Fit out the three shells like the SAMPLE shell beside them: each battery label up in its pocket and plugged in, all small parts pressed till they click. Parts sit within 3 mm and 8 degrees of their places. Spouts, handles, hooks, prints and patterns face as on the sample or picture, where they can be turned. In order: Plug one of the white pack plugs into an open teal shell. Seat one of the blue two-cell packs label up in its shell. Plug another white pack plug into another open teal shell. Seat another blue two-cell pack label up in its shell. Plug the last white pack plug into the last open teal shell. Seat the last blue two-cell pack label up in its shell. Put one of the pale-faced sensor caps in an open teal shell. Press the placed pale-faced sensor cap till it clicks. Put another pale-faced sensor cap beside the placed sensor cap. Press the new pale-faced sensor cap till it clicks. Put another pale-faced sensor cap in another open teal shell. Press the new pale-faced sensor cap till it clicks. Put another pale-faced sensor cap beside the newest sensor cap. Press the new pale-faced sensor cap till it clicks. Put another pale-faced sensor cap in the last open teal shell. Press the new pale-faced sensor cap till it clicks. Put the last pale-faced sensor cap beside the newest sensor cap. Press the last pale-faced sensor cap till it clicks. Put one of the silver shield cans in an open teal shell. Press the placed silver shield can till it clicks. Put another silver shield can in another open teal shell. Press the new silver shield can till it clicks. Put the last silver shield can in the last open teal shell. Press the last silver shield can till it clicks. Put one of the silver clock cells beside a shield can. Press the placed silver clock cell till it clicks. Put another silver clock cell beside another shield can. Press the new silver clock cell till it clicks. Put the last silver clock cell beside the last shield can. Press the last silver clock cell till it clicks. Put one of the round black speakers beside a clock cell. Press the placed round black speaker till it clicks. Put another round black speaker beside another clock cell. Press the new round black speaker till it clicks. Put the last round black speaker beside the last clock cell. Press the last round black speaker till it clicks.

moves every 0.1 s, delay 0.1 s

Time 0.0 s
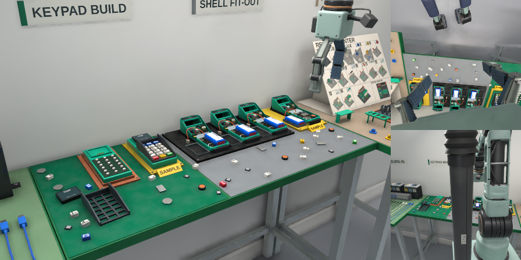C524 R583569470501600499439500420138e642462416

hold
B500501499
B502504498
B504507496
B505511493
B507515490
B509518488
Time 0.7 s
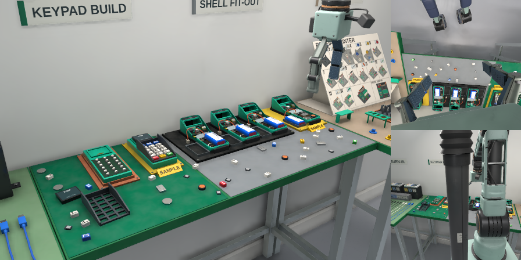C524 R581569470501600499438500421138e639462414

B510521487
B511524485
B513527483
B514529481
B515531480
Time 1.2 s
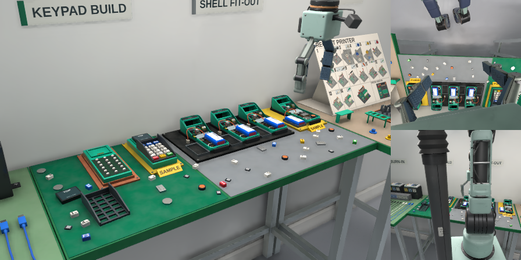C524 R573569468500600499434500425138e628462410

B516534479
B517535478
B517536477
B518537476
B518537476
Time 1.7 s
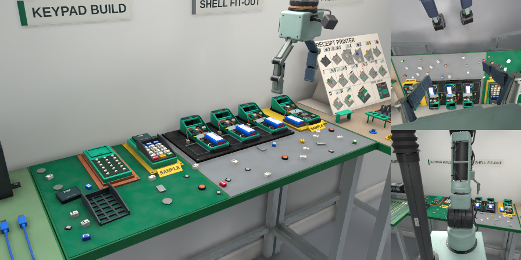C524 R561569466500600499428500430138e610462403

B519537476
B519537476
B518537476
B517537477
B517535478
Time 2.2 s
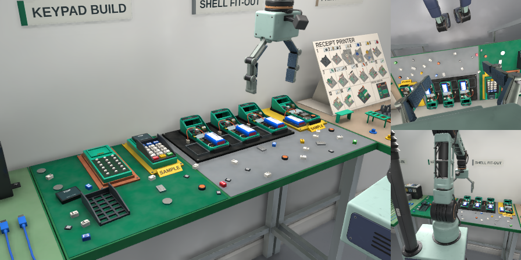C524 R547569465500600499422500437138e590462399

B516533479
B515531480
B514529481
B513527483
B511523485
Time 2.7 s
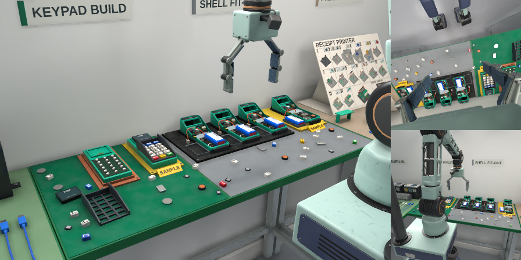C524 R534569466500600499417500444138e572462396

B510521487
B509518488
B507514491
B505510493
B503507495
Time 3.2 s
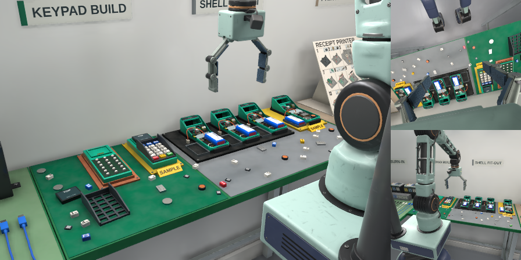C524 R527569466500600499415500448138e561462395

B501504498
hold
hold
hold
hold
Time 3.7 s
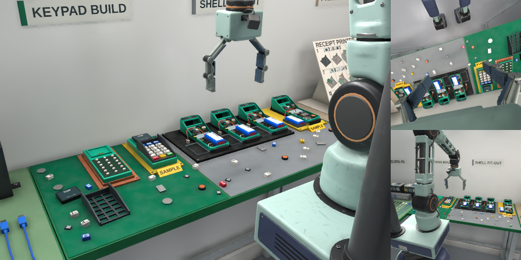C524 R526569466500600499414500449138e560462394

R497503503500492500460
R494507508500484500460
R490513513499481499460
R487516517500481499460
R485518519500481500460
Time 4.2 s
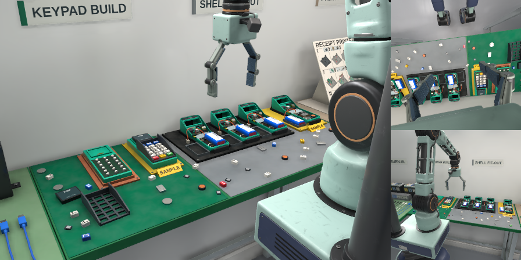C524 R523572470501600499426500433119e557464399

R484518520500482500460
R483520521500482500460
R484520521500482499460
R484519520501481499463
R483519520501481500500
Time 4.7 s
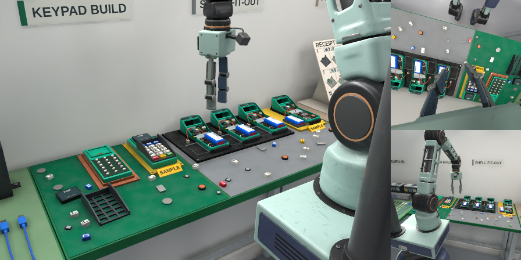C524 R514582481503600498454499411047e550470414

R484519521500482500500
R484520521500482500500
R484520521501481500500
R484519520501482500500
R484519521501482500500
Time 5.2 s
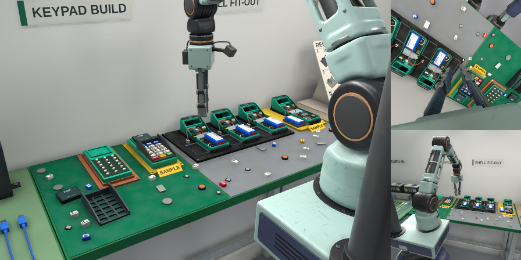C524 R505593492504600499489499401024e544480428

R483520521501481500500
R483519520501481500500
R484520520501482500500
R485522519501482500500
R487522517501482500500
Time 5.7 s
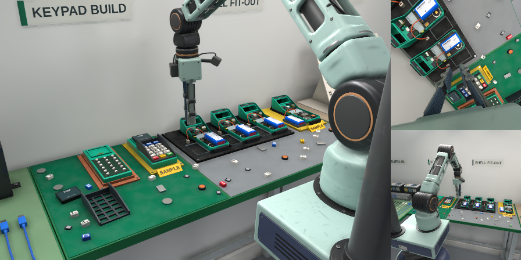C524 R496604503505600501524499403024e538493439

R491520512501481500500
R496517506501482500500
R499510502501490500500
hold
hold
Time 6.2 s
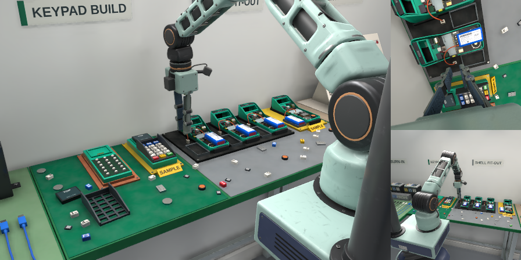C524 R492614509505600503553500415024e536502445

R500500500500500500500
R500500500
R500501500
R500506500
R500513500
R500517500
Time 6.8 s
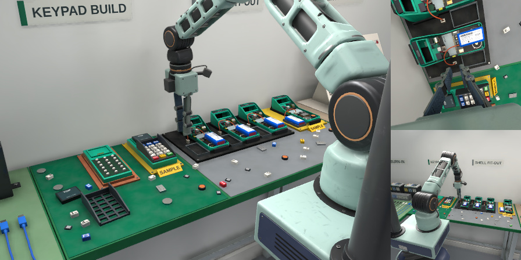C524 R492616509505600503553500415024e536503446

R501518501
R502514501
R502509501
R501504501
R500502500
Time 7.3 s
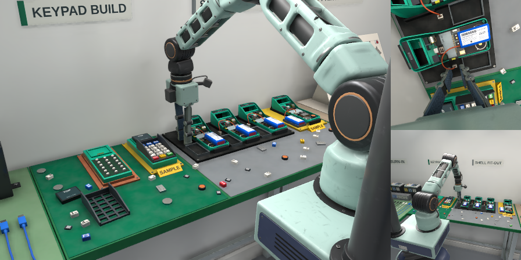C524 R492623509505600503553500415024e535507448

R500501500
hold
R500500500500499500476
hold
R500500500500500500500
hold
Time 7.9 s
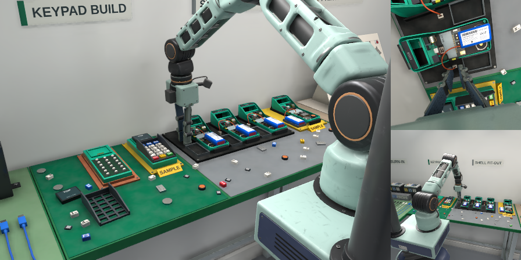C524 R492624509505600503554500416012e535507448

hold
hold
hold
hold
R500495500
R501490500
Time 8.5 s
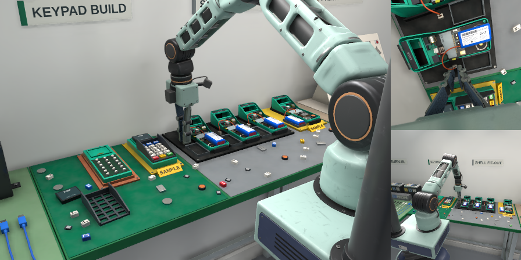C524 R492624509505600503553500415011e535507448

R505485499499500501500
R511484498
R519488496499500501500
R524495495499500501500
R520502496499500501500
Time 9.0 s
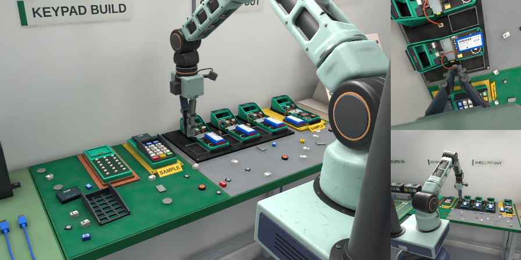C524 R497617508503600502553500415011e539501446

R513505498499501501500
R506504499
hold
hold
R500502501
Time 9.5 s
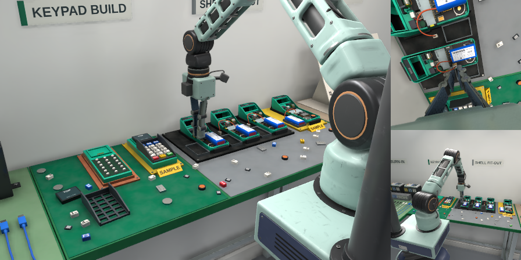C524 R503618507502600501553500415011e544499446

R500504501
R500505500
R500505500
R500508500
R500511500
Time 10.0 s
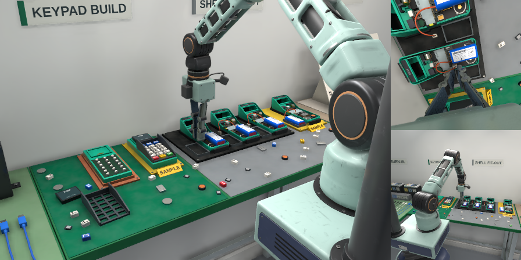C524 R503620507502600501553500415011e543500447

R500516500
R500520500
hold
hold
R501509500
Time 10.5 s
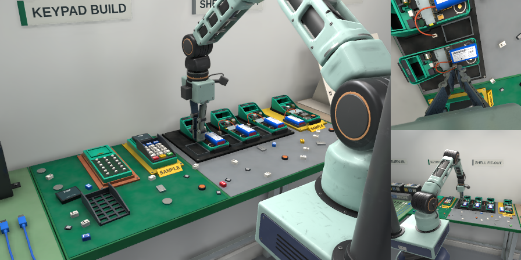C524 R503621507503600502553500415011e542501447

R501500500
R501498500
hold
hold
hold
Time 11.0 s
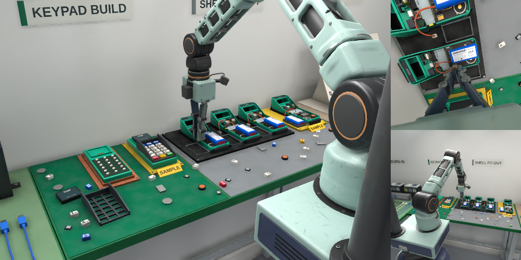C524 R504620507502600501553500415011e543500447

R499500500
R499501500500500500510
R500501500500499500507
hold
hold
R500500499
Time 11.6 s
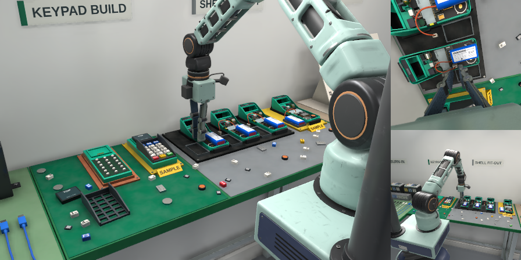C524 R503620507502600501553500415018e543500447

R499494499
R497486498
R497474498
R500468499500500500540
R511473501500500500540
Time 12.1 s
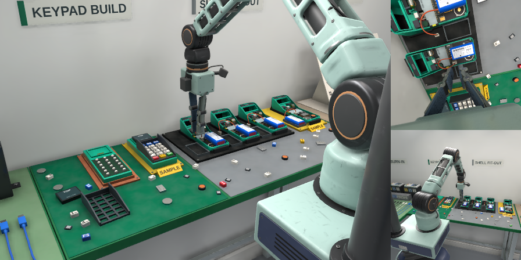C524 R503612506502600501553500415018e544497445

R523483503500500500540
R535494504499500501540
R539503504499500501536
R531513503
R517517502
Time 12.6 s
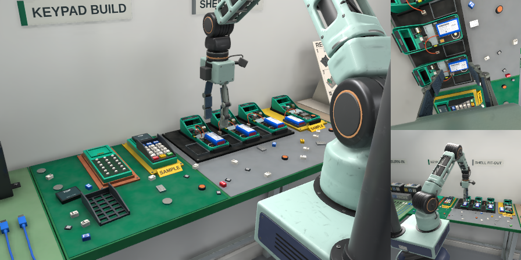C524 R518607508500600501553500415080e553491442

R507512501499500500500
hold
hold
hold
R499510500
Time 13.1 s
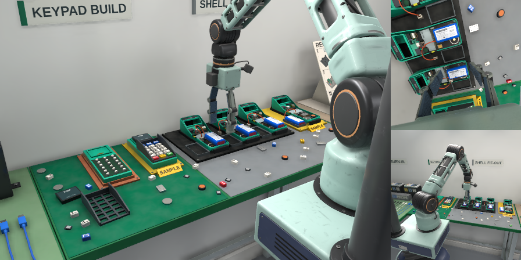C524 R521611509500600500553500415081e555492444

R498519499500501500500
R495518497
R493512496
R494506496
R496503497
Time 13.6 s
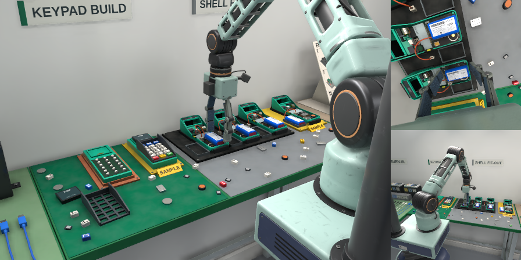C524 R519619507500600500553500415081e553495446

hold
R499500499
R499500500500500500479
R500500500
hold
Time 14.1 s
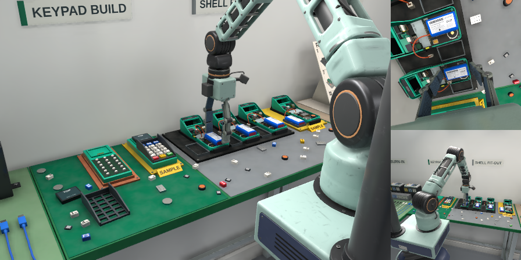C524 R518619507500600500553500415078e552495446

hold
hold
hold
hold
R500500500501500500490
hold
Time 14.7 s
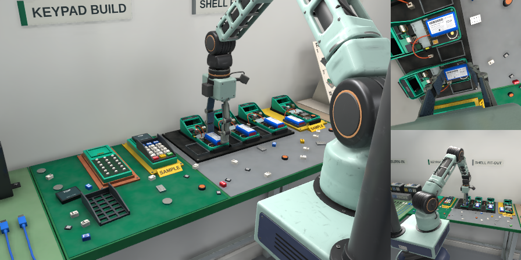C524 R518619507500600500553499415067e552495446

R500500500500500500500
hold
hold
hold
R500492500
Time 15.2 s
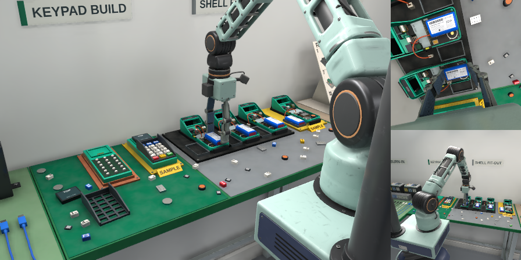C524 R518619507500600500553500415067e552495446

R498484499
R493476496
R486474491
R475484485
R470499481
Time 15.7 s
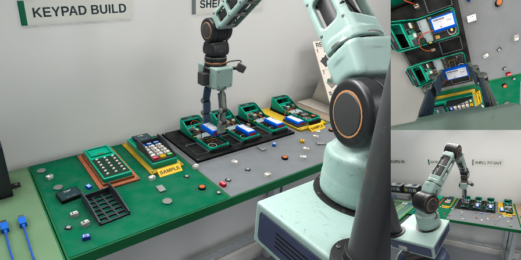C524 R513609504500600500552500415067e552490442

R475514485
R486523491
R494523496
R498518499
R500509500
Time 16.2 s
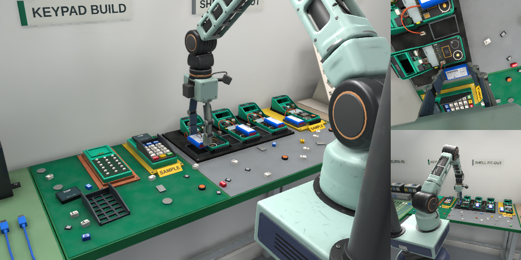C524 R504618498501600500552500415067e545493442

hold
hold
hold
R500502500
R499505500
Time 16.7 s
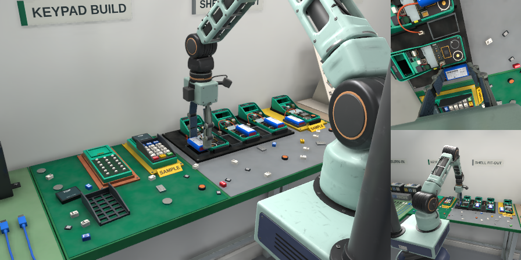C524 R504619498500600500552500415067e545494443

R499507500
R500507501
R500506500
R500504500500500500510
R500502500500500500509
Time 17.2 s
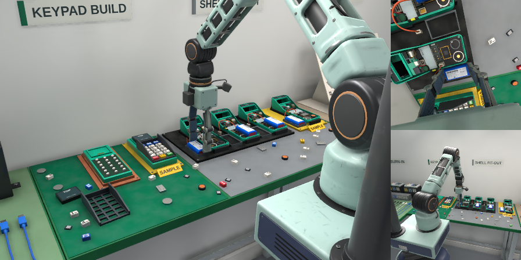C524 R504623498500600500553500415067e544496444

hold
hold
hold
hold
R500490500
R501480501500500500460
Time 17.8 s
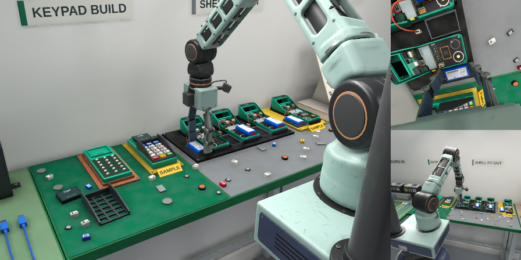C524 R504623498500600500552500415076e544496444

R504471505500500499460
R507469514501500499460
R515477528501500499460
R522489541501500498465
R525499547
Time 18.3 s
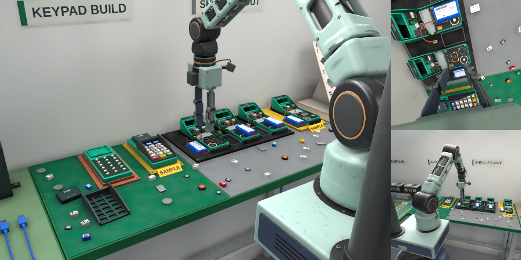C524 R509609507502600502553500415038e548492442

R524504545500500499500
R518511533501500499500
R510516519502500498500
R504511508
hold
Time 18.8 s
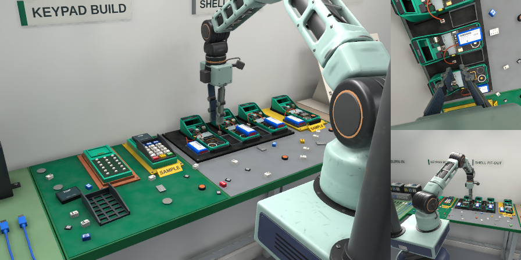C524 R518614525505600502553499415024e550505452

R500500500
hold
hold
hold
R500507500
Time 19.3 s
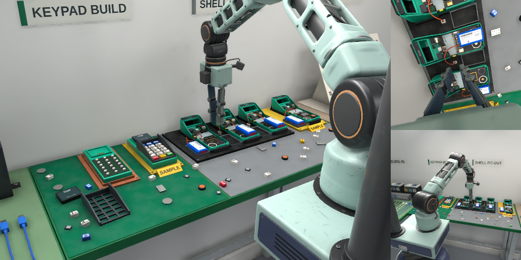C524 R518614525505600503553500415024e549505452

R500514500
R501519501
R501518501500499500500
R501514501
R501509501
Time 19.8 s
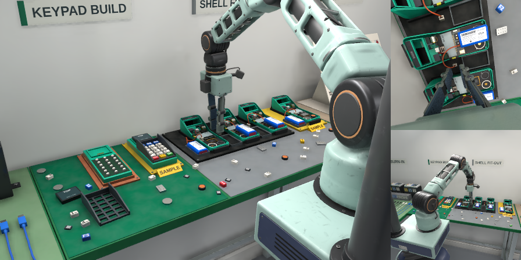C524 R519622526505600503553500415024e549509454

R501505500
hold
R500501500
R500500500500500500476
hold
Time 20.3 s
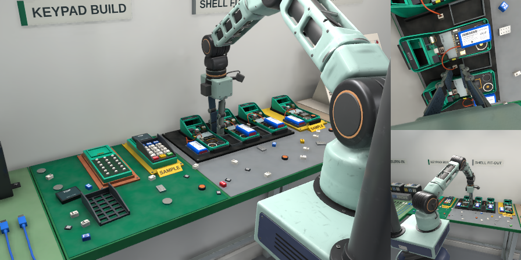C524 R519624526505600503553500415024e549511455

hold
hold
hold
hold
hold
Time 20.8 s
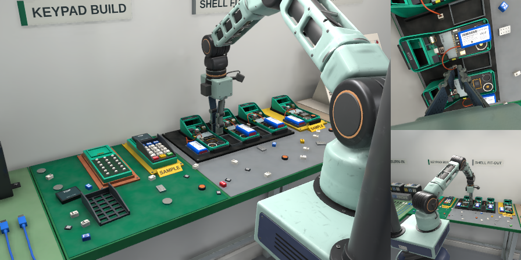C524 R519624526505600503553500415011e549510455

hold
R500495500
R501490500500500501500
R505485499
R511484498499500501500
R520488497
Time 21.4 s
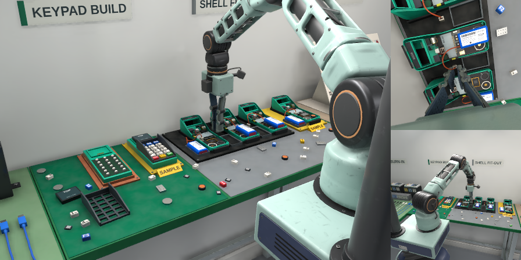C524 R520620526504600503553500415011e550508454

R525496496499501501500
R520502496499501502500
R513505498
R506504499499500500500
hold
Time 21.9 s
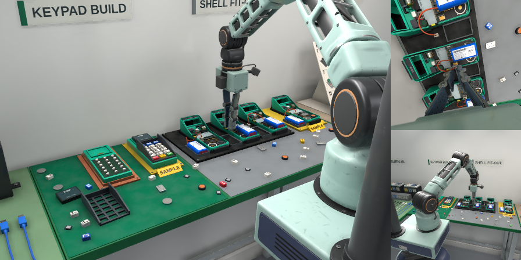C524 R530618524501600501553500415011e557504453

hold
hold
R500502501498500498500
R499504502495500497500
R499505501
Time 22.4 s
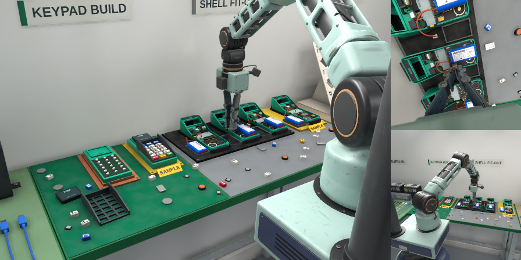C524 R530619524503600500553498415011e557505453

R500505500
R501508499500500500500
R501513500
R500515500
R501519500
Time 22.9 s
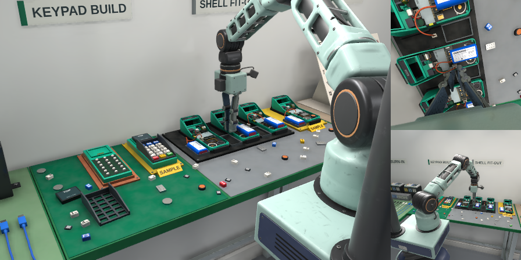C524 R530621524505600496553495415011e555509455

R501520500
hold
hold
R501509500
R501500500
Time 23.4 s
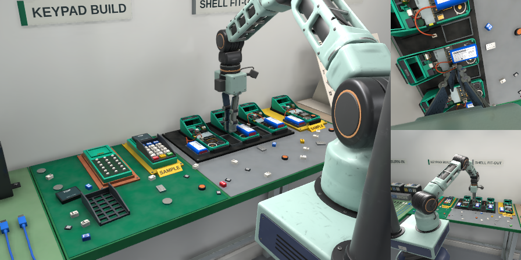C524 R530621524505600497553495415011e555509455

R501498500
hold
hold
hold
R500500500
R500501500500500499510
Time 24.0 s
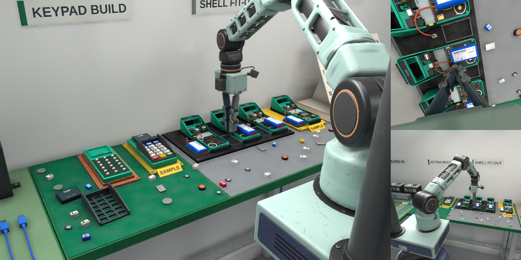C524 R530620524504600496553494415011e556508455

R500501500500500499507
hold
hold
R500500500
R498494499
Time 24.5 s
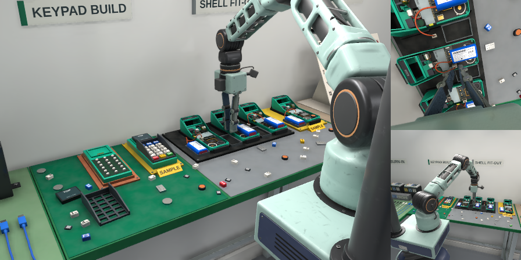C524 R530620524505600496553494415017e555509455

R497486499
R497475498
R500468499500500501540
R511472501500500501540
R524483502500500501540
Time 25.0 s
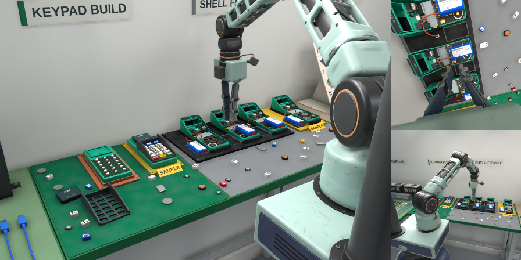C524 R530609524504600496553495415023e556503452

R535495503501500501540
R539504503502500502538
R531512502502500502500
R518516502502500502500
R506512501
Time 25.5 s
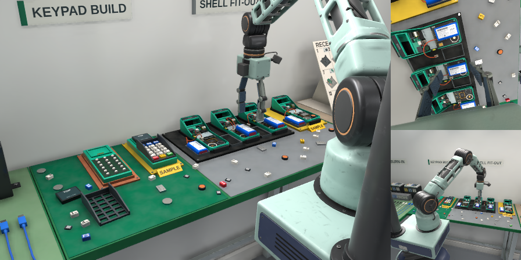C524 R547609525501600499553499415080e566499450

hold
R500500500501500500500
hold
hold
R500509500
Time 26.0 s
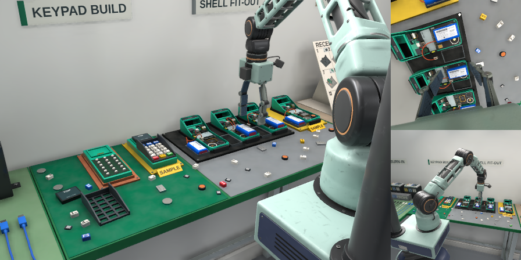C524 R547611525500600500553500415080e568499451

R499518499500501500500
R496518497
R493512496
R494506496
R495503498
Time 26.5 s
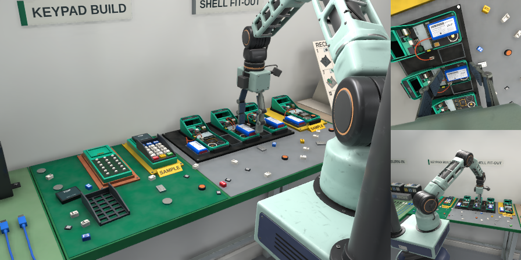C524 R545618524500600500552500415080e567502452

hold
R499500499
R500500500500500500479
R500500500
hold
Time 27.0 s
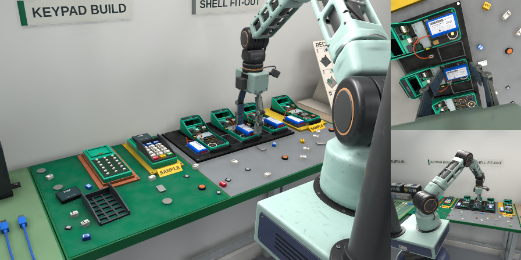C524 R545619524500600500552500415076e566501452

hold
hold
hold
hold
hold
R500492500
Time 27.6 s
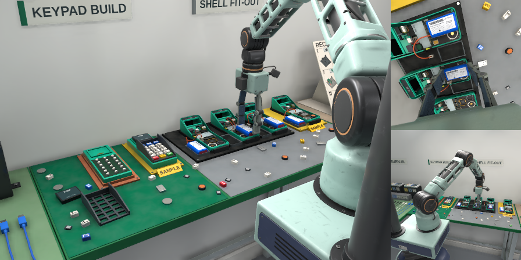C524 R545619523500600500552500415067e566501452

R499484499
R493476496
R486475491
R476484484
R469499481
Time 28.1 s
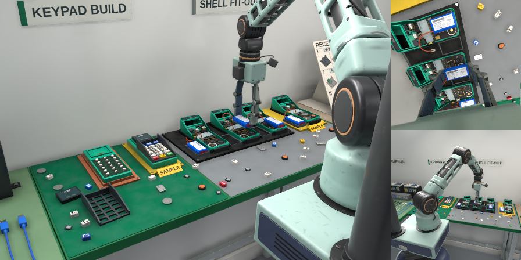C524 R540609521500600501552501415067e565496448

R475514485
R486523492
R494523497499500501500
R498517499
R500509499
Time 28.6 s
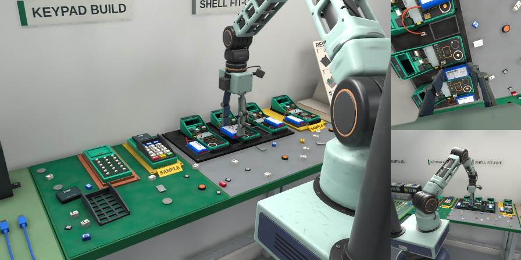C524 R531617515500600500552500415067e559497448

hold
hold
hold
R500503500
R500505500
R500507501
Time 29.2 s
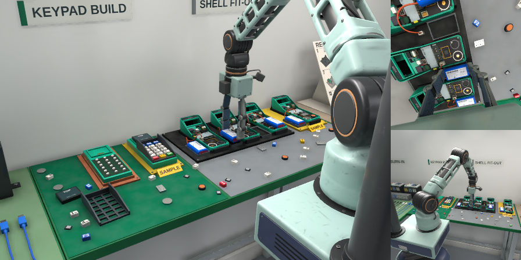C524 R531620515500600500552500415067e559498449

R500507500
R500506500
R500504500500499500510
R500502500500500500509
hold
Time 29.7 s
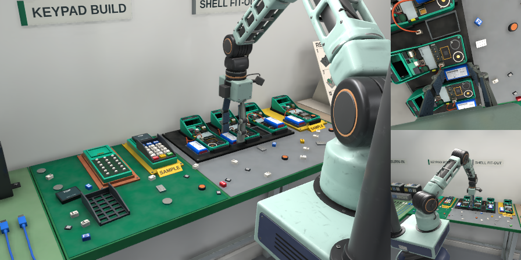C524 R531623515500600500553500415073e559500450

R500501501500500500500
hold
R500500500
hold
hold
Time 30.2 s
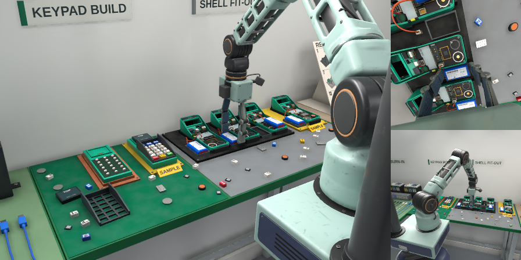C524 R531623515500600500553500415076e559500450

hold
R500491501
R500481501500500499460
R503472506500500499460
R507469513500500499460
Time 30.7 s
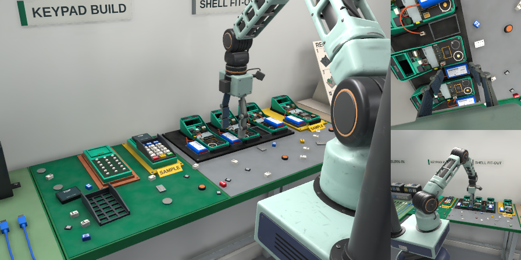C524 R531617515501600500553500415072e559497449

R516477528501500499460
R522490541501500498469
R526499547
R524504545501500499500
R518511533502500499500
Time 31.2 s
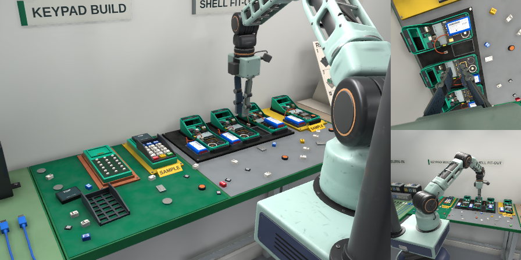C524 R541609535503600501553499415024e562504454

R510516520502500498500
R504511509
hold
R500500500
hold
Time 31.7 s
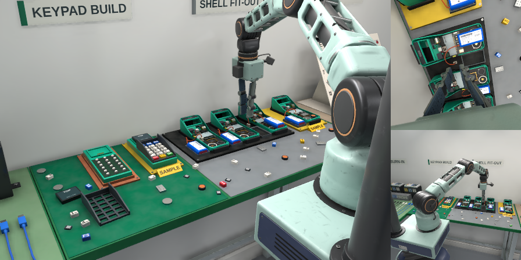C524 R545614542505600503553500415024e562516459

R500502500
R500507500
R501513500
R501518500
R501518500
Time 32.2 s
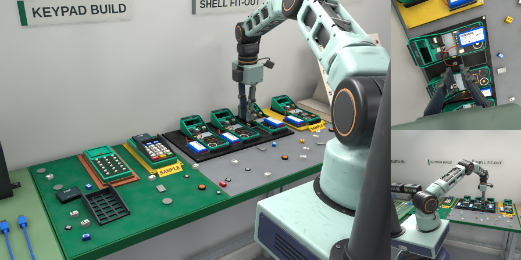C524 R545618542505600503553500415024e562517460

R501515500
R501510501
hold
R500502501
R500501500500499500476
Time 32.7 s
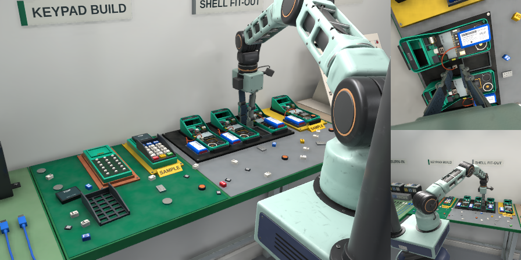C524 R546624542505600503553500415024e562520461

hold
hold
hold
hold
hold
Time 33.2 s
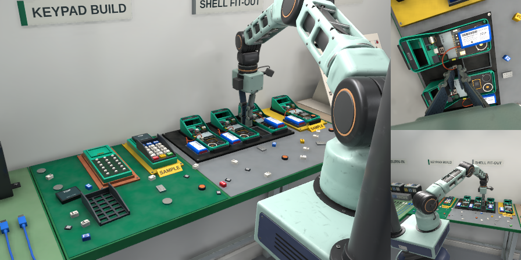C524 R546624542505600503553500415011e562521461

hold
hold
R500495500
R500489500
R505485499499501501500
R512484498
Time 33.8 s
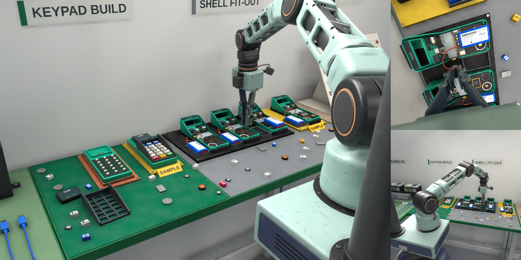C524 R546622542505600503553500415011e562519461

R520488497499500502500
R524496496
R520503497499500501500
R512506497499500501500
R506504498
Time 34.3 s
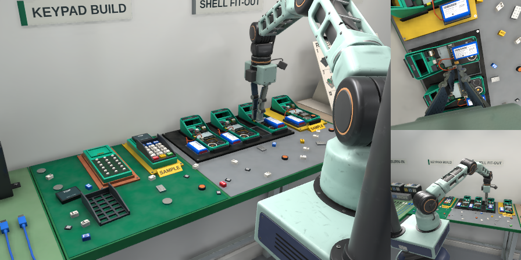C524 R555617541502600502553500415011e569515459

hold
hold
hold
R499503502495500497500
R499505502492500495500
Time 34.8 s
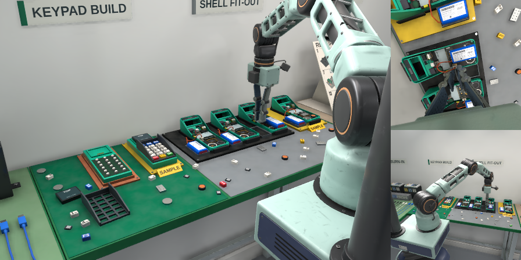C524 R557618540502600500553499415011e570515459

R498506501494500496500
R500505500
R501507499
R500511500
R500516500499500500500
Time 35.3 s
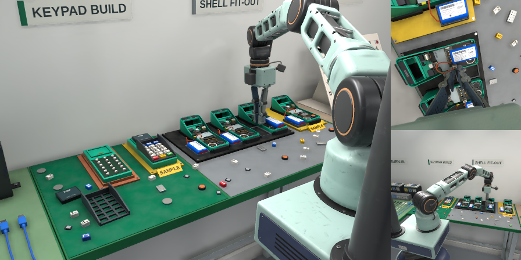C524 R557620541507600494553491415011e566525463

R500521500
hold
hold
R500510500
R500501500
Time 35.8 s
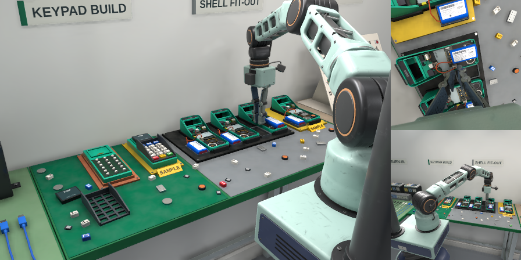C524 R556621541507600494553491415011e565526463

R500499500
hold
R501499500
hold
R500499500
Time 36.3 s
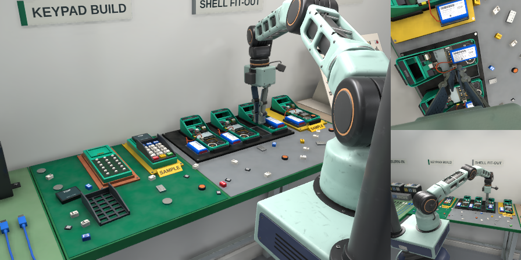C524 R557620541507600493553490416011e565525463

hold
R500500500500500501500
R501501500499500503500
R501505500498500503500
R501510500498500502500
R500516500498500502500
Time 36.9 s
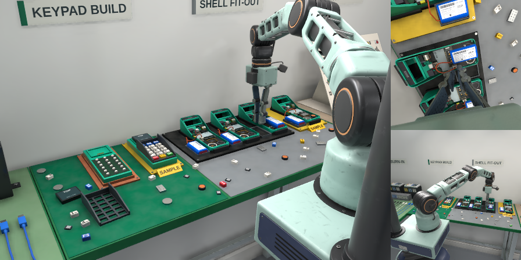C524 R557620541503600491553491416011e567527463

R500523500499500501500
R500526500
R500525500
R500524500
hold
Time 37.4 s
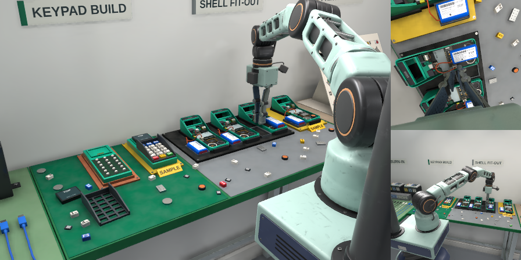C524 R557621541502600492553492415011e567529464

hold
R500512500
R500501500
R500499500
R500499500
hold
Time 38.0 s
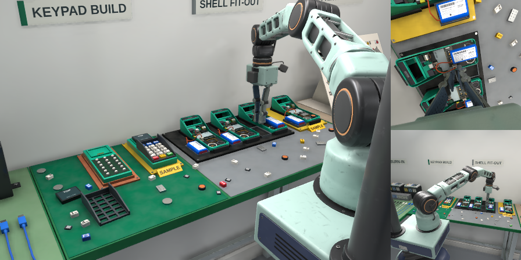C524 R557620541502599490553491416011e567528464

hold
R501501500499500502500
R501502500498500503500
R501508500
R500514500
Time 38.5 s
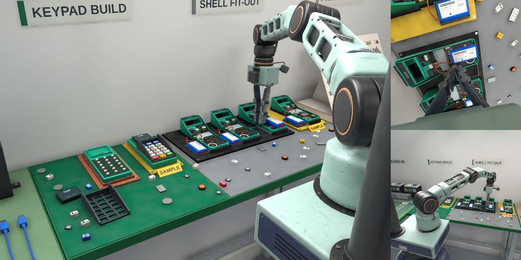C524 R557620541499599489553491416011e568530464

R500522500
R500529500
hold
R501526500
hold
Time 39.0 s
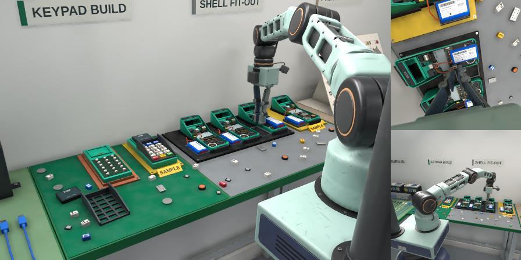C524 R557621541500600490553492416011e567532465

R501526500498500501500
hold
hold
R501512500
R501501500
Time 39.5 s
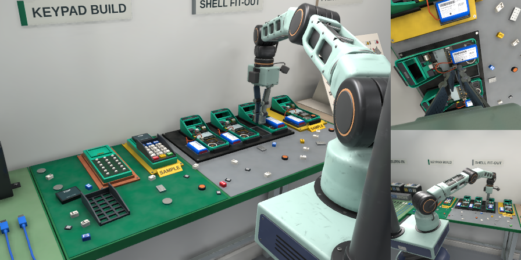C524 R557621541499599490553492416011e568532465

R501499500
hold
R500499500
hold
hold
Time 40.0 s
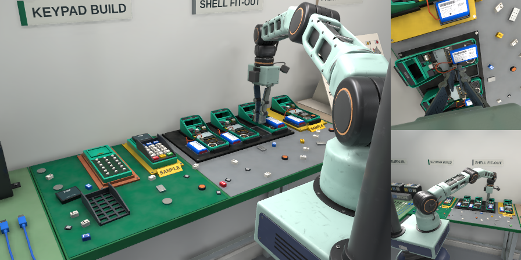C524 R557620541499599488553491416011e568531464

hold
R501498500
R500496500501500500500
R500496500506501499500
R499498499511502499500
R499498498509501499500
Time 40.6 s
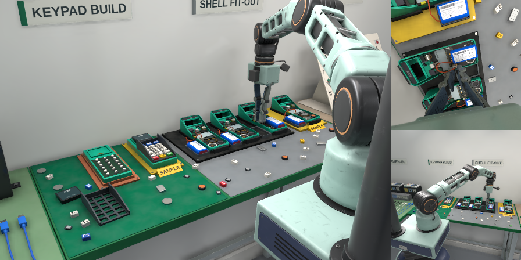C524 R557619541500600494552495415011e569526463

hold
hold
hold
hold
R500502499
R501504499501499500500
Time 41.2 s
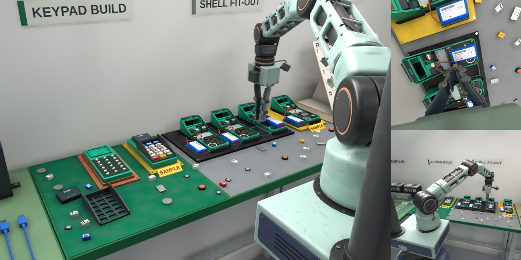C524 R557618541500600500552500414011e570517460

R501505500
R500505500500500500500
R500509500
R501512500
R501517500
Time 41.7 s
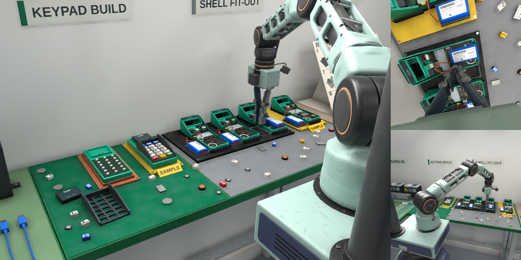C524 R557621541500600500552500415011e570517460

R500522500
R500523500
hold
hold
R501511500
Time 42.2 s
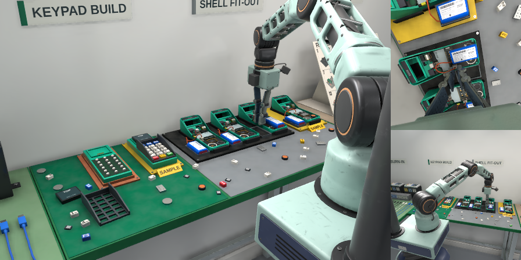C524 R557621541501600501552501415011e570518461

R501501500
R501498500
hold
hold
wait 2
R500501500
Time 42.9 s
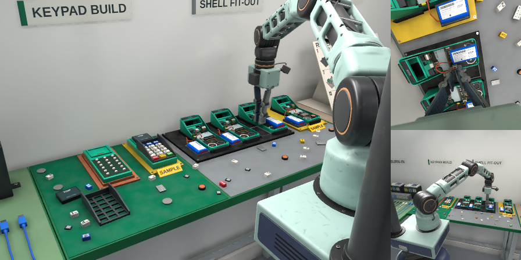C524 R557620541500600500552500415011e570517460

R500501500500500499510
R500501500500500499506
hold
hold
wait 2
R500499500500500500483
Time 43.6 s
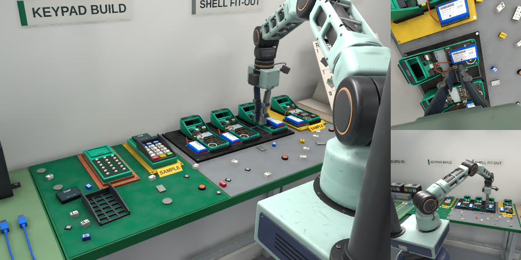C524 R557620541501600500552500415017e570517460

hold
hold
hold
hold
hold
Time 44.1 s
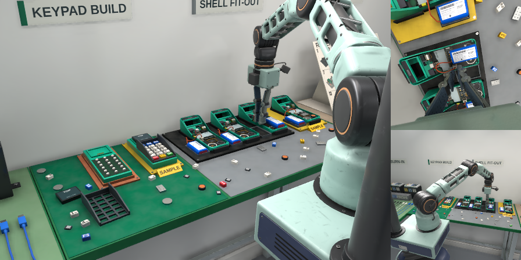C524 R557620541501600500552500415011e570517460

R500506500
R500512500
R500516500
R500521500
R500527500
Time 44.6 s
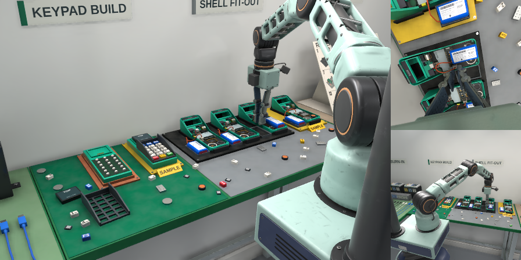C524 R557621541502600501552500415011e569518460

R500532500
R500528500
R500522500
R500521500
hold
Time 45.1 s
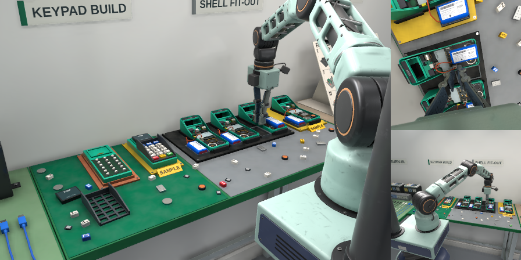C524 R557621541502600501552500415011e569518460

hold
R500510500
R500500500
R500499500
R500499500
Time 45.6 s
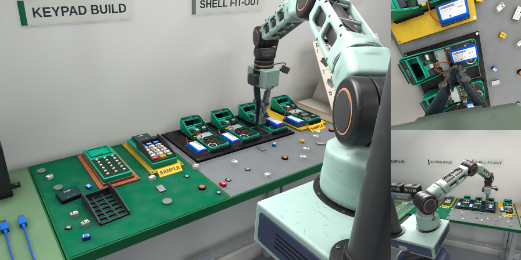C524 R557620541501600500552499415011e570517460

hold
hold
R500500500500500500510
R500500500500500500506
hold
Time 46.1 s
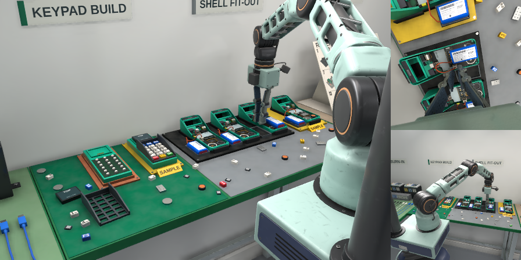C524 R557620541501600500552500415017e570517460

hold
hold
R499499500
R499498500500500500483
hold
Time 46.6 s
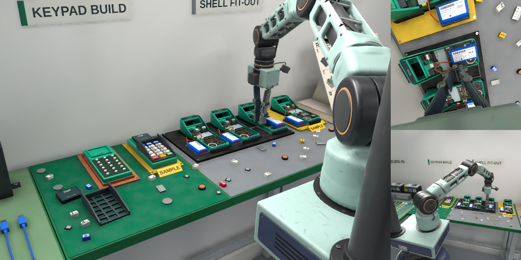C524 R557620541501600500552500415015e570517460

hold
R500500500
hold
hold
R498495500501501499500
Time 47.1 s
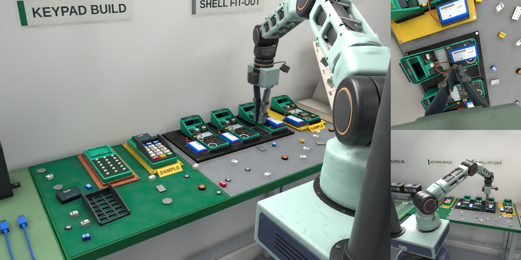C524 R557619541501600500552500415012e570517460

R495490501
R485492503502503497500
R476499505502505496500
R474508505502506495500
R479515504503506495500
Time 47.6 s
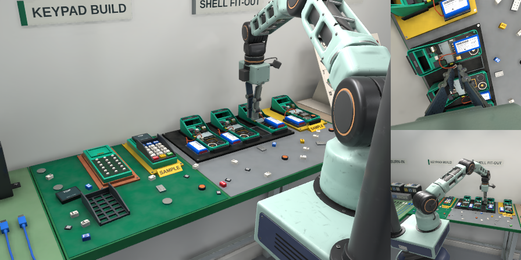C524 R549617542506600503547500412012e564516459

R489518502503505495500
R496515501503505495500
R500510501
R500504500500501499510
R501501500500500500508
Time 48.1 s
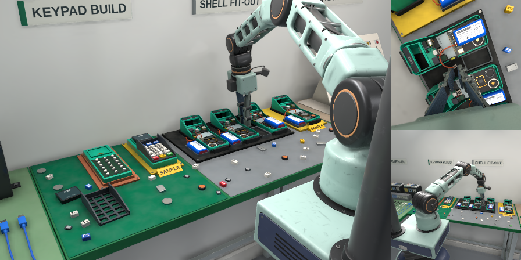C524 R545624543514599506540500408012e555520460

hold
hold
R500500500500499500504
R500499499499496502500
R500498498497493505500
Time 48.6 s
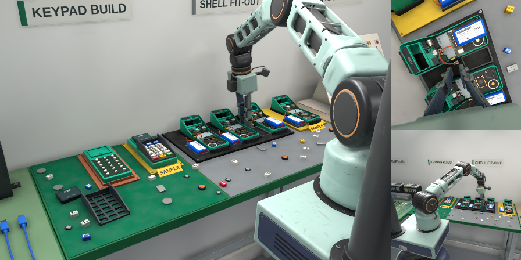C524 R545624543514599506541500409023e555520460

R500497498497491506500
R500496499497491506500
R500497499498495504500
hold
hold
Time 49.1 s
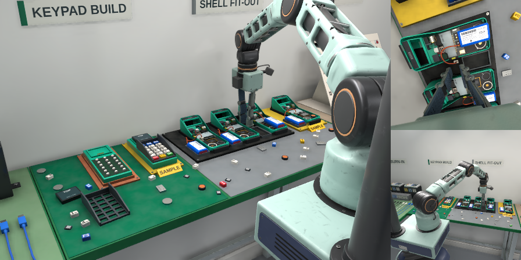C524 R545623542504600503552500415024e561520461

hold
R504500499499500501500
R508500498499499502500
R510501501499499502500
R509502503499500501500
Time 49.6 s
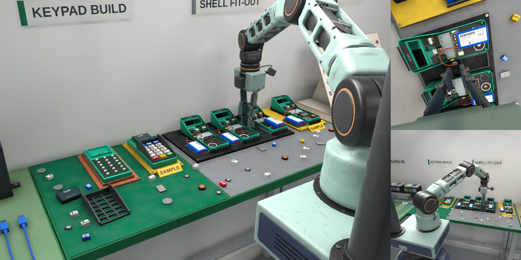C524 R547623542503600502553500415024e563520461

R504502502
hold
R501502500500500500500
hold
R501502500500500500476
hold
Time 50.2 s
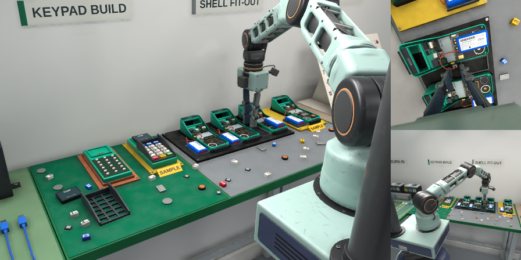C524 R549623542501600501553500415024e565521462

hold
hold
hold
hold
hold
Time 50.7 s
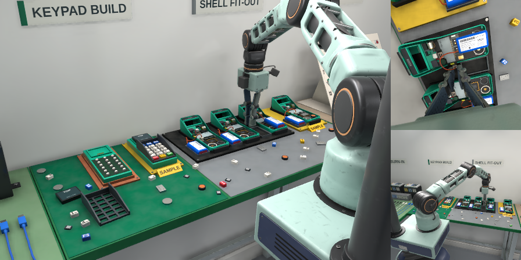C524 R549623542502600501553500415010e565521462

hold
R500496500
R500492500
R502486500500499500500
R506484499
R513488497500499500500
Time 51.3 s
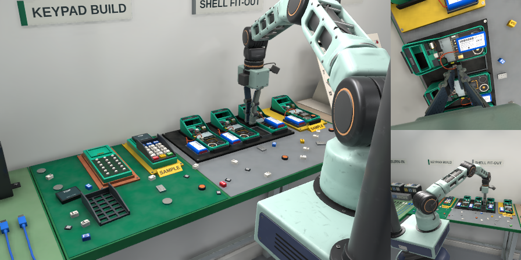C524 R549620542502600501553500415010e565519461

R518495495
R516502496499498500500
R510505498
R504505499
hold
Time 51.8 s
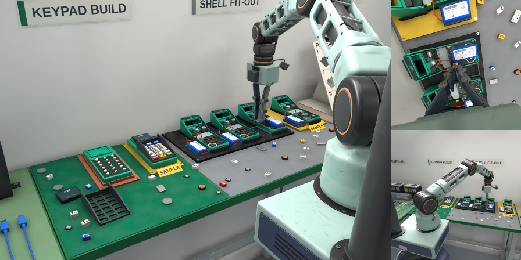C524 R556618541501600500556500417010e570516460

hold
hold
R500502500498500498500
R500504500495500497500
R499505500
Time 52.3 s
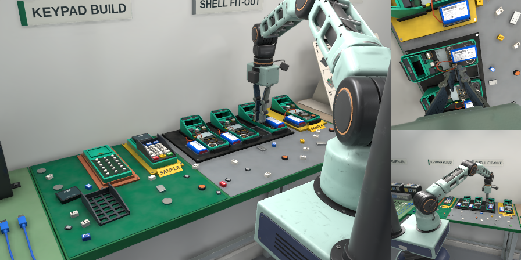C524 R557619541503600498555497417010e569517460

R500505500499500499500
R501507500
R501513500
R501518500
R501522500
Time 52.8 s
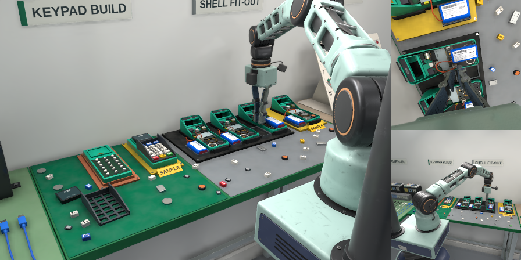C524 R557620541505600497555494417010e567521462

R501522500
hold
hold
R501511500
R501500500
R501498500
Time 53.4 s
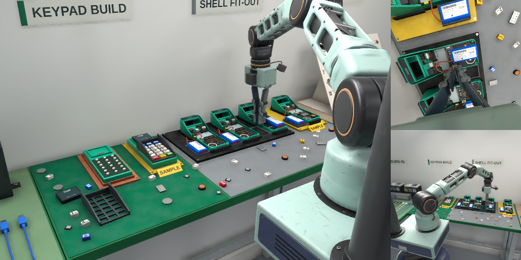C524 R556620541506600496555494417010e567522462

hold
hold
hold
R500500500
R500501500500500500510
R500501500500500500508
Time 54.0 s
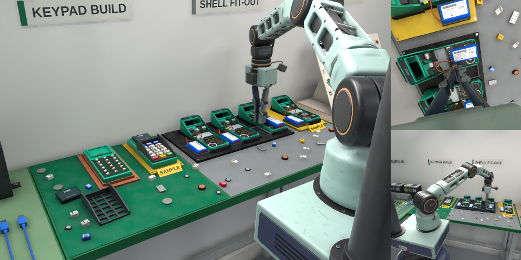C524 R557620541505600496555494417010e567521462

hold
hold
R500499500
R499494499502500501500
R498487497503500502500
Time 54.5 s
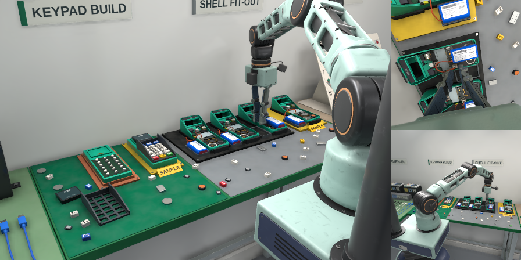C524 R557620541505600496555494417018e567521462

R498475497503500502500
R500469499503500502540
R510474501502500501540
R523484502500500501540
R535495504499501501540
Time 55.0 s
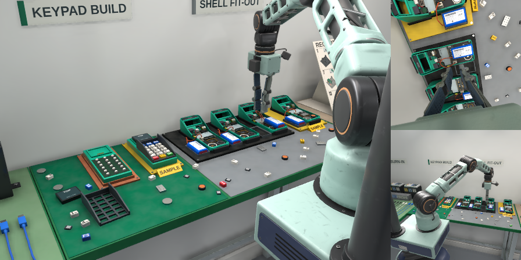C524 R558608540502600501555500417027e570510457

R540503504499502501540
R531513503
R516517502500501500500
R506512501500501500500
hold
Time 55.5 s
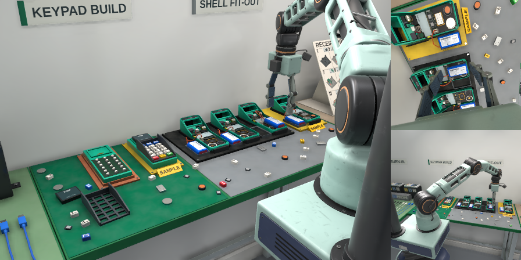C524 R574611542500600500554500416080e578513458

hold
hold
R499509500500501500500
R499517499
R496517497
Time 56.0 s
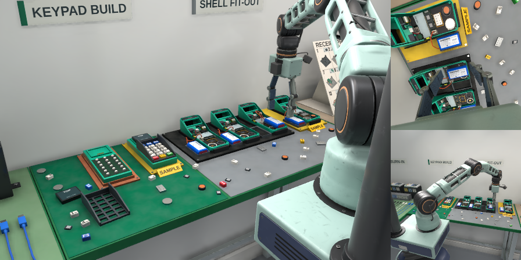C524 R574613542500600500552500415080e579515459

R493511496
R493506496
R496503498
hold
hold
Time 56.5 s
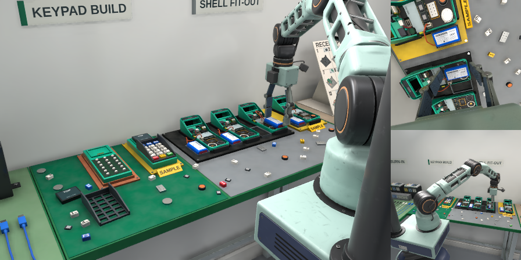C524 R572619540500600500552500415080e578515459

R500500500500500500479
hold
hold
hold
hold
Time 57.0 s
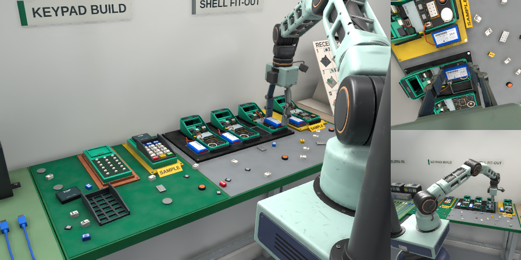C524 R571619540500600500552500415067e578515459

hold
hold
hold
R500492500
R499484499
R493476495
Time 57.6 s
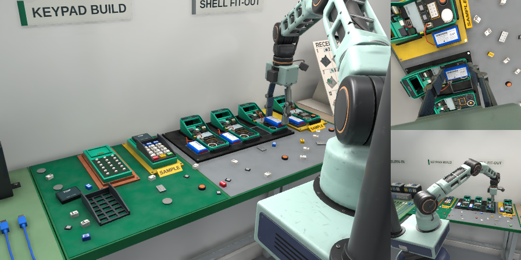C524 R571617540500600500552500415067e578515459

R485474491
R475484485
R469499482
R474514485499499500500
R485523491
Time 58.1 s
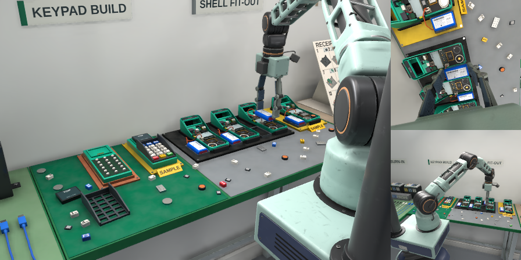C524 R560610533500600500552500415067e574504454

R494523497
R499517499
R501509500500499500500
hold
hold
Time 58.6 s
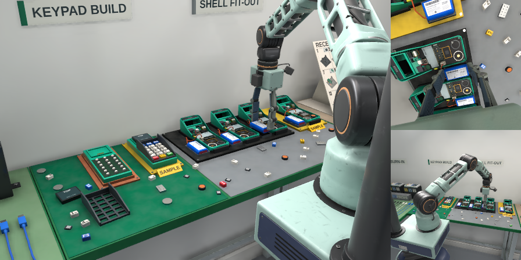C524 R558619532500600500554500416067e572507456

hold
R499502500500501500500
R499505500
R500507500500501500500
R500507500
R500506500
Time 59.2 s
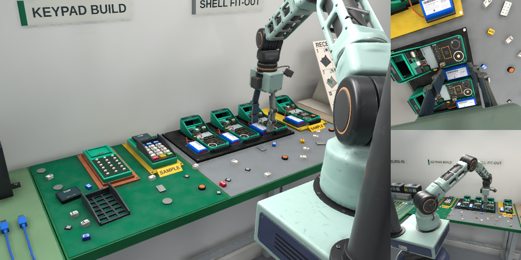C524 R558621532500600500552500415067e572508456

R500505500500500500510
R500502500500500500509
hold
R500501500
hold
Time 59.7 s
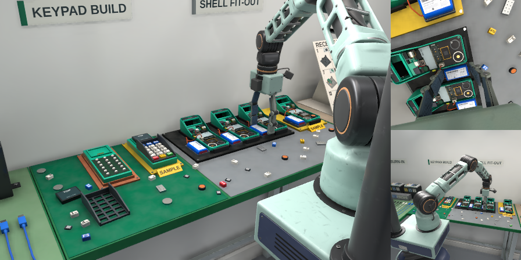C524 R558622532500600500552500415076e572509456

hold
hold
R500491500500502500500
R500481499500506500460
R497472492500511500460
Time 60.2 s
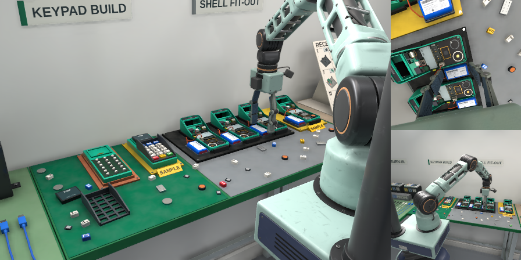C524 R557620532500600500550500414076e572508456

R494470482500515500460
R489478467500517500461
R485490455499518500500
R482497449499518500500
R482499448499518500500
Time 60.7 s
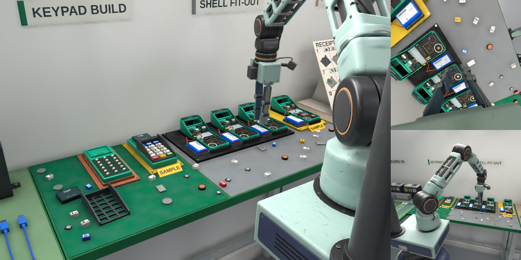C524 R552609515500600500522500402030e569492445

R483500448499518501500
R483501449499518501500
R483502448499517500500
R482505450499517500500
R484514452499518500500
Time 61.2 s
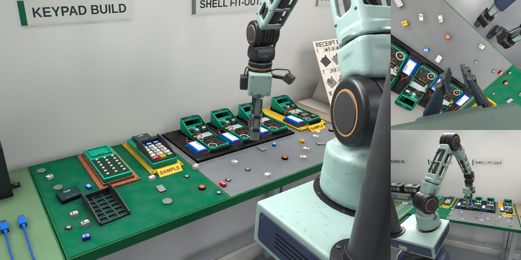C524 R543610486500600501488501401029e562477429

R486523457499518500500
R491527473499517500500
R496526489499516500500
R499516497499510500500
hold
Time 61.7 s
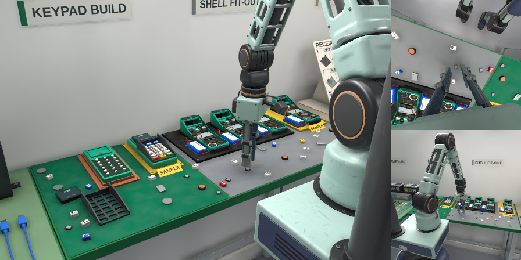C524 R538622471501600500457500410029e554477426

hold
hold
R499507501500500501488
R499513501
R500513501
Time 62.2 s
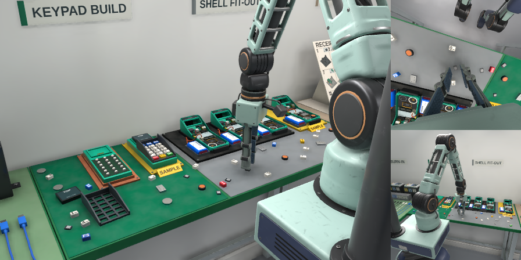C524 R538624471500600500456500410024e554478428

R501509500
R500505500
R500503500
hold
R500503500500500500490
hold
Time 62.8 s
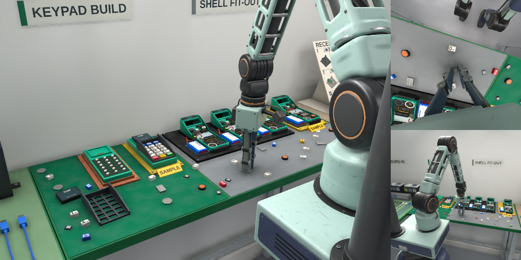C524 R538627471500600500456500410017e553480431

hold
hold
R501502502
hold
R501502502501500500497
R501502502501501500497
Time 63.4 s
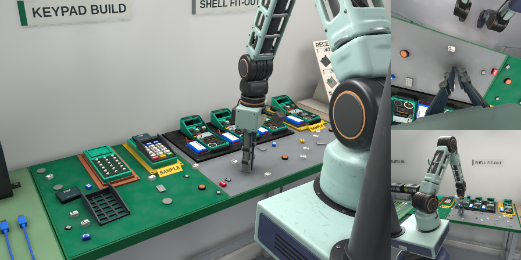C524 R537627471500600500456499410010e553480431

R501502502500500499497
R501502502500500499497
R501502501501500500497
R501502501501500500497
R501502501500500500497
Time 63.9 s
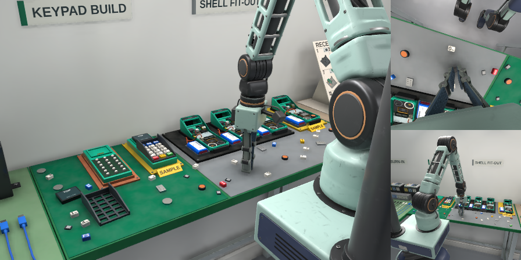C524 R538627471500600500456500410010e553480431

hold
hold
R501490502501498500497
R502477505500495500500
R506466515500491499500
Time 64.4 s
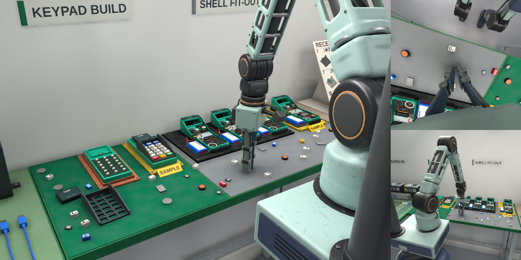C524 R538626471500600500457500410010e553479430

R510464528500486499500
R513471540500484500500
R517481547500484500500
R518490551500484500500
R518495552500484500500
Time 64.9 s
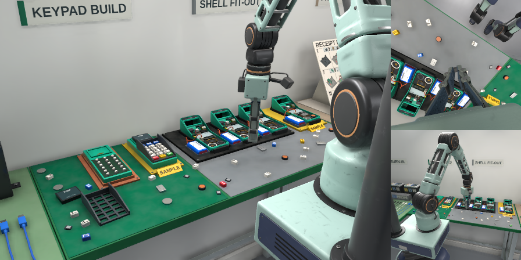C524 R543610488500600500481500402010e561477429

R518499552501485500500
R518500552501485500500
R518500552501484500500
R517501551501484500500
R518501552501484500500
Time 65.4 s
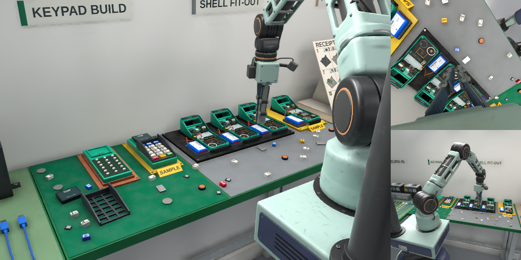C524 R553609517500600499511499401010e569491445

R518502552501485500500
R517507548502485500500
R513512541502484499500
R508520526502484499500
R502524511501486500500
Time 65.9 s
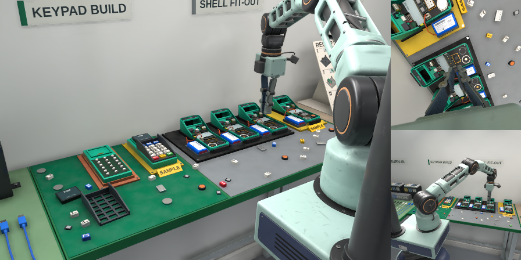C524 R562612543500600499541499409010e572517460

R500515503501491500500
R500505501
R500500500501500500500
hold
hold
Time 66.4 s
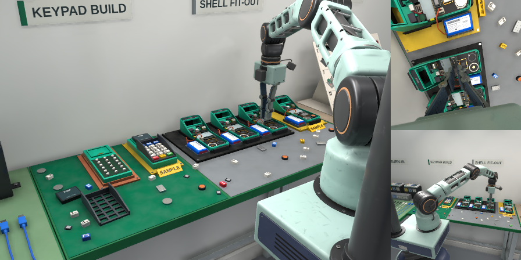C524 R563619546500600500553500415010e572523462

R499505500
R499509500
R499508500
R500504500500500500510
R500501499500500500505
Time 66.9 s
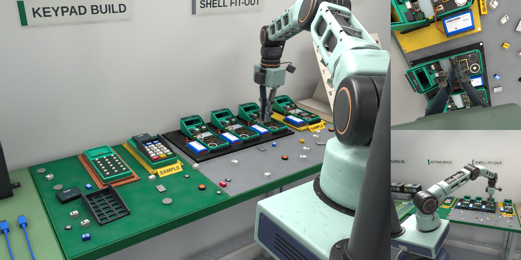C524 R563621546500600500553500415010e572524462

hold
R500500500
hold
R500498500
R500495500500500500485
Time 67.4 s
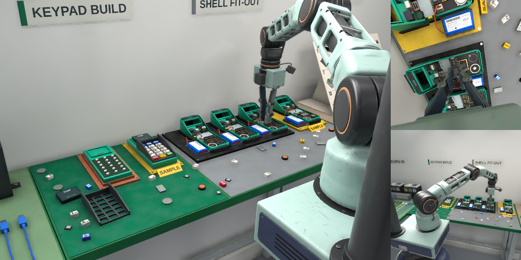C524 R563622546500600500553500415015e572524462

hold
hold
hold
hold
R501503500
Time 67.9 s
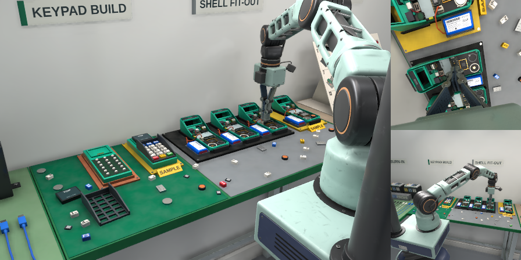C524 R563620546500600500553500415000e572523462

R501507500
R500512500
R500515500
R500522500
R499527500
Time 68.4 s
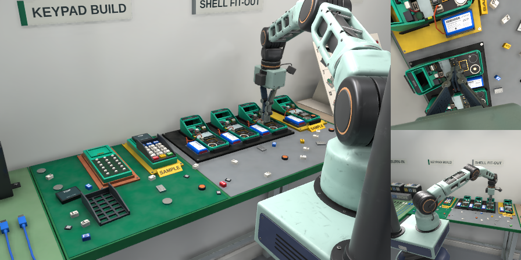C524 R563622546500600501553501415000e572525463

R499528500
hold
hold
R499516500498500500510
R499503500498500500503
R500492499499499500500
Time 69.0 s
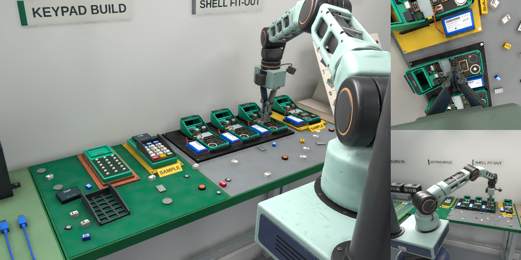C524 R563622546500600501553501415001e572525463

R499481498
R496473492501497500500
R492474483500494500526
R486481469500493500500
R480490457500494500500
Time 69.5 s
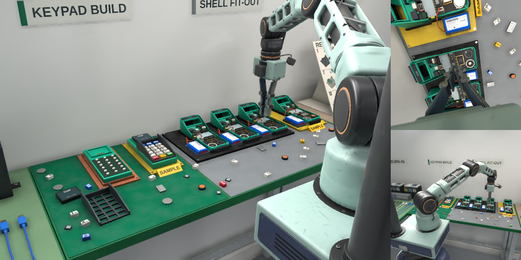C524 R561612542500600500557500418010e573515459

R477495451500494500500
R477498451499493500500
R478501451499493500500
R477501451499493500500
R477500450499493500500
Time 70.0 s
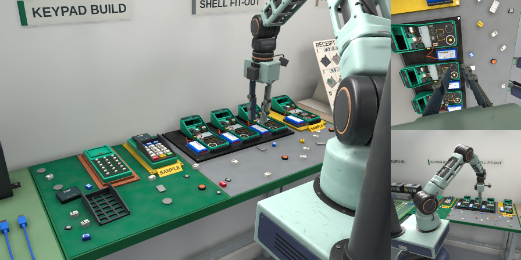C524 R550609517500600501567501426034e571492445

R478501451499494500500
R478501452498494500500
R478500452498493500500
R478500451499493500500
R477501451499494500500
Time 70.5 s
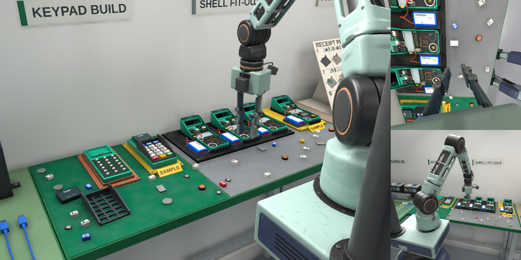C524 R537609489500600501576500435034e567479432

R477503452499494500500
R478505452499493500500
R480513455499493500500
R482521462499494500500
R489527477499494500500
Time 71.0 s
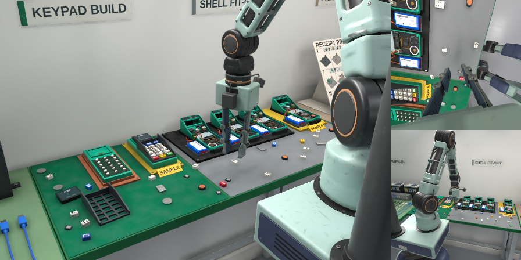C524 R526612463500600501584500445034e560473421

R496527492499494501500e487511515
R500516499499496501500e493508510
R500505500e499503504
hold
hold
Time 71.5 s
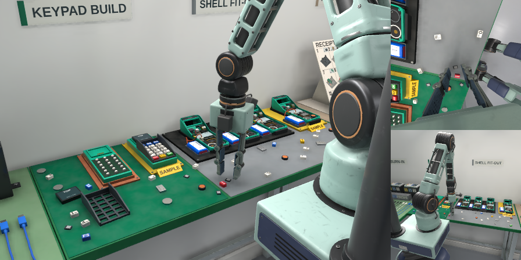C524 R523622457500600500588500452034e555476426

R500506501500500500488
R500511501
R499512501
R499508501
R500505500
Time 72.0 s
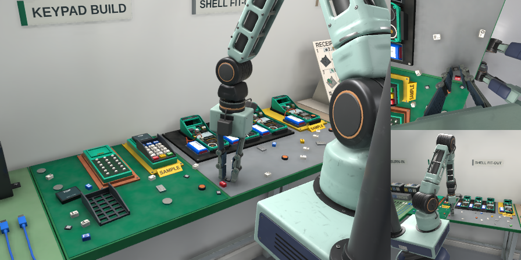C524 R523626457500600500588500452022e553478429

R500503500
hold
R500502500500501500500
R500502500500501500488
hold
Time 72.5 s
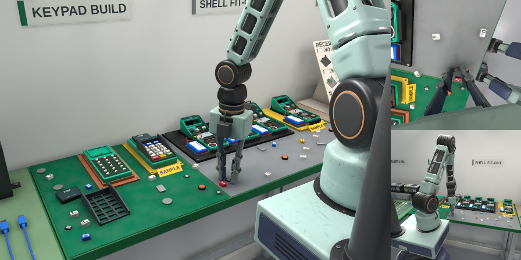C524 R523627457500600500587500451022e552479429

hold
hold
hold
hold
R499501500500500500494
R499501500500500500504
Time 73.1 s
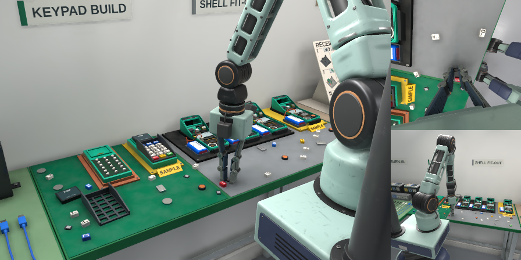C524 R523627457500600500587499451014e552479429

hold
hold
hold
hold
R499495500500502501500
R499487501500505501500
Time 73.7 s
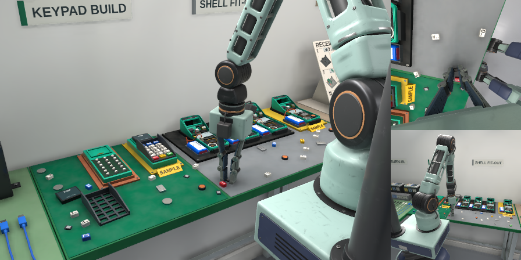C524 R523627457500600500587499451014e552479429

R501477502500511500500
R503471504500517500500
R507472513500519500500
R512477523500519500500
R516484531499519500500
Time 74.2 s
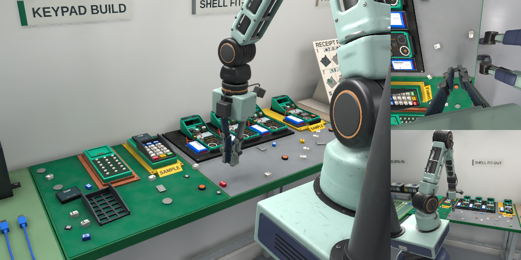C524 R525614461500600500571500429014e557473421

R517489534500518500500
R516493534500518500500
R517496534500519500500
R518498535500519500500
R518499535501519499500
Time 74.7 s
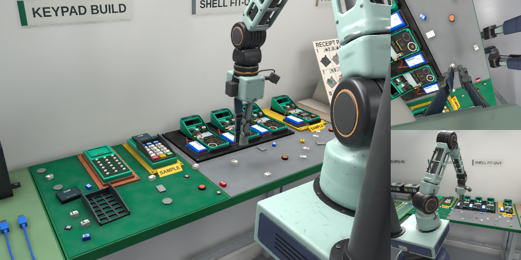C524 R534609480500600499541499409014e561475425

R517500535501519499500
R517500535501518500500
R518500535500518500500
R517500535501519500500
R517500535501519500500
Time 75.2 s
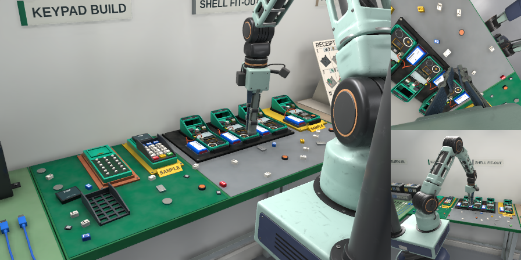C524 R543609499500600499507499400014e562481434

R517500534501519500500
R517500534500519500500
R517500535500518500500
R518500535501518500500
R518500535501519500500
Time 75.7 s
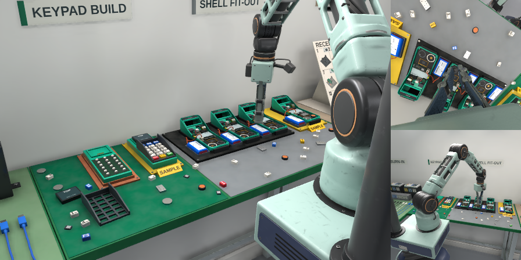C524 R553609518500600499471499404014e563491444

R518500535501519500500
R517501535501519500500
R517502534501519500500
R516503534501519500500
R516509533501518500500
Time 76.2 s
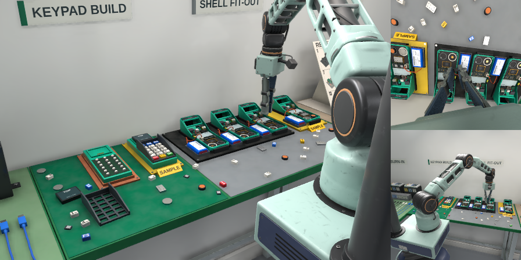C524 R562609538500600499438500421014e564506455

R514514530501518500500
R510518519501519500500
R504518508501517500500
R500511502501510500500
hold
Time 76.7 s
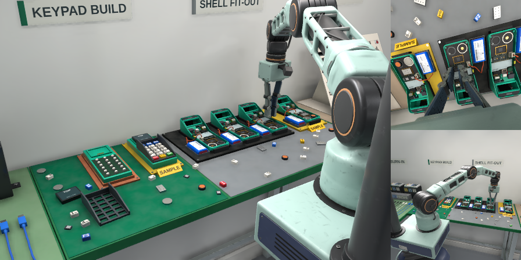C524 R567618548500600500416500446014e566525463

hold
R500499500500500500500
R500501500
R500504500
R500507501
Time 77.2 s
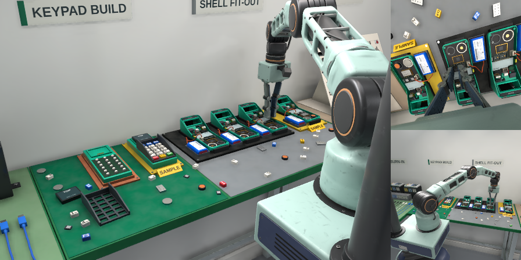C524 R567618548500600500415500447014e566526463

R500507501
R500504500500500500510
R500501500500500500505
hold
hold
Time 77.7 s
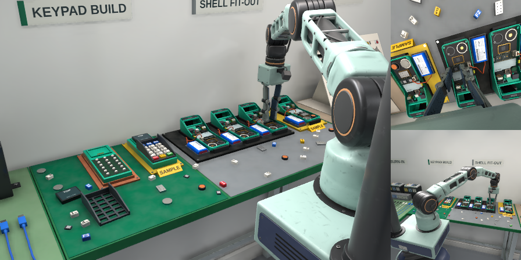C524 R567620548500600500415500447021e566527463

hold
R500499500
R500499500500500500481
R500499500
hold
hold
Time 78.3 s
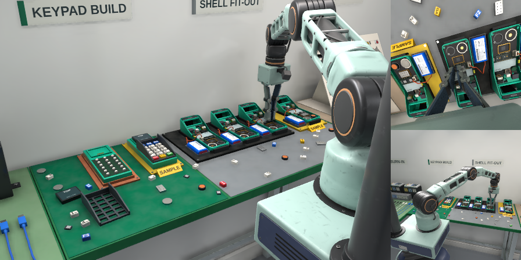C524 R567620548500600500415500447002e566527463

hold
R500504500
R500508500
R500513500
R500515500
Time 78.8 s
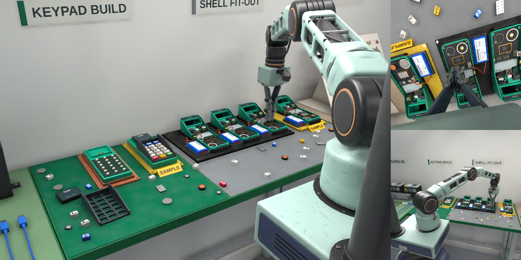C524 R567622548500600500415500447000e566528464

R500522500
R500527500
R500528500
R500529500
hold
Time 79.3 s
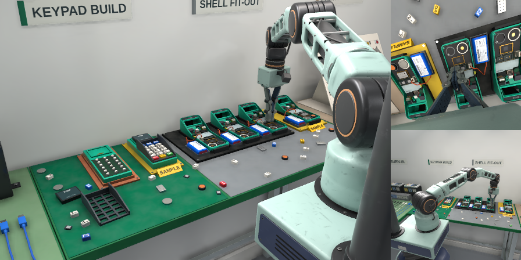C524 R567622548500600501415501447000e566529464

hold
R500506500
R501484499
R505471494500501500500
R512466486501502500530
R522479474
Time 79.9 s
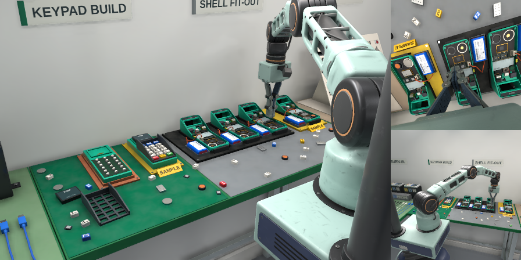C524 R568616548500600500415500447000e566523462

R529490464499501500500
R533495459499501500500
R534498458499502500500
R534500458
R534501458499501500500
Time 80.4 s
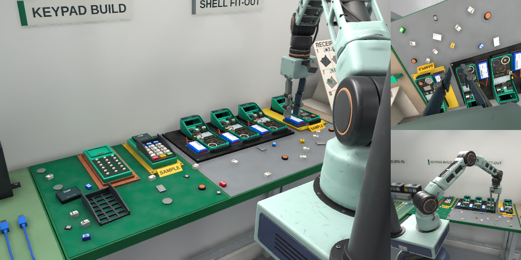C524 R584609529500600501413500450030e573499451

R533502458499501500500
R533505459499502499500
R532513461
R529522465499501500500
R519527478499502500500
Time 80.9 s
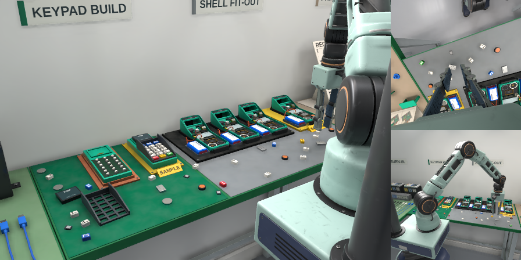C524 R602612506500600501412501452030e581487440

R508526491
R501516498
R500505499
hold
hold
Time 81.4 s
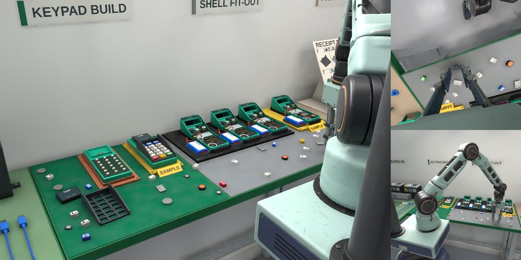C524 R607622500500600500411500454030e585490441

R499506500500500500488
R499511498
R499512498
R499509500
R500506500
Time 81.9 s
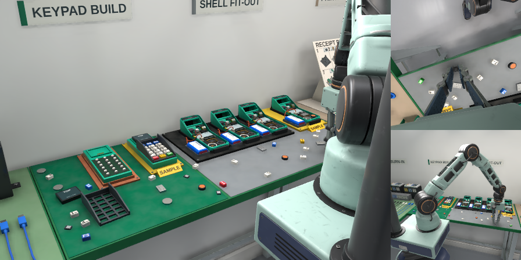C524 R607626499500600500411500454018e585492443

R500503500
R500501500
R500501500500501500490
hold
hold
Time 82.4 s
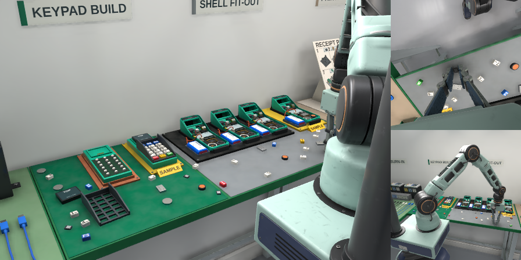C524 R607627499500600500411500454017e585493444

hold
hold
R500500500500500500496
R500500500500500500504
hold
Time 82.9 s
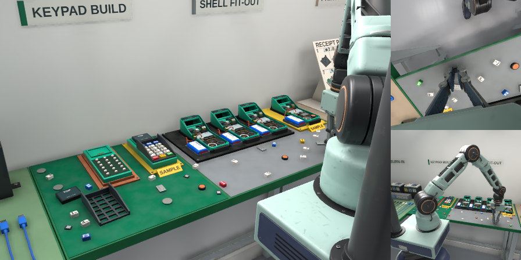C524 R607627499500600500411500454010e585493444

hold
hold
hold
R500493501500497500500
R499486501500494500500
R496478501500489500500
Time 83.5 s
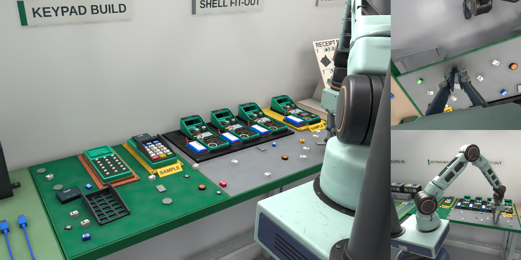C524 R607625500500600500412500452010e585492443

R491473503500483500500
R482473508500481500500
R474477512500481500500
R468483513500481500500
R466488514500481500500
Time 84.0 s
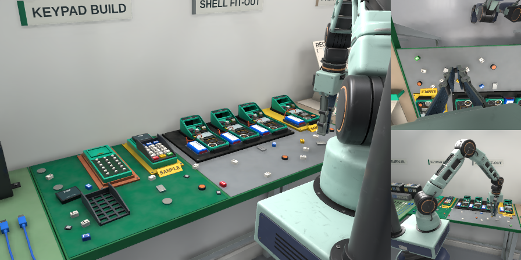C524 R597612503500600500432500426010e583486438

R466493515500481500500
R465496516500481500500
R464498516500481500500
R464499515500481500500
R464499515500482500500
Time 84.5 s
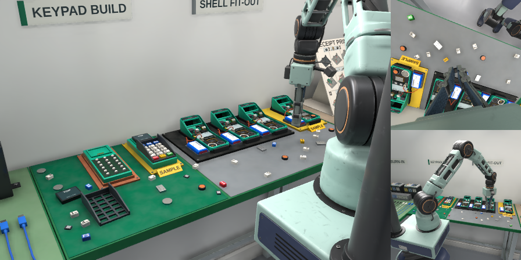C524 R578609512500600500463500407010e577487440

R464500515500482500500
R464500515501481500500
R464500515501481501500
R465500516500481501500
R465501515500481500500
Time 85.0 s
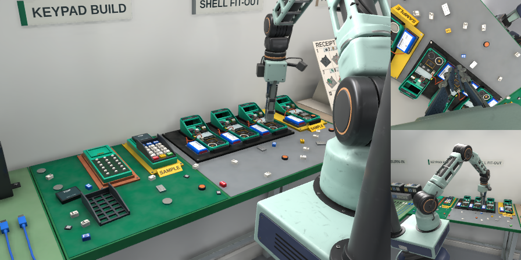C524 R558609520500600500499500400010e571492445

R465503515501481500500
R465504515501481500500
R467511514500481500500
R471517513500482500500
R483520508501482500500
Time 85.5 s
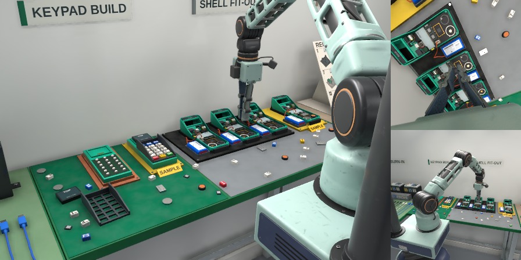C524 R539613528500600499535499406010e563502452

R493519503501482500500
R499512500500489500500
hold
hold
hold
hold
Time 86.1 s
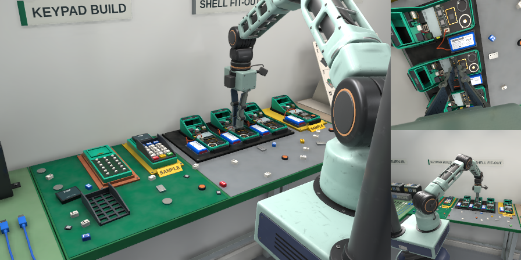C524 R536619529500600500553500415010e562508456

R500504501
R500507501
R500507501
R500503501501500500510
R500501500501500500505
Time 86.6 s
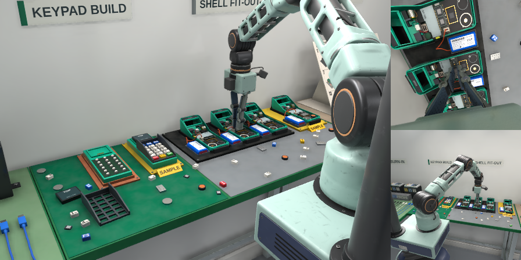C524 R536621529500600500553500415010e562510456

hold
hold
hold
R500498500
R499496499499500500485
R499496499
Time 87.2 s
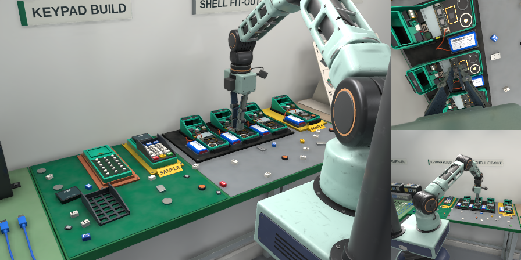C524 R536621529500600500553500415014e562509456

hold
hold
R500501500
R500504500
R500507500
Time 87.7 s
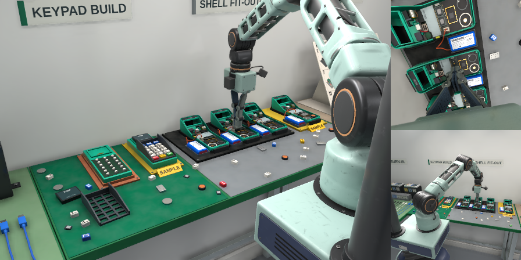C524 R536621529500600500553499415000e562509456

R500511500
R500514500
R500520500
R500526500500500500500
R500527500
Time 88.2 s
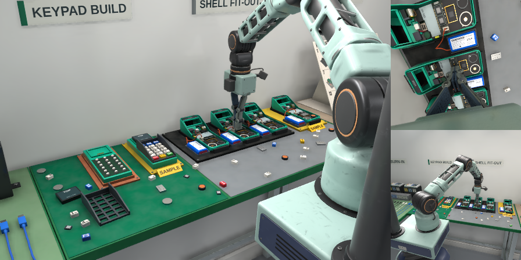C524 R536622529500600501553501415000e561510457

hold
hold
R500515500498500500510
R500503500498500500503
R500492500
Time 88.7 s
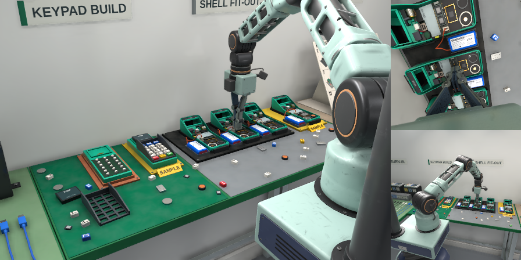C524 R536622529500600500553500415002e562510457

R500482499500502500500
R496474494501508500500
R491475486500514500522
R483482473500516500500
R477490463500516500500
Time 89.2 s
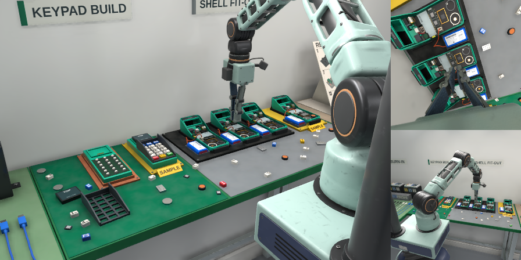C524 R533611525500600500540500408010e561503452

R473495458500516500500
R472497457499516500500
R474499458499516500500
R474501458499515500500e481482477
R473501457499515500500
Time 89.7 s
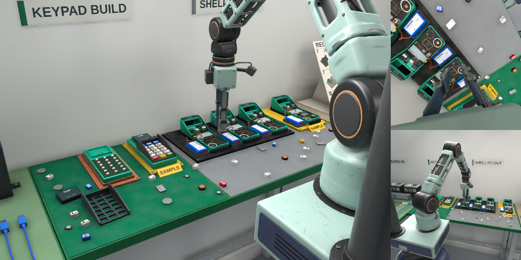C524 R519609501500600501510501400030e553488440

R472500458499516500500
R473500458500516501500
R474501457500516501500
R473503457499516500500
R473506458499516500500
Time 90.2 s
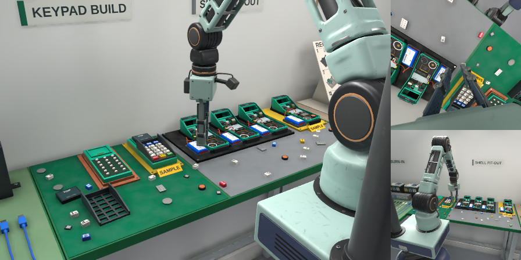C524 R504610477500600501479501402030e543480426

R475514461499516500500
R479522466499516500500
R488527481499516500500
R496525495500515501500
R501516500500509501500
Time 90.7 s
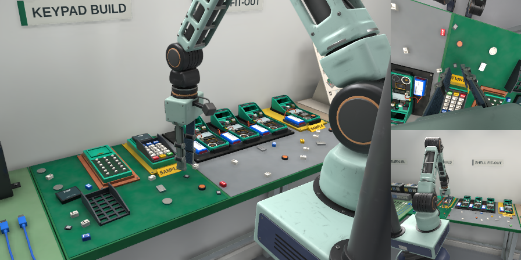C524 R494620461501600500451501413030e532480420

hold
R500500500500500500500
hold
R500501500500500500488
R501505501
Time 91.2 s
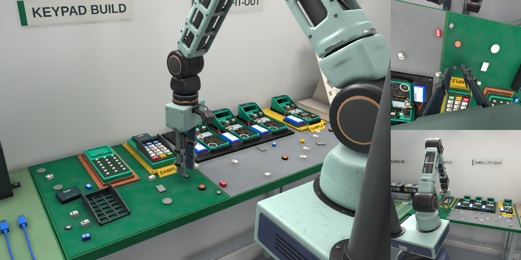C524 R494623461500600500446500416030e530482422

R501511502
R501512502
R501509500
R500505500
R500503500
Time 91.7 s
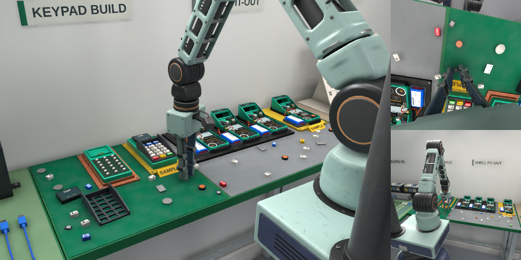C524 R495627462500600500446500416018e529485424

R500502500500500500490
hold
hold
hold
hold
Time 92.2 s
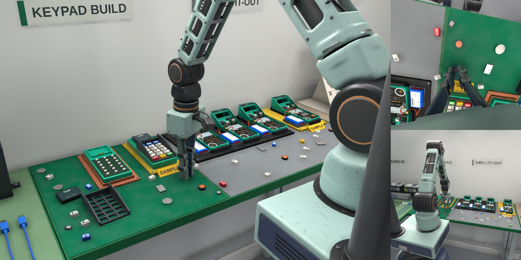C524 R495627462500600500446500416010e529485424

R500502501500500500496
R500502501500500500504
hold
hold
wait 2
R500494500500502500500
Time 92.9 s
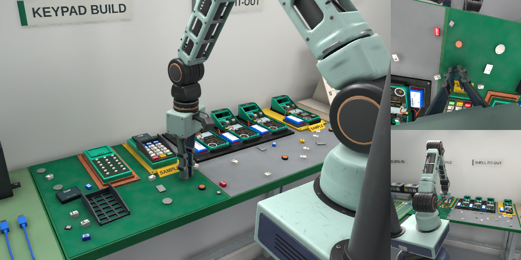C524 R495627462500600500446500416010e529485424

R500485501500505500500
R501476501500511500500
R503472503500516500500
R508474511500518500500
R512478518500518500500
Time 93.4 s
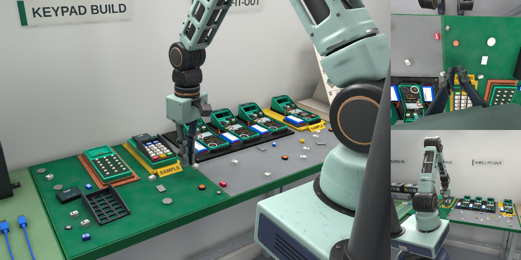C524 R496617463500600500431500428010e532480419

R515484523499518500500
R516489526500519500500
R517494527500518500500
R518496527500518500500
R518497527500518500500
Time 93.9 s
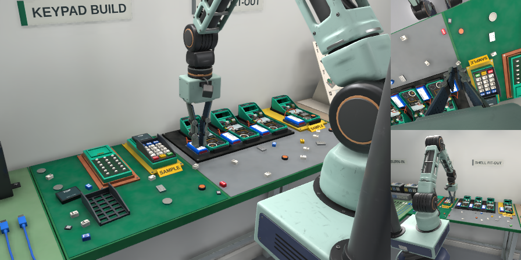C524 R504610477500600500410500456010e535479420

R519498527501518500500
R518499527501518500500
R518499527500518500500
R518500527500518500500
R518501527501518500500
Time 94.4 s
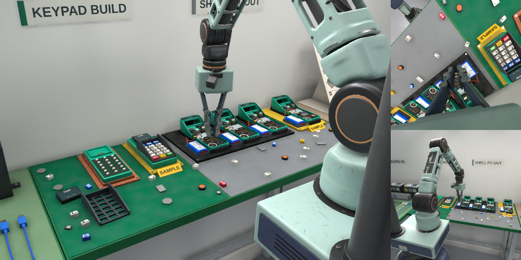C524 R514609492500600500401500490010e537483426

R518500527501518500500
R517500527500518500500
R518500527500518500500
R518500527501518500500
R518500527501518500500
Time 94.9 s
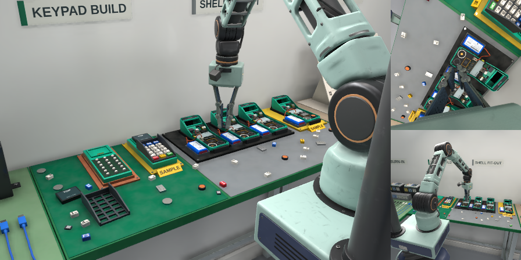C524 R524609507500600500403500524010e537489434

R518501527500518500500
R518501527500518500500
R518501527501518500500
R518503527501518500500
R517506526500518500500
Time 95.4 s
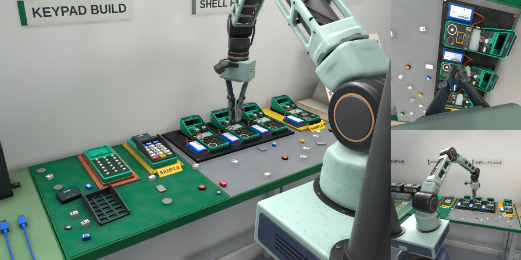C524 R534609522500600500417500556010e539497443

R515512524500518500500
R513517520501518500500
R508519512501519501500
R503517504501517501500
R500510500500510500500
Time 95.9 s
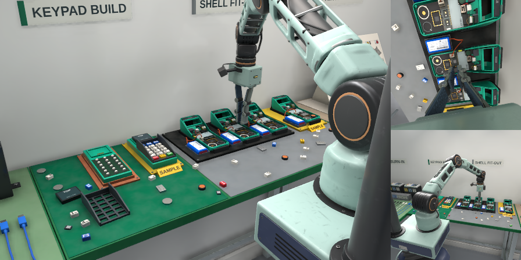C524 R540617532500600500442500582010e541510452

hold
hold
hold
R501504501
R501508501
R501507500500501500500
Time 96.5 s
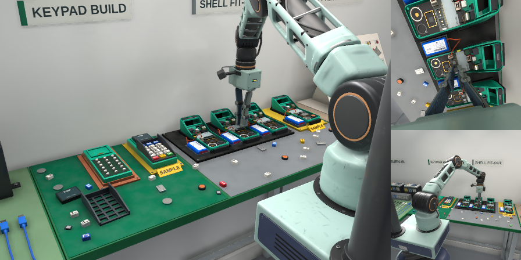C524 R540619532500600500447500585010e540512453

R500504500501501500510
R500502500501500500505
hold
hold
R500500500
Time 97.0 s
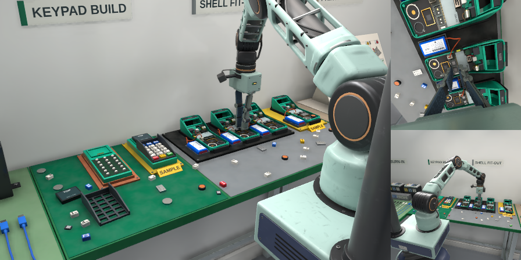C524 R540621532500600500448500585015e540512453

R500498500
R500496500500500500485
R500496500
hold
hold
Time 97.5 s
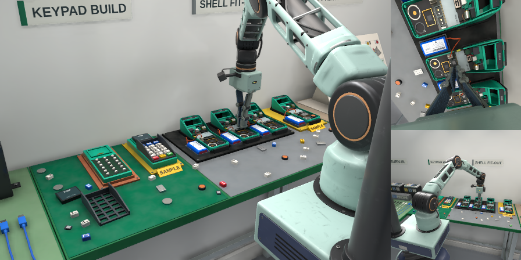C524 R540620532500600500448500585000e540511452

hold
R500503501
R500507501
R500512500
R500515500
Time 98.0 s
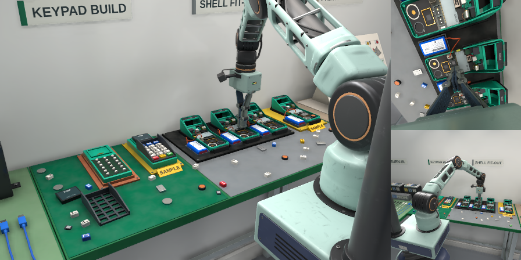C524 R540622532500600500448500585000e540512453

R500522499
R500526500
R500527500
hold
hold
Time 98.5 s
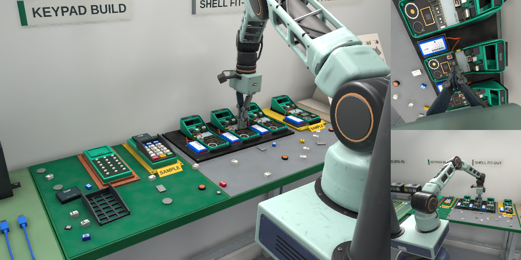C524 R540622532499600501447498585000e540513453

R500515500498500499510
R500503499498500499503
R499493499499498500500
R498482496500494500522
R489474487501489500500
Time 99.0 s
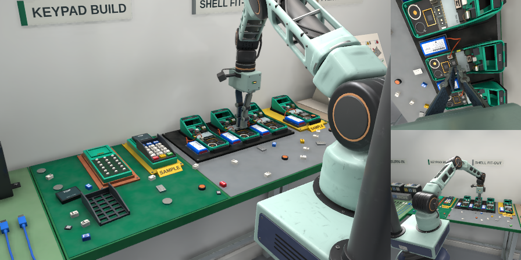C524 R540620532500600499445500584008e540512453

R479473477501484500500
R472481469500481500500
R469489466499481499500
R468496464499481499500
R467499464500482500500
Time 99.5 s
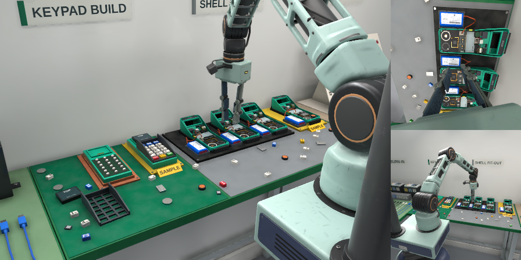C524 R527609517500600500422500562030e537497442

R468500465500482500500
R468500465499482500500e488487480
R467501464499481500500
R468501464499482500500
R468500464499482500500
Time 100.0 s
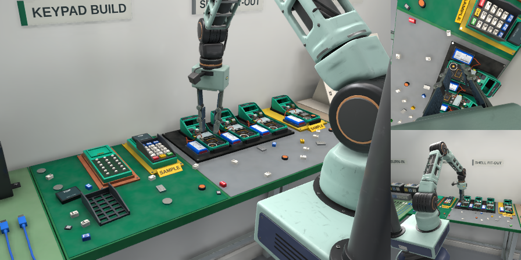C524 R509610497500600500405500531030e531488430

R468500464500482500500
R468500464500481500500
R468500465500481500500
R468500465499482500500
R468500464499482500500
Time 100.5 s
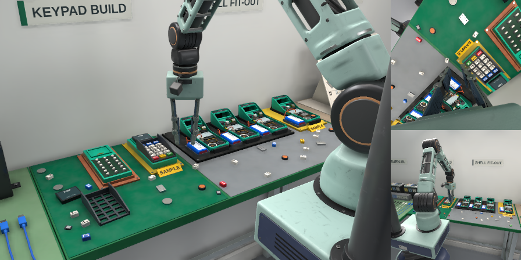C524 R492609477500600501400500495030e527483419

R467500464500481500500
R468500464500482500500
R469501464499482500500
R468500464499481500500
R468500465500482500500
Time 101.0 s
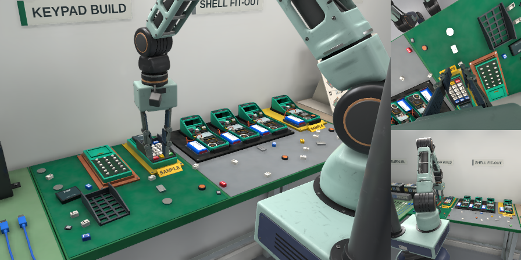C524 R474609457500600500408500461030e522481411

R467500464500482500500
R467500464500482500500
R469500465500482500500
R468500464499481501500
R468500464499481501500
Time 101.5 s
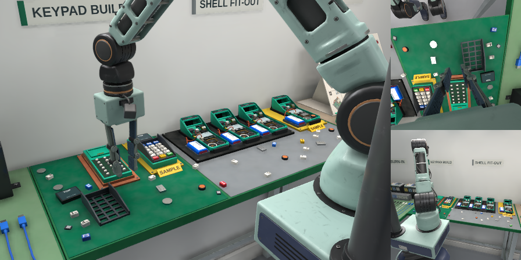C524 R457609437500600500428501431030e516482404

R468501464500482500500
R468501464500482500500
R467503464500481500500
R470506465500482500500
R472514468500482501500
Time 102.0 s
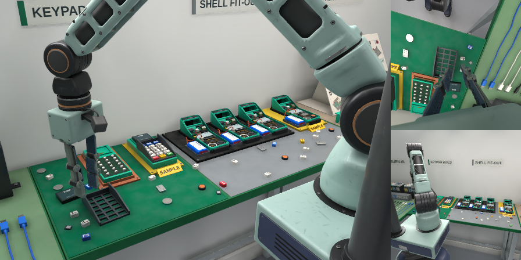C524 R439610417501600500457501410030e508487399

R476522473500481501500
R486527485500482501500
R495525495500483501500
R500514500499490501500
R500504500499497500500
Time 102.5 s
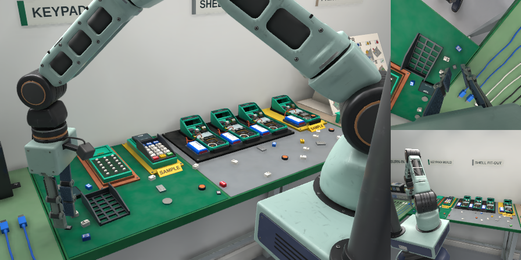C524 R431622407500600500489500401030e499497397

R500500501
hold
hold
hold
R500506502500500500488
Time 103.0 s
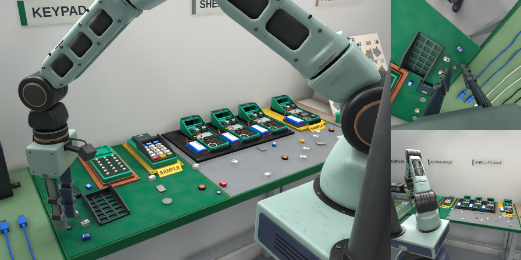C524 R431622407500600500489500401030e499497398

R500512503
R500513503
R501510501
R500505500
R500503500
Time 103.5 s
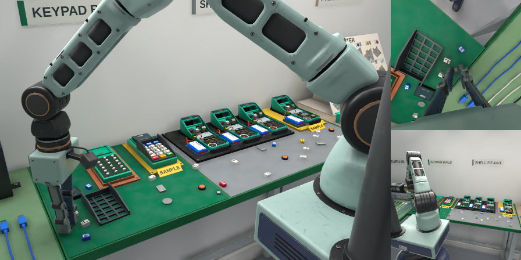C524 R431627408500600500489500401018e497500399

R500503500500499500500
R500503500500499500491
R500503500500500500491
R500503500500500500491
R500503499500500500495
hold
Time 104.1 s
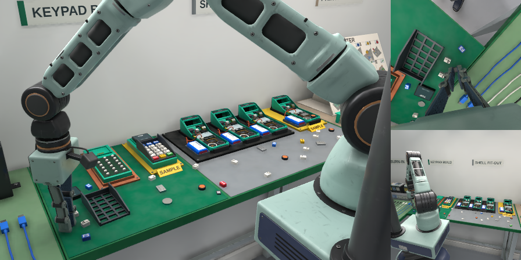C524 R431627409500600500490500401010e497500399

hold
R500502499500500500496
R500502499500500500504
hold
hold
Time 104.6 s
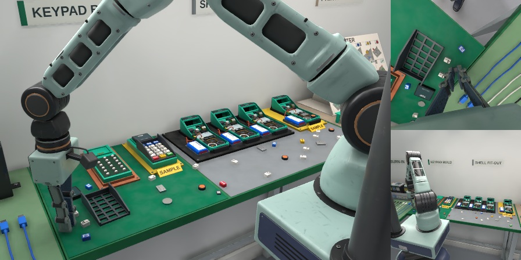C524 R431627409500600500490500401010e497500399

hold
hold
R500493499500502500500
R501482500500506500500
R503471504500511500500
R507467508500516500500
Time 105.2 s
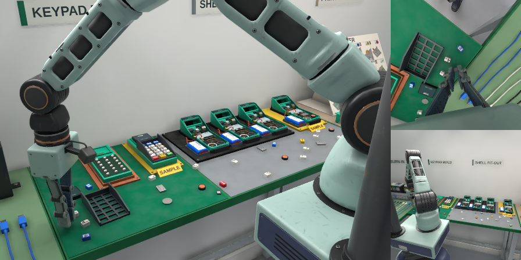C524 R431622409500600500484500401010e498498398

R512471516500518500500
R519479524499519500500
R522487529499519500500
R523492530500519500500
R523495531500518499500
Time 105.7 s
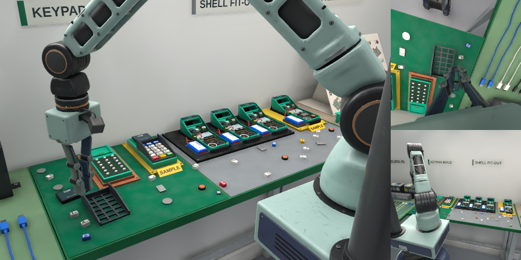C524 R440610420499600500450500413010e507488399

R524497531500518499500
R524499532500519500500
R524499531500519500500
R524500531500518499500
R524500532500518500500
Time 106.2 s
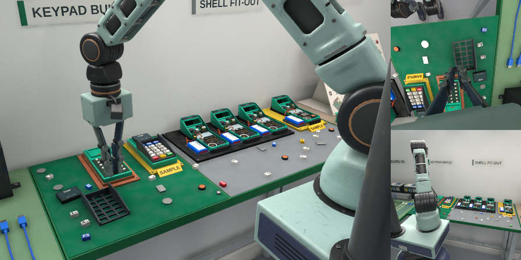C524 R453609438500600500423500436010e513484404

R524500531500518500500
R524500531500518500500
R523501531501518499500
R524500532501519499500
R524500531500519500500
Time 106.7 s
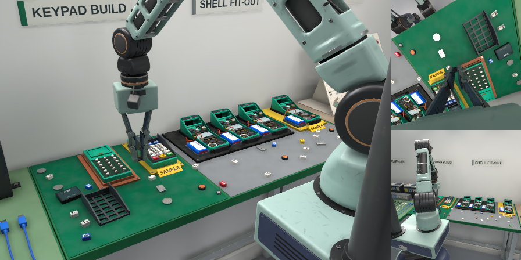C524 R466609455500600500406500467010e518484409

R524500531500519500500
R524500531500518500500
R524500531500518500500
R524500532500518500500
R524500531501519500500
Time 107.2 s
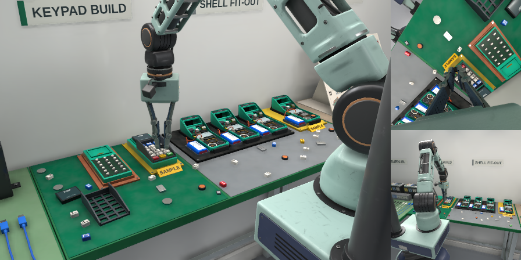C524 R479609472500600500400500502010e521485416

R524500532501519500500
R523500531500518500500
R523500531500518500500
R524500531500519500500
R524500530501518500500
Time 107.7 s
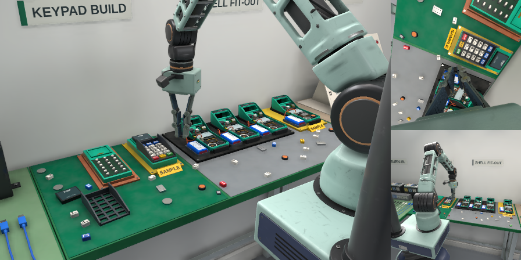C524 R492609490500600500407500537010e523488423

R525501531501518500500
R524502531500518500500
R524505531500519500500
R521511529501518500500
R519516525501518500500
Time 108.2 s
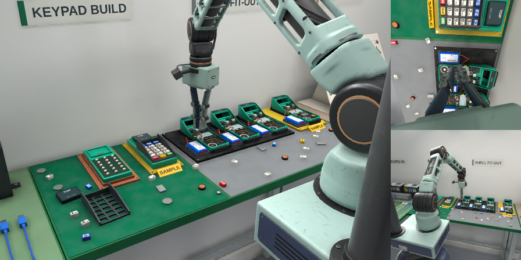C524 R505611507500600500426500568010e525495433

R512520516501518500500
R504520506500518501500
R501512501500511500500
hold
hold
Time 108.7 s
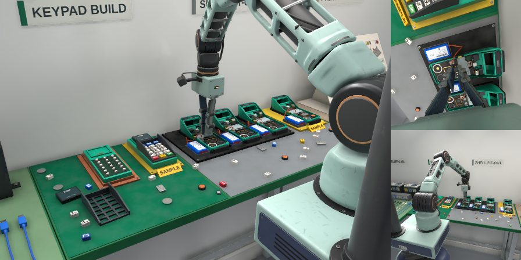C524 R510619513500600500447500585010e525503439

R500504499500500500500
R500508499
R500507500
R500504500500500500510
R500501500500500500505
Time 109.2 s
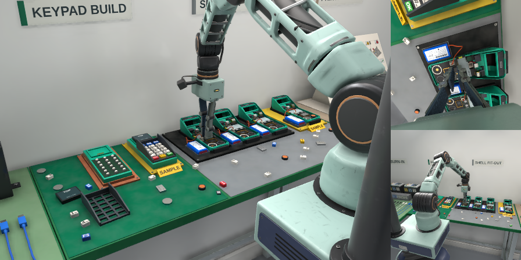C524 R510621513500600500447500585010e524504440

hold
hold
hold
R499498500
R499495500500500500485
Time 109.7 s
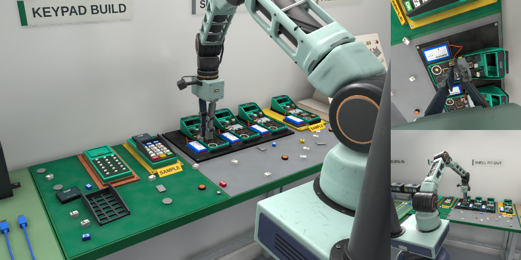C524 R510621513500600500447500585015e524504440

hold
hold
hold
hold
R500503500
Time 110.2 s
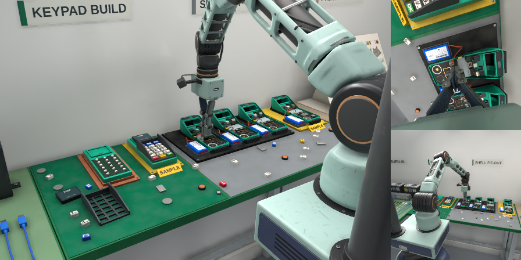C524 R510620513500600500447500585000e524504439

R500507500
R500511500
R500514500
R500520500
R500525500
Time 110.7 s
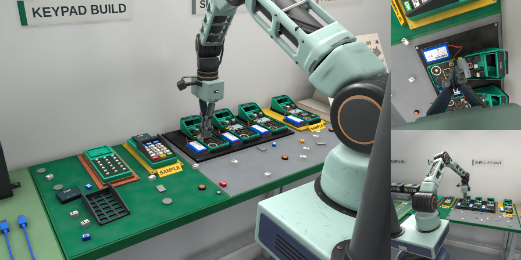C524 R510622513500600501447499585000e524505440

R500526500
hold
hold
R499504503
hold
hold
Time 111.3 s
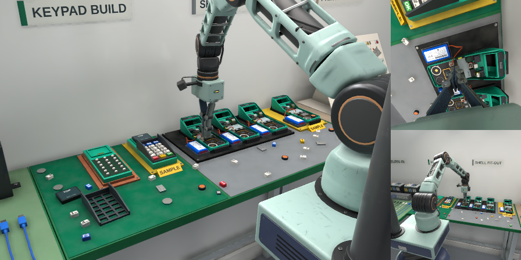C524 R509622513500600500447500585000e524505440

hold
hold
R500503500500500500500
hold
R500502499500500500510
R500502499500500500503
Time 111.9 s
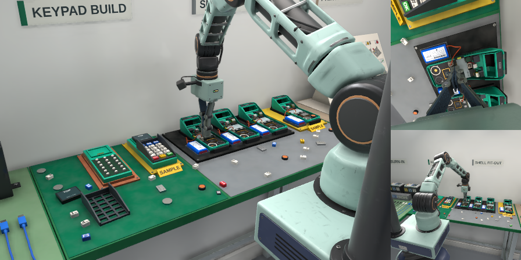C524 R509622514500600500447500585000e524505440

hold
R500495499500499500500
R500484499500498500522
R501475491500493500500
R502474478500486500500
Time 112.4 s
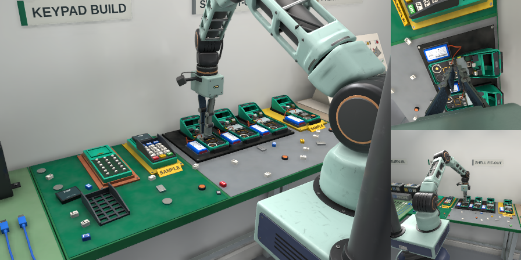C524 R509617513500600501445499583015e525503439

R503480464500482500500
R504487455500482499500
R504494450499482499500
R503498449499482500500
R504500449499482500500
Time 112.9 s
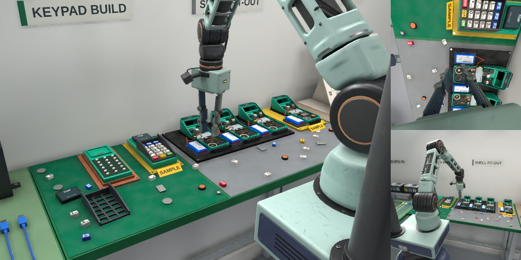C524 R511609490500600501420499561030e529485425

R504500449499482499500
R504501449499482499500
R504501449499482500500
R504502450499482500500
R503504450499482499500
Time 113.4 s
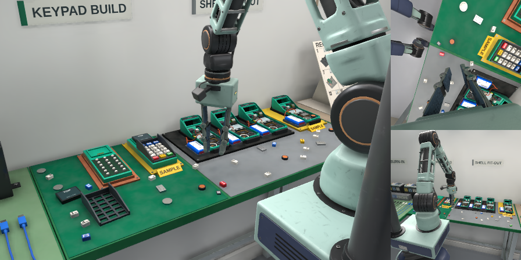C524 R514609462499600501405499530030e537473411

R503511452499482499500
R503519457499483500500
R502525471499482500500
R501527488500482500500
R500520499500488500500
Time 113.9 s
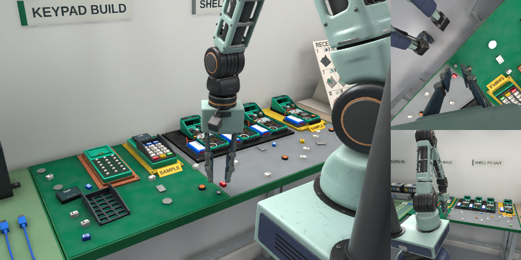C524 R515618441500600500400500495030e539470405

hold
hold
R500500500500500500500
hold
R500502500499500500488
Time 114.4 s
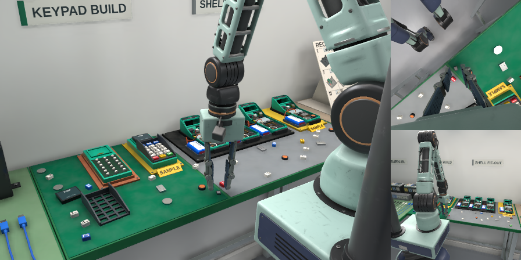C524 R516622441500600500401500488030e536473409

R501508501
R501513502
R500512501
R500508500
R500505500
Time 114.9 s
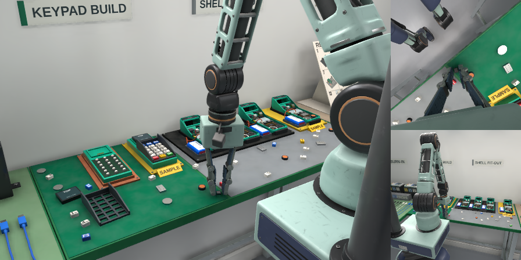C524 R516627442500600499401500488018e534475413

R500503500
R500503500500500500490
hold
hold
hold
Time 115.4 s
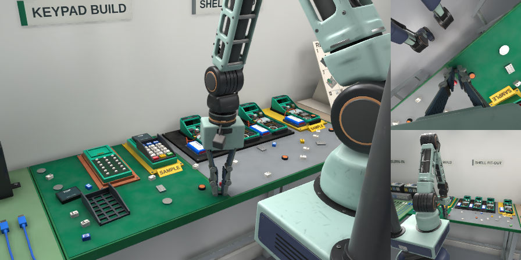C524 R516627442500600499401500488011e534476413

hold
R499502500500500500496
R499502500500500500504
hold
hold
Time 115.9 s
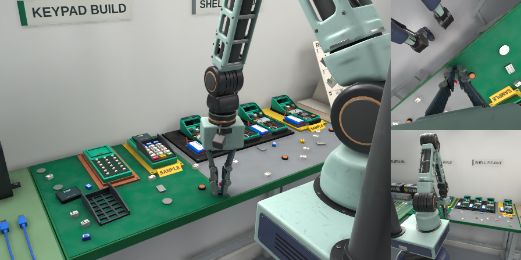C524 R516627442501600499401500488010e533476413

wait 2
R499491500500502500500
R499478501500506500500
R500467510500511500500
R499463522500515500500
R499471536500517500500
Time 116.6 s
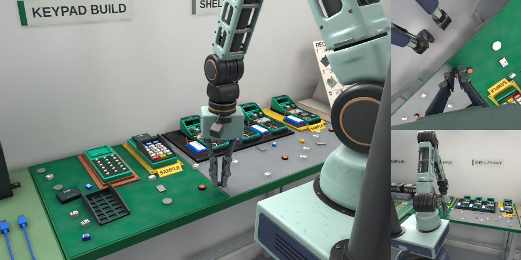C524 R516619443500600500400500497010e537471407

R499483545500518500500
R499491550500518500500
R499495552500518500500
R499498551501518500500
R499500552501518500500
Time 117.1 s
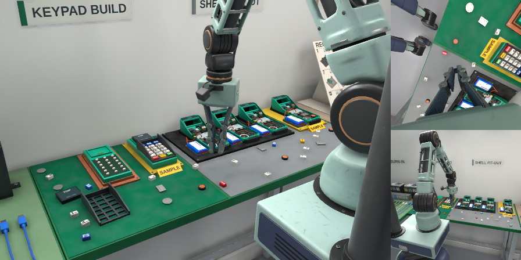C524 R515609467500600499405500530010e537474413

R499501551501517500500
R499501551501517500500
R499501550501517500500
R498502551501518500500
R498508549501518500500
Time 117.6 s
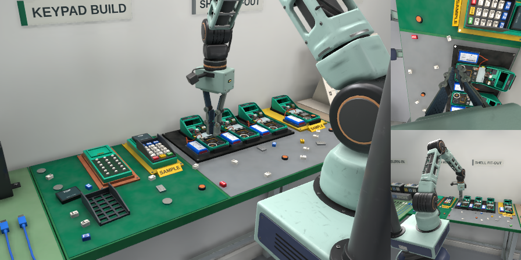C524 R514609496501600499420501560010e530487428

R499515545501518501500
R500521530501517501500
R500523513501516501500
R499515503502510500500
R499505500501503500500
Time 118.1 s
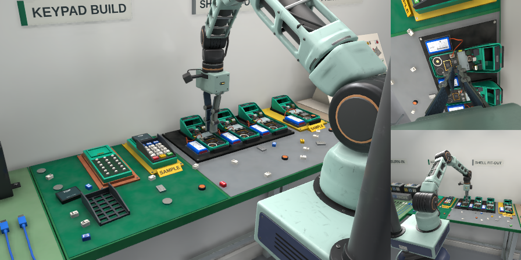C524 R513618515500600499445501583010e527503441

hold
hold
R500503500
R500506500
R500506500
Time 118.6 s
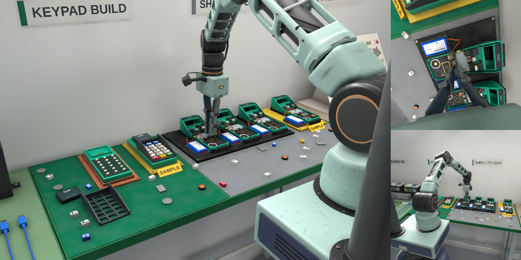C524 R513620515500600500447500585010e526504441

R500503500501500500510
R500502500501500500505
hold
hold
R500500500
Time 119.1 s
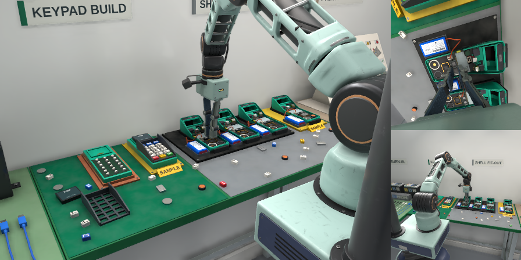C524 R513621515500600500447500585015e526505441

R501497500
R502495501500500500485
hold
hold
hold
hold
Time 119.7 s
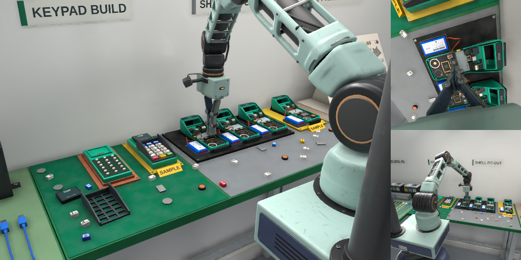C524 R514620515500600500447500585000e526504441

R500503500
R500507500
R500511500
R500514500
R500520500
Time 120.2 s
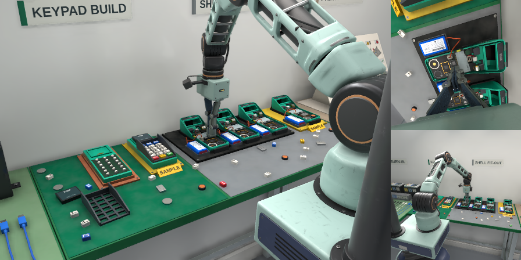C524 R514622515500600501447499585000e526505441

R500525500
R500526500
hold
hold
R500514500498500499510
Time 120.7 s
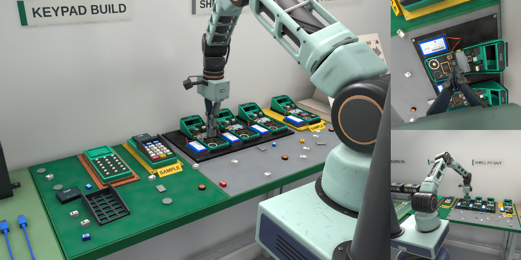C524 R514622515499600501447498585000e526505442

R500503500498500499503
R500492499
R499481495501501500540
R491472482
R483472468
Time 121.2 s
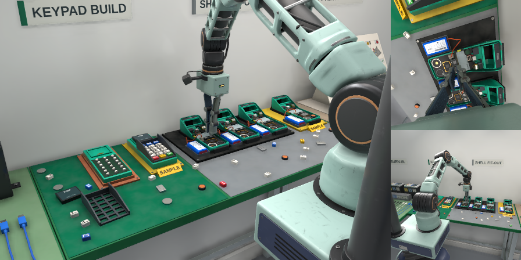C524 R513616514500600501448499585010e526503440

R479482459
R477491455
R476497454
R475500454499501500500
R475501453
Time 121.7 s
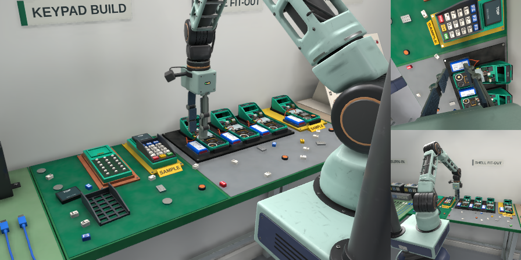C524 R501609490500600501448499585047e523488423

R475500453
R476500454
R476501454499501500500
R475503454
R476505454
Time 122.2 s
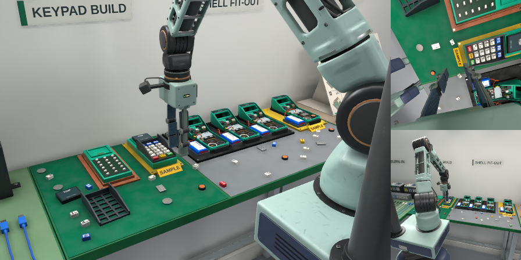C524 R488610464500600501449499586047e519481407

R478513458
R480521463
R488527478499501500500
R496527493
R500516500
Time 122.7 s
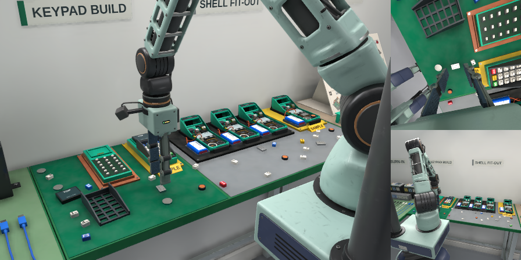C524 R478620446501600500450500587047e513483398

hold
R500500500
hold
hold
hold
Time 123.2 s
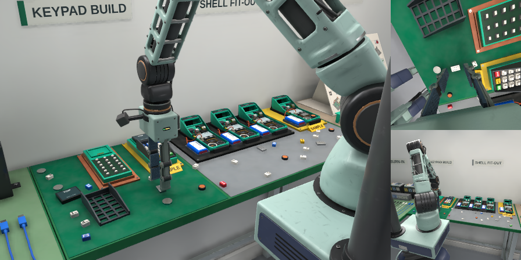C524 R478622446500600500450500587047e511485400

R501505500500501500488
R502510500
R502510500
R501506500
R500504500
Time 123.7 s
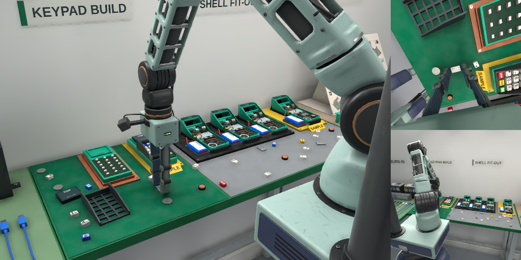C524 R479626446500600500451500587035e510486401

hold
hold
R500500500500500501487
hold
hold
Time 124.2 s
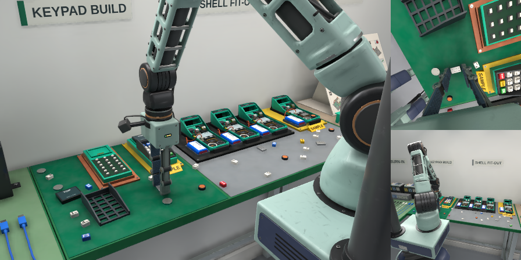C524 R479627446500600500451500587032e510487402

hold
hold
R500500500500500500493
R500500500500500500504
hold
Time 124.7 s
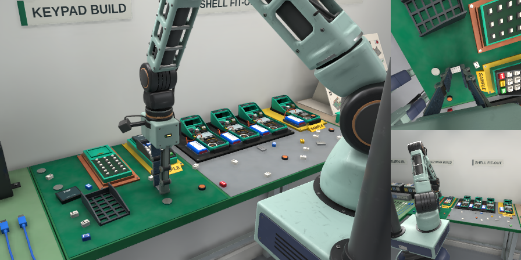C524 R479627446499600500451500587027e510487402

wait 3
R500494500500498500500
R500486500500495500500
R501477501500489499500
R503473504500483499500
R507473513500481500500
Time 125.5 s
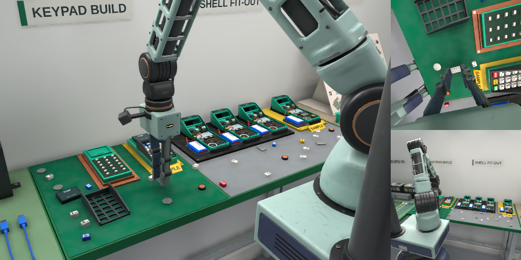C524 R479619447500600500440500580027e513483401

R512477522500482500500
R516484528500482500500
R518490530500482499500
R519494531500481499500
R518497532500482500500
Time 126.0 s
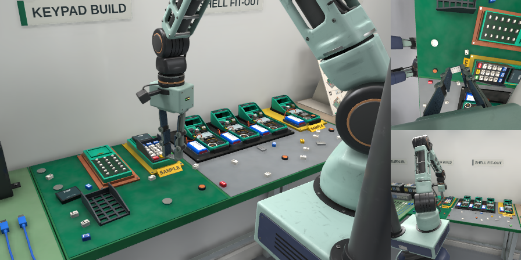C524 R487610460500600500416500554027e522479406

R518498532501482500500
R518499532501482500500
R518500532501482500500
R519500532500482500500
R519500532500481500500
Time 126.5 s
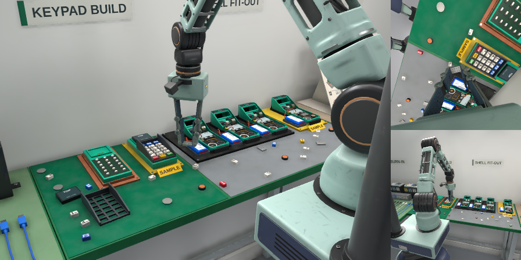C524 R497609478500600500402500522027e528481417

R519500532501481500500
R519500532501481500500
R518500532501482500500
R518502532501482500500
R519505531500482499500
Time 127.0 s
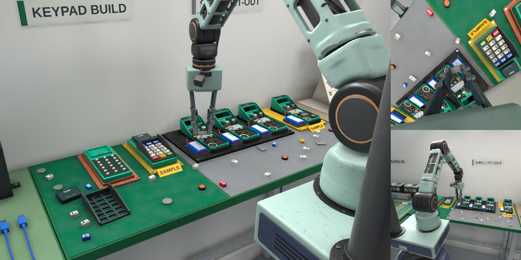C524 R507609496500600500401500486027e534486429

R517510529500482500500
R515516526501481500500
R509520516501481500500
R503519506500483500500
R500511501501490500500
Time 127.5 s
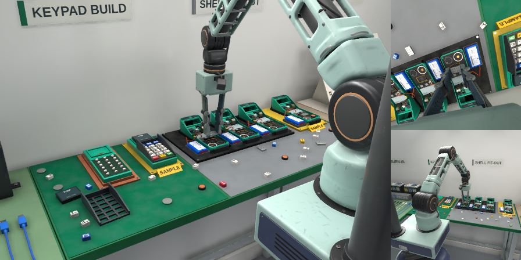C524 R514617508500600500412500452027e539494441

hold
hold
hold
R500504500
R499508500
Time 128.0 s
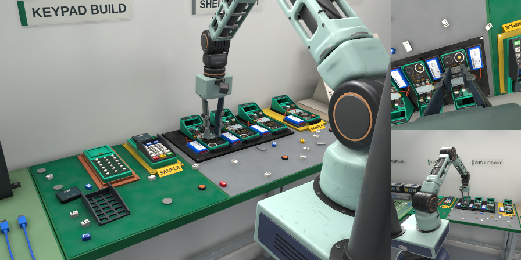C524 R514619508500600501415500447027e540496442

R499507501
R500504500499499500510
R500501500500499500505
R500500500500500500500
hold
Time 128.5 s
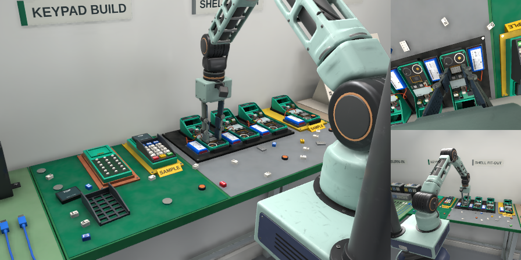C524 R514621508500600500416500447032e539497443

hold
R500496500
R501493500500500500468
R501495500
hold
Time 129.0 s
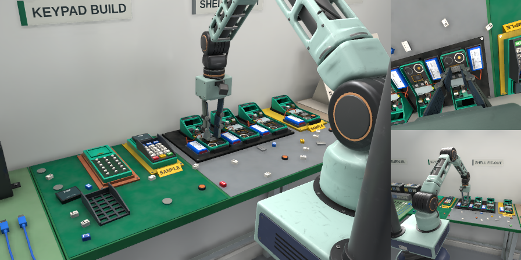C524 R514619508500600500415500447021e539496443

hold
hold
hold
hold
R500504500
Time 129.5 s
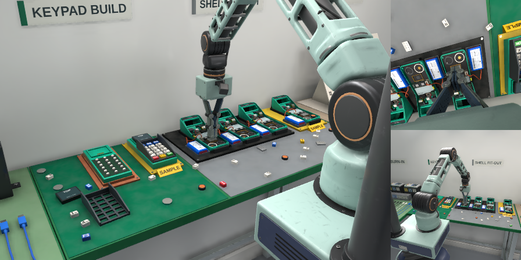C524 R514619508500600500415500447000e539496442

R500508500
R500512500
R500514500
R500520500
R500525500
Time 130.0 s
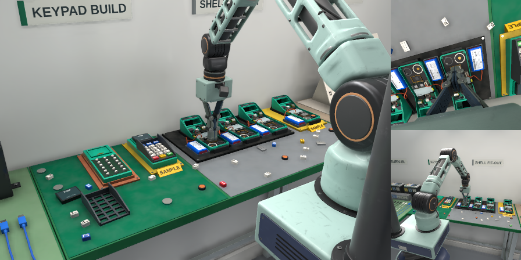C524 R514621508499600501415500447000e539498443

R500526500
hold
hold
R501503500
R504483499500500500531
R519469497500500500500
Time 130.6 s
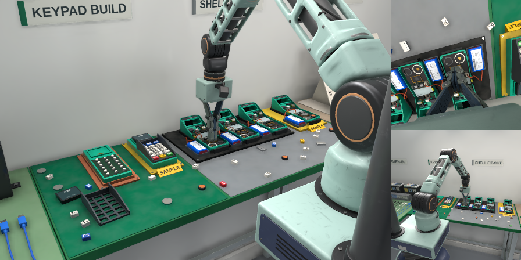C524 R514621508500600500415500447000e539498443

R534467495
R544482495
R547493495
R549499494500499499500
R547505494
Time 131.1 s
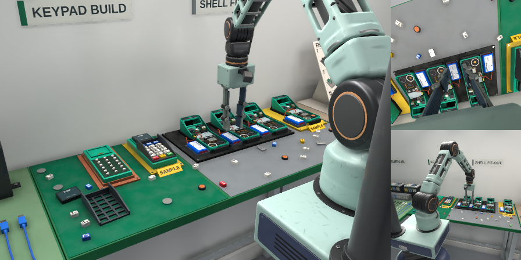C524 R533610506499600500415499447037e550487438

R543515495
R536523496
R521527498
R507526499
R500515500
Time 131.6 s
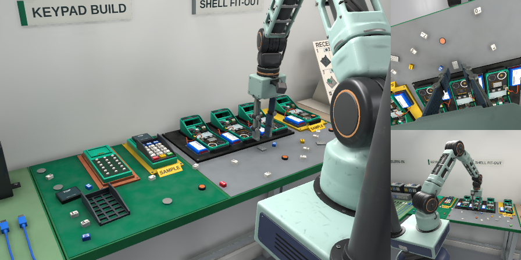C524 R553618504500600500416500446037e559487440

R500504500
R500500500
hold
R500501500500500500488
R500506500
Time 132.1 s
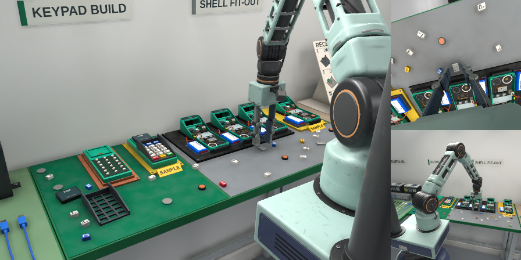C524 R553622504500600500416500446037e559489442

R500511499
R500510500
R500506500
R500504500
hold
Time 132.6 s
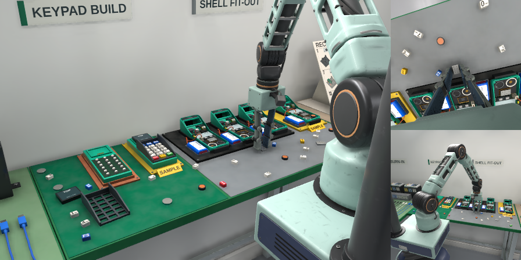C524 R553626504500600500416500446025e559491444

R500501500
R500501500500500500487
hold
hold
hold
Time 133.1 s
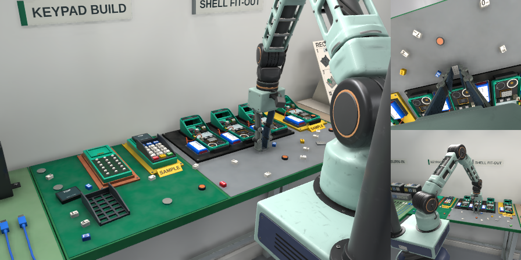C524 R553627504500600500416500446018e558492444

hold
R500500500500500500493
R500500500500500500504
hold
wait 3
R500496500500503500500
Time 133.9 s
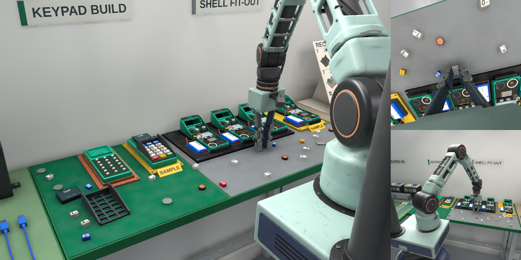C524 R553627504500600500416500446017e558492444

R500493500500506500500
R500489500500511500500
R499486500500516500500
R499483500500518500500
R500482500499518500500
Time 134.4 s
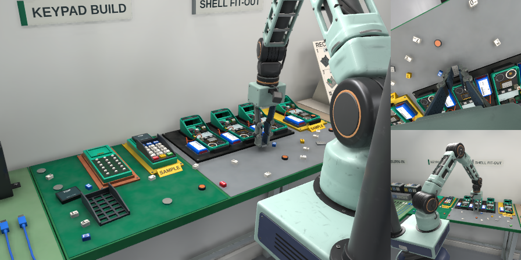C524 R553622504500600500408500461017e557489442

R499482502499518501500
R497483505500518501500e491495494
R496485508500517500500
R494486510500517500500
R493490512500518500500
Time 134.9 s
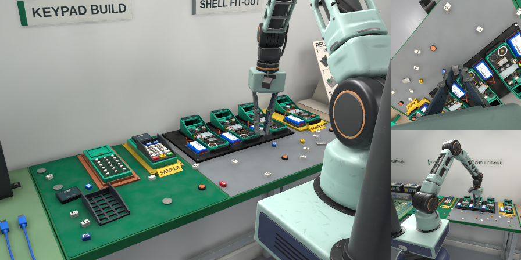C524 R552613506499600500400499494017e553486438

R492493514500518500500
R492496515500518500500
R491498516500518500500
R491499516500518500500
R490501516500518500500
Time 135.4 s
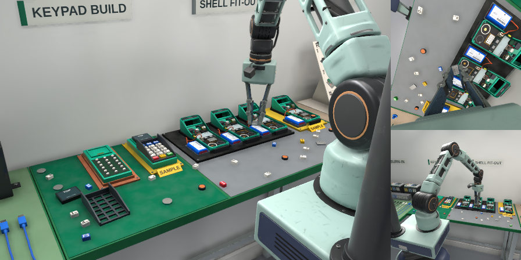C524 R547609514500600500404500529017e548490440

R491503516501518500500
R491504515501518500500
R492506514500517501500
R493510513500517501500
R495514510500518500500
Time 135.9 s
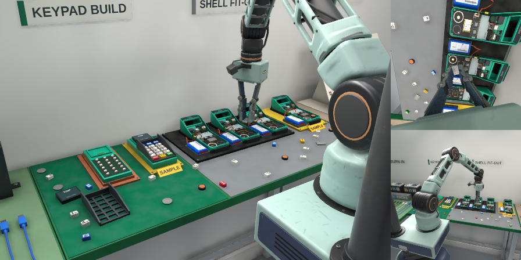C524 R542611522500600500420500560017e543498445

R496515506501518500500
R498514503501518500500
R500511500500517500500
R500506500500510500500
R500502500500503500500
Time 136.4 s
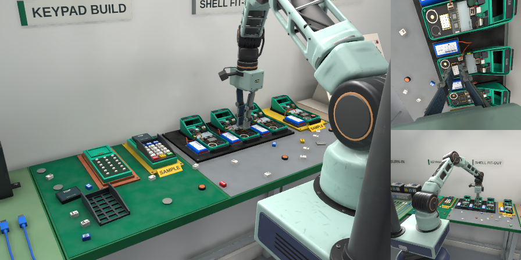C524 R541618525500600500445500583017e539504448

hold
hold
R501504500500500500500
R501507500
R500507500
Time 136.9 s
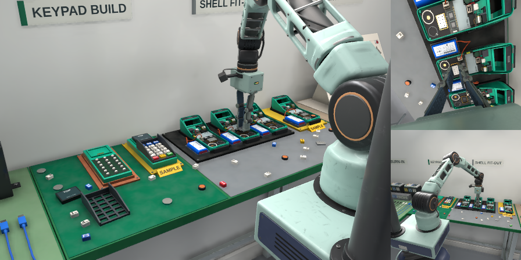C524 R541620525500600500447500585017e539505449

R500503500500500500510
R500501500500500500505
hold
hold
R500500500
R500497500
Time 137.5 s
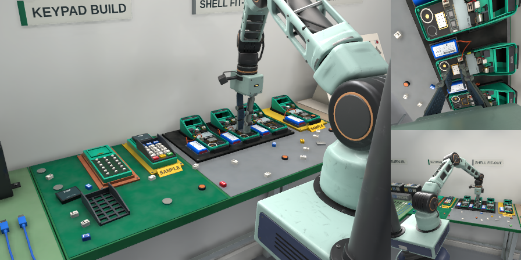C524 R541621525500600500447500585022e539506449

R500494500500500500478
hold
hold
R500500500
R500500500
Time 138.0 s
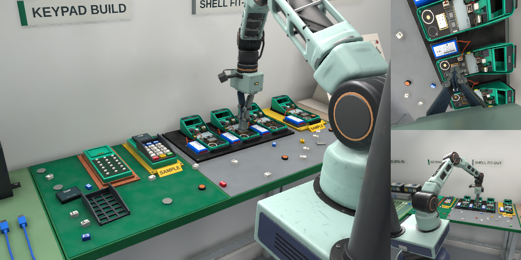C524 R541619525500600500447500585000e539505449

R500504500
R500508500
R500512500
R500515500
R500521500
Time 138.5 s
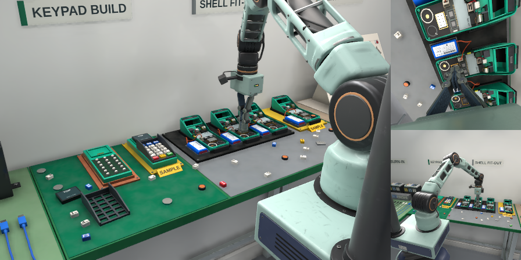C524 R541621525500600500447500585000e539506449

R500526500
R500527500
hold
hold
R501504500499498500500
R504484499499495500540
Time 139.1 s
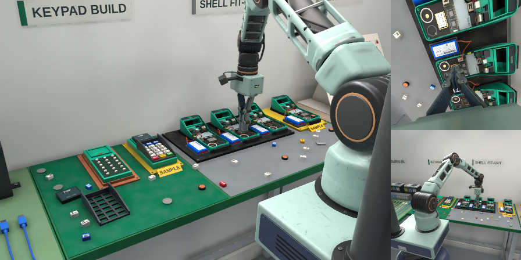C524 R541621525500600501447499585000e539507450

R518470497500489499540
R533467494501483500540
R543482492500481500539
R547493491499481500500
R549497490499481500500
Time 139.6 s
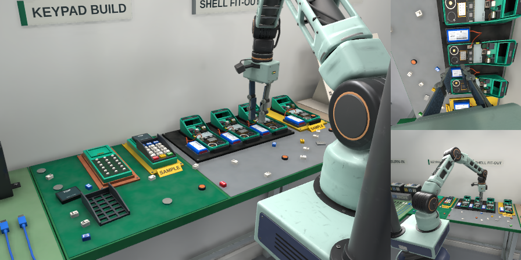C524 R554610523500600501429499570035e547497446

R550499491500481500500
R551500491500481499500
R550500490500481499500
R550502490500481499500
R549505491500481500500
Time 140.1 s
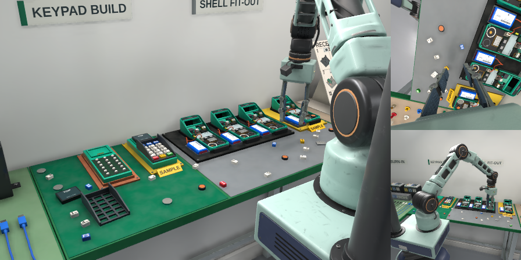C524 R581609517500600500408500540047e563492445

R546513492500481500500
R540521493500481499500
R523526496500481499500
R507526499500483500500
R500516500500490500500
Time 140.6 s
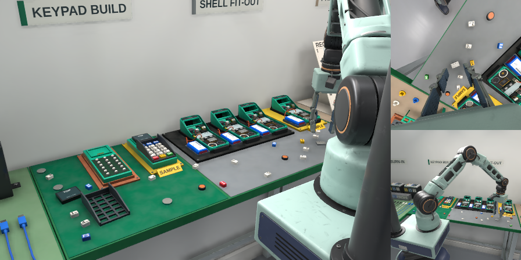C524 R603618514500600500400500504047e578495447

R500505500500496499500
hold
hold
R499506499500501500488
R499511498
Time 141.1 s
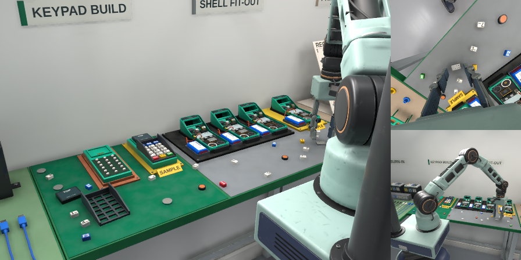C524 R603622514500600500400500494047e579497449

R499511499500500500500
R500507500
R500503500
R500502500
R500501500500500500487
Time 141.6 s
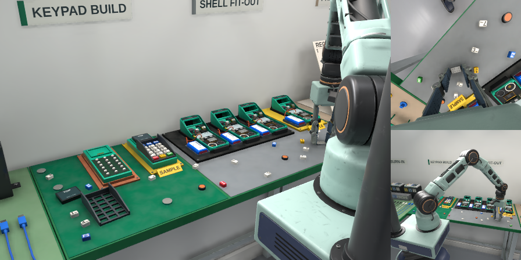C524 R603626513500600500400500495035e579499450

hold
hold
hold
hold
R500500500500500500493
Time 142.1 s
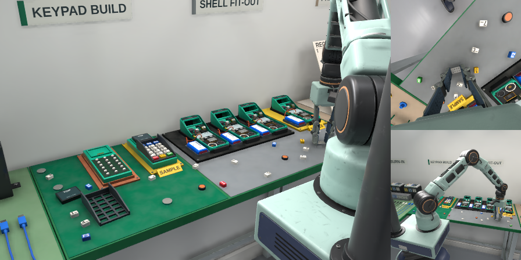C524 R603627513500600500400500495027e579499450

R500500500500500500504
hold
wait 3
R500492500500499500500
R499482500500497500500
R496471503500493500500
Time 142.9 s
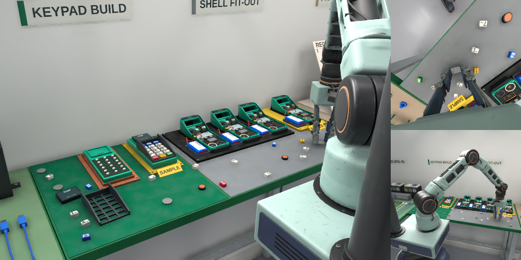C524 R603625513500600500400500494027e579499450

R491467507500491500500
R480470516500490500500
R470479525500489500500
R464489529499490500500
R462495531500490500500
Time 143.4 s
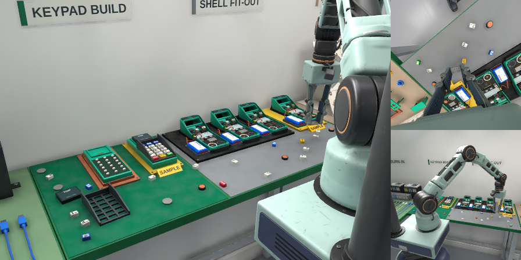C524 R594610520500600500403500478027e576494447

R462499531501490500500
R463502531501489500500
R463509530500489500500
R466515528500490500500
R479521518501490500500
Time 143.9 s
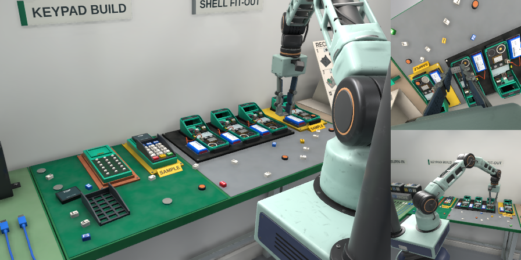C524 R573610536500600499409500459027e568507456

R491522508501490501500
R498513502501494501500
hold
R500500500
hold
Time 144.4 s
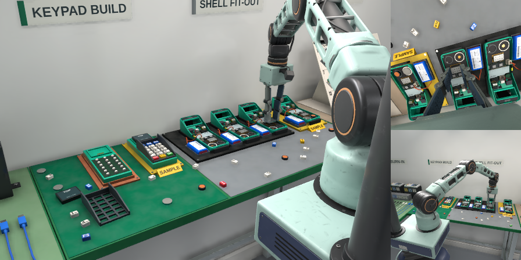C524 R567618542500600500415500447027e566516460

hold
R500504499
R500508499
R500508499
R500504500500500500510
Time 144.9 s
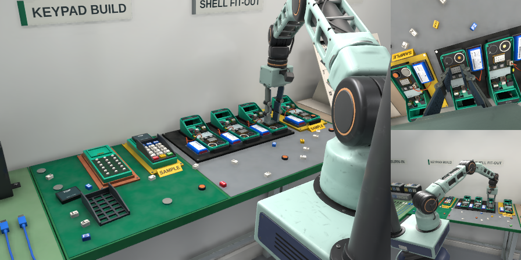C524 R567620541500600500415500447027e566517460

R500501500500500500505
hold
hold
R500499500
R500496500
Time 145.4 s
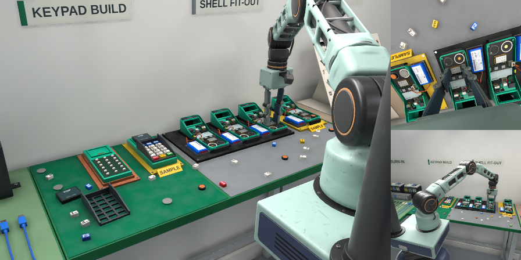C524 R567621541500600500415500447032e566517460

R500493500500500500468
R500494500
hold
hold
hold
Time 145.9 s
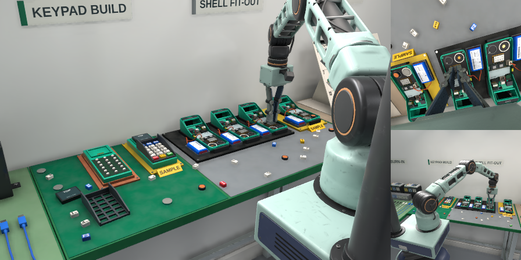C524 R567619541500600500415500447001e566516460

hold
R500501500
R500505500
R500509500
R500512500
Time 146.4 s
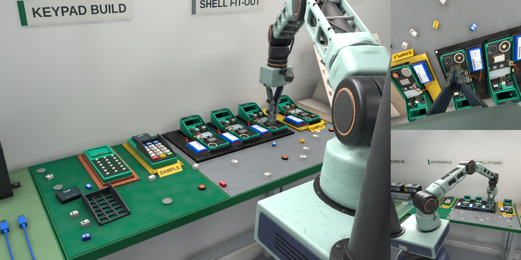C524 R567620541500600500415500447000e566517460

R500515500
R500522500
R500527500
R500528500
hold
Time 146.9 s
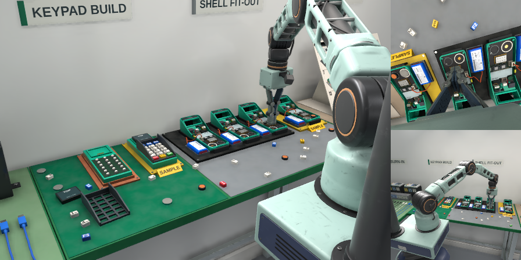C524 R567621541500600501415500447000e566518461

hold
R499506500
R496484498499500500537
R485471492
R474467484
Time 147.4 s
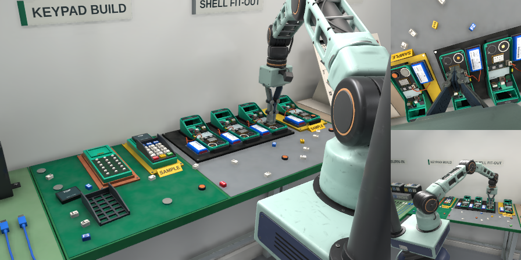C524 R566617541500600500415500447000e566516460

R464481478
R457491475
R454496473
R453499473
R454500473
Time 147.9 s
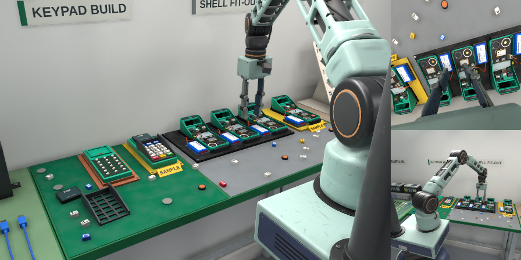C524 R545609527500600500415500447043e556500450

R454500473e475487484
R455500473
R454500473
R454500473
R454500473
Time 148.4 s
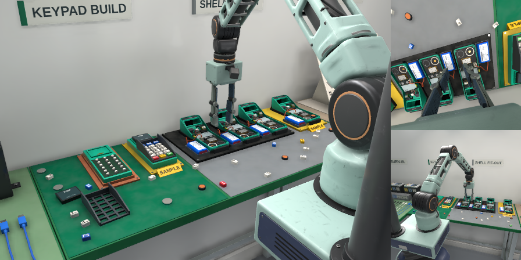C524 R519609512500600500415501447043e543493441

R455500473
R454500472
R453500473
R454501473
R455501473
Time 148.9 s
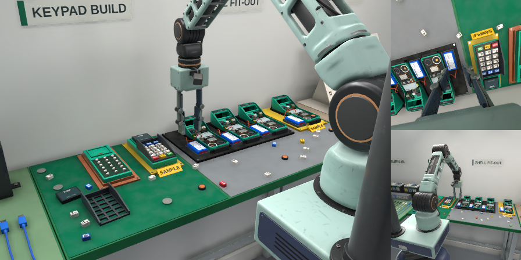C524 R494609497501600500415501447043e531491433

R454500473
R455500473500500501500
R455500473
R454500473
R454500474
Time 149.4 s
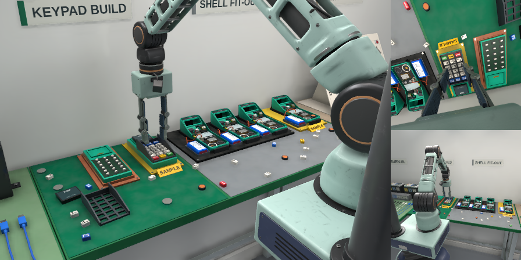C524 R469609482500600500415500447043e519493426

R454500473
R455500473
R455500472
R455500473
R455500473
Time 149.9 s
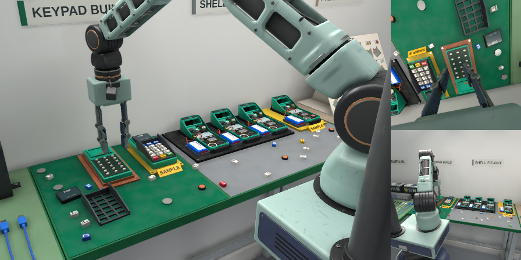C524 R444609466501600500415501447043e507499419

R454501473499500501500
R454502473
R455505474
R458514475
R464523479
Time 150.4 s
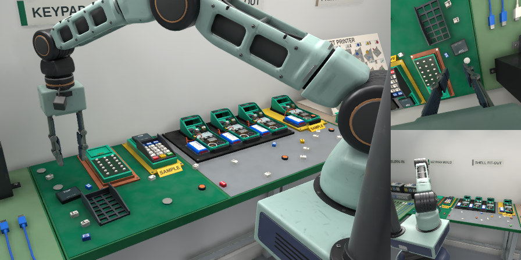C524 R419611451500600500415500447043e495513413

R478527487
R492526496
R499515501
R500505501
hold
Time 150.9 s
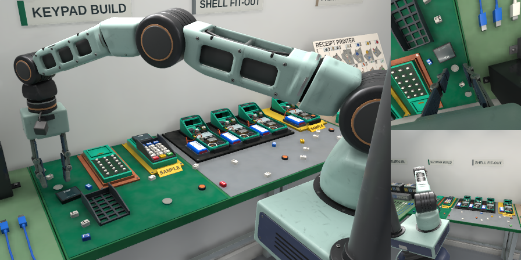C524 R411622447500600500415500447043e488529411

hold
R501506502500500500488
R502511503
R502512502
R501508501
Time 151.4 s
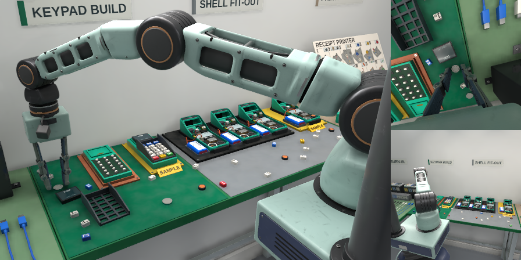C524 R412626448500600500415500447031e488530411

R500504500
R499502500
R500501500
R500501500500500500487
hold
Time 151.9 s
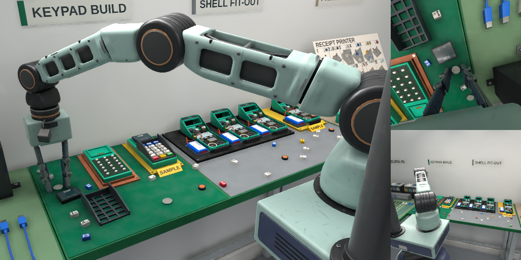C524 R412627448500600500415500447031e488531412

hold
hold
hold
R500500500500500500493
R500500500500500500504
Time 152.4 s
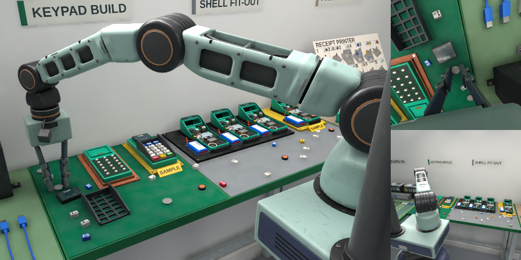C524 R412627448500600500415500447023e488531412

hold
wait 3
R500491500
R501480501
R507469504
R516465508
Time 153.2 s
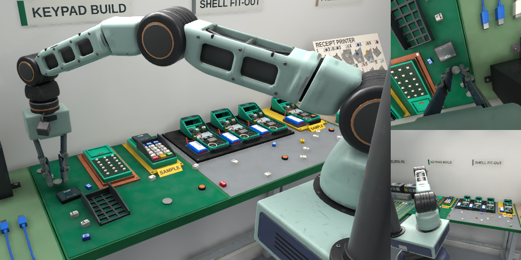C524 R412621448500600500415500447023e488528411

R530470515
R542479522
R547488526
R548494527
R549498526
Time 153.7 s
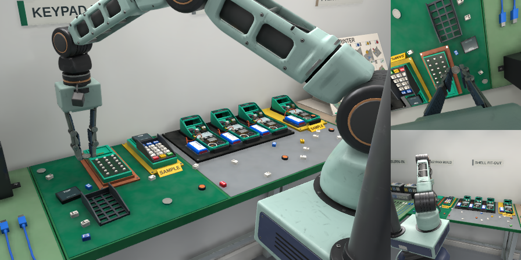C524 R432609459499600500415499447023e499506415

R549499526
R549500526
R549500526
R550500527
R549500527
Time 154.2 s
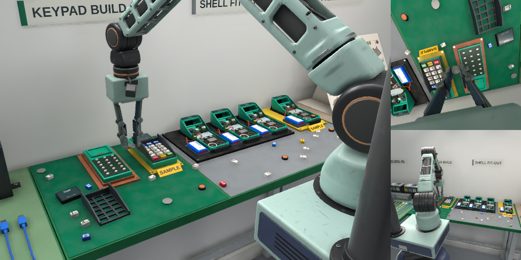C524 R459609473499600500415499447023e513495421

R548500526
R548500526
R550500527
R550500527501500499500
R548500526
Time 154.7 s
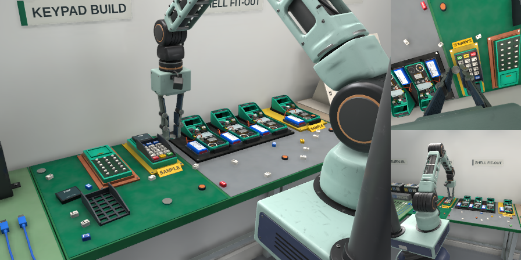C524 R486609488499600500415499447023e526489428

R548500526
R549500526e519500511
R549500526e519501512
R549500527e521503513
R550500527e522504514
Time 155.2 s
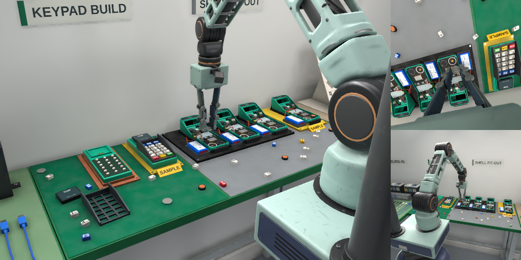C524 R513609503500600500415500447023e538488435

R549500526e521506514
R548500526
R549501526
R550500526
R549500526
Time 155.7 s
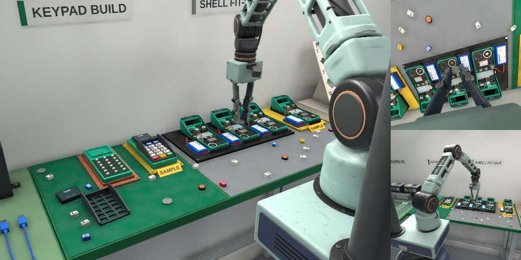C524 R540609518500600500415500447023e550492443

R548501526
R548505526
R545511524
R530518516
R514523508501500499500
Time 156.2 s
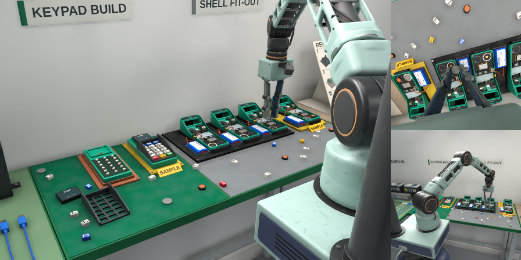C524 R566612532499600499415499447023e563502452

R503515503
hold
R500499500500500500500
hold
hold
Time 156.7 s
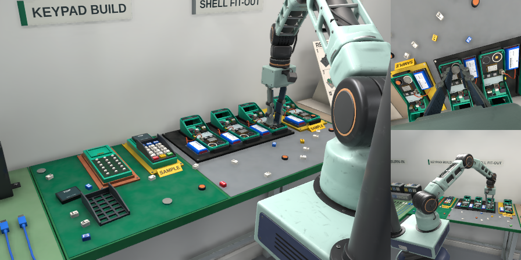C524 R568618533500600500415500447023e565506455

R500504500
R500508500
R500508500
R499504500500500500510
R499501499500500500505
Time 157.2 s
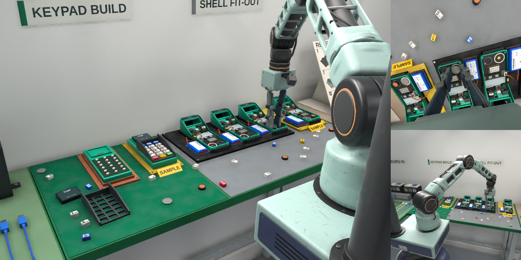C524 R568620533500600500415500447023e565508456

hold
R500501500
hold
R501500501
R501498501500500500472
hold
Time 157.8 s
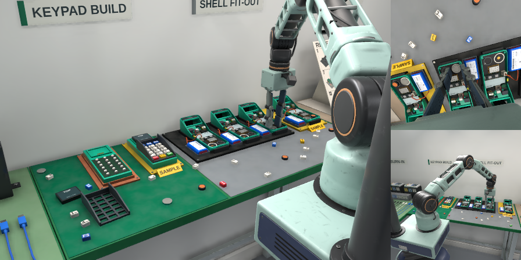C524 R567620533500600500415500447027e565508456

hold
R500500501
R500501501
R500504500
R500508500
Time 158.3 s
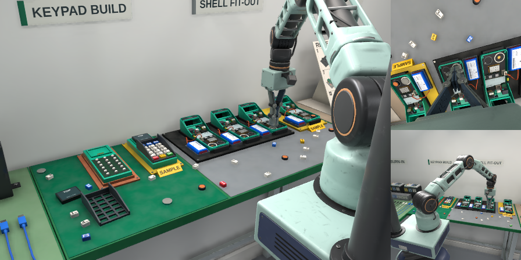C524 R568620533500600500415500447000e565508456

R500512500
R500515500
R500521500
R500527500
R500528500
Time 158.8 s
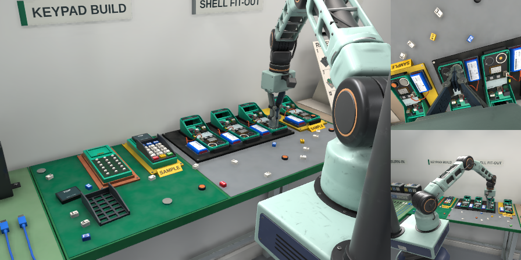C524 R568622533500600501415500447000e565509457

hold
hold
R499505499
R497483496499500500537
R488469485
R478466474
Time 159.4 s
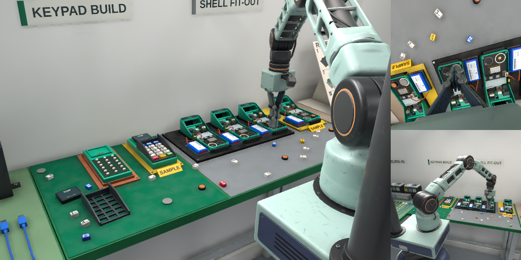C524 R567620533500600499415500447001e565507455

R470481465
R466492461
R464497458
R464499457
R464500458
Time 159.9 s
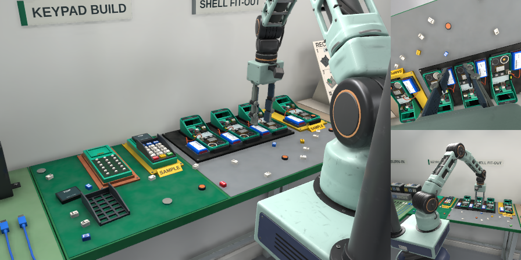C524 R551610513500600500415501447043e557489441

R464500458
R464501458
R464501458499500501500
R464500458
R464500458
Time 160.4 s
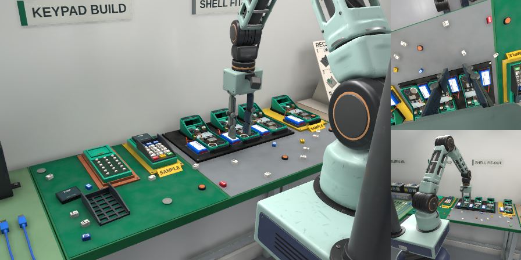C524 R531610490500600500415500447043e548479428

R463500457
R464500459
R465500458
R465500458
R464500458
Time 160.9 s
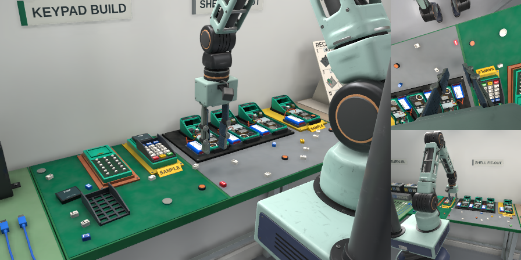C524 R512610466500600500415500447043e541474415

R464501458
R464502458
R464504458
R465513459
R469521464
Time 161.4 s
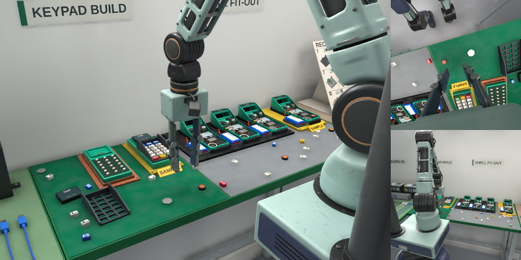C524 R492610443500600500415501447043e533472405

R480526478
R492526490
R498516497
hold
hold
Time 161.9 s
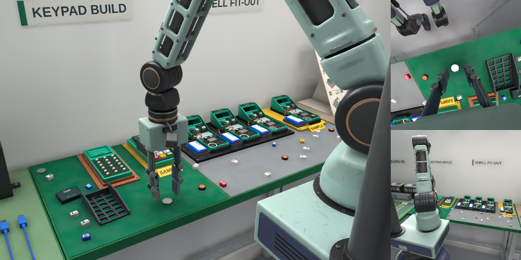C524 R483622432501600500415501447043e522478404

hold
R502506502500500501488
R503512503
R502512502
R500508501
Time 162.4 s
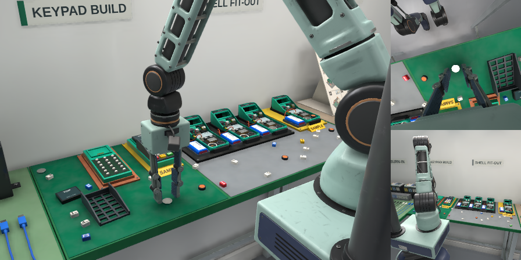C524 R484625432500600500415500447031e521479406

R500505500
hold
hold
R500501500500500500487
hold
hold
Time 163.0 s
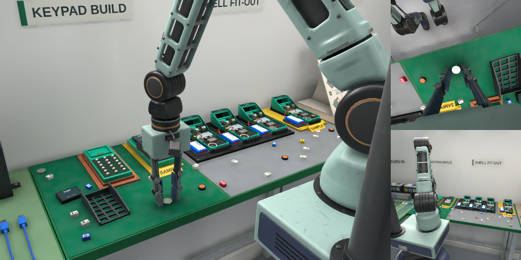C524 R484627433500600500415500447031e520481407

hold
hold
hold
R499500500500500500493
R499500500500500500504
hold
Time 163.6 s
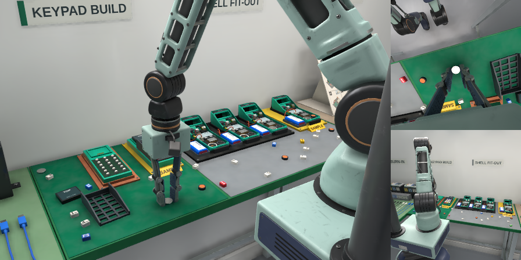C524 R484627433500600500415500447023e520481407

hold
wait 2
R501491500
R502481501
R507471509
R512467519
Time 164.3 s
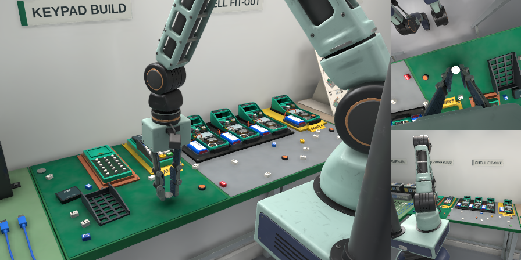C524 R485621433500600500415500447023e523478405

R520472530
R526480537
R529488542
R530494544
R531498545
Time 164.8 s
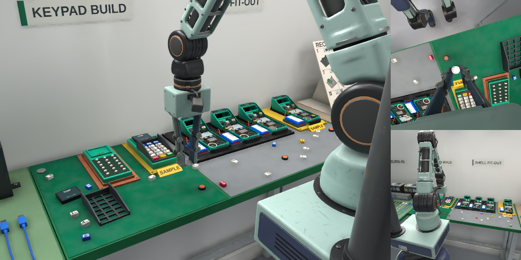C524 R497609452499600500415499447023e535473408

R531500545
R531500544
R531500544501500499500
R531500544
R530500544
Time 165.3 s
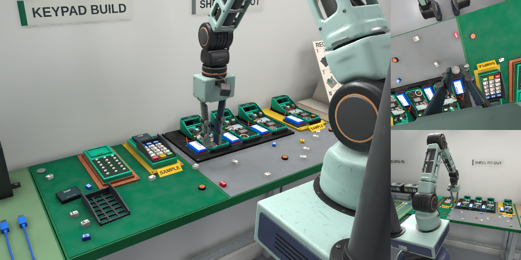C524 R514609477500600499415499447023e541476420

R531500545
R530500544
R530500544
R530501544
R530506543
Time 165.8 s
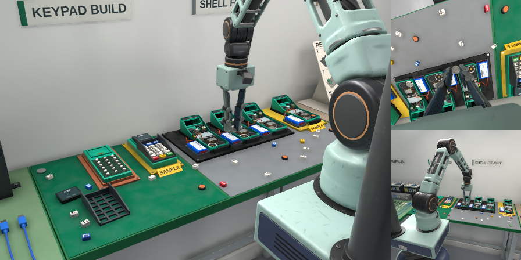C524 R530609501500600499415499447023e548484434

R528511540
R519518527
R509522513
R502515504
hold
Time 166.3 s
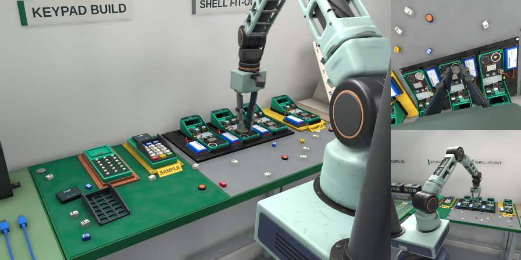C524 R541617516500600499415499447023e552495446

R499500499
hold
hold
hold
R500504500
R500507500
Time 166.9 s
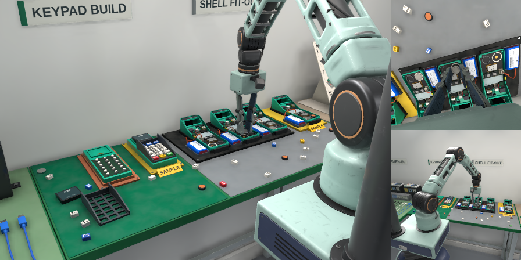C524 R541618516500600500415500447023e552496446

R500506500
R500503500500500500510
R500502500500500500505
hold
hold
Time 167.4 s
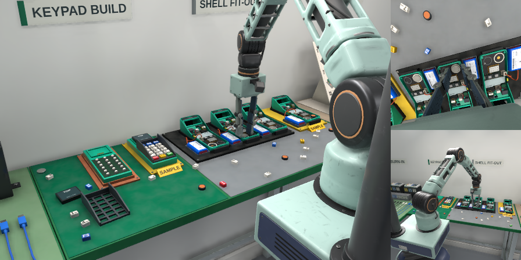C524 R541620516500600500415500447029e552497447

hold
R500499501
R501498502500500500472
hold
hold
hold
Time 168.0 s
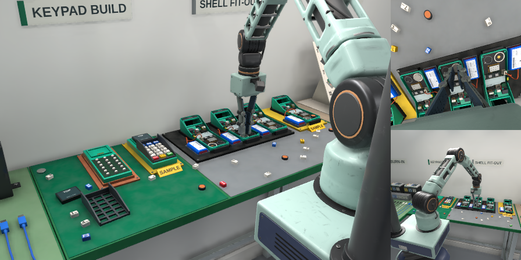C524 R541620517500600500415500447004e552497447

hold
R500504500
R500508500e495503501
R500511500
R500514500
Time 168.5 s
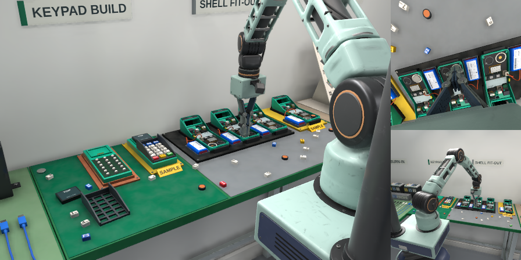C524 R541621517500600500415500447000e551498448

R500520500
R499525500
R499525500
hold
R499503503
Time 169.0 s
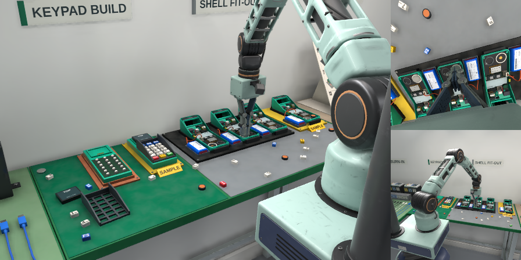C524 R541622517500600500415500447000e551499448

hold
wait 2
R500504499
R500503499
R500502499
R500501499
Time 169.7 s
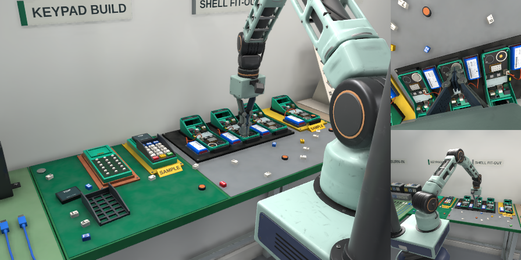C524 R541621518500600500415500447000e551499448

R500498499
R500492499
R500484500500500500520
R500475500
R500471500
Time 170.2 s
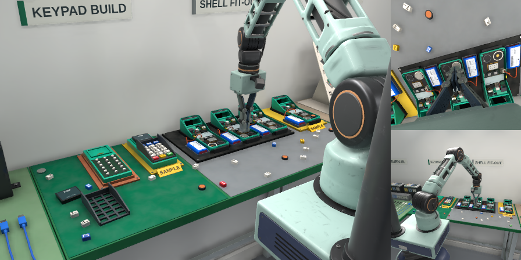C524 R541617517500600500415500447003e551497447

R500474500
R500481500
R500491500
hold
hold
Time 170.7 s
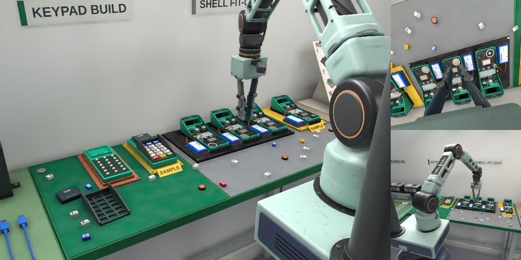C524 R541606517500600500415500447020e552491443

hold
hold
B505504500
B515511500
B526519501
B533525501
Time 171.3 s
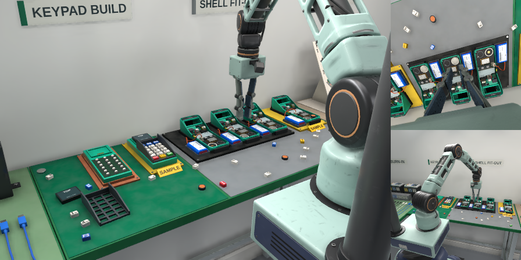C524 R538606519500600500415500447020e549491444

B535527500
B532524500
B523518501
B512509501
hold
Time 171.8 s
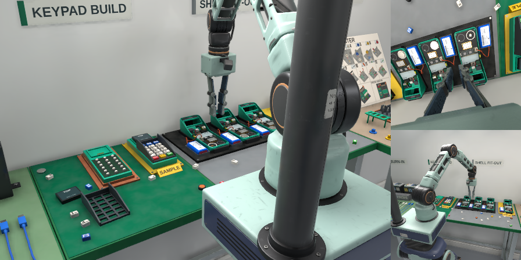C524 R517607527500600500415500447020e529491452

hold
hold
hold
hold
R499500499500500500523
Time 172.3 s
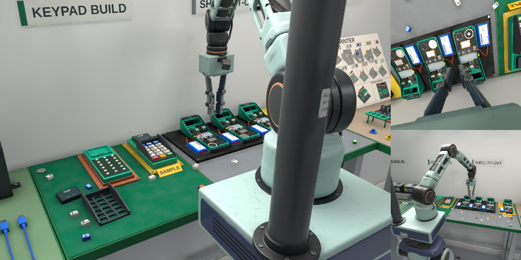C524 R517607527500600500415500447020e528491452

R491500496
R481500492
R470501486
R461501482
R454501479
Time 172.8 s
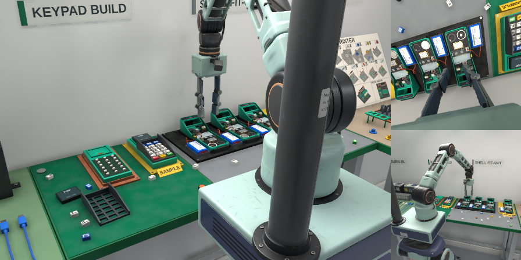C524 R509607523500600500415500447043e525490450

R450501477
R449501476
R449501476
R450501477
R450501477
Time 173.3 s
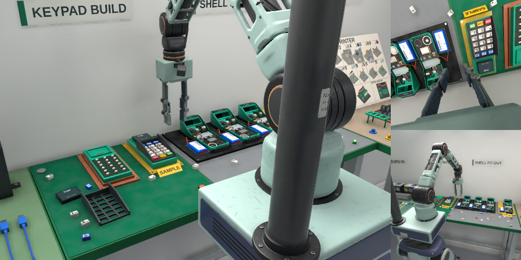C524 R482607511500600500415500447043e512489443

R451501477
R450501477
R449501476
R450501477
R451501477
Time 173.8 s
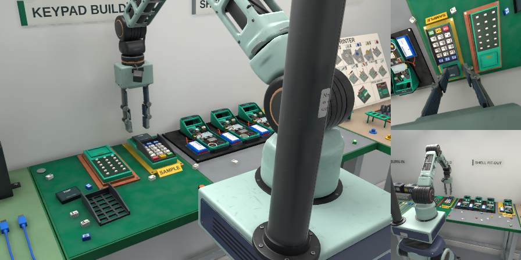C524 R454608497501600500415501447043e499492437

R450501477500500501500
R449501477
R450501477
R450501477
R450501477
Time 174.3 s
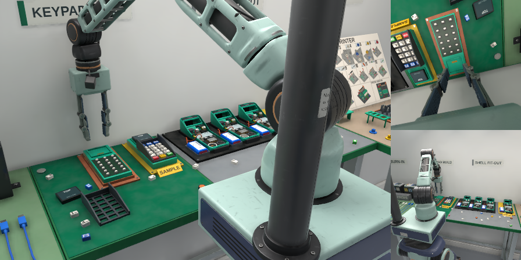C524 R427608484501600500415501447043e486500432

R450503476
R451507477
R454515479
R459523482
R473527488
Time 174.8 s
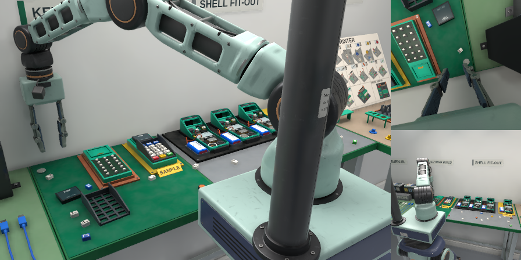C524 R400612471501600500415501447043e471518427

R487527495
R496516500
hold
hold
hold
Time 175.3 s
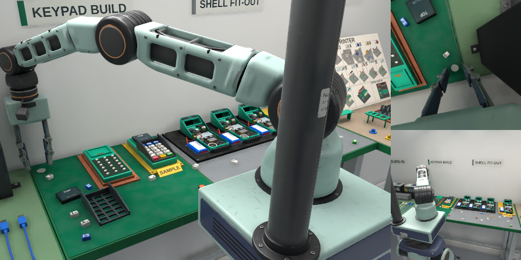C524 R392622468500600500415501447043e467531426

R501506502500500500488
R502512503
R502513502
R501509500
R500504500
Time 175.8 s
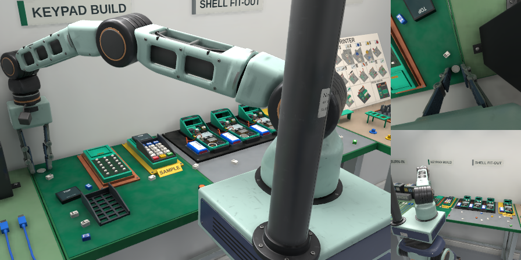C524 R393626469500600500415500447031e467533427

R500502500
hold
R500501501500500500487
hold
hold
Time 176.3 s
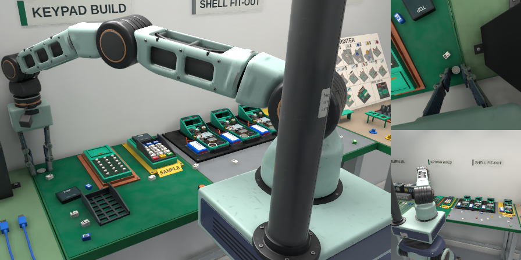C524 R393627469500600500415500447026e466533427

hold
hold
R500500500500500500493
R500500500500500500504
hold
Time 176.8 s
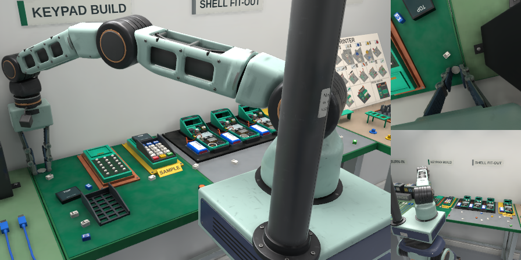C524 R393627469500600500415500447023e466534427

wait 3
R500491500
R502481500
R510470502
R521467505
R534470509
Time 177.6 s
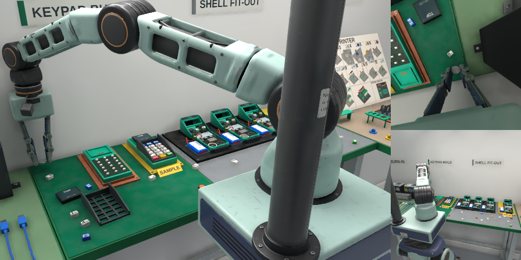C524 R396618470500600501415500447023e468526427

R545478511
R550486512
R552493512
R553498513
R552499513
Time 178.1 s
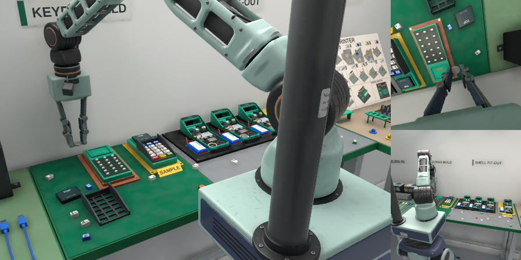C524 R421609476499600500415500447023e482501428

R552500513
R553501513
R552500513
R551500513
R552500513
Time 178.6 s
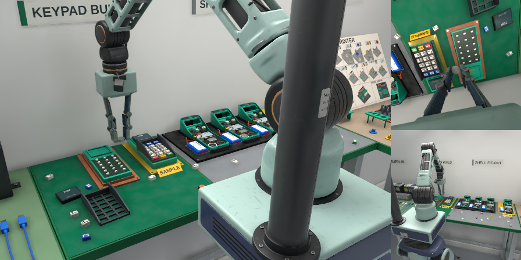C524 R450609483500600500415500447023e497488430

R553500513
R553500513
R552500514
R552500513
R552500513
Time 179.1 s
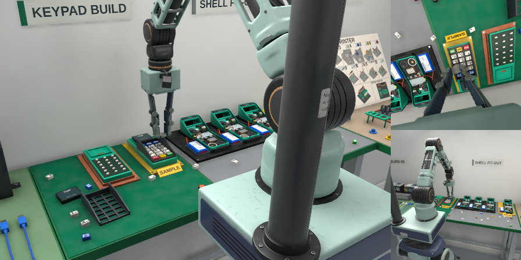C524 R479609491499600500415500447023e511481433

R552500513
R551501513
R551505513
R548511512
R532519508
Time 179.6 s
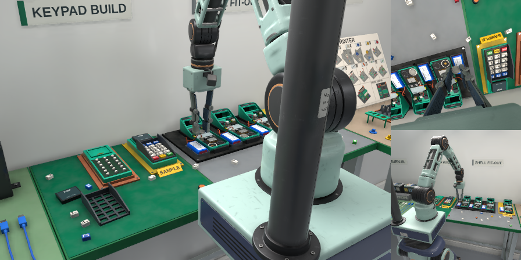C524 R508610498499600500415499447023e524479437

R514522504
R504515501
hold
hold
hold
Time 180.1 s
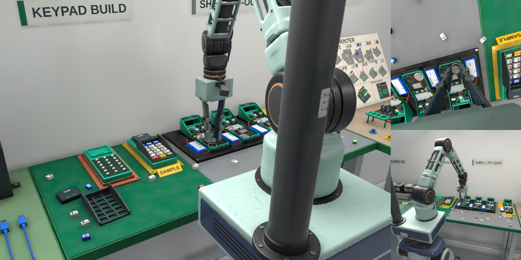C524 R514617500500600500415500447023e527482442

R499504500
R499508500
R499507500
R500503500500500500510
R500501500500500500505
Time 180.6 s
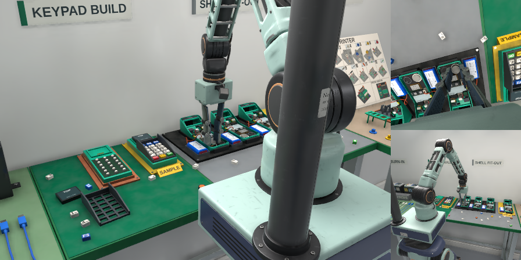C524 R514620500500600500415500447023e526483443

R500501500
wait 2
R501499500
R501498501500500500472
hold
R500499501
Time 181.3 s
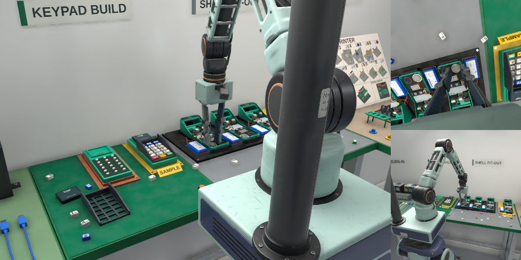C524 R514620500500600500415500447023e527483444

hold
R500500500
R500504500
R500508500
R500511500
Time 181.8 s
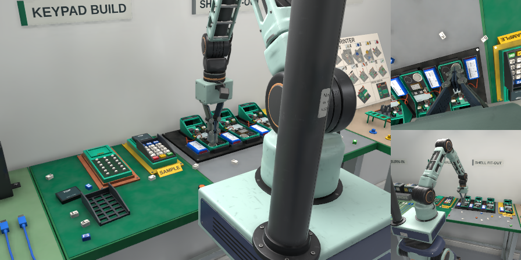C524 R514620500500600500415500447000e527483444

R500511500
R500516500
R500520500
R500521500
R500521500500500500500
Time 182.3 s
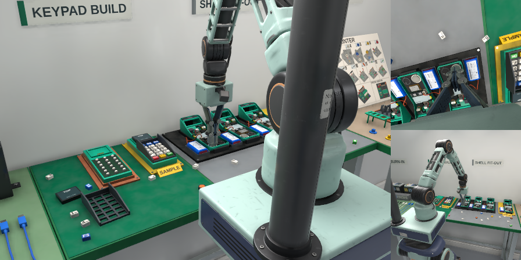C524 R514621500500600500415500447000e526485445

hold
hold
R500500499
R499481495500500500533
R496469480
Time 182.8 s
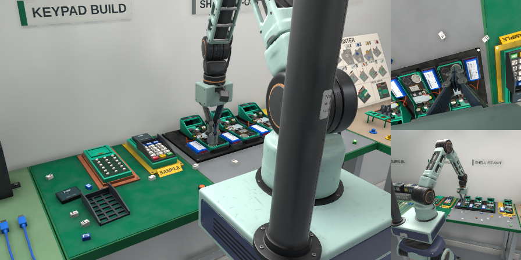C524 R514621500500600500415500447000e526484444

R494469463
R492482455
R490492451
R490498450
R491500450
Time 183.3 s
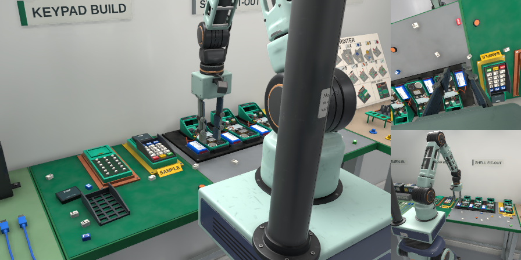C524 R510609481500600501415500447039e528471427

R491502449
R490505449
R491514454
R492522460
R495527476
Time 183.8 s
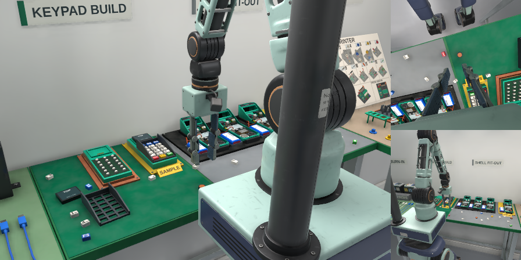C524 R506612453500600501415501447039e527466414

R498526492
R500516500
hold
R500500500
hold
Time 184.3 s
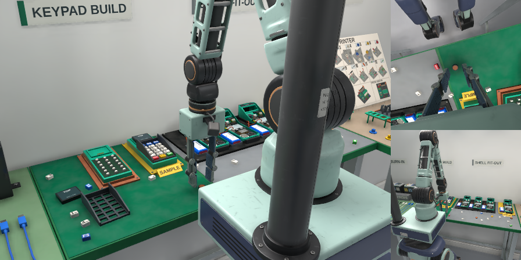C524 R505622447500600501415500447039e521470420

R500501501499500500488
R501506500
R502511500
R501510500
R500506500
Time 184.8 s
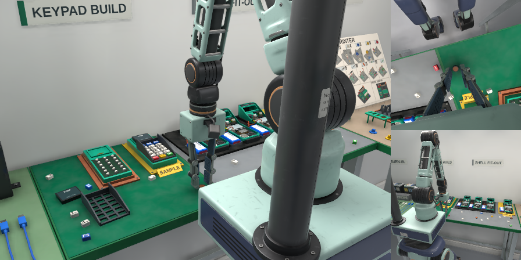C524 R505625447500600500415500447027e520471422

R500503501
R500502501
hold
hold
R500500500500500500487
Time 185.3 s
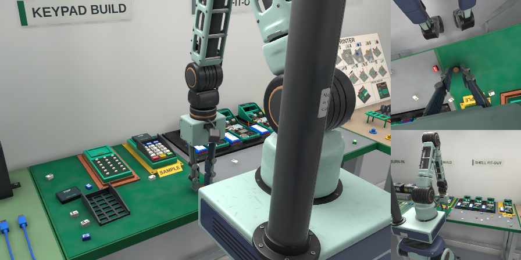C524 R505627448500600500415500447027e519473424

hold
hold
hold
hold
R500500499500500500494
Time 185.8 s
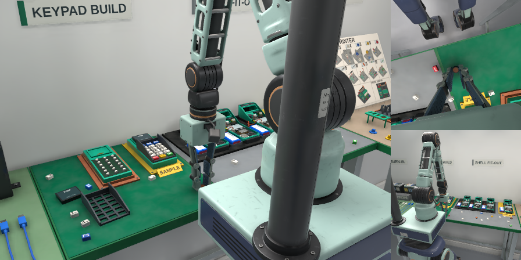C524 R505627448500600500415500447019e519473424

hold
R500500500
hold
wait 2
R500491500
R501481501
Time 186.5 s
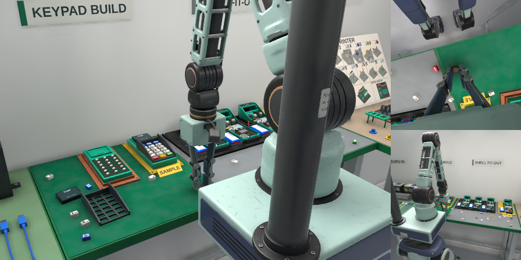C524 R505627447500600500415500447019e519473424

R502472506
R504467513
R508472527
R512481539
R513489547
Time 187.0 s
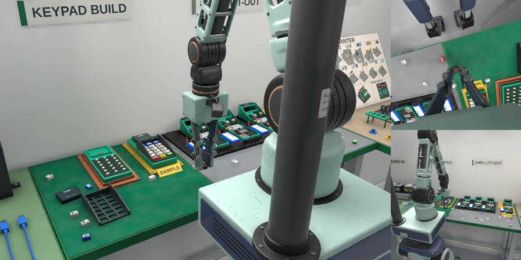C524 R507612454500600500415500447019e528466415

R514494548e499508519
R514497548
R513499548
R514500549
R514502548
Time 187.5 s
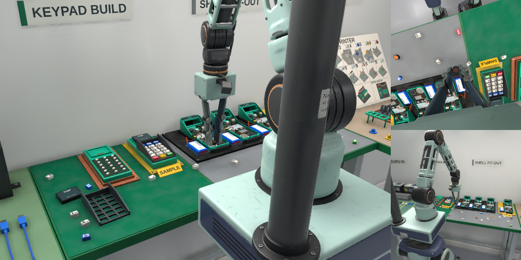C524 R514609480500600499415499447019e529471426

R513506547
R512512543
R508519529
R504522513
R500513503502500500500
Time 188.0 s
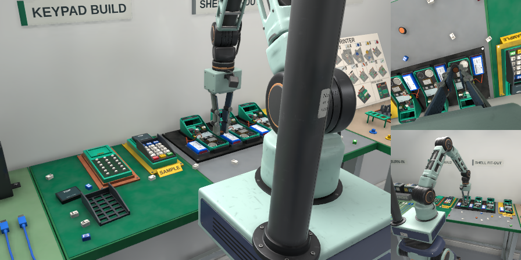C524 R520614503500600498415499447019e530482442

R500504500
hold
hold
R499504500
R499507499
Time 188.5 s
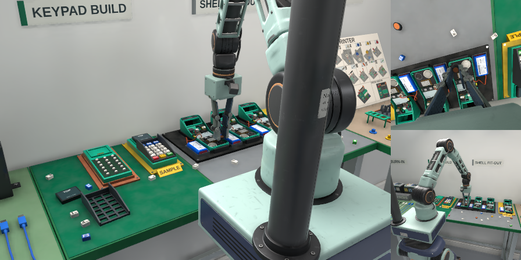C524 R521618504500600500415500447019e529483444

R499507500
R500504500500500500510
R500501500500500500505
R500500500
hold
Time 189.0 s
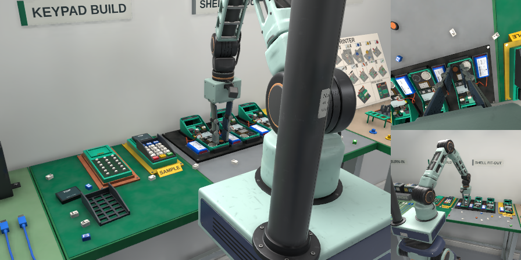C524 R520620504500600500415500447027e529485446

hold
R500498500
R499496500500500500476
hold
hold
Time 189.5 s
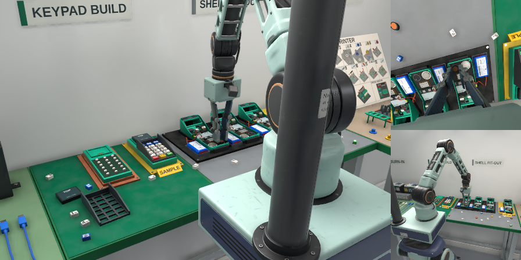C524 R520619504500600500415500447012e529484445

hold
hold
R500503500
R500508500
R500511500
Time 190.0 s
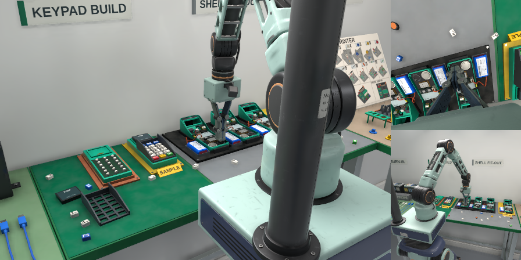C524 R520620504500600500415500447000e529484445

R500512500
R500517500
R500521500
R500521500
hold
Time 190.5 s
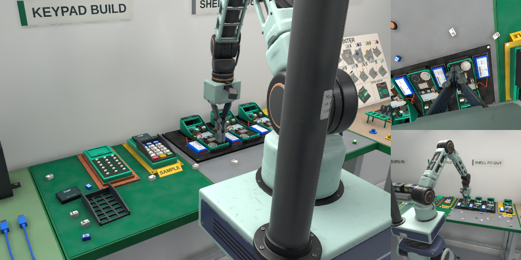C524 R520621504500600500415500447000e528485447

hold
R501501499
R505482498500500500533
R519470493
R533470488
R542483486
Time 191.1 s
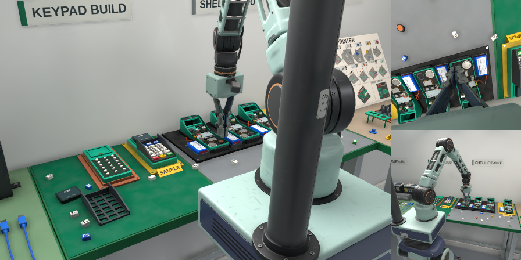C524 R523614503500600501415500447006e531481442

R545493486
R545498485
R545500484
R546502484
R545506485
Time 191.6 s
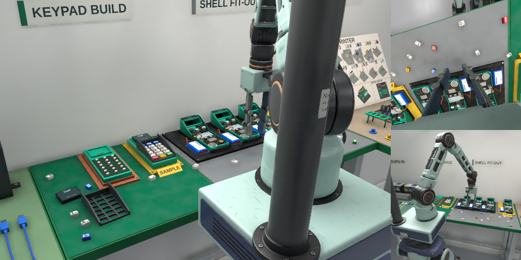C524 R548609495499600500415500447039e543474435

R541514487
R535522489
R521527493
R507525498
R500515500
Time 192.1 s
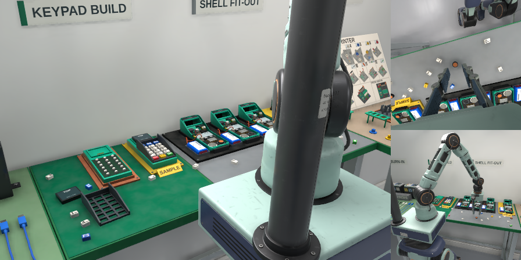C524 R567618488499600500415499447039e553477438

R499505500500500499500
hold
hold
R501505500500500500488
R501510499
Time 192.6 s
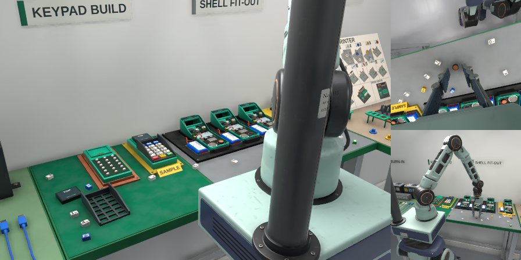C524 R567622488500600500415500447039e553479441

R500510500
R500506500
R500503500
R500502500
hold
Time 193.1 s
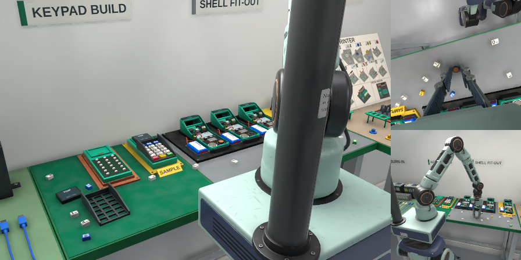C524 R568626488500600500415500447027e554481443

hold
R500500500500500500487
hold
hold
hold
hold
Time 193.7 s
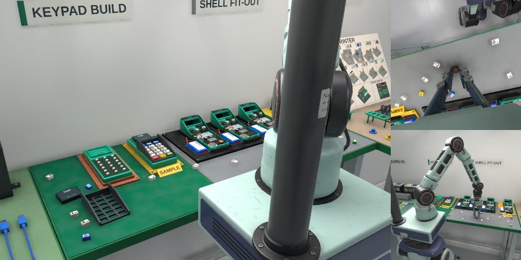C524 R568626488500600500415500447019e554481443

hold
R500501500500500500493
R500501500500500500504
hold
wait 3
R500491500
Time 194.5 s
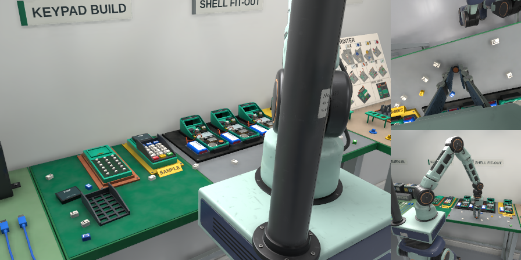C524 R568626488500600500415500447019e554481444

R499481501
R497470504
R493464511
R485470524
R477480537
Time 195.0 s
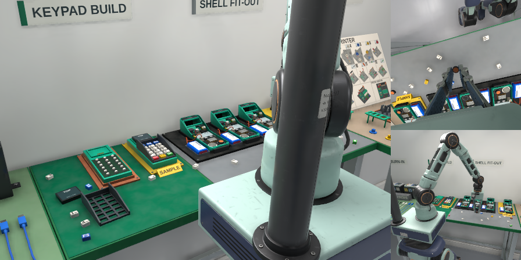C524 R565612492500600500415500447019e552476436

R473491544
R472498545
R473505543
R475511540
R483519528
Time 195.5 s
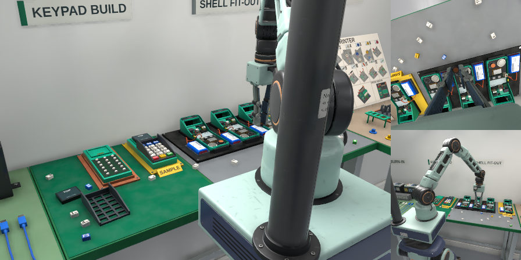C524 R551610515500600499415500447019e544483446

R492523514
R498515504
hold
hold
hold
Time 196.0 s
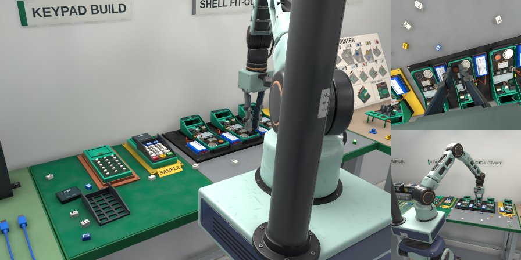C524 R547617521500600500415500447019e542491453

R500504500
R500508500
R500508500
R500504499500500500510
R500502499500500500505
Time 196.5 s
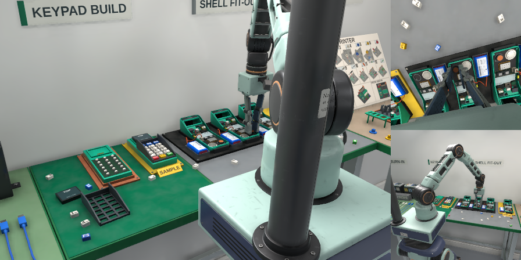C524 R547620521500600500415500447019e542492454

hold
hold
R500500500
R500498500
R499496500500500500476
R499496500
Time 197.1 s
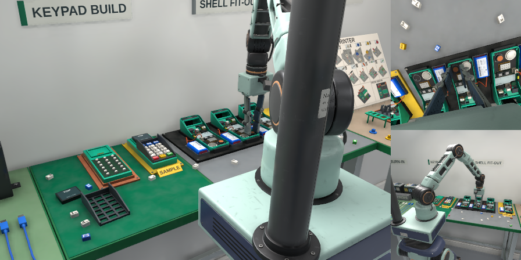C524 R547620520500600500415500447024e542492454

hold
hold
R500501500
R500504500
R500508500
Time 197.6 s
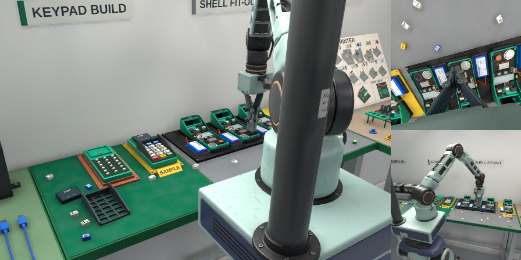C524 R547619520500600500415500447000e542491454

R500511500
R500513500
R500519500
R500523500
R500524500
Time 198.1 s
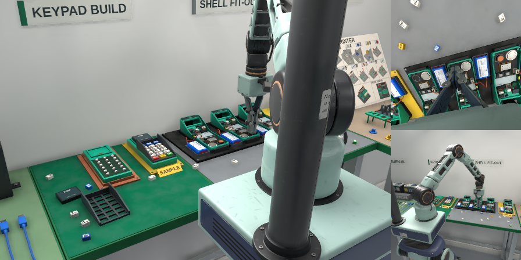C524 R547621520500600501415500447000e542492455

hold
hold
R501502501
R505482502499500500533
R521469505
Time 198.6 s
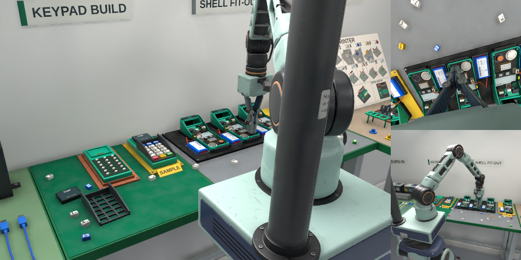C524 R547620521500600500415500447000e542492455

R536469507
R545483512
R549494513500500500500
R550499512
R550499513
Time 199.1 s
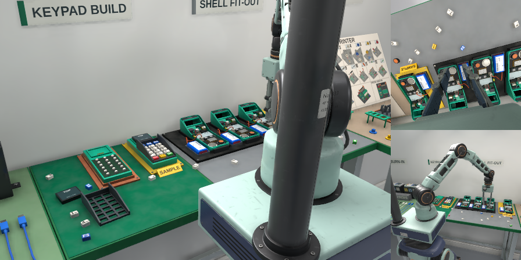C524 R569609526500600500415500447039e551491453

R550500513
R550501512
R550500512
R550500513
R549502513
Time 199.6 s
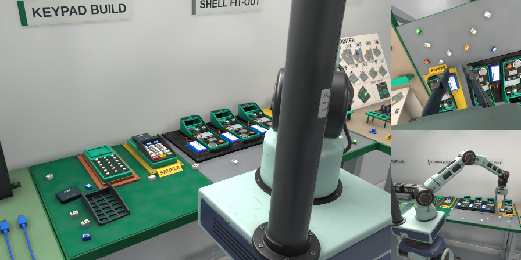C524 R596609533499600500415499447039e566501459

R548506513
R546514512
R539522510
R524526506
R507525503
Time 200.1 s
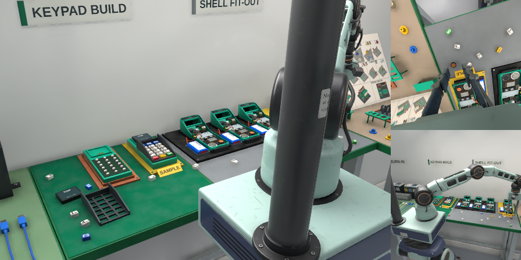C524 R620617539499600499415499447039e580522464

R500515502
hold
hold
hold
R499506500500500500488
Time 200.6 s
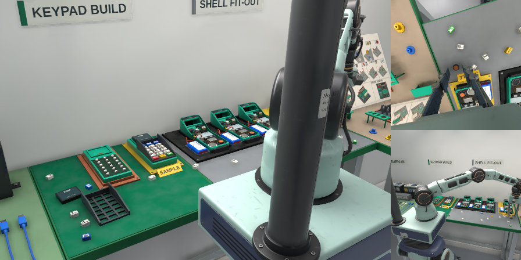C524 R621622540500600500415500447039e582527465

R499512500
R500511500
R500506500
R500504500
R500503500
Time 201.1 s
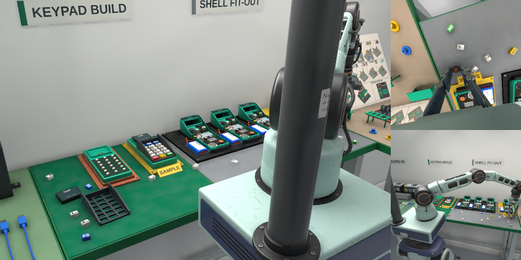C524 R621626540500600500415500447027e582529465

hold
R500500500500500500487
hold
hold
hold
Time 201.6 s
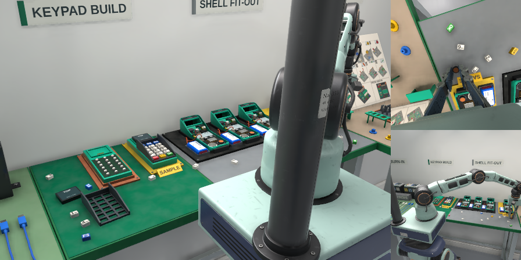C524 R620627540500600500415500447019e582530466

hold
R500500500500500500494
hold
hold
R500491500
R499481500
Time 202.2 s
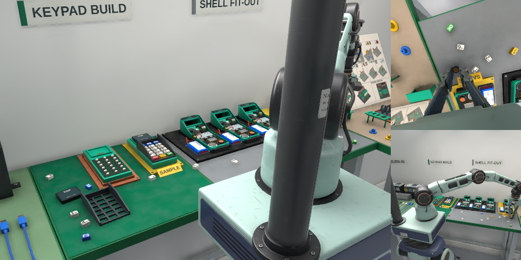C524 R620627540500600500415500447019e582530466

R495471499
R488467499
R473470498
R460479497
R452488498
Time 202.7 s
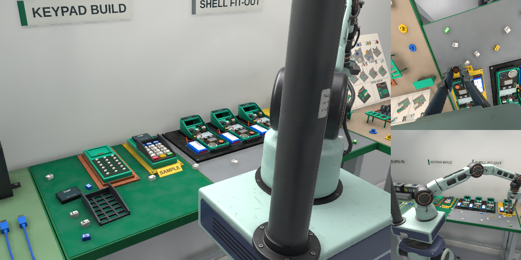C524 R615612539500600500415500447019e578517463

R450494498
R450499498
R450501497
R451506497e471487499
R456511498e474493501
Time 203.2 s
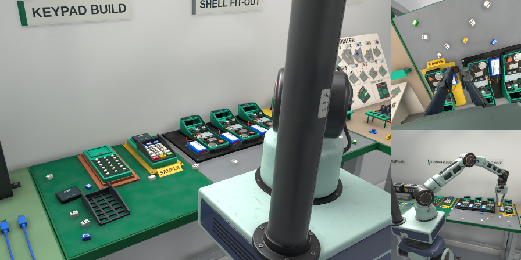C524 R587609538500600500415500447019e563503461

R470519499e485502504
R486522500e495507504
R497515500
hold
R500499500
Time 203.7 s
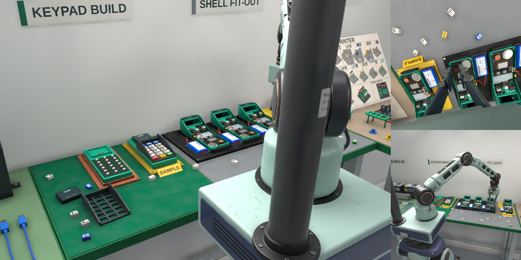C524 R574618537500600500415500447019e555504463

hold
R500501500
R500504499
R499507499
R499506500
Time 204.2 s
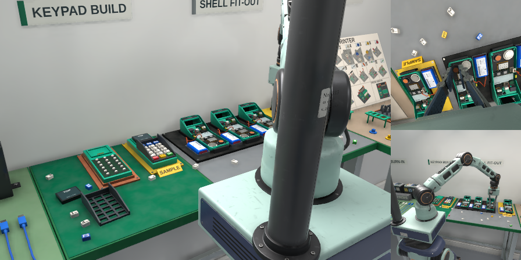C524 R574619537500600500415500447019e556504463

R500504500500500500510
R500502500500500500505
hold
R500500500
hold
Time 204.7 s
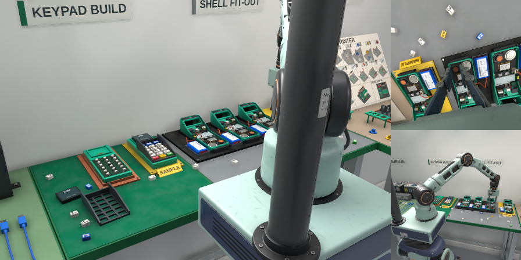C524 R574620537500600500415500447024e556505463

R500498500
R499496500500500500476
R499496500
hold
hold
R500501500
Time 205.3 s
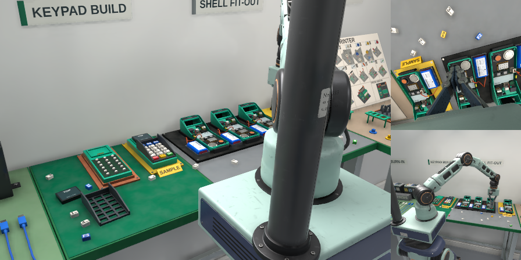C524 R573619537500600500415500447000e555504463

R500504500
R500508500
R500512500
R500514500
R500521500
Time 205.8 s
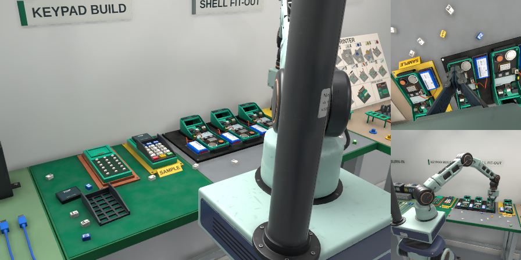C524 R573621537500600500415500447000e555505464

R500525500
R500526500
hold
hold
R500505500
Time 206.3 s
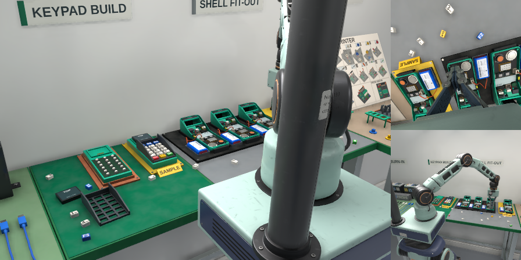C524 R573621537500600501415500447000e556506464

R500484499499500500540
R501465497500500500540
R503453494501500500540
R508458488500500500540
R512465481499500500540
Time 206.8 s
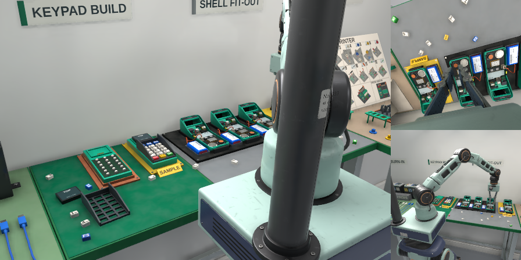C524 R574606535500600501415501447023e555498459

R517476471500500500540
R521489465500500500540
R519498469499500500540
R514500477499500500540
R507500488499500500540
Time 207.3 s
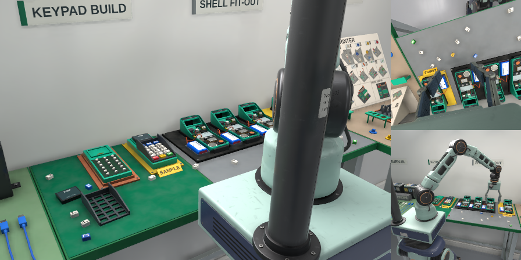C524 R584598519500600501415500447095e558485447

R503500497500500500536
hold
hold
hold
hold
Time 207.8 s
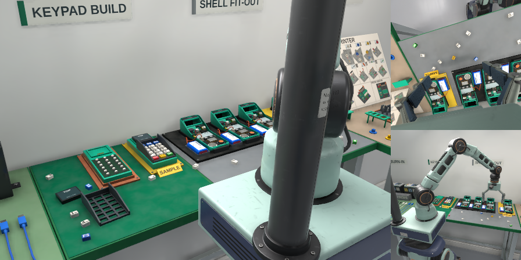C524 R585598518500600501415500447138e559484445

hold
hold
hold
hold
hold
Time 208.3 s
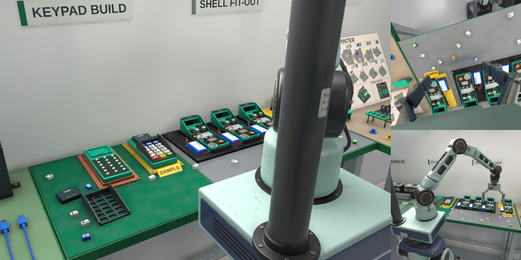C524 R585598518500600500415500447138e559484445

hold
hold
hold
hold
hold
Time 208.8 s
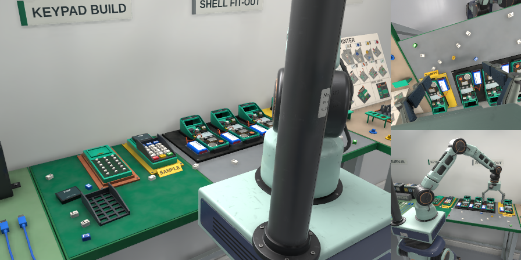C524 R585598518500600500415500447138e559484445

done
